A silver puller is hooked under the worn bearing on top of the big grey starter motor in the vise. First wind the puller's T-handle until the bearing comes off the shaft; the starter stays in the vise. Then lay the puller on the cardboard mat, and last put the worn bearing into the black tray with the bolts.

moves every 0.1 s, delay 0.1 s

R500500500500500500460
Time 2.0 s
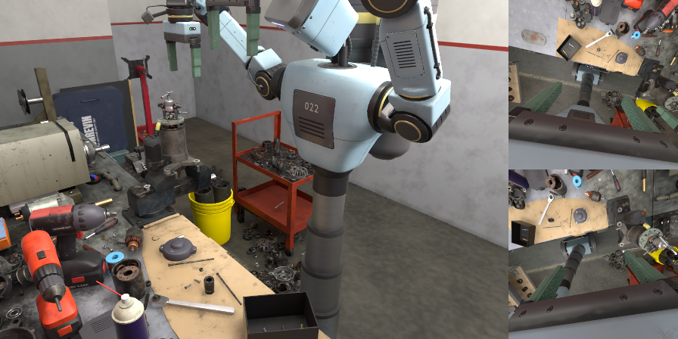C525 R447549502500600499435500576110e459510575 L485526441500600500435500576110e553494419

R497502506500503500460
R492505515500508500460
R486508528500514500460
R481511539500519500460
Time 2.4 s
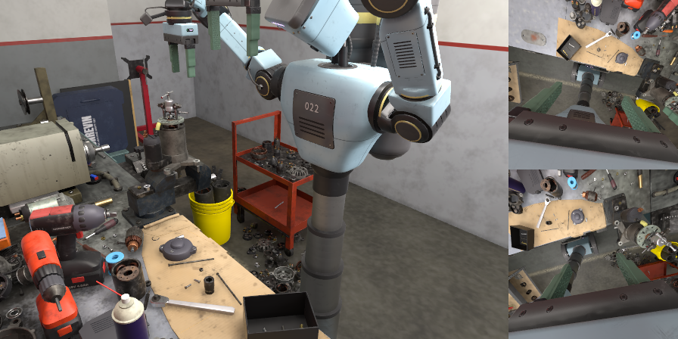C525 R445550507500600499441500581074e459512578 L485526441500600500435500576110e553494419

R479512544500522500463
R478513545501523500500e506530530
R477513545501524500500e512523528
R478512545501524500500e515520526
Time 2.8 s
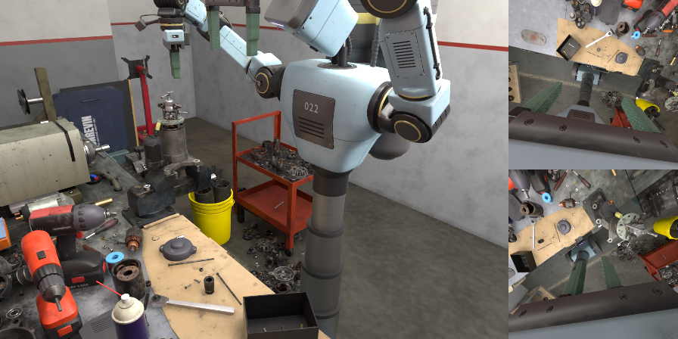C525 R436556526500600499471501596030e459525591 L485526441500600500435500576110e553494419

R478513545501524500500e517516523
R477514545501523500500e523505520
R479515541501521500500e528492516
R483517536501518501500e529484510
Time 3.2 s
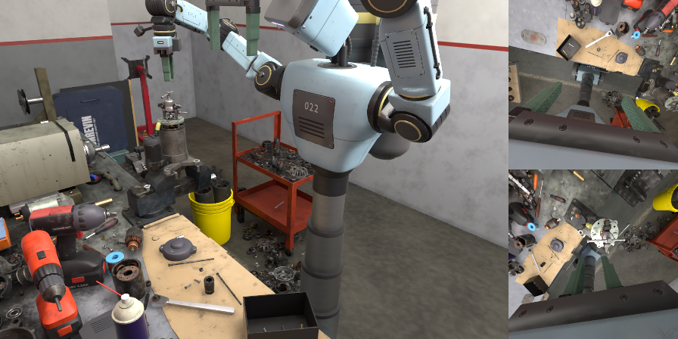C525 R426562545501600499505500600030e467532601 L485526441500600500435500576110e553494419

R489517524501513501500e521487506
R494516511e510496504
R497513503
R499506501500500500500
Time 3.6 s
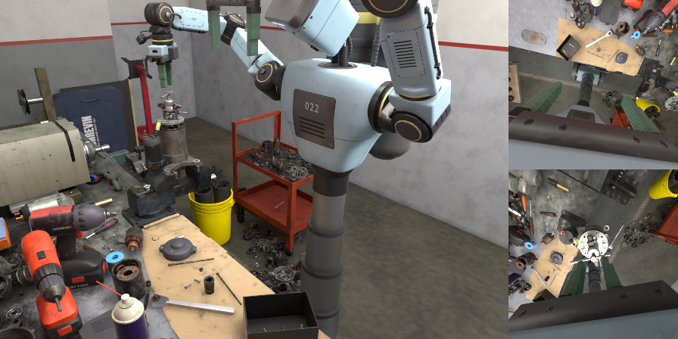C525 R422569554500600500521500598030e475528604 L485526441500600500435500576110e553494419

hold
hold
R500500500500504500500
R500500500500522500500
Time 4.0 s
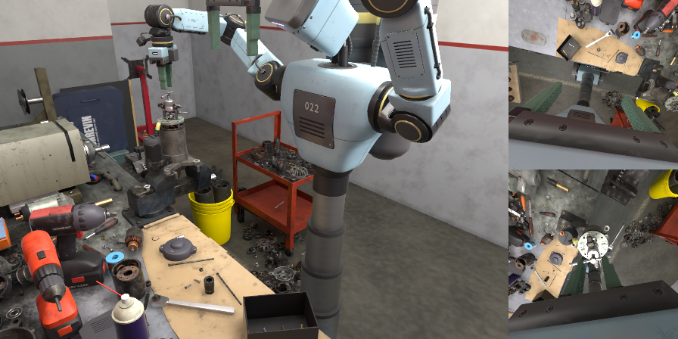C525 R422570554500600500521500598030e475528605 L485526441500600500435500576110e553494419

R500500500500541500500
R501500499501550500500
R501500499501552500500e510477491
R500500499500552500500
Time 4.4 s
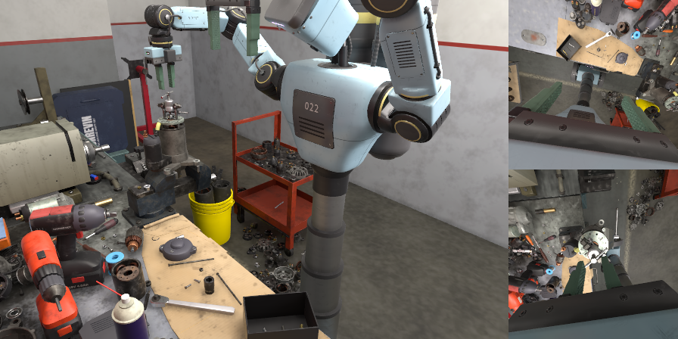C525 R422570554500600501573500568030e478523603 L485526441500600500435500576110e553494419

R499500500500552500500
R499500500500552500500
R500500500500549500500e510477486
R501500500500530500500
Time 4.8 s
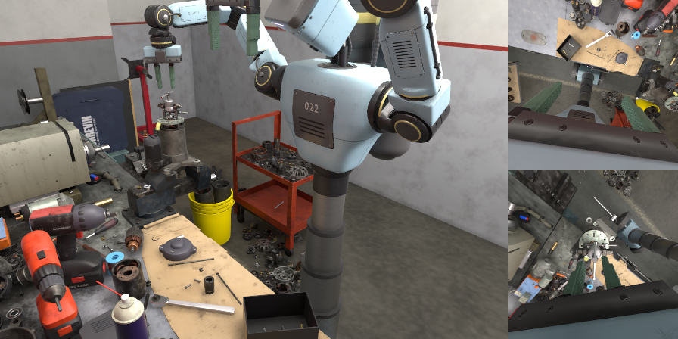C525 R422570554501600500600499497030e482513598 L485526441500600500435500576110e553494419

R501500500500511501500
R500500500
hold
hold
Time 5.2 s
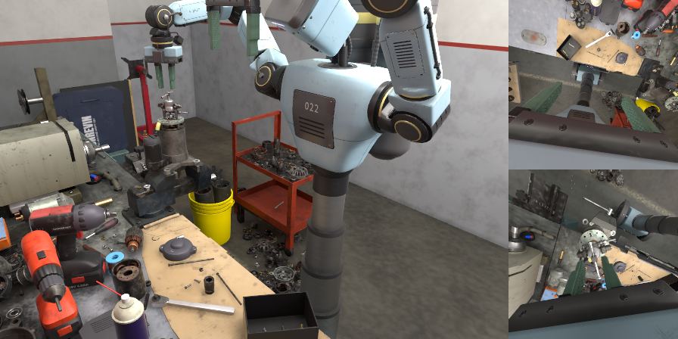C525 R422570554500600500598500479030e484509596 L485526441500600500435500576110e553494419

hold
R501507500
R502514500500499500500
R502516500
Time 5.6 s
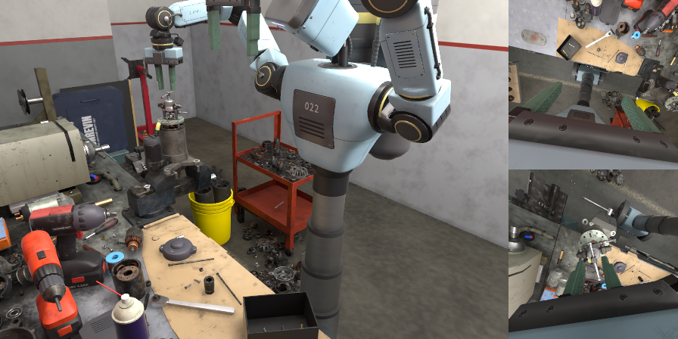C525 R422572554500600500598500479030e484509596 L485526441500600500435500576110e553494419

R501514500
R500509500
hold
hold
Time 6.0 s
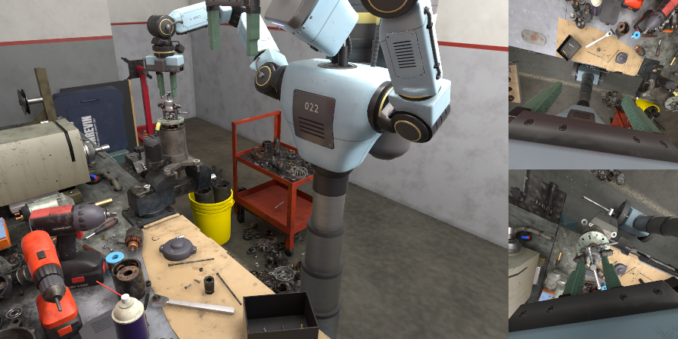C525 R422577554500600500598500480030e483511597 L485526441500600500435500576110e553494419

R500500500500500500470
hold
hold
hold
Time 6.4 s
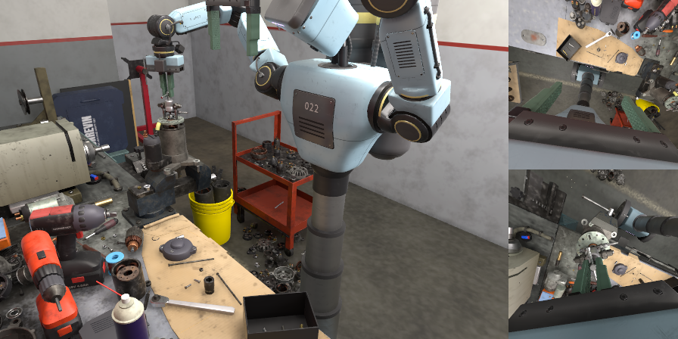C525 R423577554500600500598500480011e483511597 L485526441500600500435500576110e553494419

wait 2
R501497499
R501494499500504499500
R501494500500522500500e501499499
R500495500500541500500e501500501
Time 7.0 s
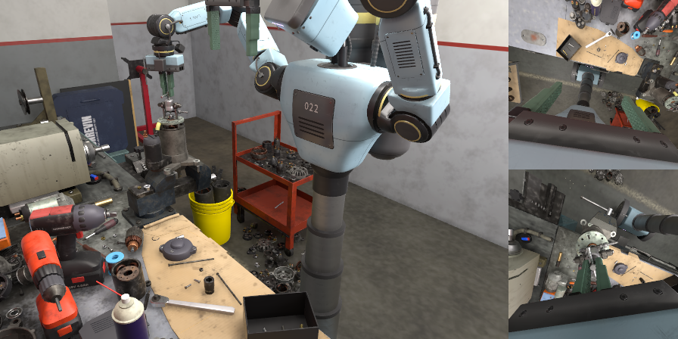C525 R423577554500600500596500473010e483510596 L485526441500600500435500576110e553494419

R501495500501550500500e501499500
R501495500501552500500e501498499
R501495500501553500500e501500500
R500495500501553500500e500501501
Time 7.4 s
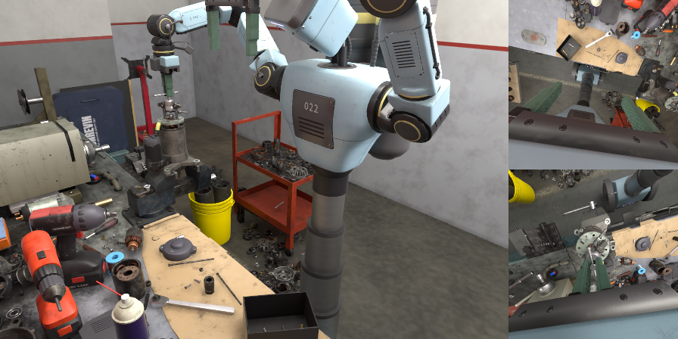C525 R423577554500600500553500415010e483511597 L485526441500600500435500576110e553494419

R500495500501552500500e501499500
R501495500501553500500e502497499
R501495500501553500500e502496498
R501495500501552500500e502496498
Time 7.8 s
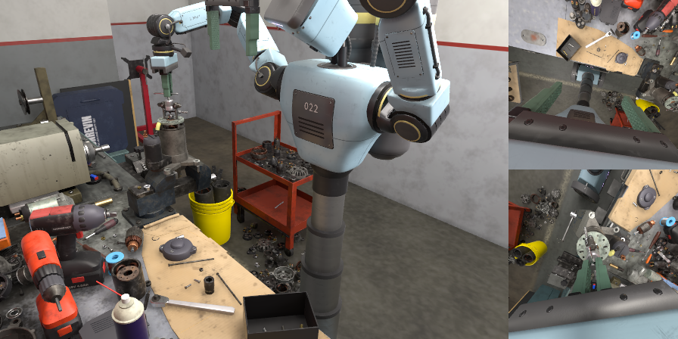C525 R423577554500600500476500403010e483511597 L485526441500600500435500576110e553494419

R501495500501553500500e502497498
R501495500501553500500e501499500
R501495500501553500500e500500501
R501495500501552500500e501499500
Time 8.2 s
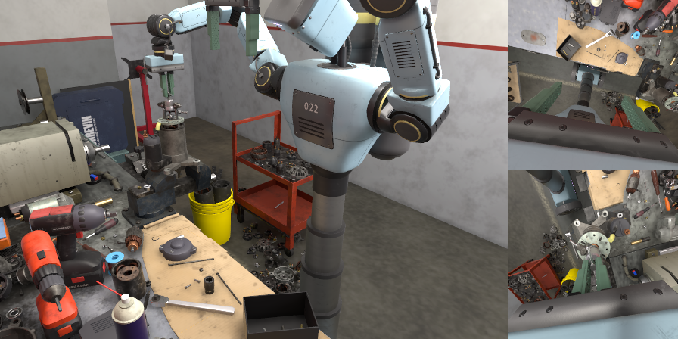C525 R423577554500600500414500449010e483510596 L485526441500600500435500576110e553494419

R501495500501552500500e502497498
R501495500501553500500e504489492
R501495499501553500500
R501495499501549500500
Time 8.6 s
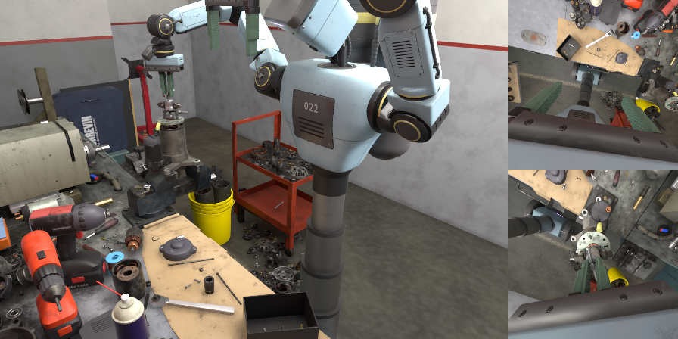C525 R423577554500600500403500525010e484509595 L485526441500600500435500576110e553494419

R501498499500531500500
R500501500
hold
hold
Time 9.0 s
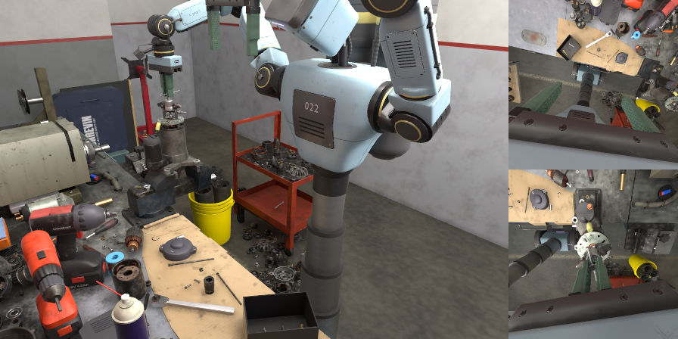C525 R422577554500600500419500558010e485503590 L485526441500600500435500576110e553494419

R501501500
hold
R501500500
R501499500
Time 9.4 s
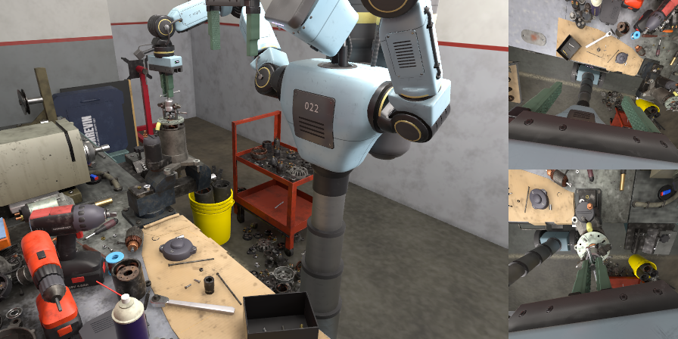C525 R422577554499600500419500558010e485503590 L485526441500600500435500576110e553494419

R500498500
R501498500
hold
hold
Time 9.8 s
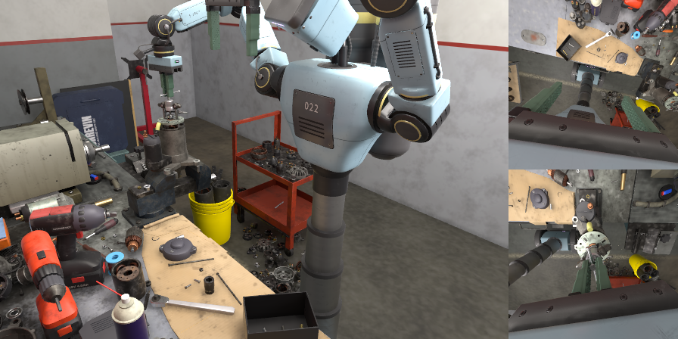C525 R423577554500600500419500558010e485503590 L485526441500600500435500576110e553494419

R500500500500501500517
hold
hold
hold
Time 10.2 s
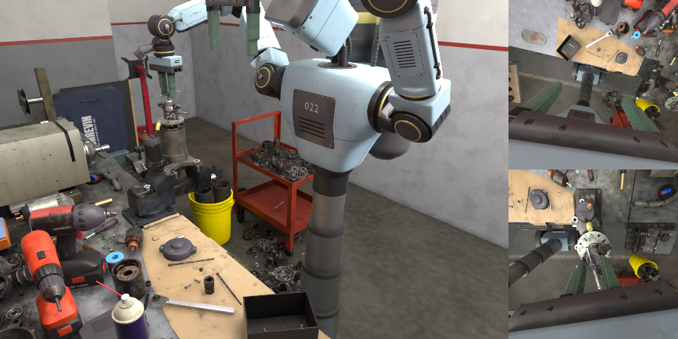C525 R423577554500600500419500559027e485503590 L485526441500600500435500576110e553494419

R500499500
R500492500
R500486500500496500500e501507508
R500489500500478500500e495520519
R500497501500459500500e491526521
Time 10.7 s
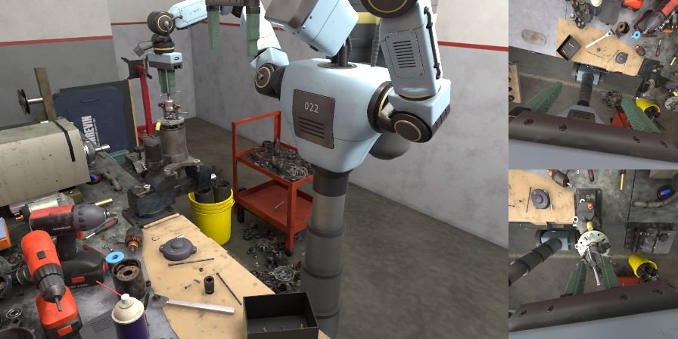C525 R423574554500600500418500557027e486503591 L485526441500600500435500576110e553494419

R499500501500450500500
R500501500500448500500
R500500499500448500500
R500500500500449500500
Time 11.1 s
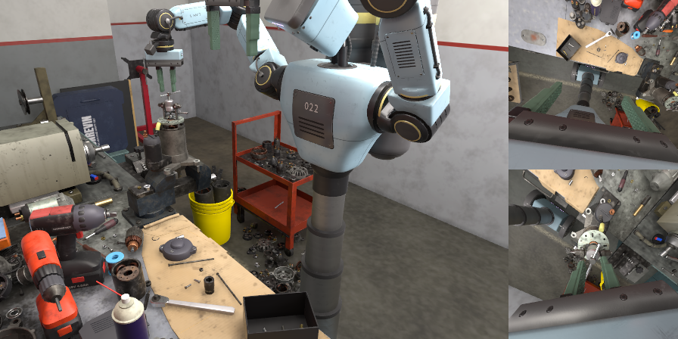C525 R423573554500600500400500491027e482514599 L485526441500600500435500576110e553494419

R500500501500449500500e494516508
R500500501500448500500
R500500500500448500500
R500500499500448500500
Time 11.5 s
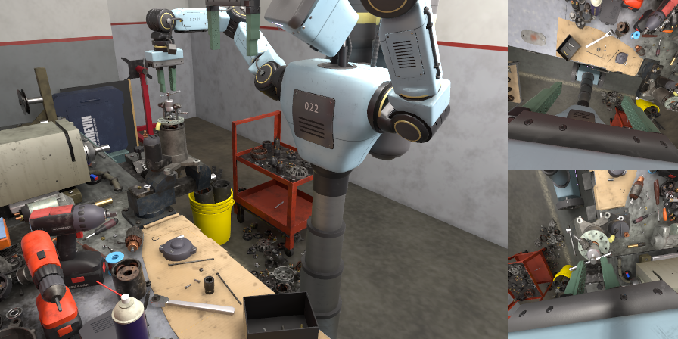C525 R423573554500600500435500424027e479522603 L485526441500600500435500576110e553494419

R499500500500448500500
R499500501500449500500
R500500500499449500500
R500500500500448500500e495510502
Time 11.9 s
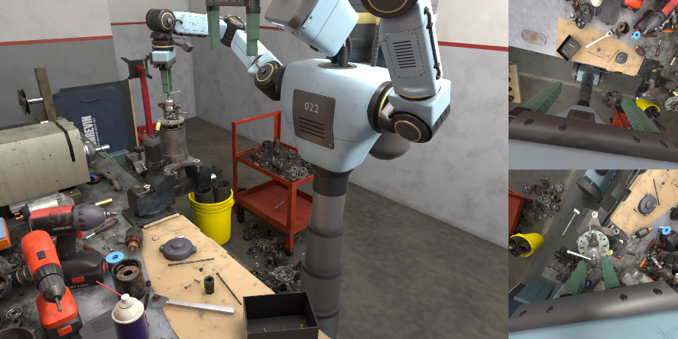C525 R423573554500600500507500400027e475530606 L485526441500600500435500576110e553494419

R500500500500448500500e500498499
R500500500500448500500
R500500500500448500500e501498499
R500500500500448500500e500500500
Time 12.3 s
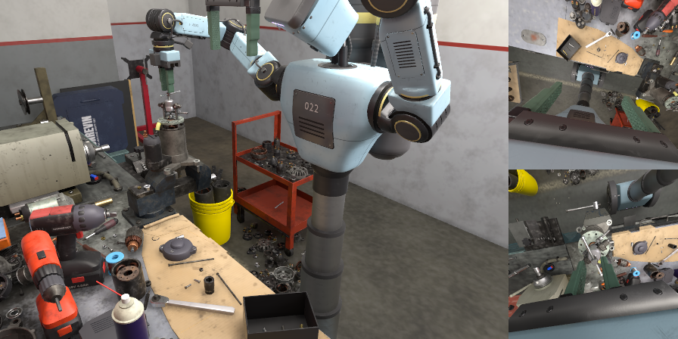C525 R423573554500600500576500434027e474533606 L485526441500600500435500576110e553494419

R500500500500448500500e501497499
R500500499500448500500e500500500
R500500500500449499500e500497499
R500500500500449499500
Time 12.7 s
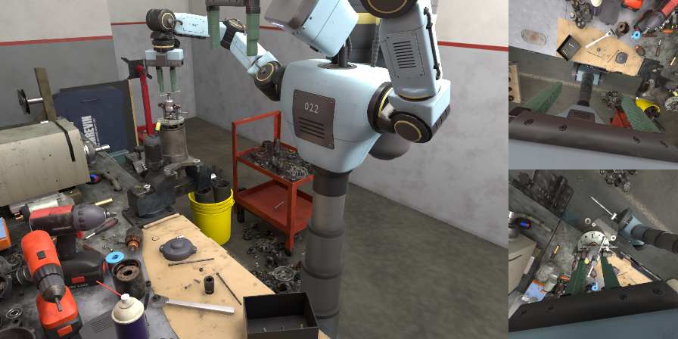C525 R423573554500600500600500507027e474532606 L485526441500600500435500576110e553494419

R500500500499448500500e500502501
R500500500499448500500e501500500
R500500501500448500500e501497499
R500500500500448500500e499501500
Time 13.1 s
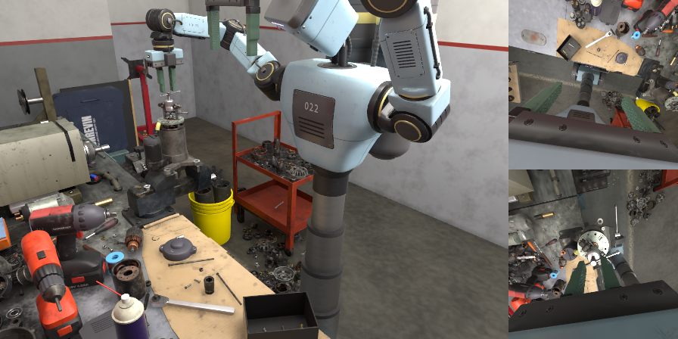C525 R422573554500600500566500575027e474533606 L485526441500600500435500576110e553494419

R500500500500448500500e500499500
R500500500500448500500e500500500
R500500500500449500500
R500501500500452500500
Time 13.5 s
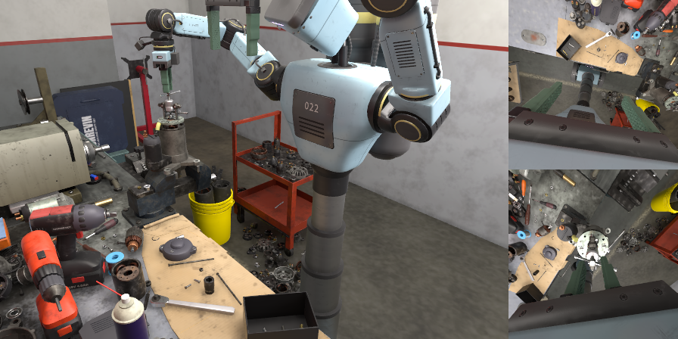C525 R423573554500600500494500600027e474532606 L485526441500600500435500576110e553494419

R500506500500470500500
R500512500500489500500
R500510500
R500506500500500500472
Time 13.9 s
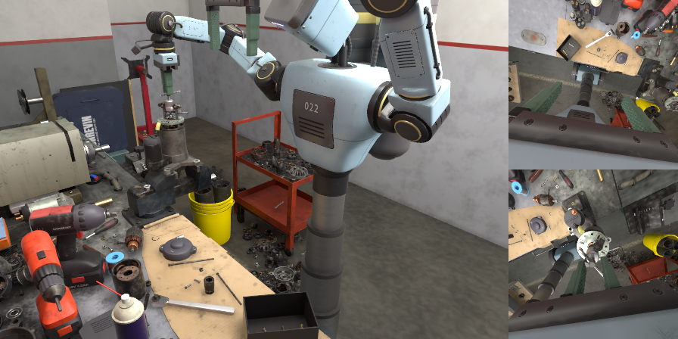C525 R422575554500600500450500586027e473537607 L485526441500600500435500576110e553494419

hold
hold
hold
hold
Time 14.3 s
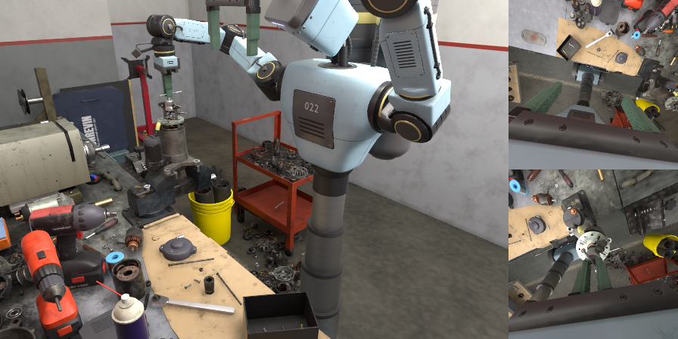C525 R423577554500600500449500586011e473537607 L485526441500600500435500576110e553494419

R501497500
R501494500
hold
hold
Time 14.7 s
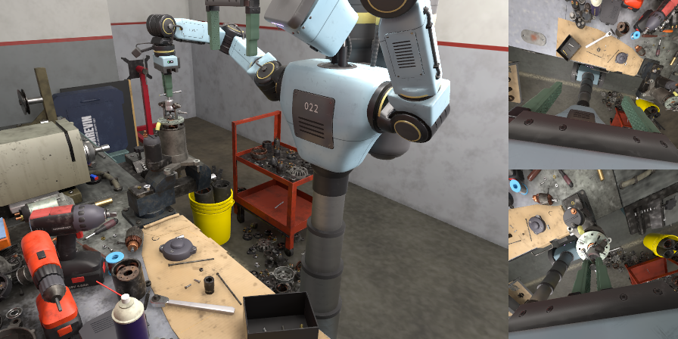C525 R423577554500600500449500586011e473537607 L485526441500600500435500576110e553494419

R501495500
hold
R501495500500504500500
R501495500500523500500
R501495500501543500500
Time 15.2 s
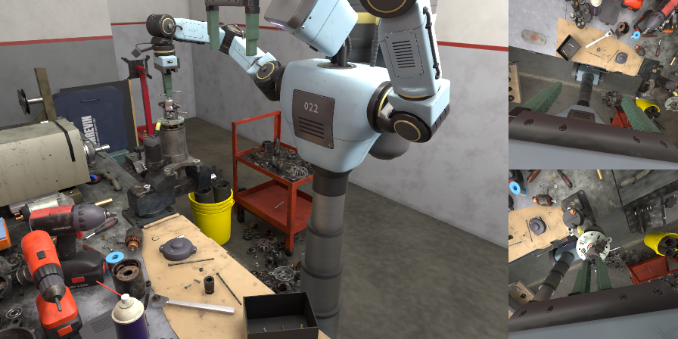C525 R423577554500600500455500590011e473537607 L485526441500600500435500576110e553494419

R501495500501552500500e506482496
R501495500500554501500e509480496
R501495500500554501500e508480495
R501495500501554500500e507480494
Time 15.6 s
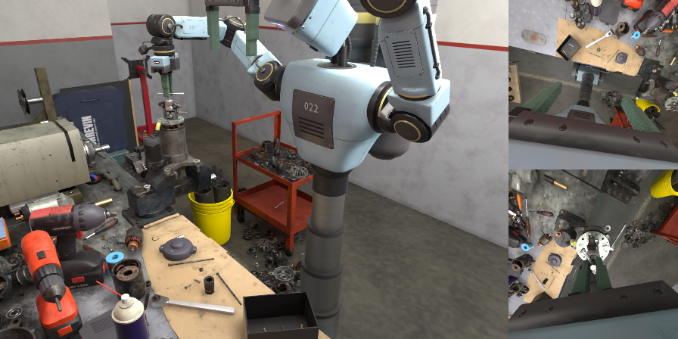C525 R423577554500600500531500595011e476530606 L485526441500600500435500576110e553494419

R501495499501554500500e507479492
R501495499501554500500e509478491
R501495500500554500500e509477490
R501495500500554500500
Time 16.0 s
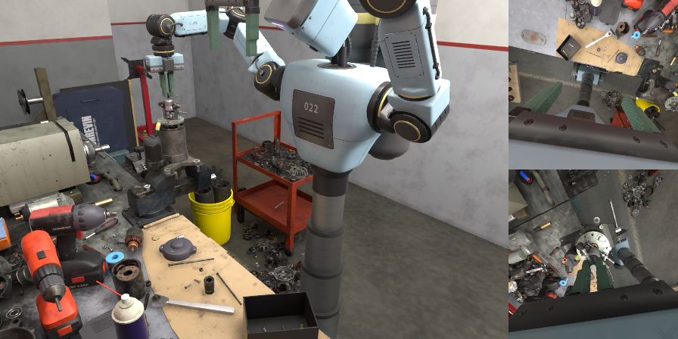C525 R422577554500600500590500543011e479522603 L485526441500600500435500576110e553494419

R502495499501554500500
R502495499501554500500
R501495499500554500500e506485491
R501495499500554500500e502495497
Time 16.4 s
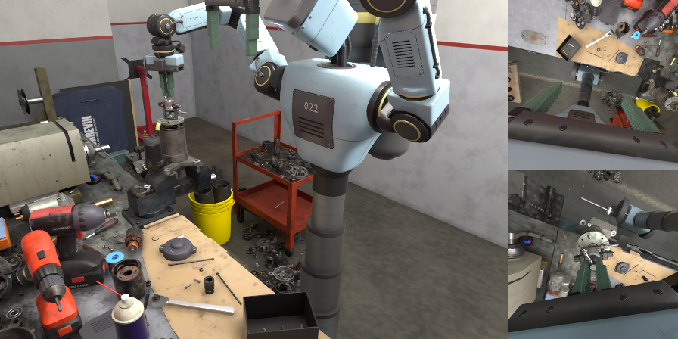C525 R423577554500600500593500464011e483512598 L485526441500600500435500576110e553494419

R501495500500554500500e501498498
R501495500500554500500e501498498
R502495499501554500500e500500500
R502495499501554500500e500501501
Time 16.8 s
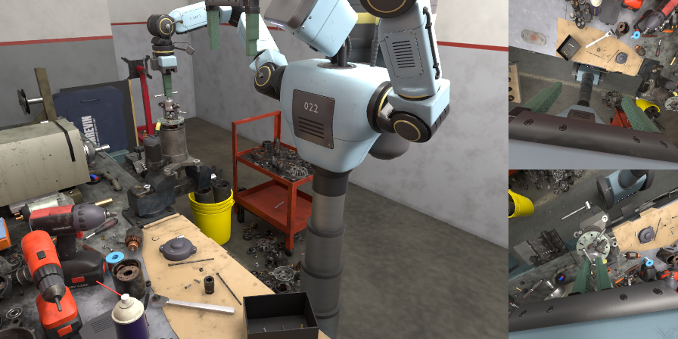C525 R423577554500600500537500407011e483510597 L485526441500600500435500576110e553494419

R501495500500554500500e501499499
R501495500500554500500e501498499
R501495499500555500500e500500500
R501495499500554500500e500500500
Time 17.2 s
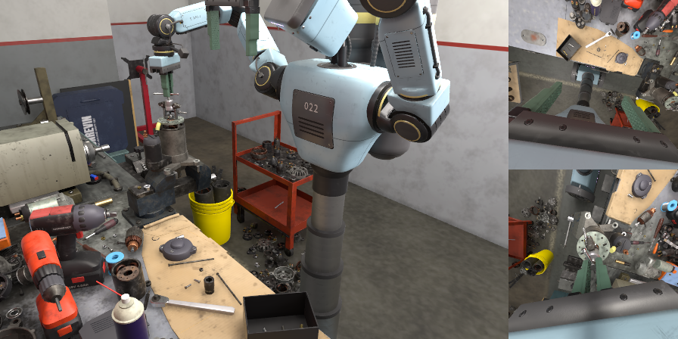C525 R423577554500600500458500409011e483511597 L485526441500600500435500576110e553494419

R501495500500554500500e501498499
R501496500501551500500e501499499
R501498500501532500500e499500499
R500501500
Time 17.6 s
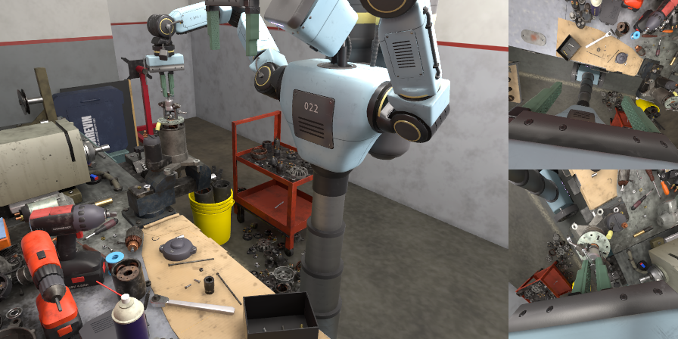C525 R423577554500600500408500462011e483511597 L485526441500600500435500576110e553494419

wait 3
R501500500
R501498500
hold
hold
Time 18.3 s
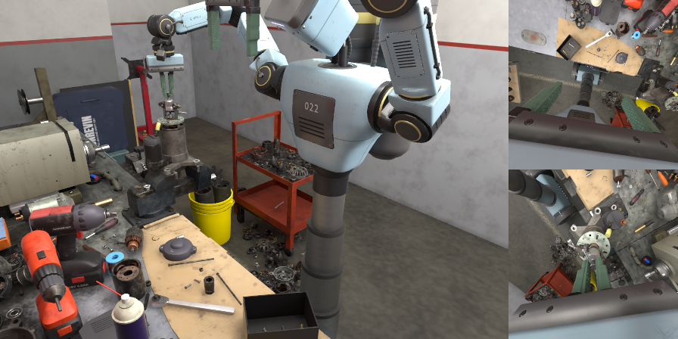C525 R423577554500600500406500465011e483511597 L485526441500600500435500576110e553494419

R501497500
R501495499500503500500
R501495499500518500500e501500501
R501495499500535500500e502497498
R502495499500542500500e502498499
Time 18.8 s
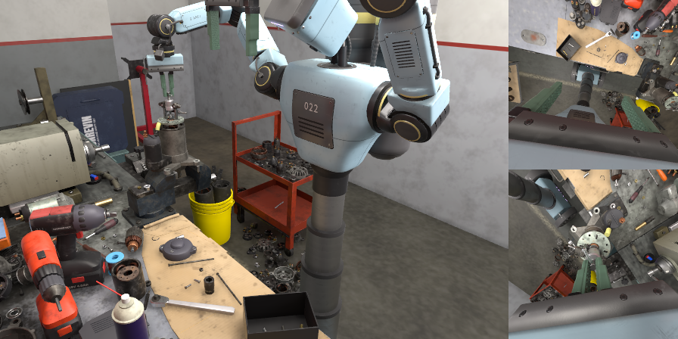C525 R423577554500600500403500476011e483511597 L485526441500600500435500576110e553494419

R502495499500543500500e502495497
R501495499500543500500e504487491
R501495499500540500500e506483486
R501498499500525500500
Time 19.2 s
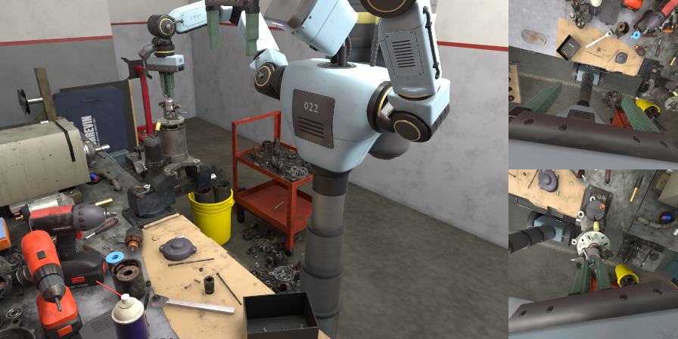C525 R423577554500600500408500539011e484508595 L485526441500600500435500576110e553494419

R500500500500509500517
hold
hold
hold
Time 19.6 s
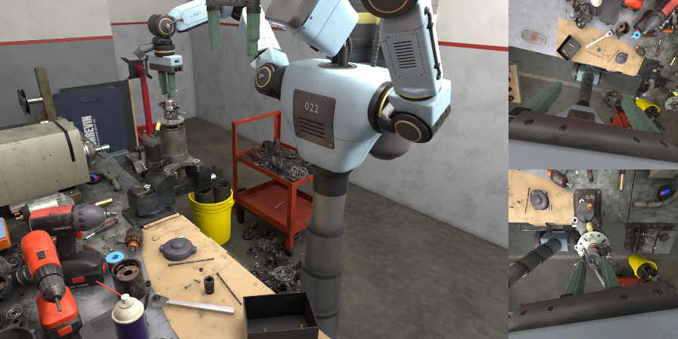C525 R423576554499600500419499559028e485505592 L485526441500600500435500576110e553494419

R500500500
R501493499
R501486500500496499500
R500489500500479500500
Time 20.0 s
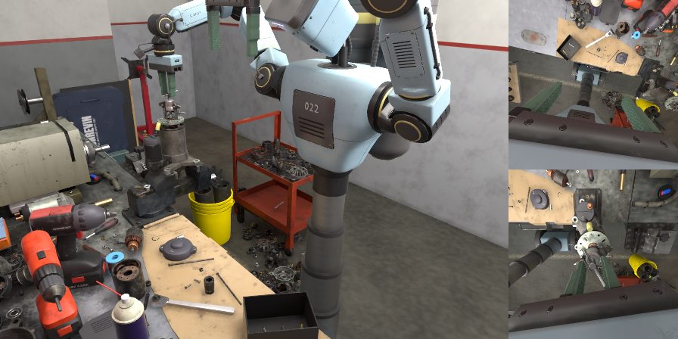C525 R423575554500600500419500559028e485505592 L485526441500600500435500576110e553494419

R499497501500460500500
R499501501500452500500
R499501501500450500500
R500500500500450500500
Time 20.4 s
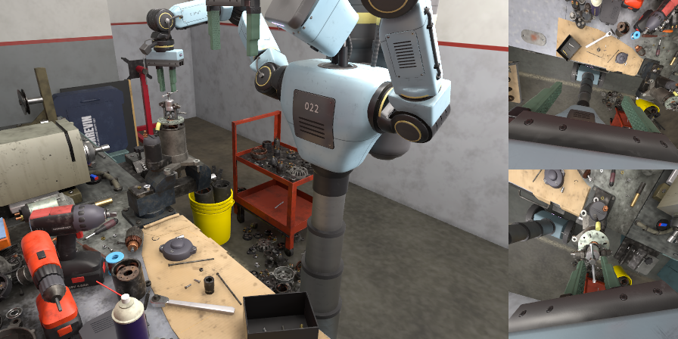C525 R423573554500600500401500513028e484510597 L485526441500600500435500576110e553494419

R501500499500451500500
R500500500500450500500
R499500501500450500500
R499500501500451500500
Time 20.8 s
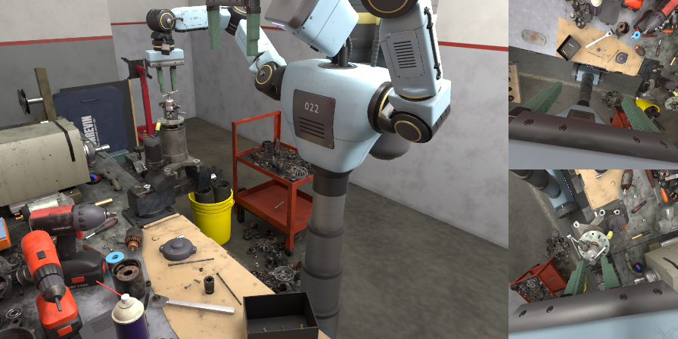C525 R423573554500600500419500441028e480520602 L485526441500600500435500576110e553494419

R500500500500451500500
R500500500500450500500
R500500500500450500500
R500500500500450500500
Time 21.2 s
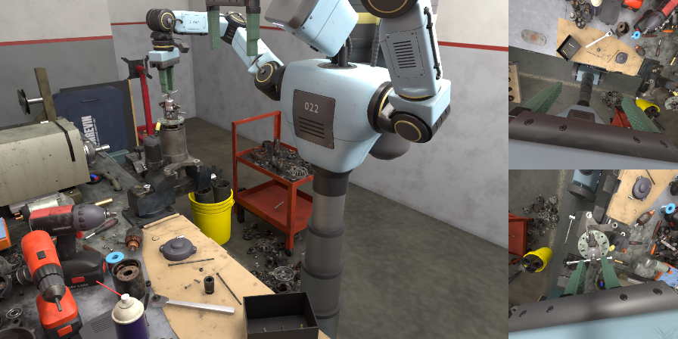C525 R423573554500600500481500402028e476528605 L485526441500600500435500576110e553494419

R500500500500450500500e496508502
R500500500500451499500
R500500500500451499500e500498499
R500500500500450500500
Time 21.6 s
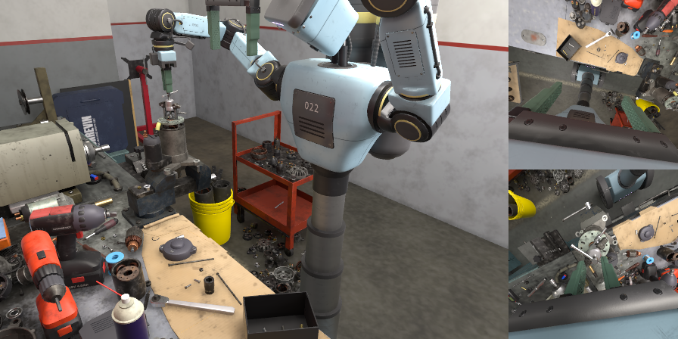C525 R423573554500600500553500415028e474533606 L485526441500600500435500576110e553494419

R500501500500453500500e501501501
R500507499499471500500e504495500
R500511500500490500500e505494500
R500510500e502499501
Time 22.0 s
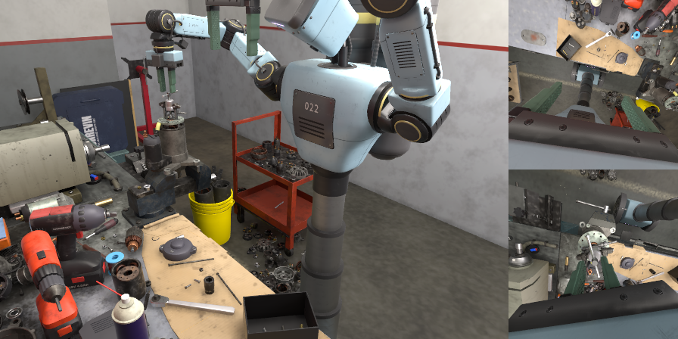C525 R422574554500600500592500462028e475532606 L485526441500600500435500576110e553494419

R500506500500500500472e501500501
hold
hold
R500500500
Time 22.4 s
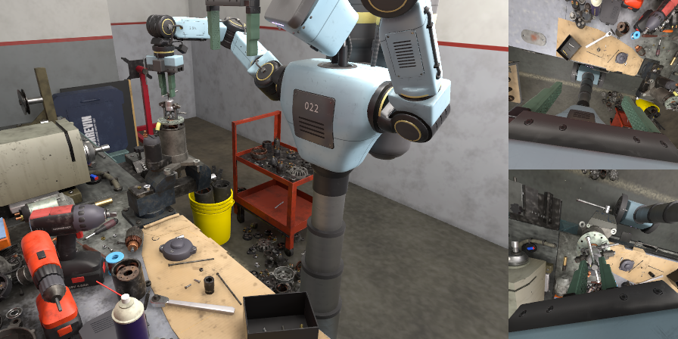C525 R423577554500600500593500463014e475531606 L485526441500600500435500576110e553494419

hold
R500497500
R500495500500504500500
R500495500500521500500
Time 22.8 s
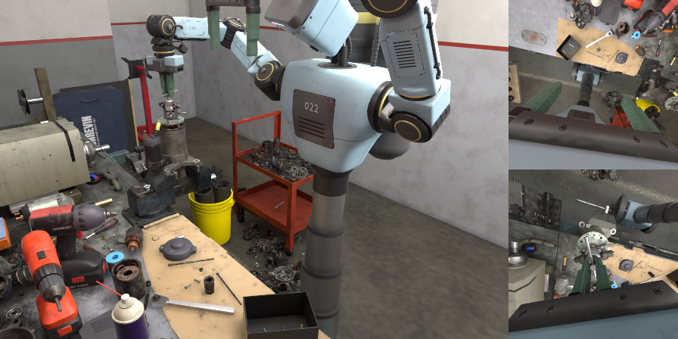C525 R423577554500600500593500463011e475531606 L485526441500600500435500576110e553494419

R501495500500540501500
R501495499500548501500
R501495499500546500500
R501495500500529500500
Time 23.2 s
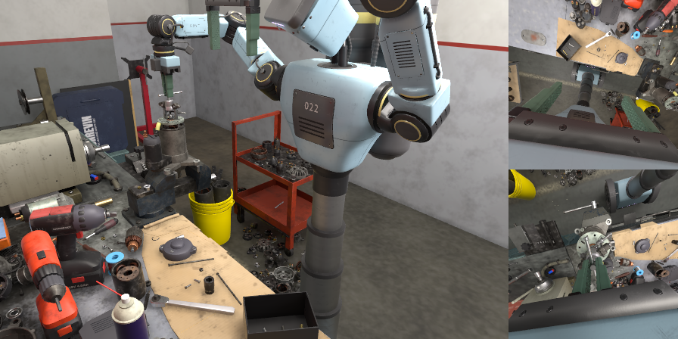C525 R423577554500600500558500418010e477526605 L485526441500600500435500576110e553494419

hold
hold
hold
R501495500501521500500
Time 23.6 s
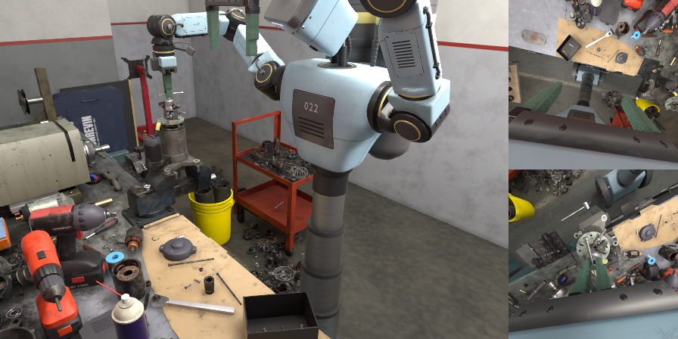C525 R423577554500600500543500410010e479524604 L485526441500600500435500576110e553494419

R501495499501542500500
R501495499500549500500
R501495500500550500500
R501495500500550500500
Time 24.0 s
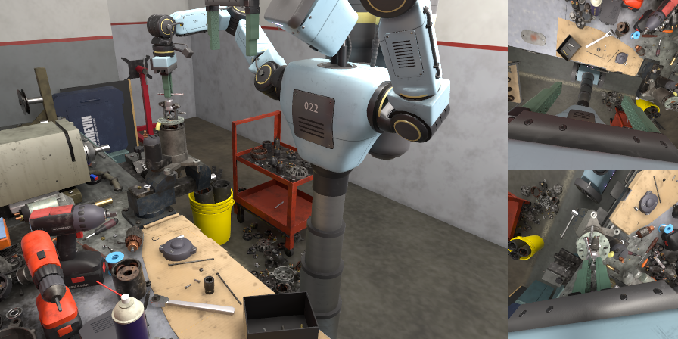C525 R423577554500600500486500401010e481518601 L485526441500600500435500576110e553494419

R501495499501550500500
R501495499501550500500e503488491
R501495500500550500500e500499499
R501495500500549500500e501498498
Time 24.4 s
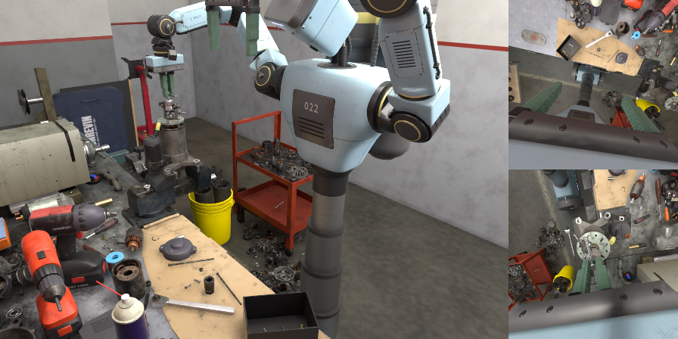C525 R423577554500600500422500438010e483510597 L485526441500600500435500576110e553494419

R501495500500550500500e501497498
R502495500501550500500e500500500
R502495500501550499500e501496497
R502496500500550499500e504487489
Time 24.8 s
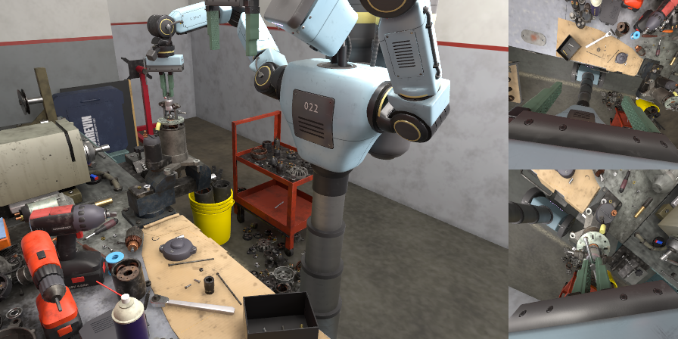C525 R423577554500600500400500508010e483510597 L485526441500600500435500576110e553494419

R502496500500547500500e506481485
R502498500501530500500e503487489
R501500500
R501501500500501499500
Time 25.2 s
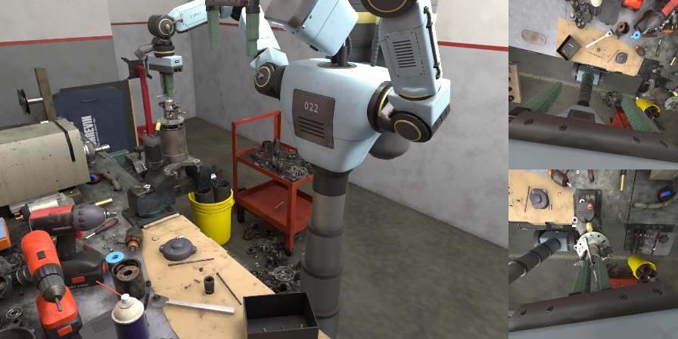C525 R422577554499600500419499558011e485505593 L485526441500600500435500576110e553494419

hold
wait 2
R501501500500500499510
hold
hold
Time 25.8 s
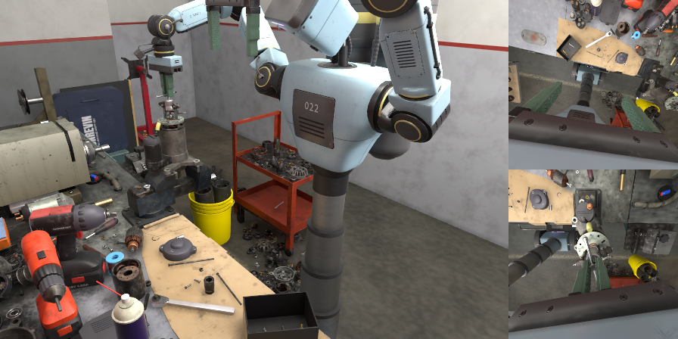C525 R422577554499600500419500558011e485505592 L485526441500600500435500576110e553494419

hold
R500499500
R500493500
R500487499500500500479
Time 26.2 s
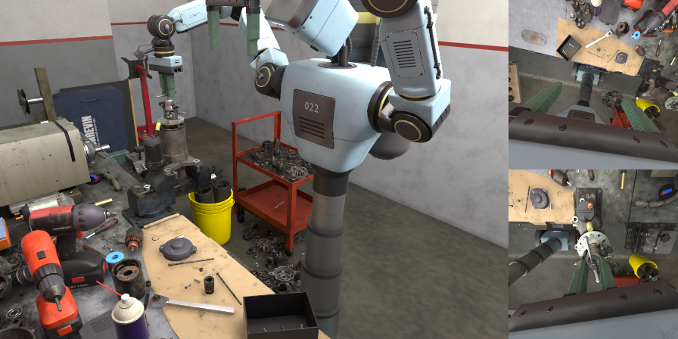C525 R423577554500600500419500558020e484505592 L485526441500600500435500576110e553494419

R502487495
R503491492
R505496487
R504500485
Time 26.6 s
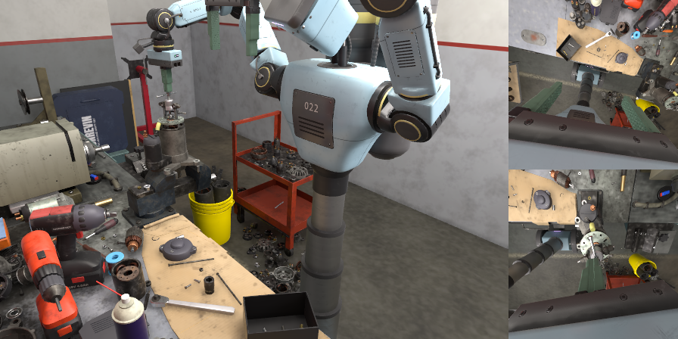C525 R423572551500600500419500558000e485504591 L485526441500600500435500576110e553494419

R504502485
R503504487
R502510492
R500514497500499500500
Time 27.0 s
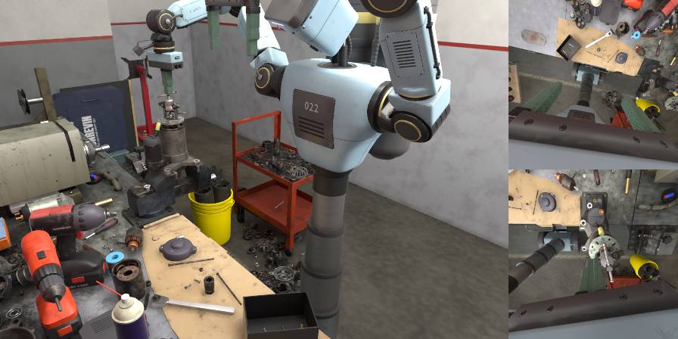C525 R425573545500600500419500558000e484502589 L485526441500600500435500576110e553494419

R491511499500495500500
R482504500500491500500
R478501503500488500500
R477500507499488500500
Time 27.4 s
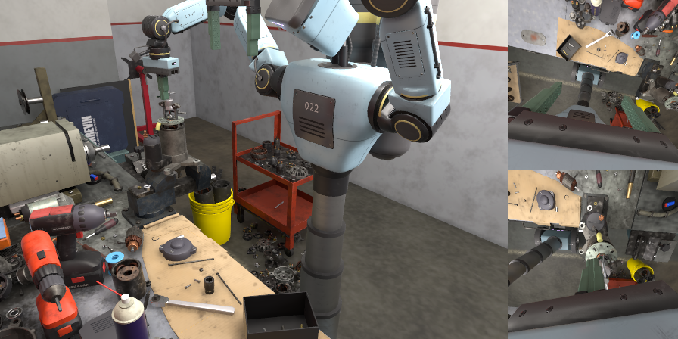C525 R420577545500600500414500550000e479504588 L485526441500600500435500576110e553494419

R480499516499488501500
R485500526500488501500
R494500532500488500500
R505500532500488500500
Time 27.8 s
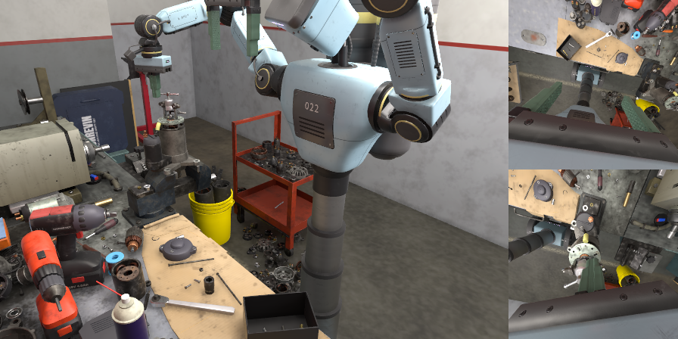C525 R413577553500600500406500534000e476509591 L485526441500600500435500576110e553494419

R517500527501488500500
R526500523501488500500
R532500513501488500500
R534500501501488500500e523508515
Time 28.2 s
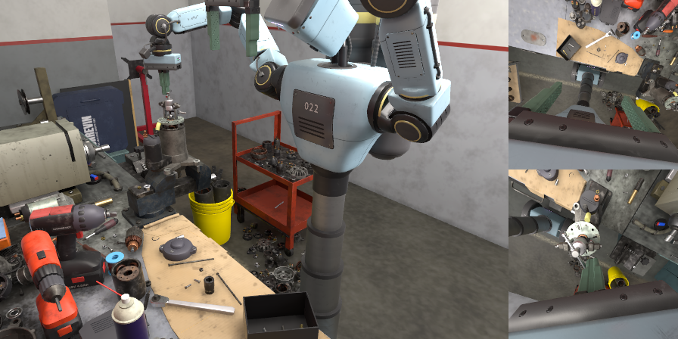C525 R420577563500600499401500516000e484512598 L485526441500600500435500576110e553494419

R531500488501488499500e512514514
R527500478501488499500e502509507
R517500471501488499500
R505499466500487499500
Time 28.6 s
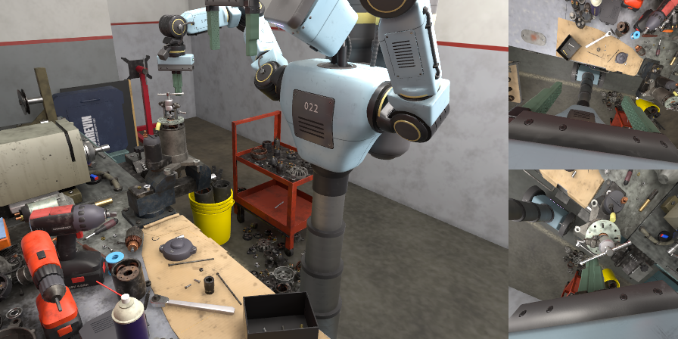C525 R431577557499600500400499498000e490515603 L485526441500600500435500576110e553494419

R492500467499487499500
R481500471499488499500
R473500480499488499500
R468500491499488500500
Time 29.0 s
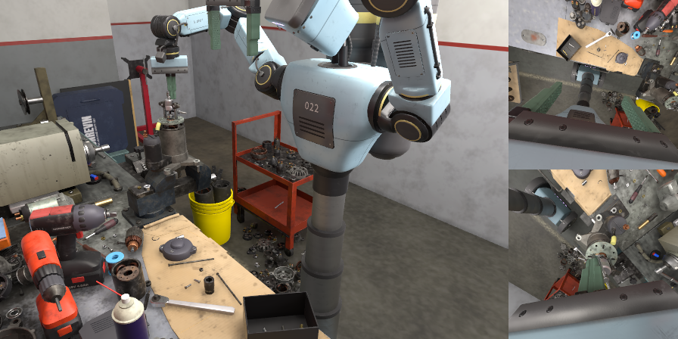C525 R427577546500600501402501480000e480516600 L485526441500600500435500576110e553494419

R467500503498488501500
R469500514499488501500
R478500524499488501500
R489500531500488501500
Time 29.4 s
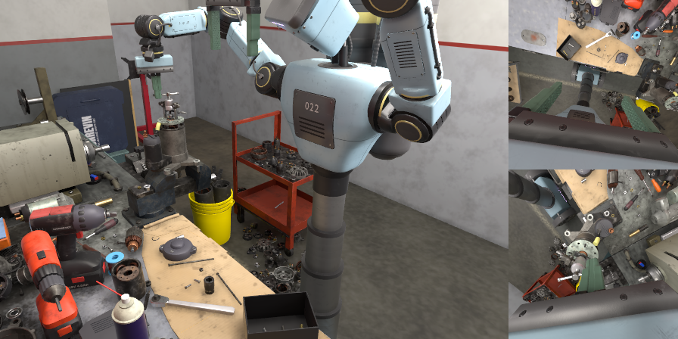C525 R414577549501600500407501462000e471521598 L485526440500600500435500576110e553494419

R501500534501488501500
R512500533501488500500
R522500524501488500500
R530500514500488500500
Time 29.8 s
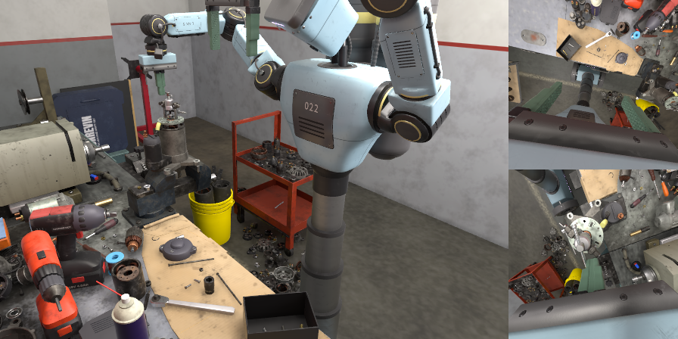C525 R416577561500600499416500446000e477523603 L485526441500600500435500576110e553494419

R535500504501488500500
R535500493501488500500
R527500481501488499500
R518500471501488499500
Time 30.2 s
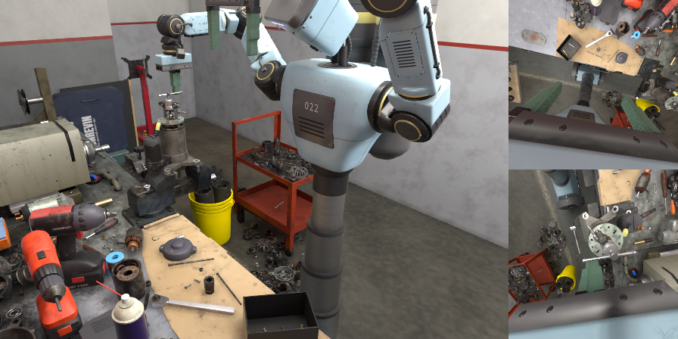C525 R429577561499600500427499432000e488523607 L485526441500600500435500576110e553494419

R508500466500487498500
R498499466499487498500
R485499471499488499500e468504487
R477500477499489500500
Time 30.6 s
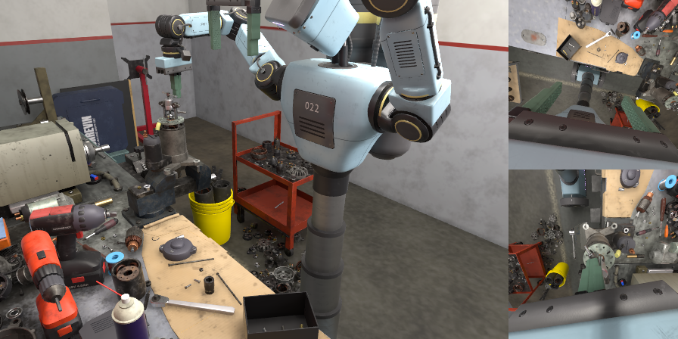C525 R430577549500600501441501419000e480523605 L485526441500600500435500576110e553494419

R482501484498493500500
R492500492
hold
hold
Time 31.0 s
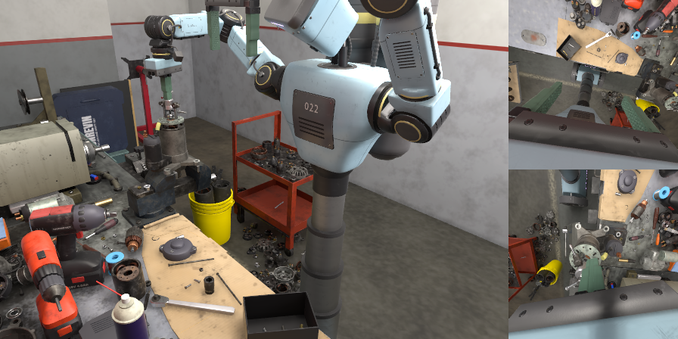C525 R424577544500600500448500415000e472525601 L485526440500600500435500576110e553494419

R486500503500495500500
R473500507500490500500
R469500517500488501500
R474501528500488501500
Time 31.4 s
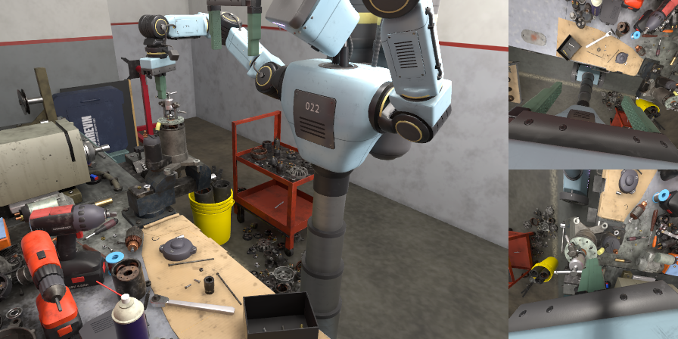C525 R418577546501600500456500410000e469527600 L486526441500600500435499576110e553494419

R486501535500488501500
R502500537500487500500
R519500531501488501500
R530500524501488501500
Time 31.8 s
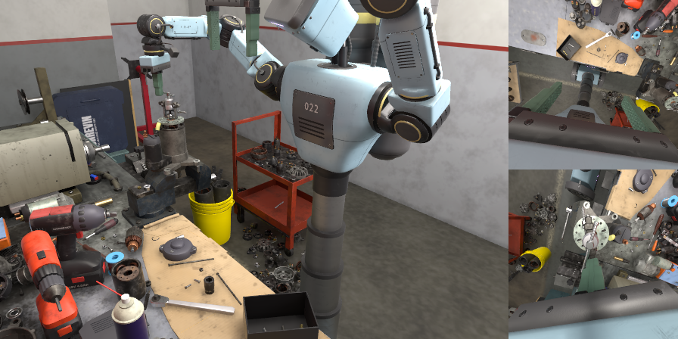C525 R415577559500600499474499404000e473529604 L485526440500600500435500576110e553494419

R536500510501488500500
R536500495501488499500
R531500480501488499500
R522500469501487499500
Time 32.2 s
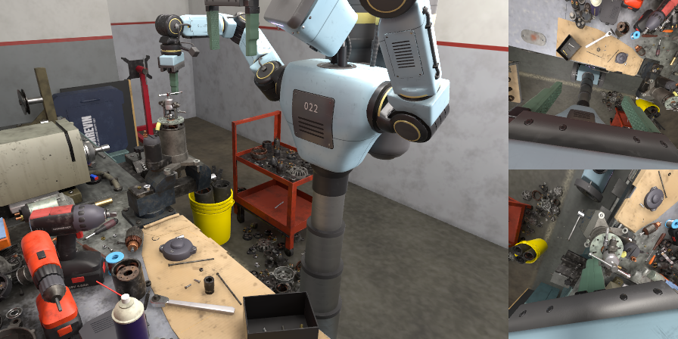C525 R428577561499600500491500400000e485527609 L485526441500600500435500576110e553494419

R506500464500487499500
R490500464500488499500
R476500471499488499500
R468500482499487499500
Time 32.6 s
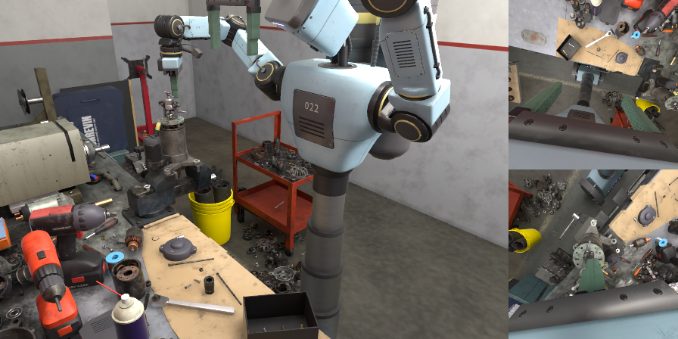C525 R428577547500600501509501400000e477529606 L485526441500600500435500576110e553494419

R465500498499488500500
R466500513499488500500
R474500526499488501500
R487501534500488501500
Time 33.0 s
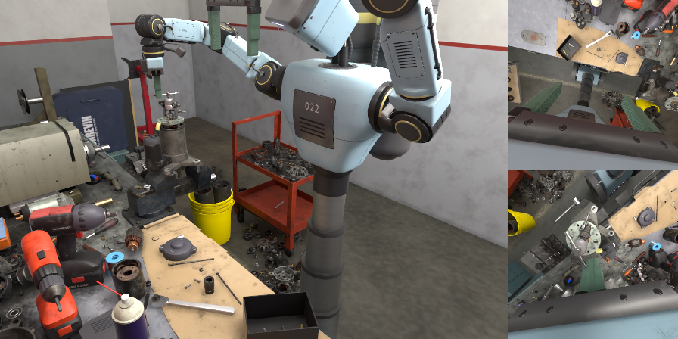C525 R415577548501600500528500404000e465535601 L485526441500600500435500576110e553494419

R502500536500488501500
R516500534500488500500
R528500523501488500500
R536500510501488500500
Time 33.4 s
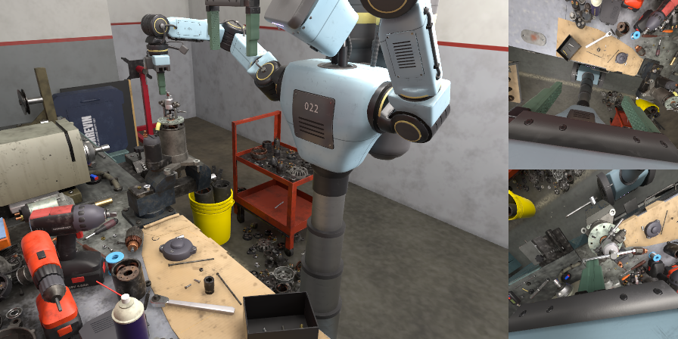C525 R417577562500600499545499411000e475533607 L485526441500600500435500576110e553494419

R537500494501488500500
R532500481501488499500
R519500471501488499500
R507500464500488499500
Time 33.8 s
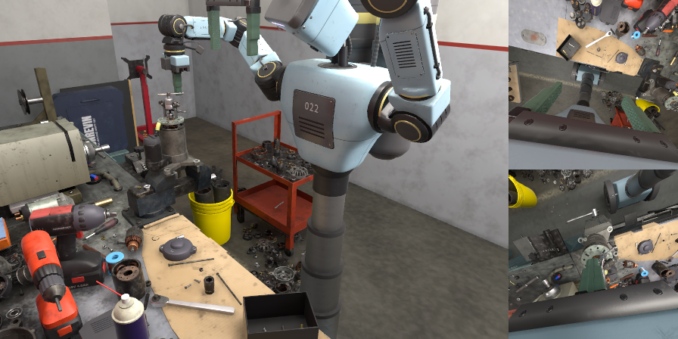C525 R431577558499600500560501420000e484531610 L485526441500600500435500576110e553494419

R492500464499488499500
R478500470499488499500e460513484
R468500484499488499500e469504483
R463501497499488500500e482495486
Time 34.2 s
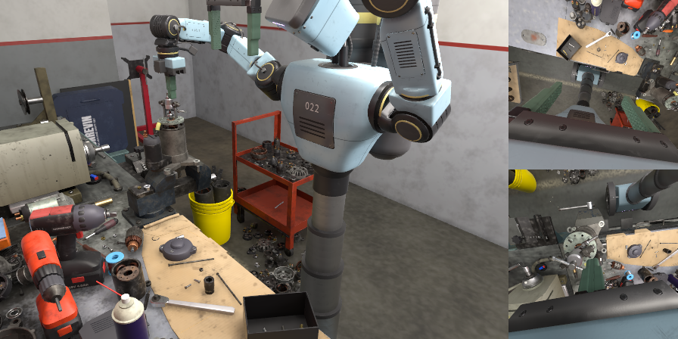C525 R426577545500600501574500432000e471535605 L485526441500600500435500576110e553494419

R466500511499488501500e493497494
R474499524499488501500e501501501
R486500533499488501500
R500500537500488501500
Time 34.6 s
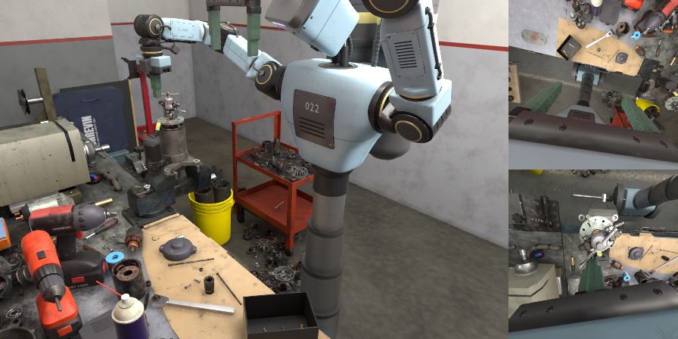C525 R414577551501600500585499447000e466535602 L485526440500600500435500576110e553494419

R515500532501488501500
R528500524501488500500
R536500510501488499500
R536500496500488500500
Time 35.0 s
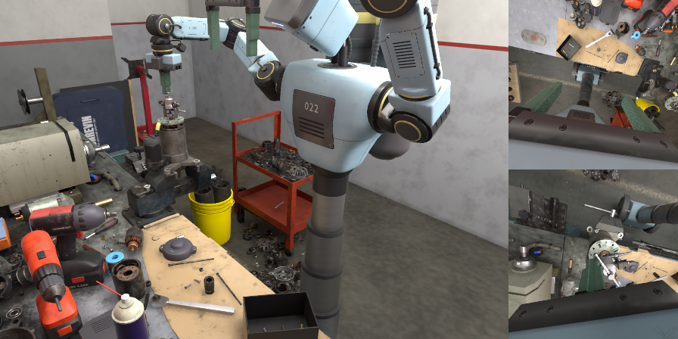C525 R421577563500600500593500463000e478532608 L485526441500600500435500576110e553494419

R530500482500488500500
R522500471501488499500
R507500464501488499500
R491500464500488499500
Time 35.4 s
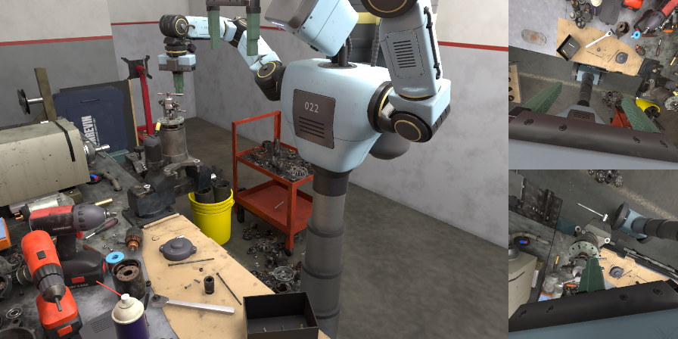C525 R432577554499600501598501481000e483531610 L485526441500600500435500576110e553494419

R477500471499488499500e460513484
R468500481499488500500e468506483
R464500497499488500500e478506488
R467500508499489500500e488503493
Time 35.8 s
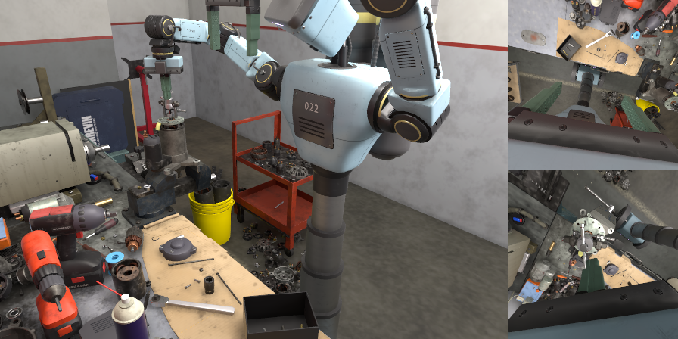C525 R422577544500600501600500499000e468535603 L485526441500600500435500576110e553494419

R478500509499493501500e496499497
Re500498499
R498500501
hold
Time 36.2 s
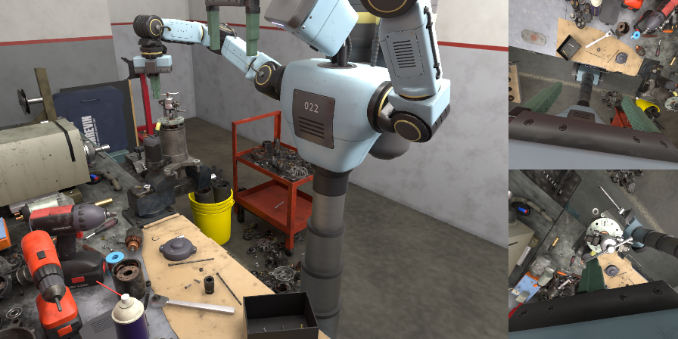C525 R415577547500600500600500508000e465535601 L485526441500600500435500576110e553494419

R499500503500499500500
R495500515500495500500
R493500529500491500500
R502500536500488500500
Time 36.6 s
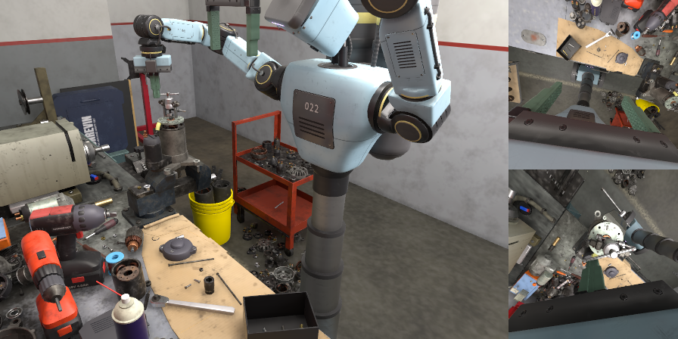C525 R413577551500600500599500513000e466536602 L485526440500600500435500576110e553494419

R514500535501488500500
R527500524501488500500
R535500510500488500500
R536500496501488500500
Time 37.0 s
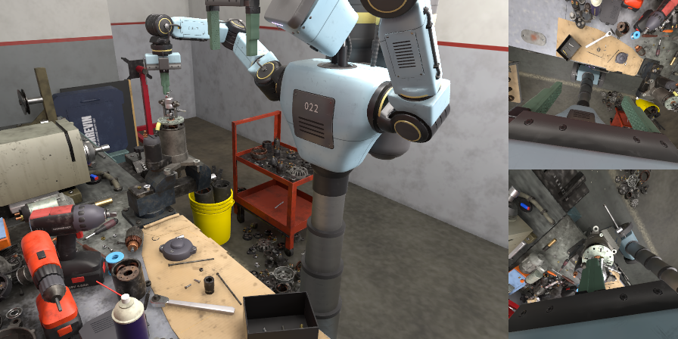C525 R421577563500600500595500531000e478533608 L485526441500600500435500576110e553494419

R532500483501488499500
R520500472500488499500
R507500465500488499500
R492500465500488499500
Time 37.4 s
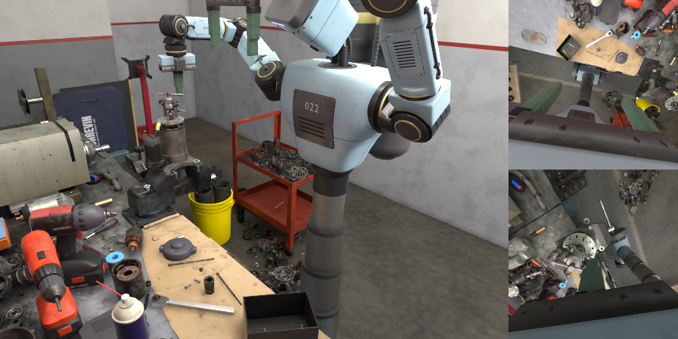C525 R432577555499600500588500547000e483532610 L485526441500600500435500576110e553494419

R479500470499488500500e463509484
R469500482499488500500e470504484
R465500496499488500500e479499486
R467500510499488500500e492495492
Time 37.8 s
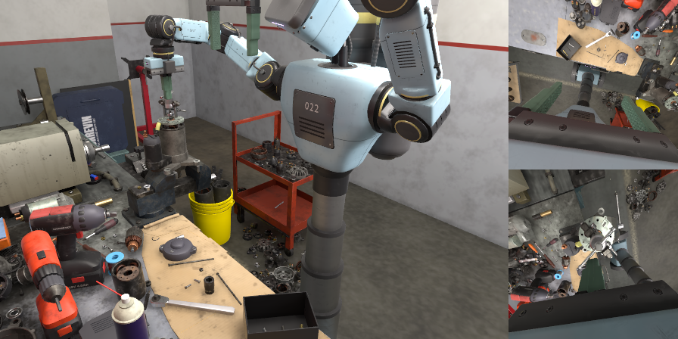C525 R422577545500600500578500563000e468535603 L485526441500600500435500576110e553494419

R472500523500488500500e501497499
R485500532500488501500e511499507
R499500536500488501500e522496513
R514500533500488501500
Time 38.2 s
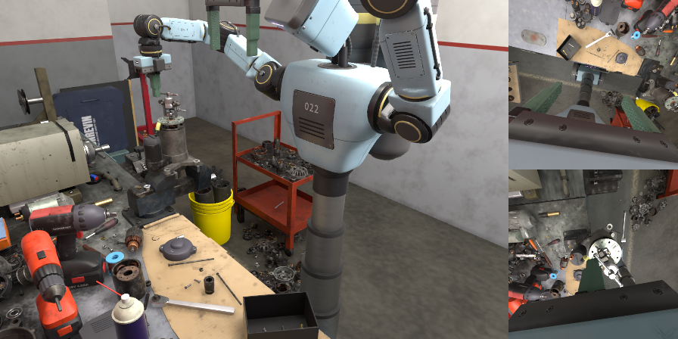C525 R413577555500600500565500576000e468534603 L485526441500600500435500576110e553494419

R526500524500488500500
R535500515502488499500
R538500501501488500500
R531500484501488500500
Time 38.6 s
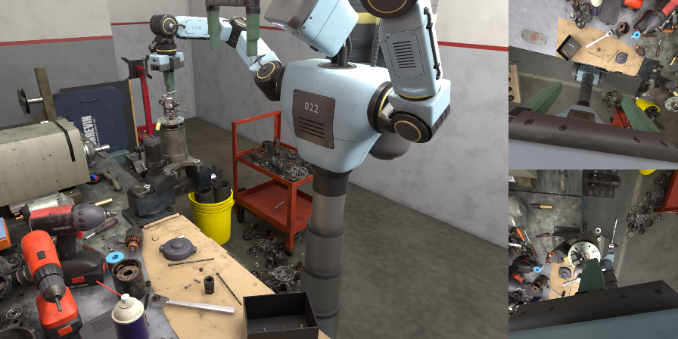C525 R424577563500600500551500586000e481531609 L485526441500600500435500576110e553494419

R522499471501488499500
R508500464500487499500
R494500465500488500500
R479500472500488500500
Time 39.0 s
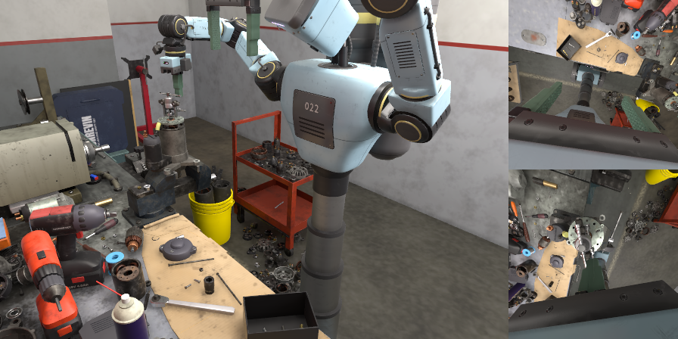C525 R431577551500600501533500594000e480532609 L485526441500600500435500576110e553494419

R469500481499488499500e465511484
R465501495499488499500e478503487
R467501509499488500500e491495492
R474500522499488501500e504491499
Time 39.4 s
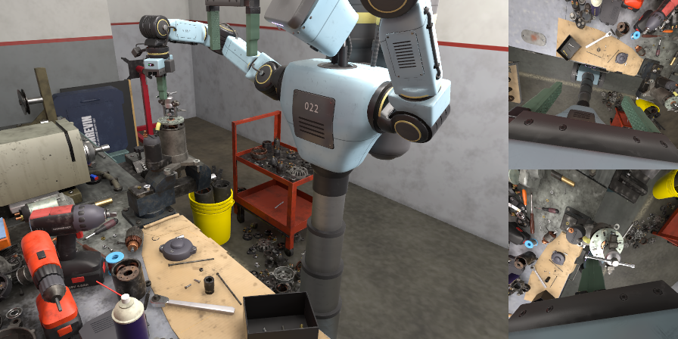C525 R419577545501600500516500599000e466536602 L485526440500600500435500576110e553494419

R484499532500488501500e512493505
R498499535500488501500e521494511
R512499533500488501500
R526500525501488500500
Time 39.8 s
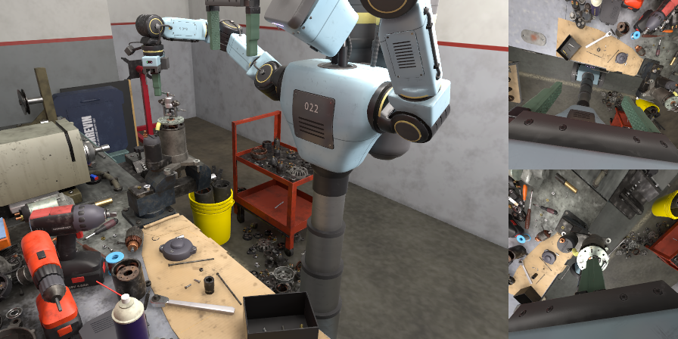C525 R414577558500600499498501600000e470533604 L485526441500600500435500576110e553494419

R533500513501488500500
R533500497500488500500
R529500486500489500500
R518500487501493499500
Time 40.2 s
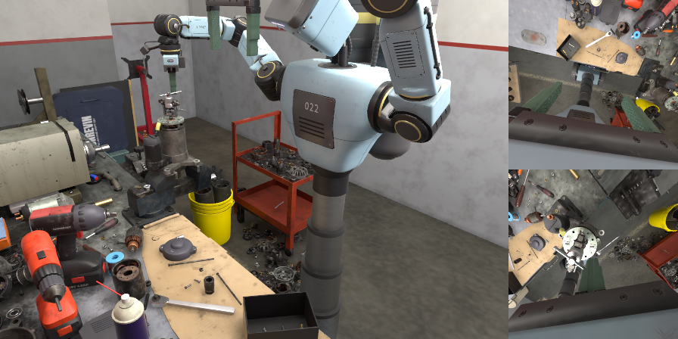C525 R427577561499600500480500598000e483530609 L485526441500600500435500576110e553494419

hold
hold
hold
hold
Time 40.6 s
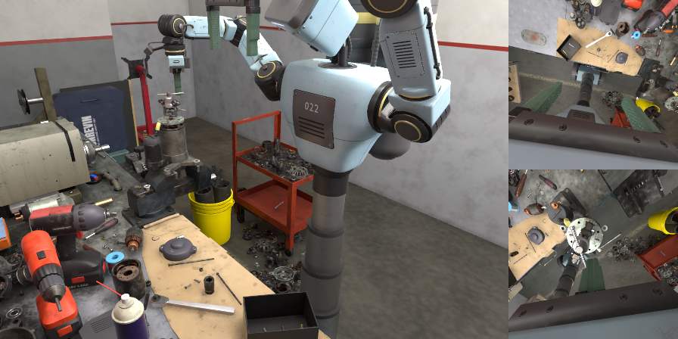C525 R430577559500600501476500597000e484530610 L485526441500600500435500576110e553494419

R500494501
R499488501500500500526
R496487499
R493491496499499500500
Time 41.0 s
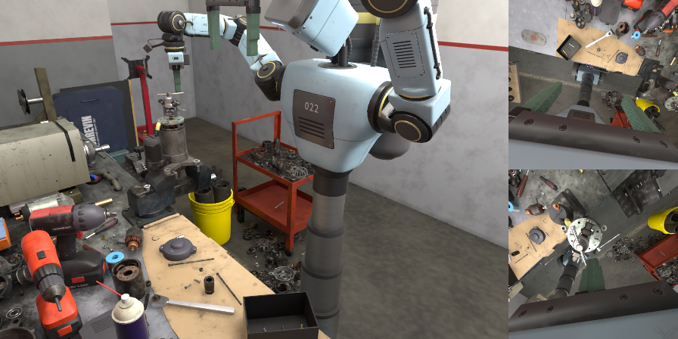C525 R430574559500600500476500597004e484530609 L485526441500600500435500576110e553494419

R490496493500498500500
R488499491500498500500
R488500490500498500500
R488501491
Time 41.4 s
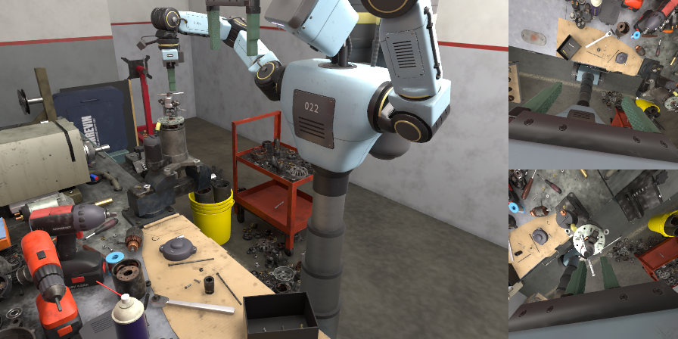C525 R425572556500600500473500596026e479531608 L485526441500600500435500576110e553494419

R492506494500499500500
R496511497
R499510499
R500508500
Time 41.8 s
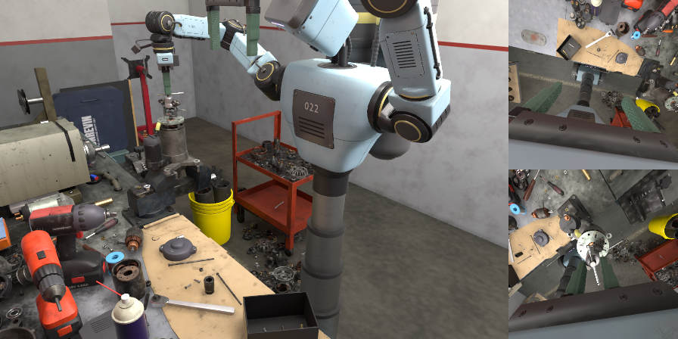C525 R422575554501600500472500596026e474533606 L485526441500600500435500576110e553494419

hold
hold
hold
R500500500500500500474
hold
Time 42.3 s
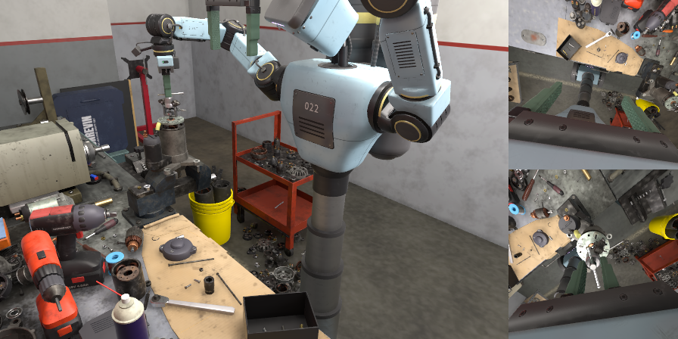C525 R422576554500600500472500596026e474533606 L485526441500600500435500576110e553494419

hold
hold
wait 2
R500499501
R501497500500503500500
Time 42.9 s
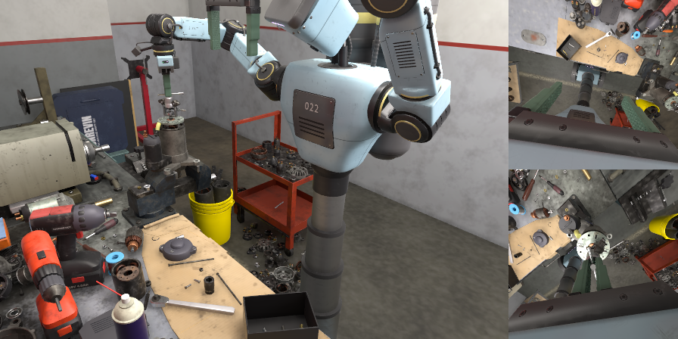C525 R422576554500600500472500596010e474533606 L485526441500600500435500576110e553494419

R501497500500521500500
R501497500500540500500
R501497500500549500500e508480495
R501497500501551500500
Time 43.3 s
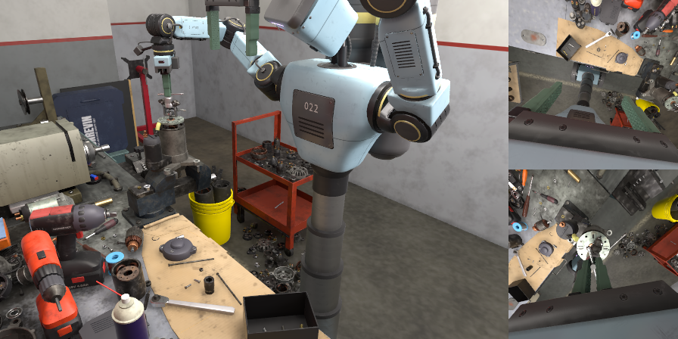C525 R422576554500600500502500600010e475530606 L485526441500600500435500576110e553494419

R501497500501551500500
R501497500500551500500
R501497499500550500500
R501497499501550500500
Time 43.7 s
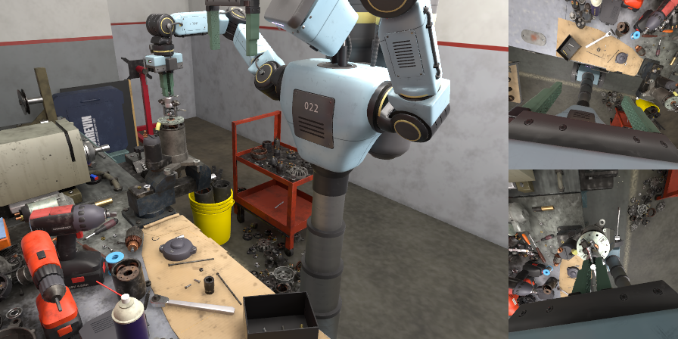C525 R422576554500600500571500570010e479522603 L485526441500600500435500576110e553494419

R501498499501551500500e509476487
R501498499501551500500
R500498499501551500500
R500498500500551500500e504489493
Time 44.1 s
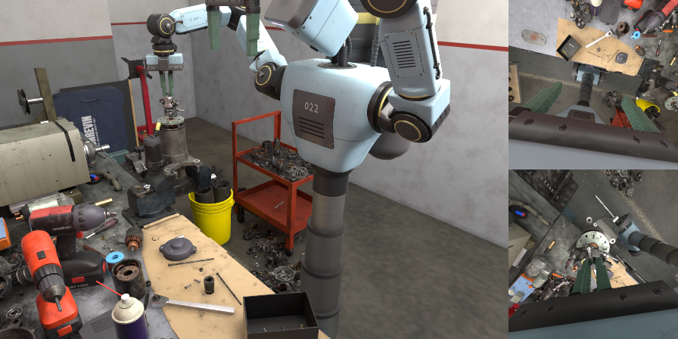C525 R423576554500600500600500502010e482512598 L485526441500600500435500576110e553494419

R500499501500550500500e501500501
R500499501500550500500e499504503
R500499500500551500500e500501501
R500499499501548500500e500501501
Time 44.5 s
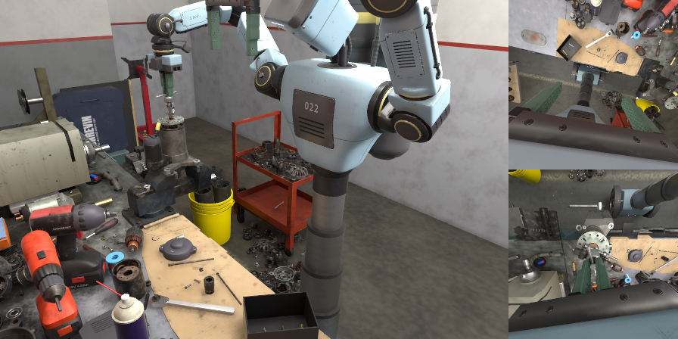C525 R423576554500600500574500432010e483510597 L485526441500600500435500576110e553494419

R501499499501529500500
R500499500500510500500
hold
hold
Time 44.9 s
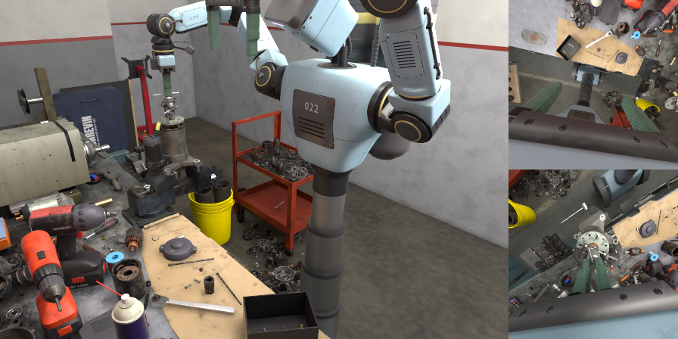C525 R422576554500600500536500407010e483510596 L485526441500600500435500576110e553494419

R501492500 L501505500501503502462
R502485497 L501512500503506505500
R509480484499500499500e498500499 L502518499504508508500
R517480469499500498500e493503499 L503522499505510510500
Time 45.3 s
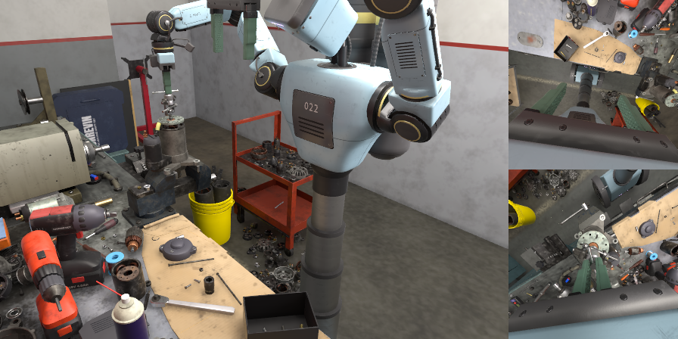C525 R423573553500600500536500407010e484510596 L485528441496600502439496579087e555494416

R522487459499500497500 L503524500505512511500
R525496455498500496500 L503525500505513511500
R526501453497500496500 L502524500504512512500e519511474
R526503452497499496500 L502524501504511512500e519511476
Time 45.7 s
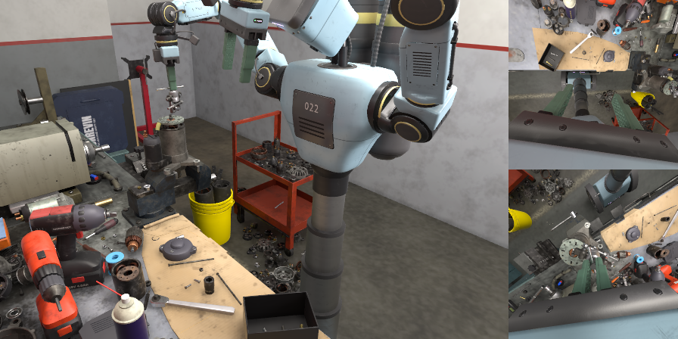C525 R431568537504600498536496407010e480508593 L486538441482598511455482587072e563498404

R526504453497493496500 L503524501503511512500e517514476
R525506453496485496500e476501482 L503524501503512512500e516516476
R523507456495474498500e469510486 L503524500503512513500
R521508461493465499500 L502524500502511513500
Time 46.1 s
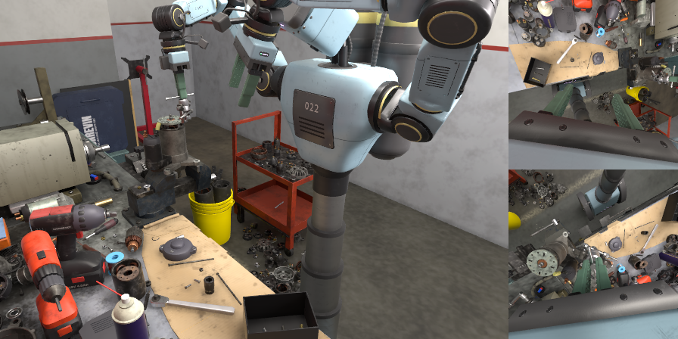C525 R443570516510599495546490412010e473505584 L487549441467592520475471592072e571504393

R519509465492461500500 L503523501501510513500
R517509468492460500500 L503522501501510513500
R516509469492460500500 L503523501501510514500
R516509468492460501500 L503523500500510514500
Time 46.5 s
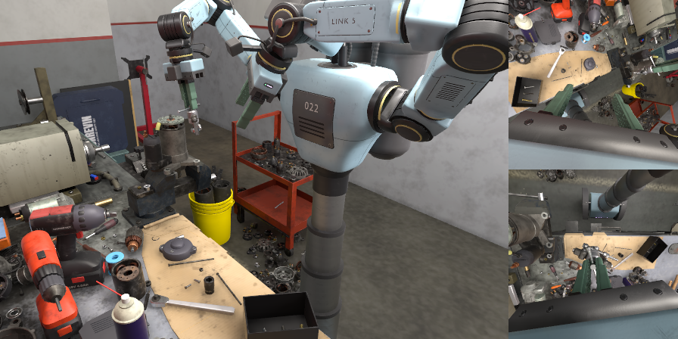C525 R451574501514599492585484450010e462508577 L488559442453583529497466594072e577512385

R516509468491460501500 L503523500500509514500e515517487
R516509469491460501500 L504523500500509514500
R516509469491460502500 L504523501499509515500
R516509469490460502500 L503522500499508515500
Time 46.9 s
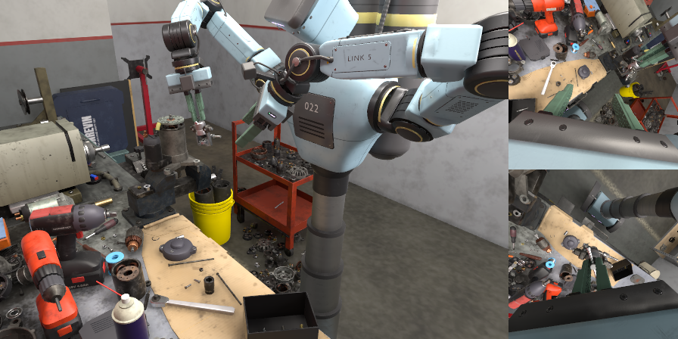C525 R459578487518598490598483509010e454509566 L490569442441572536518467593072e583521378

R516509468490460501500 L503522499499507515500
R516509468490461502500 L504523500498507515500
R516508469489461502500 L504523501497507515500
R516508469489461502500 L504522500497507516500
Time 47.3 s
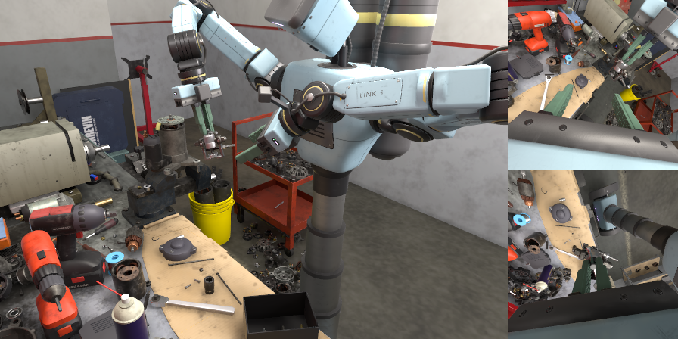C525 R466582473521597488576491564010e448511552 L491579442430558543535475590072e587530374

R516508469489461503500 L504521500497506517500
R516508469489462503500e489514469 L504521499497505516500
R515507473490466502500 L503519498497504514500
R512507478491471502500 L502517499497503513500
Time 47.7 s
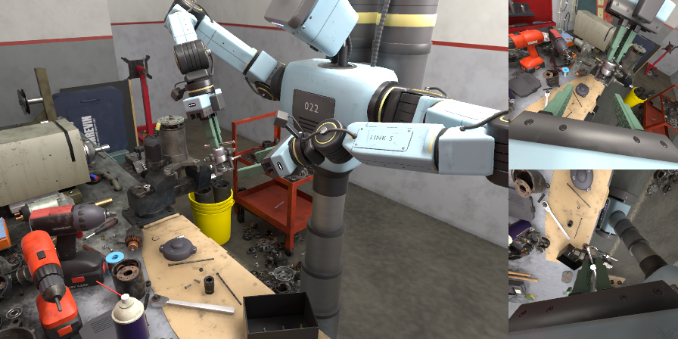C525 R473586460524596486527507596010e444515538 L493589442423542548548489587072e592551368

R509504483492478502500e493514483 L502513500498502510500
R506502488495485501500e491518488 L502509500499502507500
R503501494497492500500
L500501500
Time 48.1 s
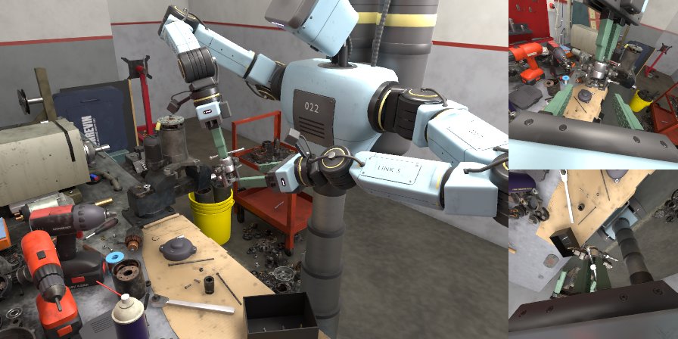C525 R477589452526595485493517598010e440522530 L494595442419531550552499585072e596565368

hold
hold
R500499500
R500503500e500503500 L500504500e499502500
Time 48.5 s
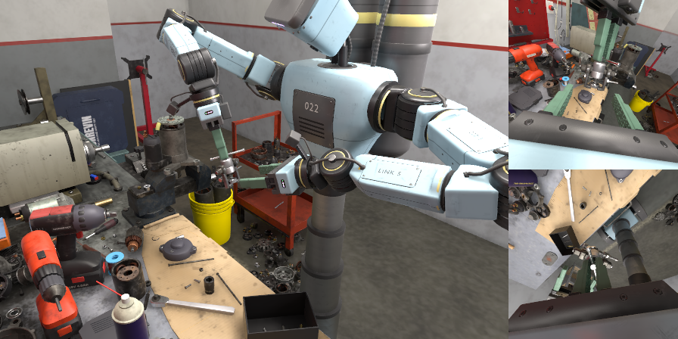C525 R478589451527595484490519598010e440523530 L494595442419531550552500585072e597566368

R500509500e500510500 L500510500e499508500
R500516500e500517500 L500517500e500516500
R500521500e500521499 L500523500e500523500
R500525500e500522499 L500526500e500526500
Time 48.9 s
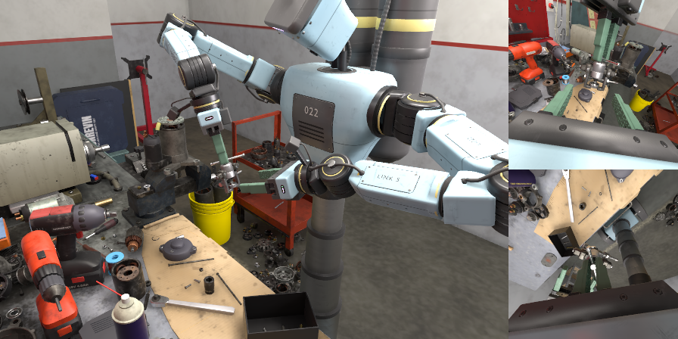C525 R478593451527595485491519598010e440527530 L494600442419531550552499585072e597569368

R500524500e500522499 L500524500e500524500
R500520500e500521500 L500521500e500521500
R500518500e500520500 L500519500e500520500
R500518500e500520500 L500519500e500519500
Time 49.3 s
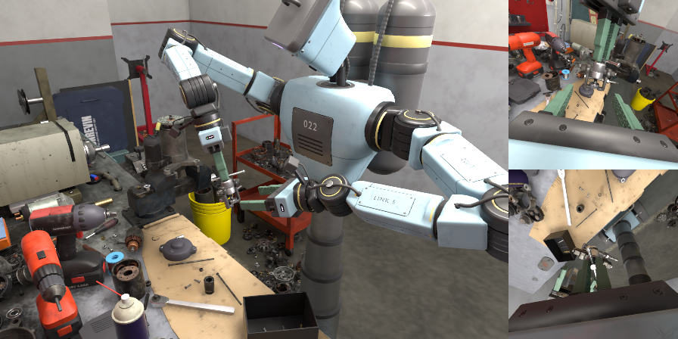C525 R478604451527595485491518598010e440536529 L494610441419531550552499585072e597580368

R500518500e500520501 L500520500e500519500
R500518500e500520501 L500520500e500520500
R500518501e500520501 L501520501e500520500
R500518501e500520500 L501519500e500519500
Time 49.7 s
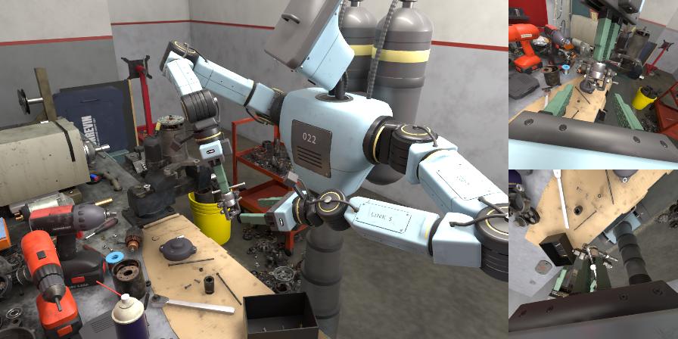C525 R478613451527595485491519598010e440545529 L494619441419531550552499585072e597589368

R500518500e500519500 L500518500e500519500
R500515500e501518500 L500515500e500516500
R500509500e501514501 L500510500e499510500
hold
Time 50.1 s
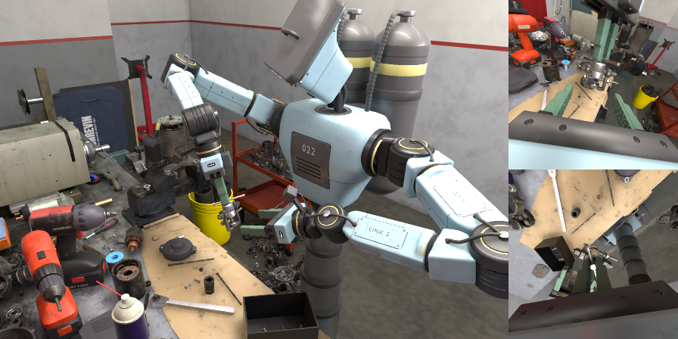C525 R478621451527595485491518598010e440553530 L494627441419531550552499585072e597597368

hold
hold
hold
hold
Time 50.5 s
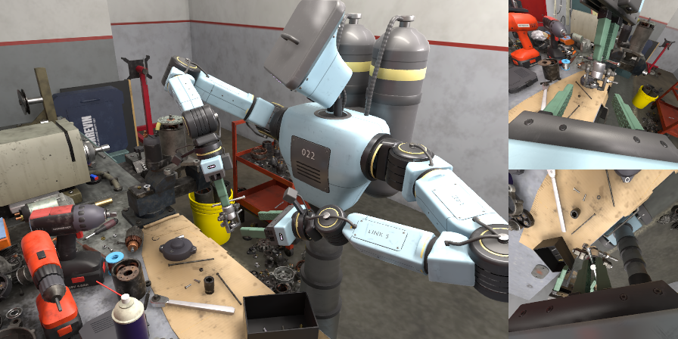C525 R478621451527595485491519598010e440555530 L494628442419531550552499585072e597597368

L495501505500499501500
L490502509
R500499500 L487503512501498500500
L486503513501498500500
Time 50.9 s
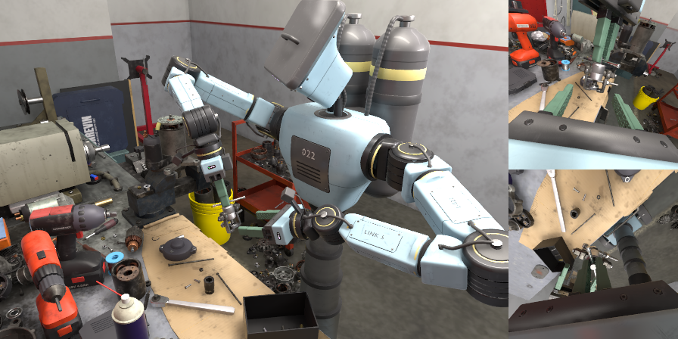C525 R478621451527595485491519598010e440555530 L492628443418530549552500586072e593600368

L485504512501499501500
L485505510
L486505509
L487504508
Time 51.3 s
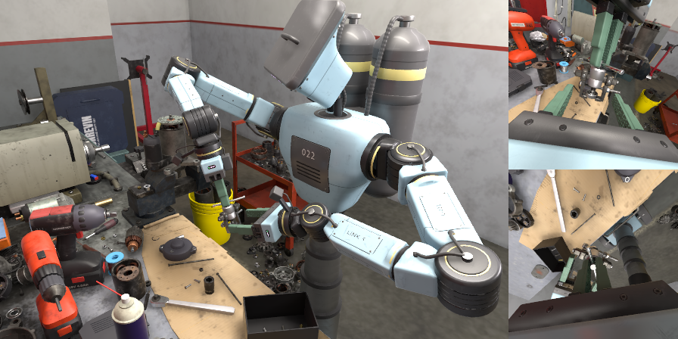C525 R478621451527595485491519598010e440555530 L485630449417529548550499587072e584607369

L491504506
L494502504
L497501501
hold
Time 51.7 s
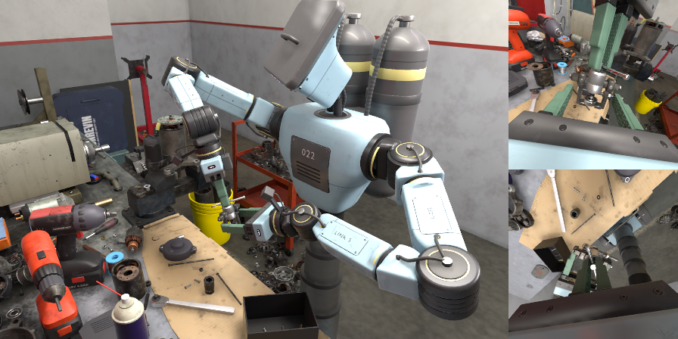C525 R478621451527595485491519598010e440555530 L481631451417529548550499587072e578610370

hold
L500500500500500500460
L500500501500500500460
L500500500500499500460
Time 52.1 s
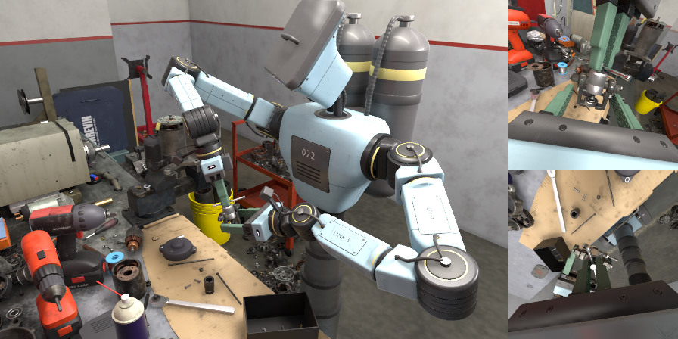C525 R478621451527595484491519598010e440555530 L481632451417529548550499587064e578610370

L501500501500500500460
L501500500500500500490
L500500500501500500490
L500500500501500500490
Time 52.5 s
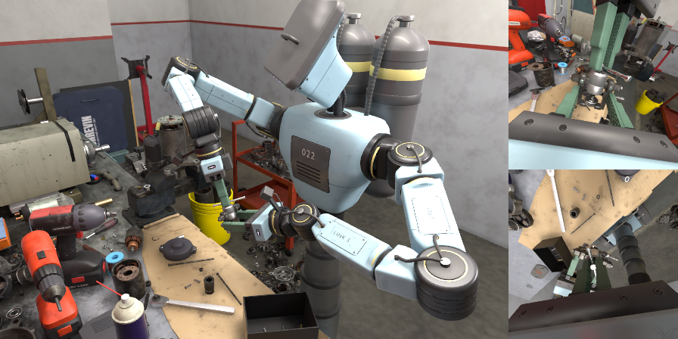C525 R478621451527595485491518598010e440555530 L481632451417529548550499587050e577610370

hold
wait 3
R500500500500500500515
hold
L500499500500500500500
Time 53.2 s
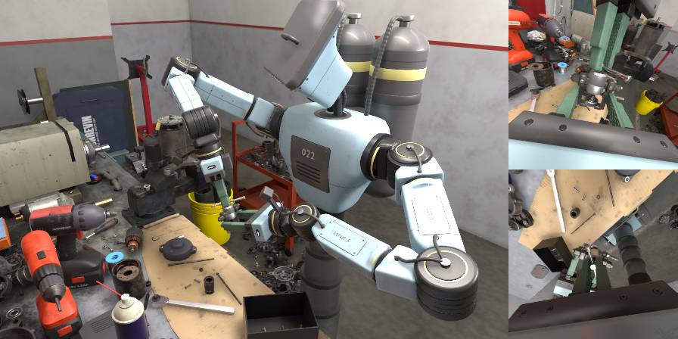C525 R478621451527595485491518598014e440555530 L481632451417529548550499587050e578610370

hold
R499497501
R498492501
R497487502
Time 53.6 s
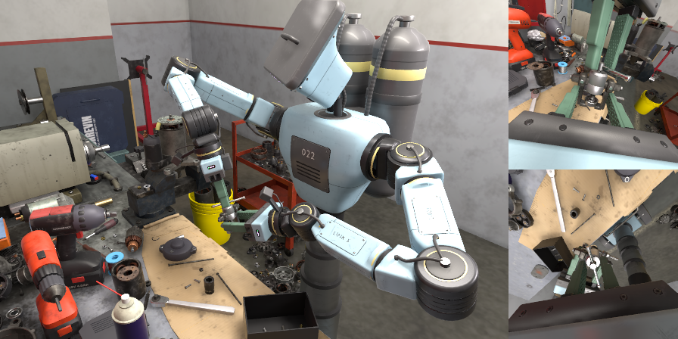C525 R477621451527595485491518598025e440555530 L481632451417529548550498587050e577610370

R496484503
R495491502499500500474 L500505501499500499500
R496505501497500498500 L499514501497500495500
R495519500494501496500 L496526500494501491500
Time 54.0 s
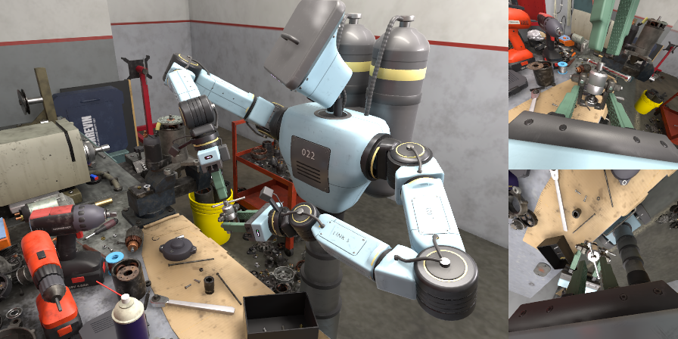C525 R476616452527595484491519598017e440553532 L481633451417530548550499587050e577610370

R494529500492501495500 L494537500492501488500e476484502
R493534500490501494500e491519515 L494543500490501486500e471484504
R493534499489501494500e494514514 L495545500490502485500e468486507
R493534500490501494500e494516513 L496544500491502486500e469489509
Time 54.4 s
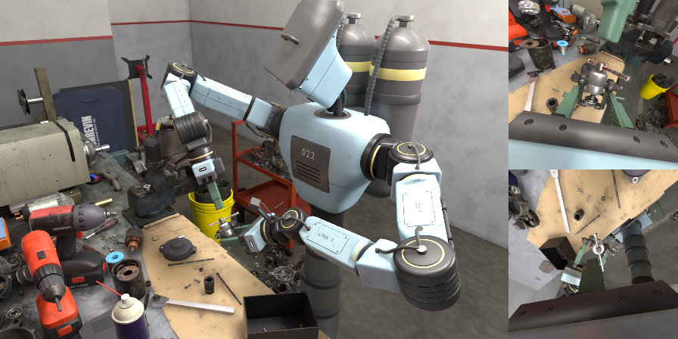C525 R473627452534590473494530595000e436561538 L478648452425549544551500586050e567604371

R493534500490501494500e493518511 L497540500493501489500e473495510
R494534499490501494500e494517506 L498533500495500493500e482503508
R497534497491501494500e495515501 L500525500498500497500e492510505
R502530495494501496500e497511493 L501515500e499511503
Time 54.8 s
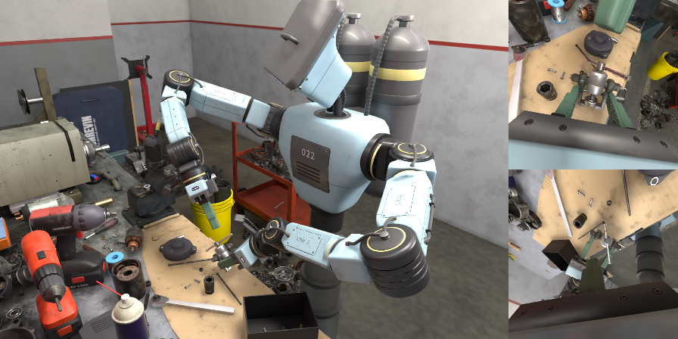C525 R470642452541582460498545589000e434568542 L477665452436566539552501585050e556602375

R507523494497501498500e499505486 L501505499500500500500e502506501
R508515495
hold
hold
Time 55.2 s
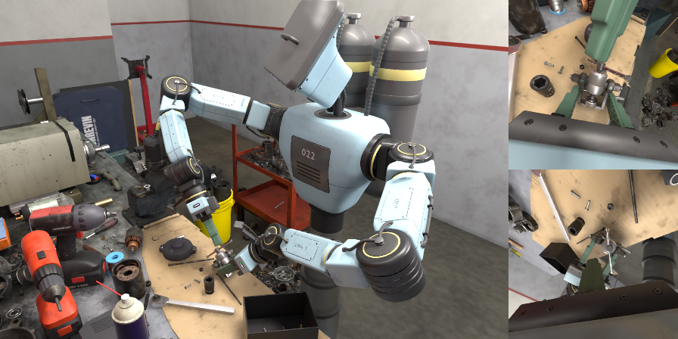C525 R472653450544577454501550586000e433571537 L477669452436567539553501585050e555605376

L500500500
hold
R503503498
R508510495
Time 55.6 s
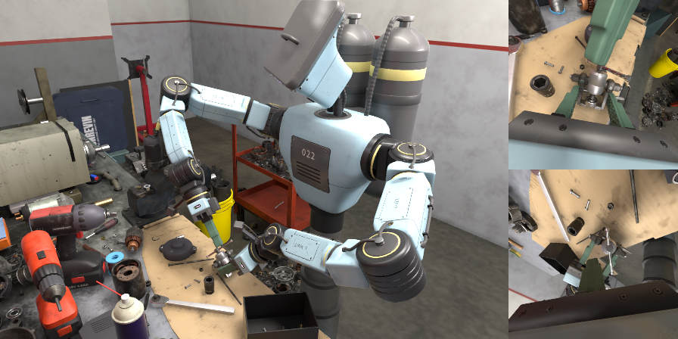C525 R473653450544577454501550586000e433571537 L477669452436567538552501585050e555605376

R511511498501499500500
R511506507503497499500e500498497
R509504520506496498500e501496503
R506508532509495499500e501496508
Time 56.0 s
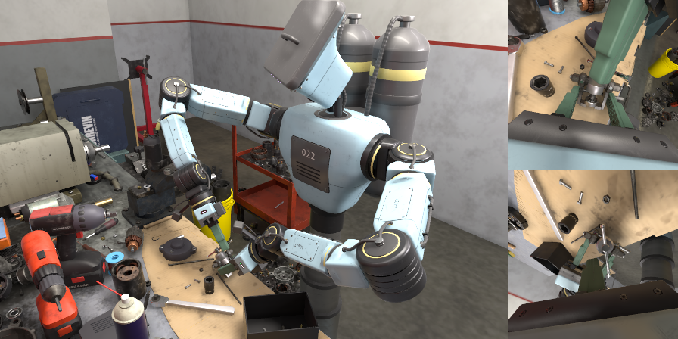C525 R477656451546578458499547588000e433571533 L477669452436567538552501585050e555605376

R498517533511496503500
R484525525510498508500
R472526510506501511500
R466522492501505512500
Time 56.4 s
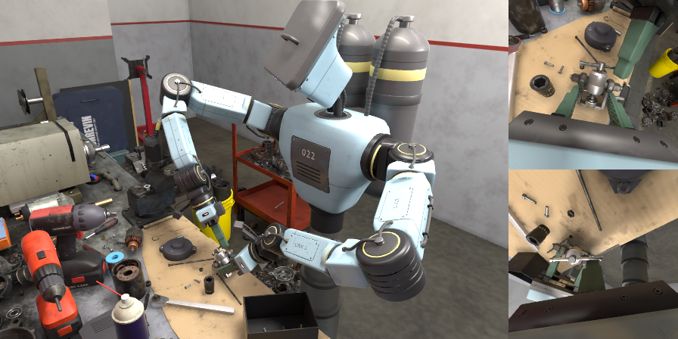C525 R473665463542586472493534594000e434569534 L477669452436567538552501585050e555605376

R469512476495507510500e502499483
R478499465490507506500e499506492
R492487463488505501500e498508498
R507477466488503496500e498507501
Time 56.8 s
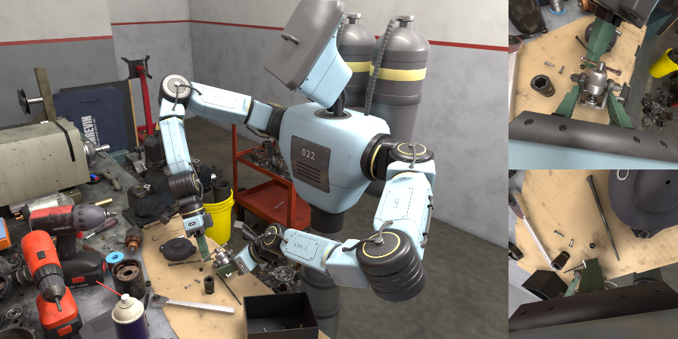C525 R462668452529587460497542591000e434569528 L477669451436567538552501585050e555605376

R522473478490500491500e498503505
R532473496495496488500e498502510
R534480514500493489500e498502515
R529491529506492492500
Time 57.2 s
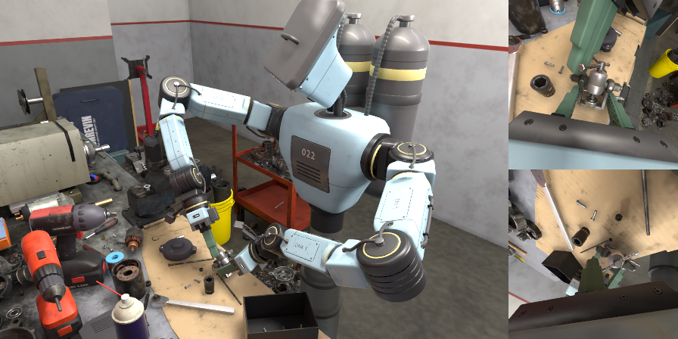C525 R472657446541578452501552586000e434570530 L477669452436567538552501585050e556605376

R517504537510493496500
R502516538512494501500
R487524530511497506500
R474528516508501510500
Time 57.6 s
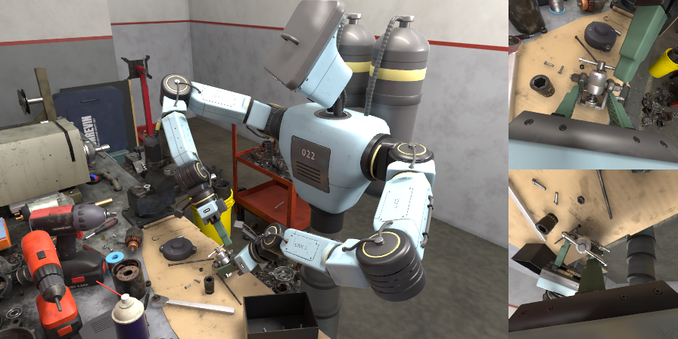C525 R477660461546583468495539592000e433570536 L477669452436567538552501585050e555605376

R468524498503504512500
R466517481497506512500e504495479
R474504469492507508500e501502486
R487491462489506503500e499507493
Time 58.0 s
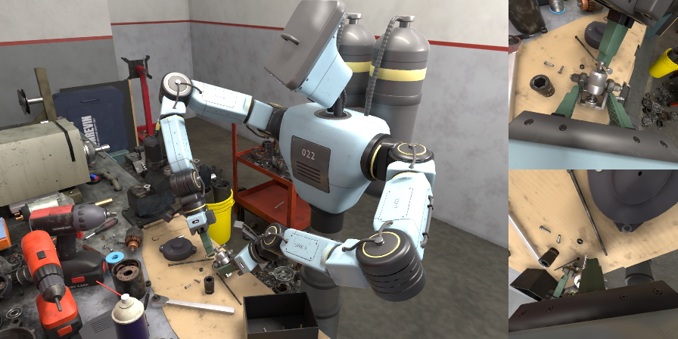C525 R464669458530589466495537593000e435567529 L477669452436567538552501585050e555605376

R503480464488503498500
R518473473489501492500e497506506
R528473490493498489500e497504511
R534477508498494488500e498503514
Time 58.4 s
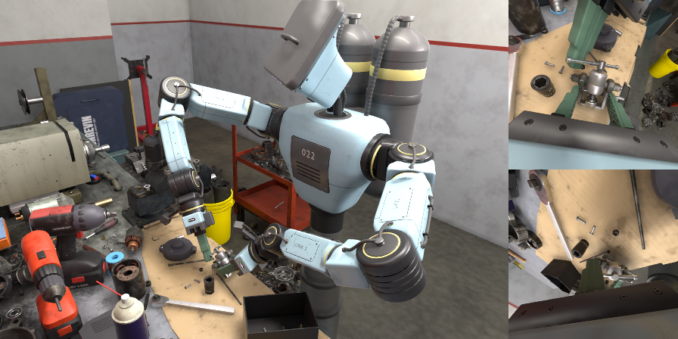C525 R467660445534581452501551586000e434570529 L477669451436567538552501585050e555605376

R531487523504492490500
R522499535509492494500
R507512538512494500500
R492522534512496505500
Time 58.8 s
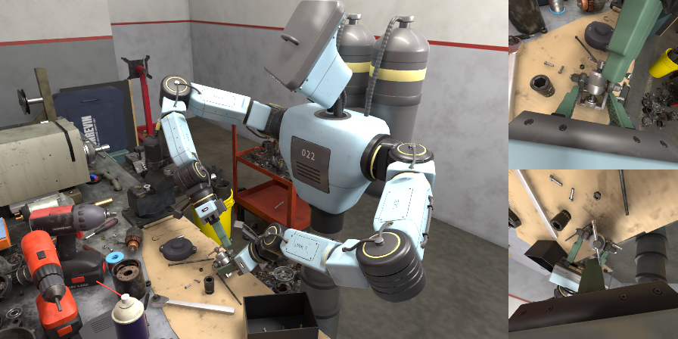C525 R478656456548579462498544590000e433571535 L477669452436567538553501585050e555605376

R479527521509499509500
R469527505505503512500
R466520487499506512500
R471508472493507509500e501501486
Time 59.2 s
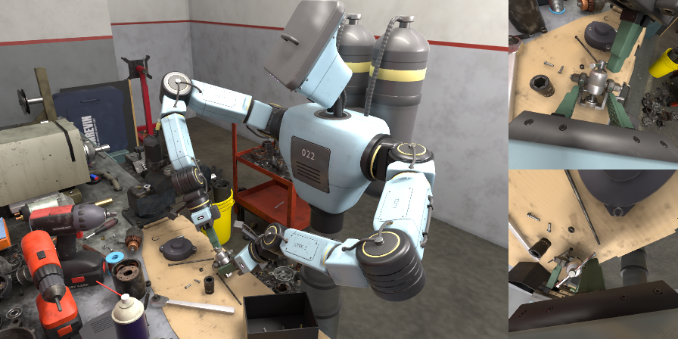C525 R468667462536589471493533594000e434567532 L477669452436567538552501585050e555605376

R483495464490506505500e498507493
R497484462488504499500e498507497
R512475469488502494500e498506503
R526472484491499490500e497505510
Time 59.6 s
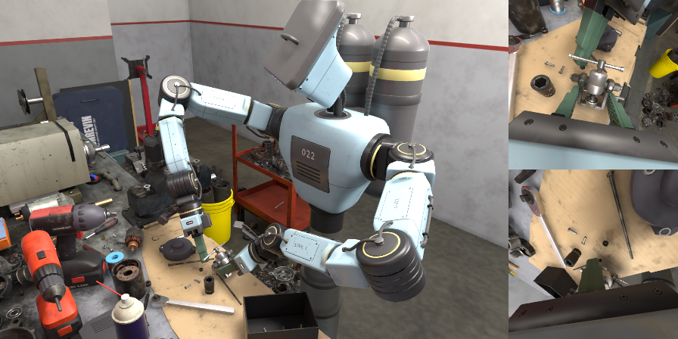C525 R463664447530584455499547588000e434569528 L477669451436567538552501585050e555605376

R532475502496495489500e497504514
R533483519502493489500e498504516
R526495532508492492500
R513508539511493497500
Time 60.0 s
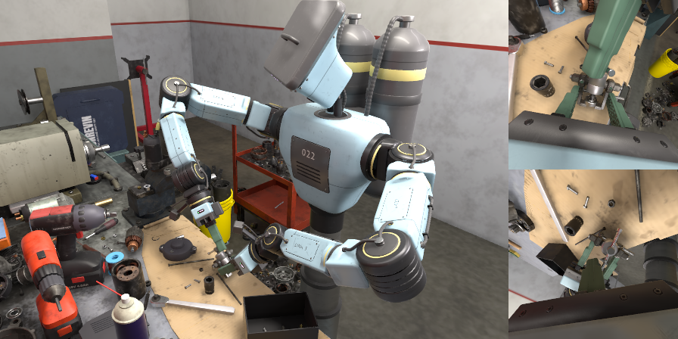C525 R476655450546577456501549587000e433571533 L477669452436567538553501585050e555605376

R497519535512495503500
R482526526511498508500
R480523515507500509500
R489511506
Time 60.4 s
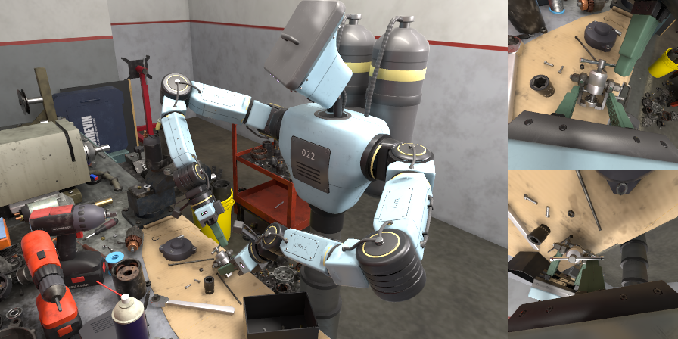C525 R473663464543586472493534594000e434569535 L477669452436567538552501585050e555605376

R497502502
hold
hold
R485508490499503505500
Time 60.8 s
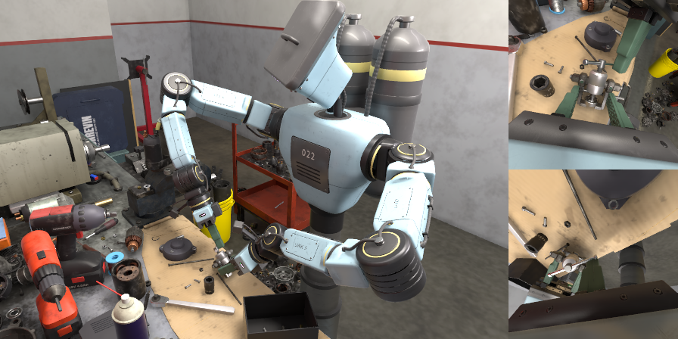C525 R472665465540587472492533594000e434568535 L477669452436567538552501585050e555605376

R471514480497506510500
R473506469493507508500
R484494462489506504500e499505492
R500482464487504499500e496511502
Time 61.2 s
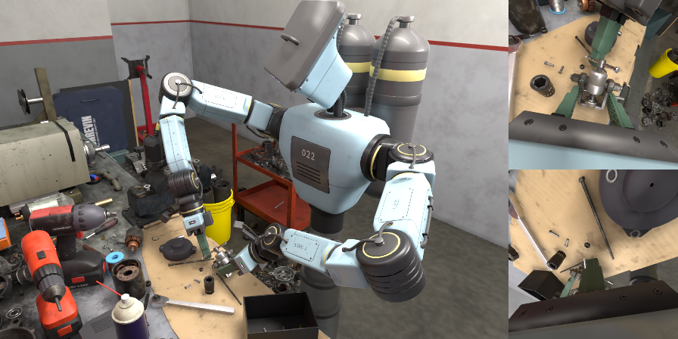C525 R462668455529588463496539592000e435567528 L477669451436567538552501585050e555605376

R514474471488501494500e496509507
R527472487492498490500e497505511
R534476505498495488500e498503513
R532485521503493489500e498502516
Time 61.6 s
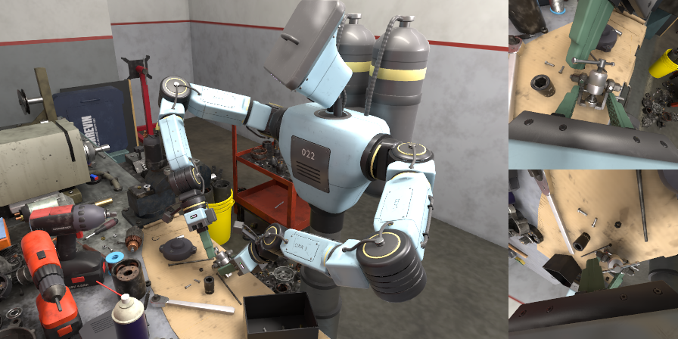C525 R470657446538579452501552586000e434570531 L477669451436567538552501585050e556605376

R524497534508492493500e499501515
R510510538511493498500
R496520536512495504500
R480528526511499509500
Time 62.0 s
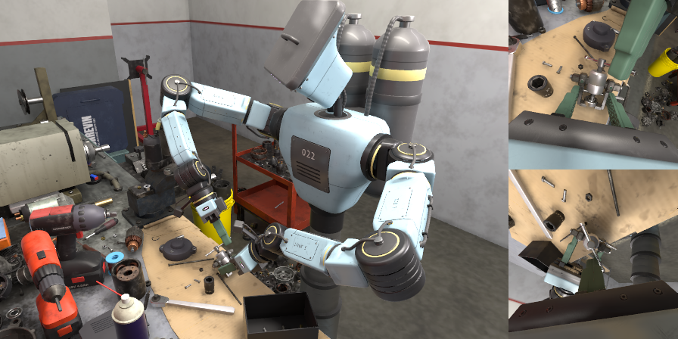C525 R477658459548581466496541591000e433570536 L477669452437567539553501585050e555605376

R470528508506502512500
R466521489500505512500
R469511474495507510500 L500500499
R480498465491507505500
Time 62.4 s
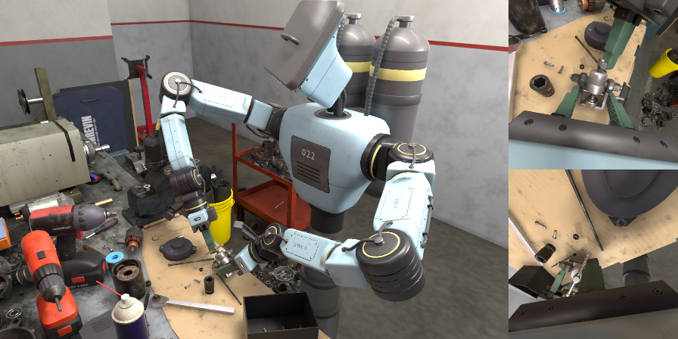C525 R465668460532589468494535593000e434567531 L477669452436567538552501585050e555605376

R494486462488505500500e498507497
R510477468488502495500
R523472481490499491500
R531474499496496489500e497505514
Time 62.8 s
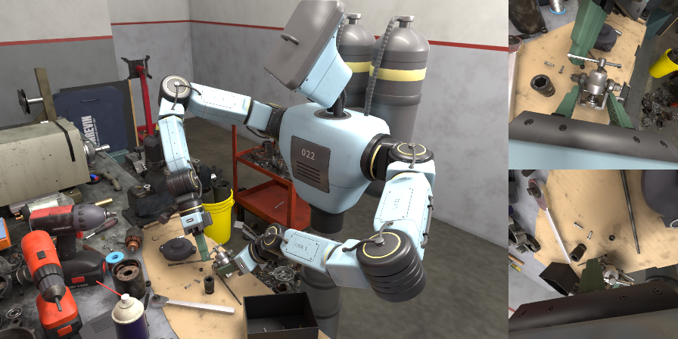C525 R465661446533582453500550587000e434569529 L477669451436567538552501585050e556605376

R534481515501493489500e498502515
R527493530507492492500
R516505538510493496500
R500517537512495502500
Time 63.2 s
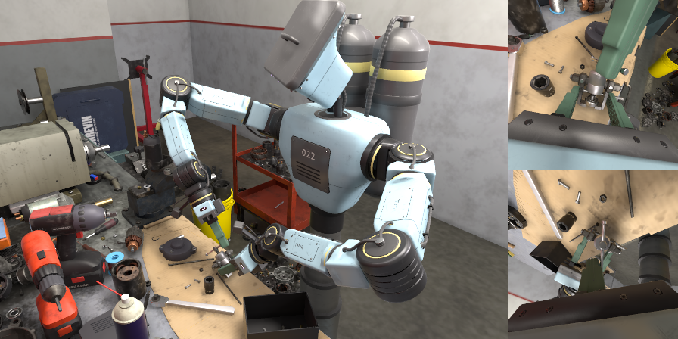C525 R477655454547579460499546589000e433571535 L477669451436567538552501585050e556605376

R486526530512497507500
R473527513507501511500
R466524496502504512500
R468515479497506511500
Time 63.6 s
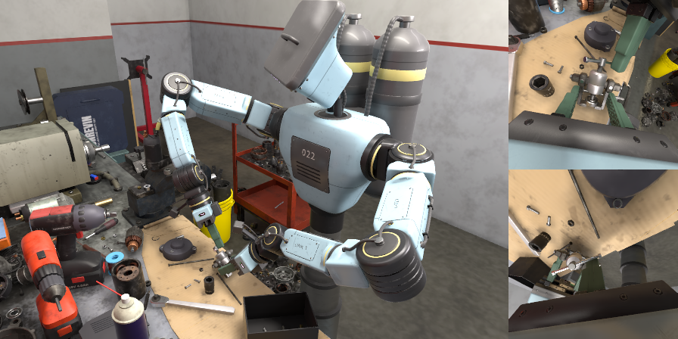C525 R470665463538588471493534594000e434568535 L477669452436567539552501585050e555605376

R475504467492507507500
R489490462488506502500e500502492
R504479465487504497500e498507500
R519472476490500492500
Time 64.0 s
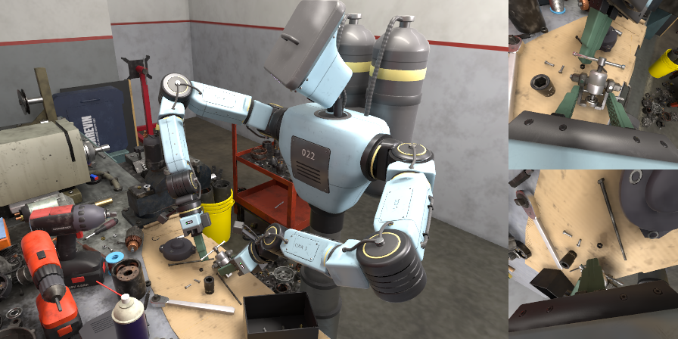C525 R462665450529585457498545589000e435568528 L477669451436567538552501585050e555605376

R530472491494497489500
R533479511499494489500e497505516
R531488526505492490500
R520501535509492495500
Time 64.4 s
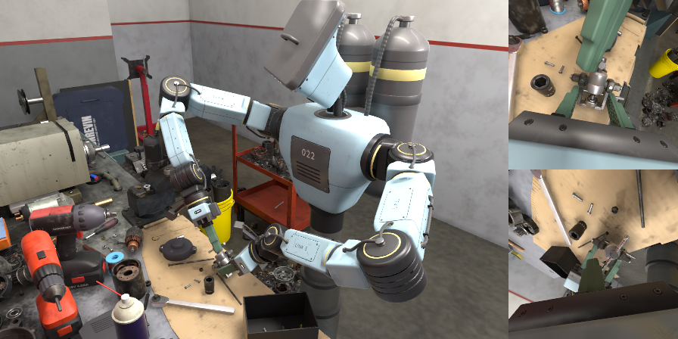C525 R474655449543578455501550587000e433571533 L477669451436567538552501585050e556605376

R506514538512494500500
R490523532511497505500
R477527520509500509500
R468526502504503512500
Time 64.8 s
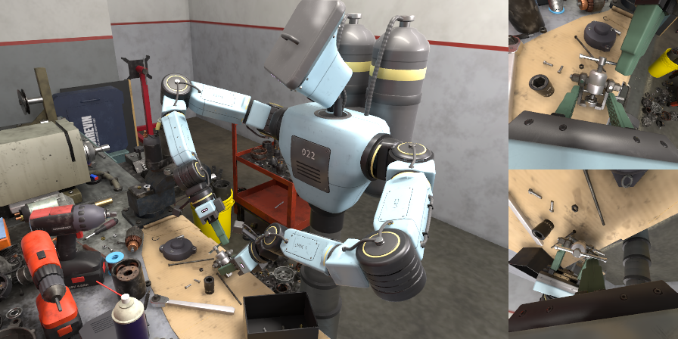C525 R474661463544585470494536593000e433570537 L477669452437567539553501585050e555605376

R466518485499505512500
R475505472493506508500
R486494465489506504500
R496489470490504500500
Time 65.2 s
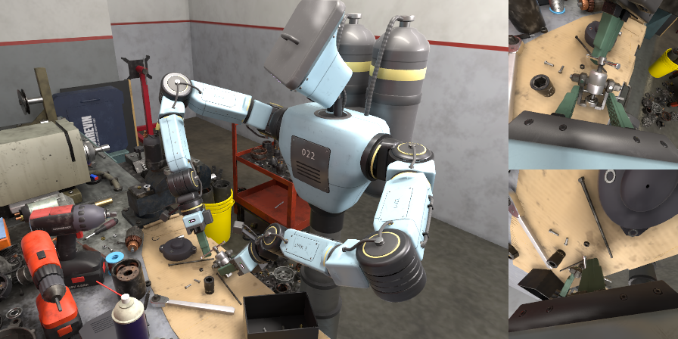C525 R462667456530588463496540592000e434568530 L477669452436567538552501585050e555605376

R502489480493502498500
R502493491
R501497497
hold
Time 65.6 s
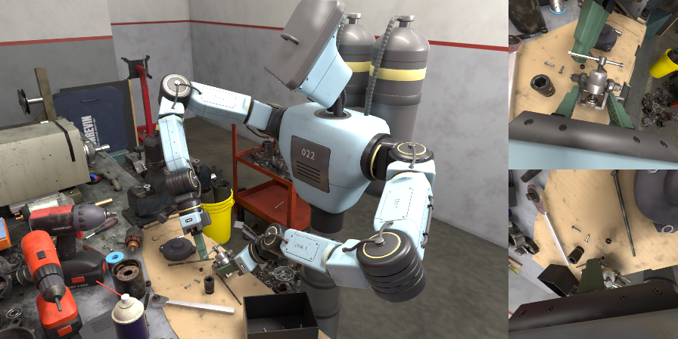C525 R462663448530584455499547588000e434568529 L477669451436567538552501585050e556605376

hold
R500499501
R496494503
R490488508501500501500 L501500500
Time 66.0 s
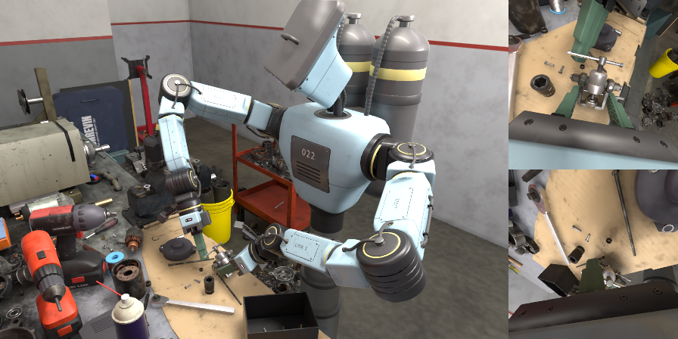C525 R462663448530584455499547588000e434568529 L477669451436567538552501585050e556605376

R484479516504500503500 L505498498
R480471524508500505500 L510494495
R479467529511500507500 L513483492
R479467531513500508540 L514475491500500500500
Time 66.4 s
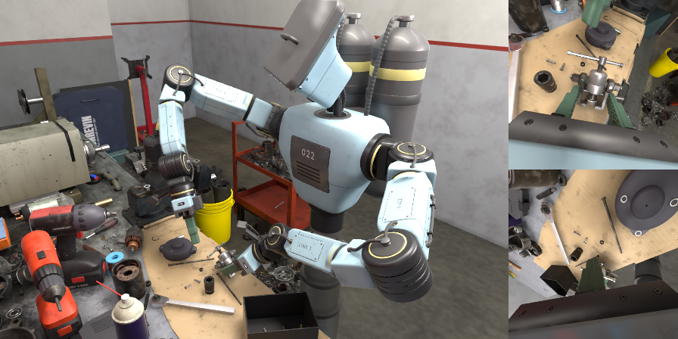C525 R455652456525589462496540592000e436563538 L480668450437567538552501585050e558604375

R479468531514500509540e513476519 L512475491501497495500
R478468531514500509540e511483520 L510481491501494489500
R478467532513500508540e511485519 L508490490501491486500
R478467531513500508540e508490518 L507497491501490485500
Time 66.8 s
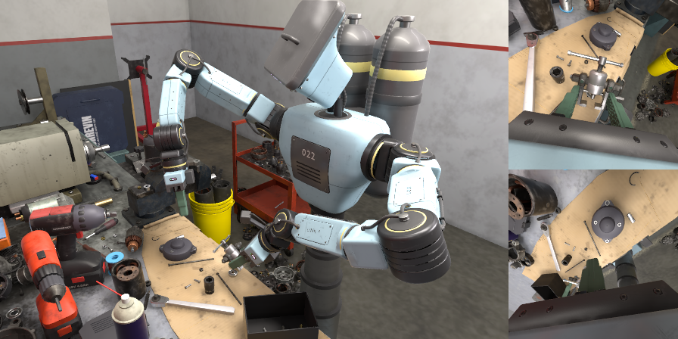C525 R445638470513597480493521598000e441553547 L485659446442573535547495588050e561592372

R480470528512500508540e507493514 L508500490501490485500
R483475524511500507540 L508501489500489486500
R487481518508500505540 L508502490500488486500
R491486513506500503540 L508501490499488486500e491483507
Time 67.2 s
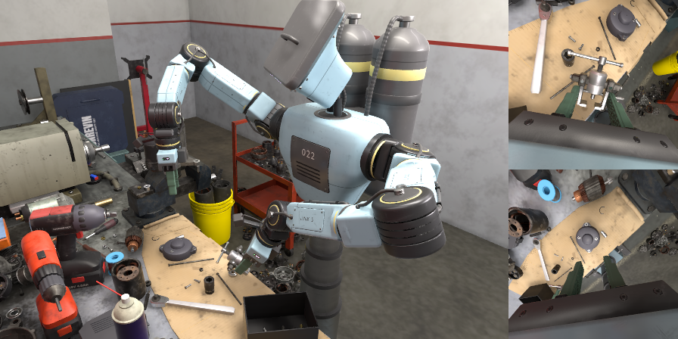C525 R437626481502600496492504600045e445549554 L489659441455585527529486595050e558582374

R495493507503500502540 L508501490498488486500
R498498502501500501540 L508501490498488486500
R500500500500500500529 L509501489498488487500
L509500489497487487500
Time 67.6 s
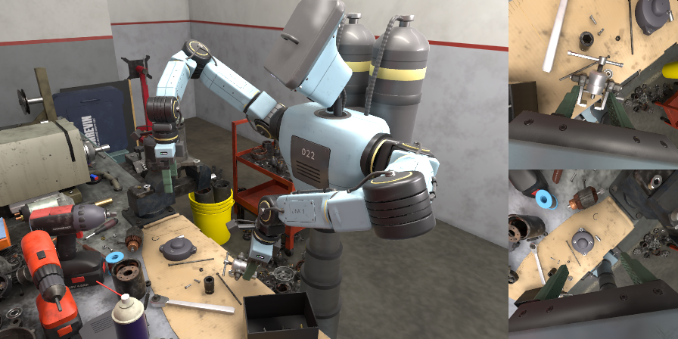C525 R435623484500600500492500600102e446547555 L492660437470594518508484598050e554576377

L509500490496487487500
L508500490496487488500
L508501489495487489500
L509504490494487489500
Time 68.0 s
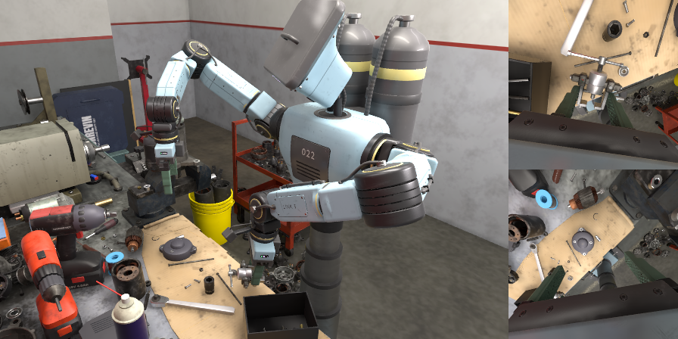C525 R435623484500600500492500600110e446547555 L496661432487599508485490598050e551573380

L508510491495488490500e488498508
L506516493496491493500
L503518496498495496500
L501517498499499499500
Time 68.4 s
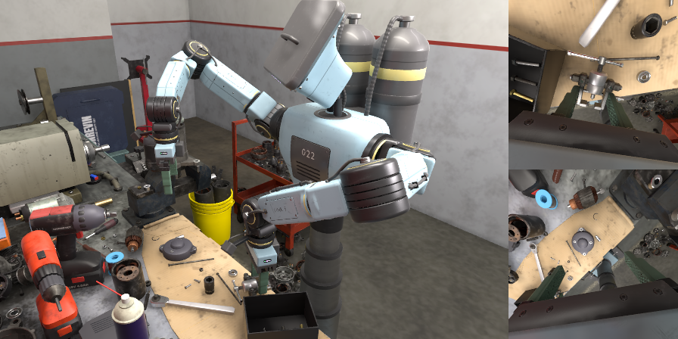C525 R435623484500600500492500600110e446547555 L499666429499600500469500595050e546573383

L500514500
L500510501
L500507500
L500506500
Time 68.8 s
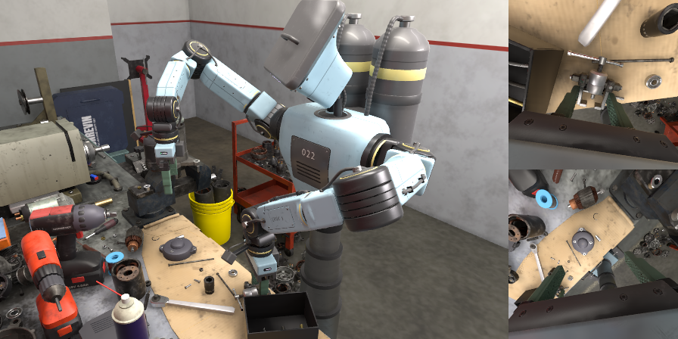C525 R435623484500600500492500600110e446547555 L499671429500600499469501595050e544577383

L500507500
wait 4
R498500499
hold
R499501499
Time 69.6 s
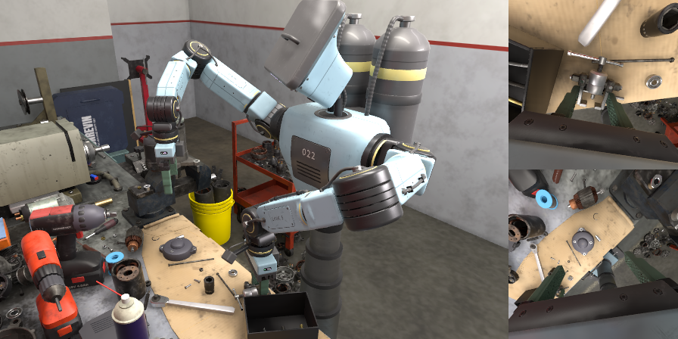C525 R435623484500600500492500600110e446547555 L499671429499600498469501595050e543577383

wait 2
L500503500
L500500500501500500512
hold
L500500500
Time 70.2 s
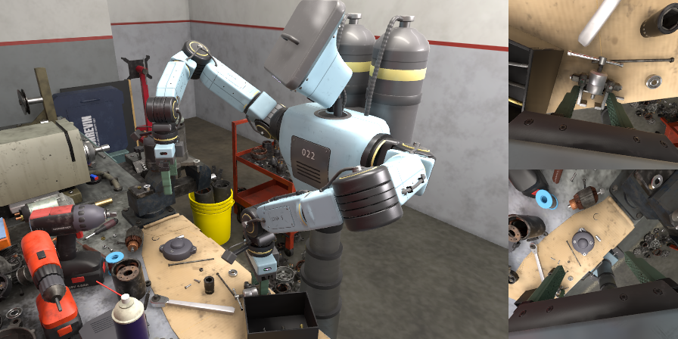C525 R435623483500600500492500600110e446547554 L499671429500600499469501595057e543577383

hold
L500499500
L500494500
L500488500
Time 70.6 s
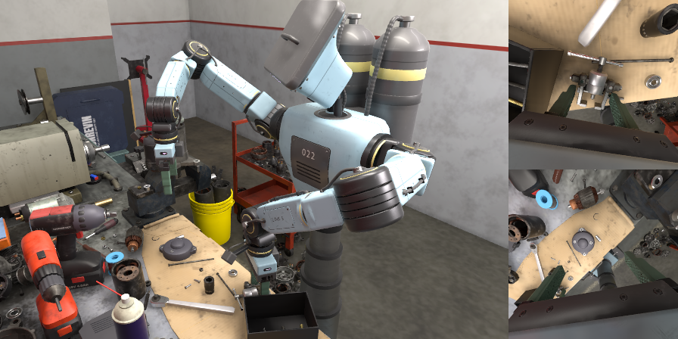C525 R435623483500600500492500600110e446547555 L499671429499600499469500595062e544577383

L500480500e505486501
L499476501e505483502
L493480508500501500500
L487487516500502500484
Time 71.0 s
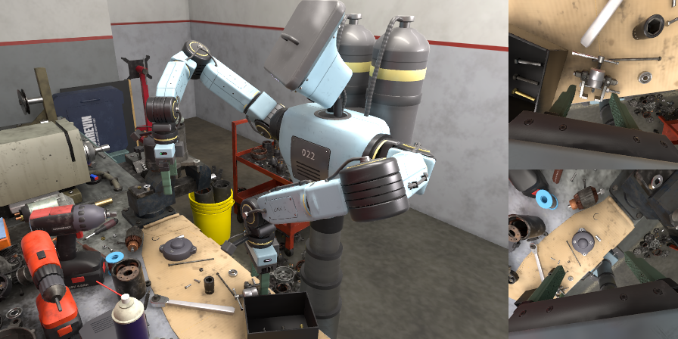C525 R435623483500600500492500600110e446547555 L499664429499600499469500595062e546572383

L481497521500503500500
L479505523500503500500
L478509524500503500500
L478509525500503500500e474508522
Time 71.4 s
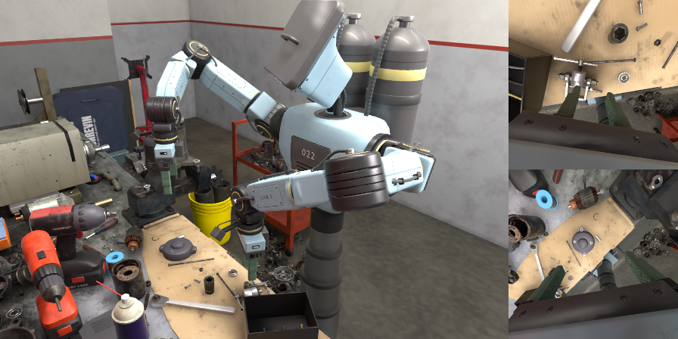C525 R435623483500600500492500600110e446547554 L492661437499600499473501596046e538572389

L480508523500503500500
L483507519500503500500
L487505514
L491504509500501500500
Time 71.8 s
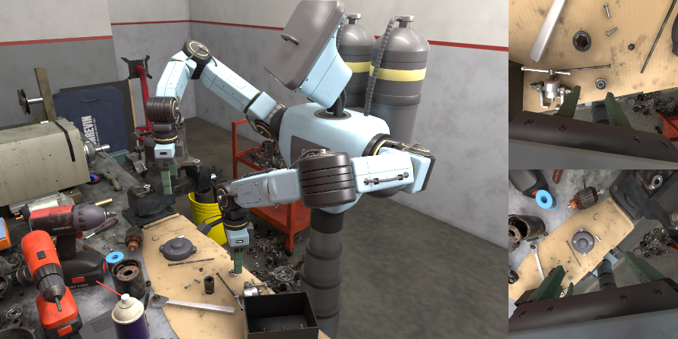C525 R435623484500600500492500600110e446547554 L483665447500600499477501597046e528576398

L496502505
L499500502
hold
hold
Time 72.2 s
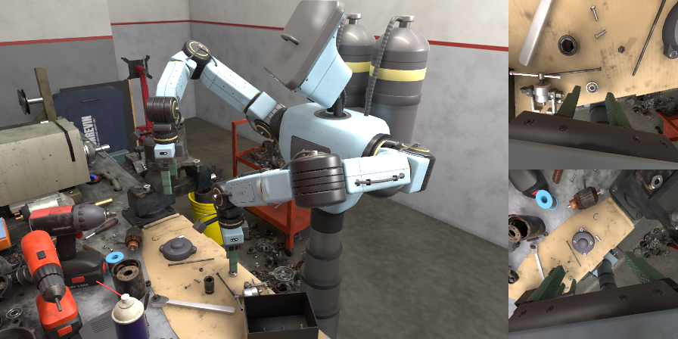C525 R435623483500600500492500600110e446547555 L481666450500600499478501598046e526577400

L501509499500500500496
L502517498
L502519499
L501515499
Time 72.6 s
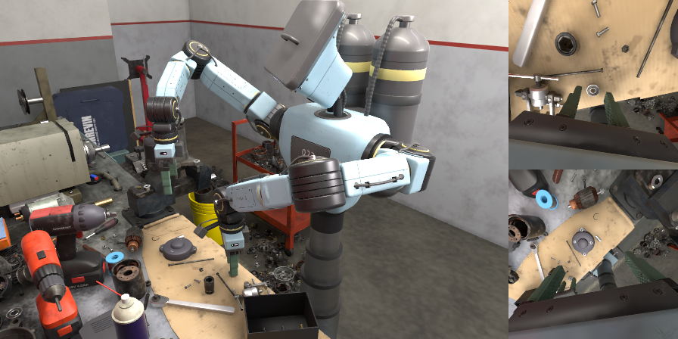C525 R435623483500600500492500600110e446547555 L481670449500600499478501598042e525580400

L500512500
L500508500e498502502
L500504500
R500500500
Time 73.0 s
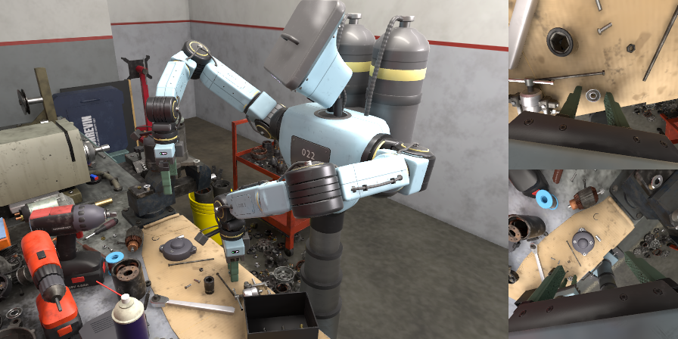C525 R435623483500600500492500600110e446547555 L481675449500600499478501598042e524582401

hold
L500502500500500500494
hold
L500502499500500500494
hold
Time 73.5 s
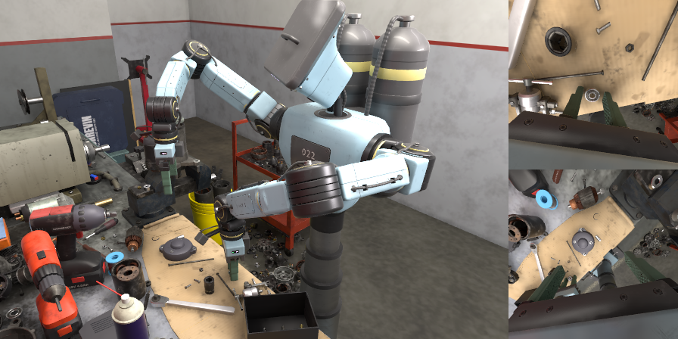C525 R435623484500600500492500600110e446547554 L481675450500600500478500598036e524582401

L500501498499500500494
hold
L500501498499500500494
hold
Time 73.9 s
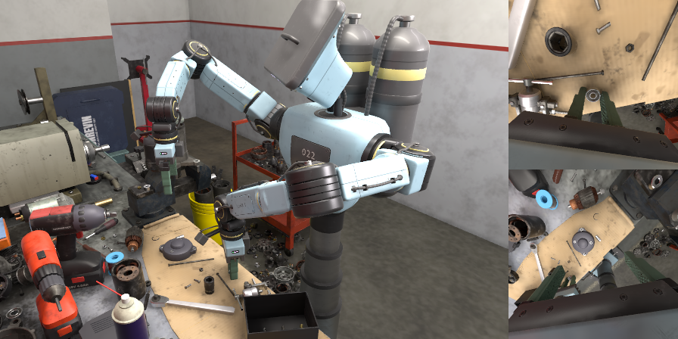C525 R435623483500600500492500600110e446547554 L481675450500600500478500598027e524582400

hold
hold
L500502499500500500494
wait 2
L500493499
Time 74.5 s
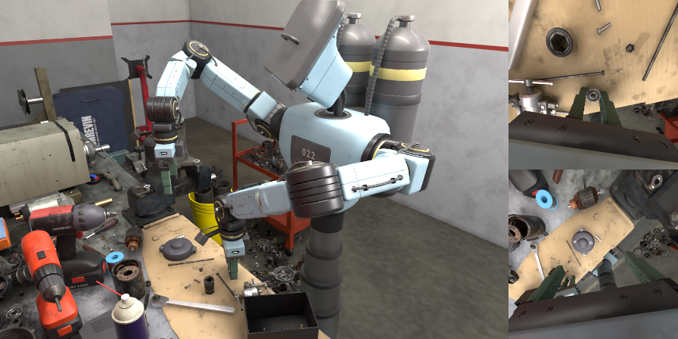C525 R435623483500600500492500600110e446547554 L481675449500600500478500598025e524582400

L500482499
L500465500
L502454497e511473495
L504455486500501500500e518472489
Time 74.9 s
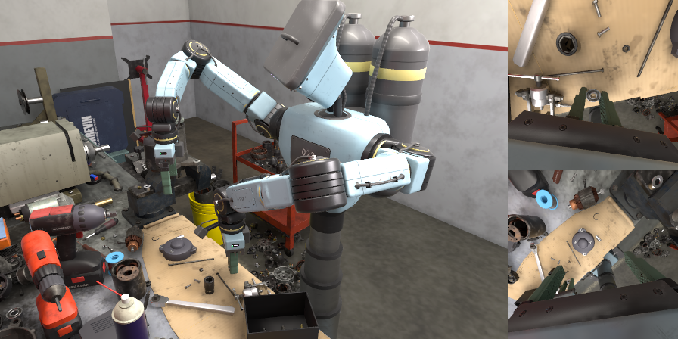C525 R435623483500600500492500600110e446547554 L481667449500600500478500598025e526578399

L508463473e525477482
L512477461500502499500
L514489453500502499500
L515495450500502500500
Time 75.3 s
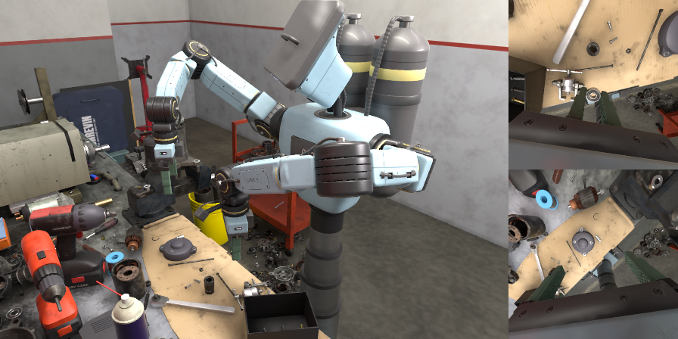C525 R435623483500600500492500600110e446547555 L484651438500600500480500598025e537568392

L515497450500503500500
L515497451e533500480
L514497451499502499500
L513497453499502500500
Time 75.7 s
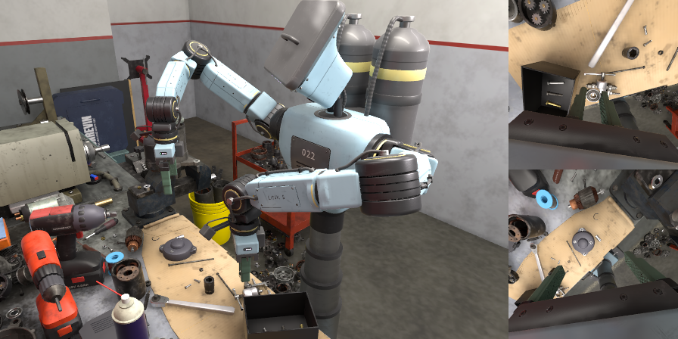C525 R435623483500600500492500600110e446547555 L491649417500600500484500599025e552569380

L513497455499502500500
L511498464500502500500
L508498474
L504499486
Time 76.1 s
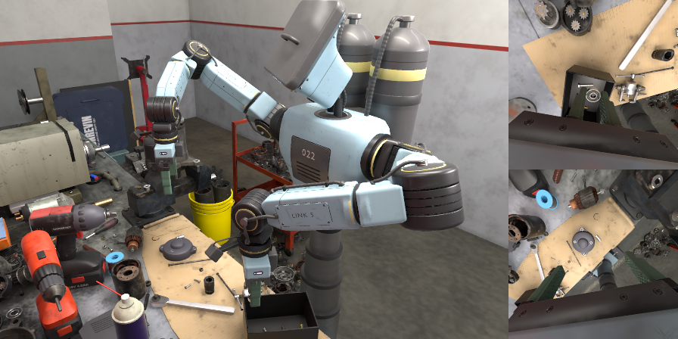C525 R435623483500600500492500600110e446547555 L496648398499600500487500599025e565571375

hold
L500500500
hold
L500501501
L499509503e494500502
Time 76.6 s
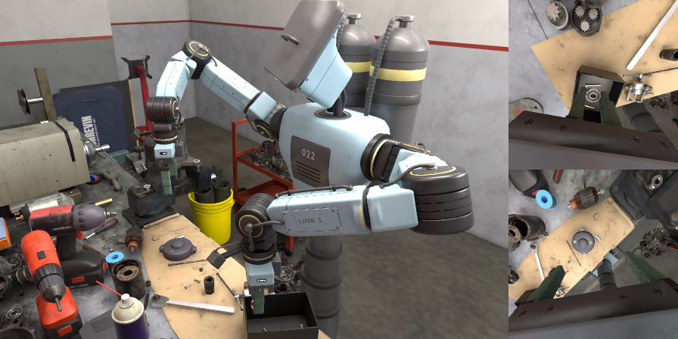C525 R435623483500600500492500600110e446547554 L498647394499600500487500599025e567571374

L498519506
L498528507
L498534507
L499536504500501500500
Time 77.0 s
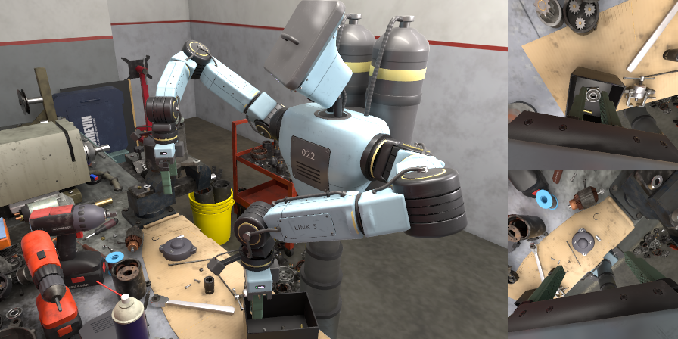C525 R435623483500600500492500600110e446547555 L497655396500600500487500599025e564574374

L500534501
L500528500e492511501
L500521500e494508501
L500515500
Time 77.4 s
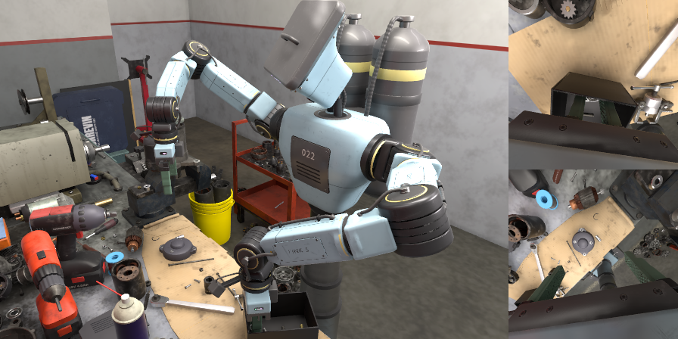C525 R435623483500600500492500600110e446547555 L497669397500600500488500599025e560581374

L500510500
L500505500
hold
hold
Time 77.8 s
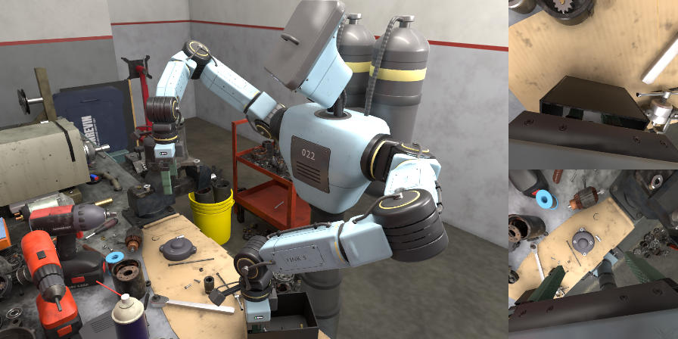C525 R435623483500600500492500600110e446547555 L497674397500600500488500599025e559583374

L500501500500500500511
hold
hold
hold
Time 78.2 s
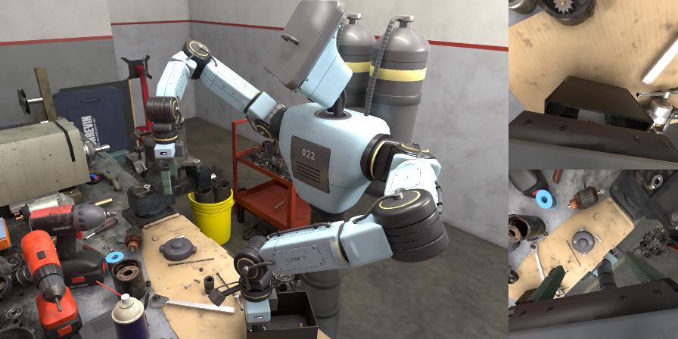C525 R435623483500600500492500600110e446547555 L496674397500600500488500599035e559583374

L501498501
L500492501
L500477500
L500461500
L501451501e512473501
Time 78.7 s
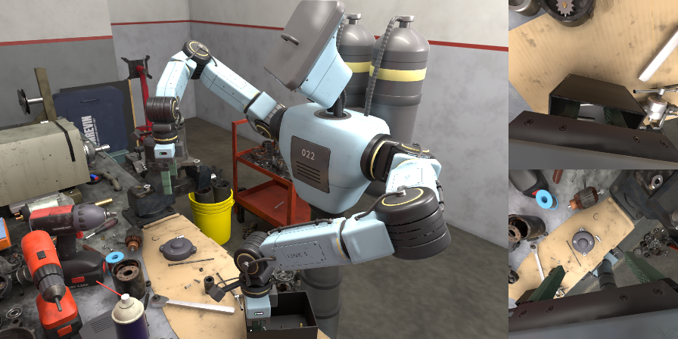C525 R435623483500600500492500600110e446547555 L497669397500600500488500599035e560581374

L502449502e512473502
L509451505500500500540e516475502
L519457511500500500540e522477501
L526464514500499499540
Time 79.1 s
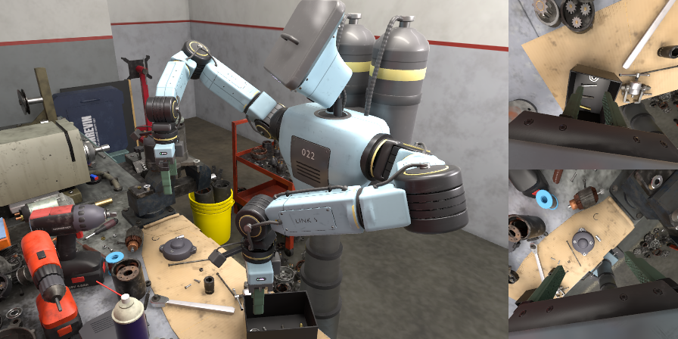C525 R435623483500600500492500600110e446547554 L498648398499600500488500599042e566570374

L527470515500499499540
L523477513500500500539
L516484509
L510491505
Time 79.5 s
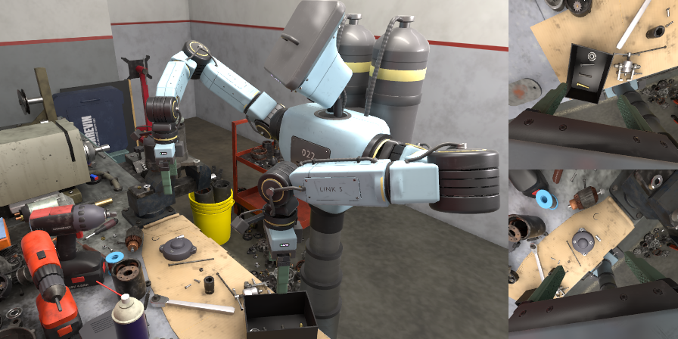C525 R435623483500600500492500600110e446547555 L509634405499600499487501599100e577563374

L504497502
hold
hold
L500500500
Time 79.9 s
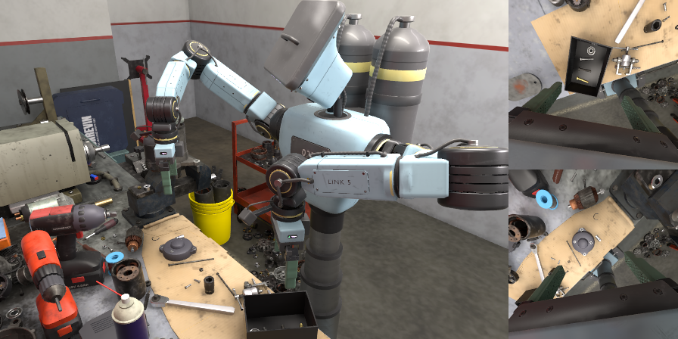C525 R435623483500600500492500600110e446547555 L512632406499600499487501599110e579562374

hold
hold
hold
hold
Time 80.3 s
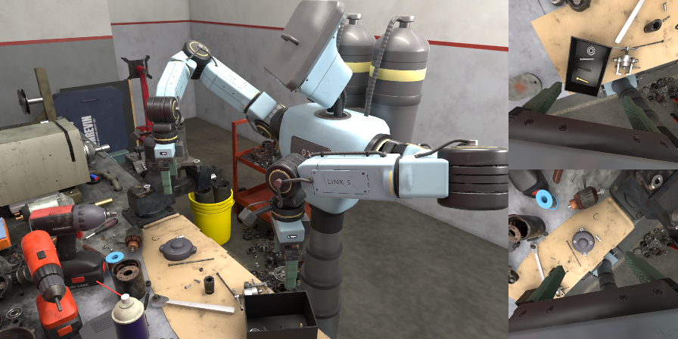C525 R435623483500600500492500600110e446547555 L512632406500600499488501599110e579562374

hold
hold
hold
hold
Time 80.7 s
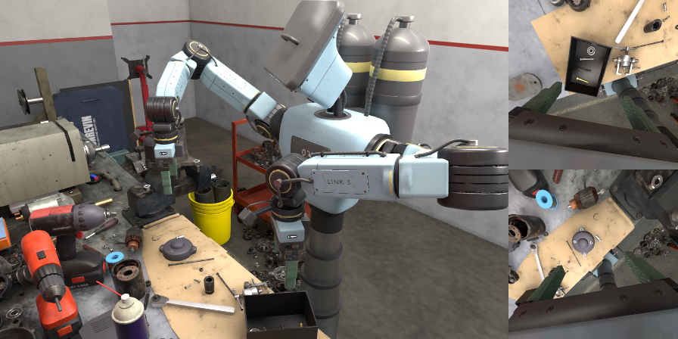C525 R435623483500600500492500600110e446547555 L512632406499600499488501599110e579562374

done
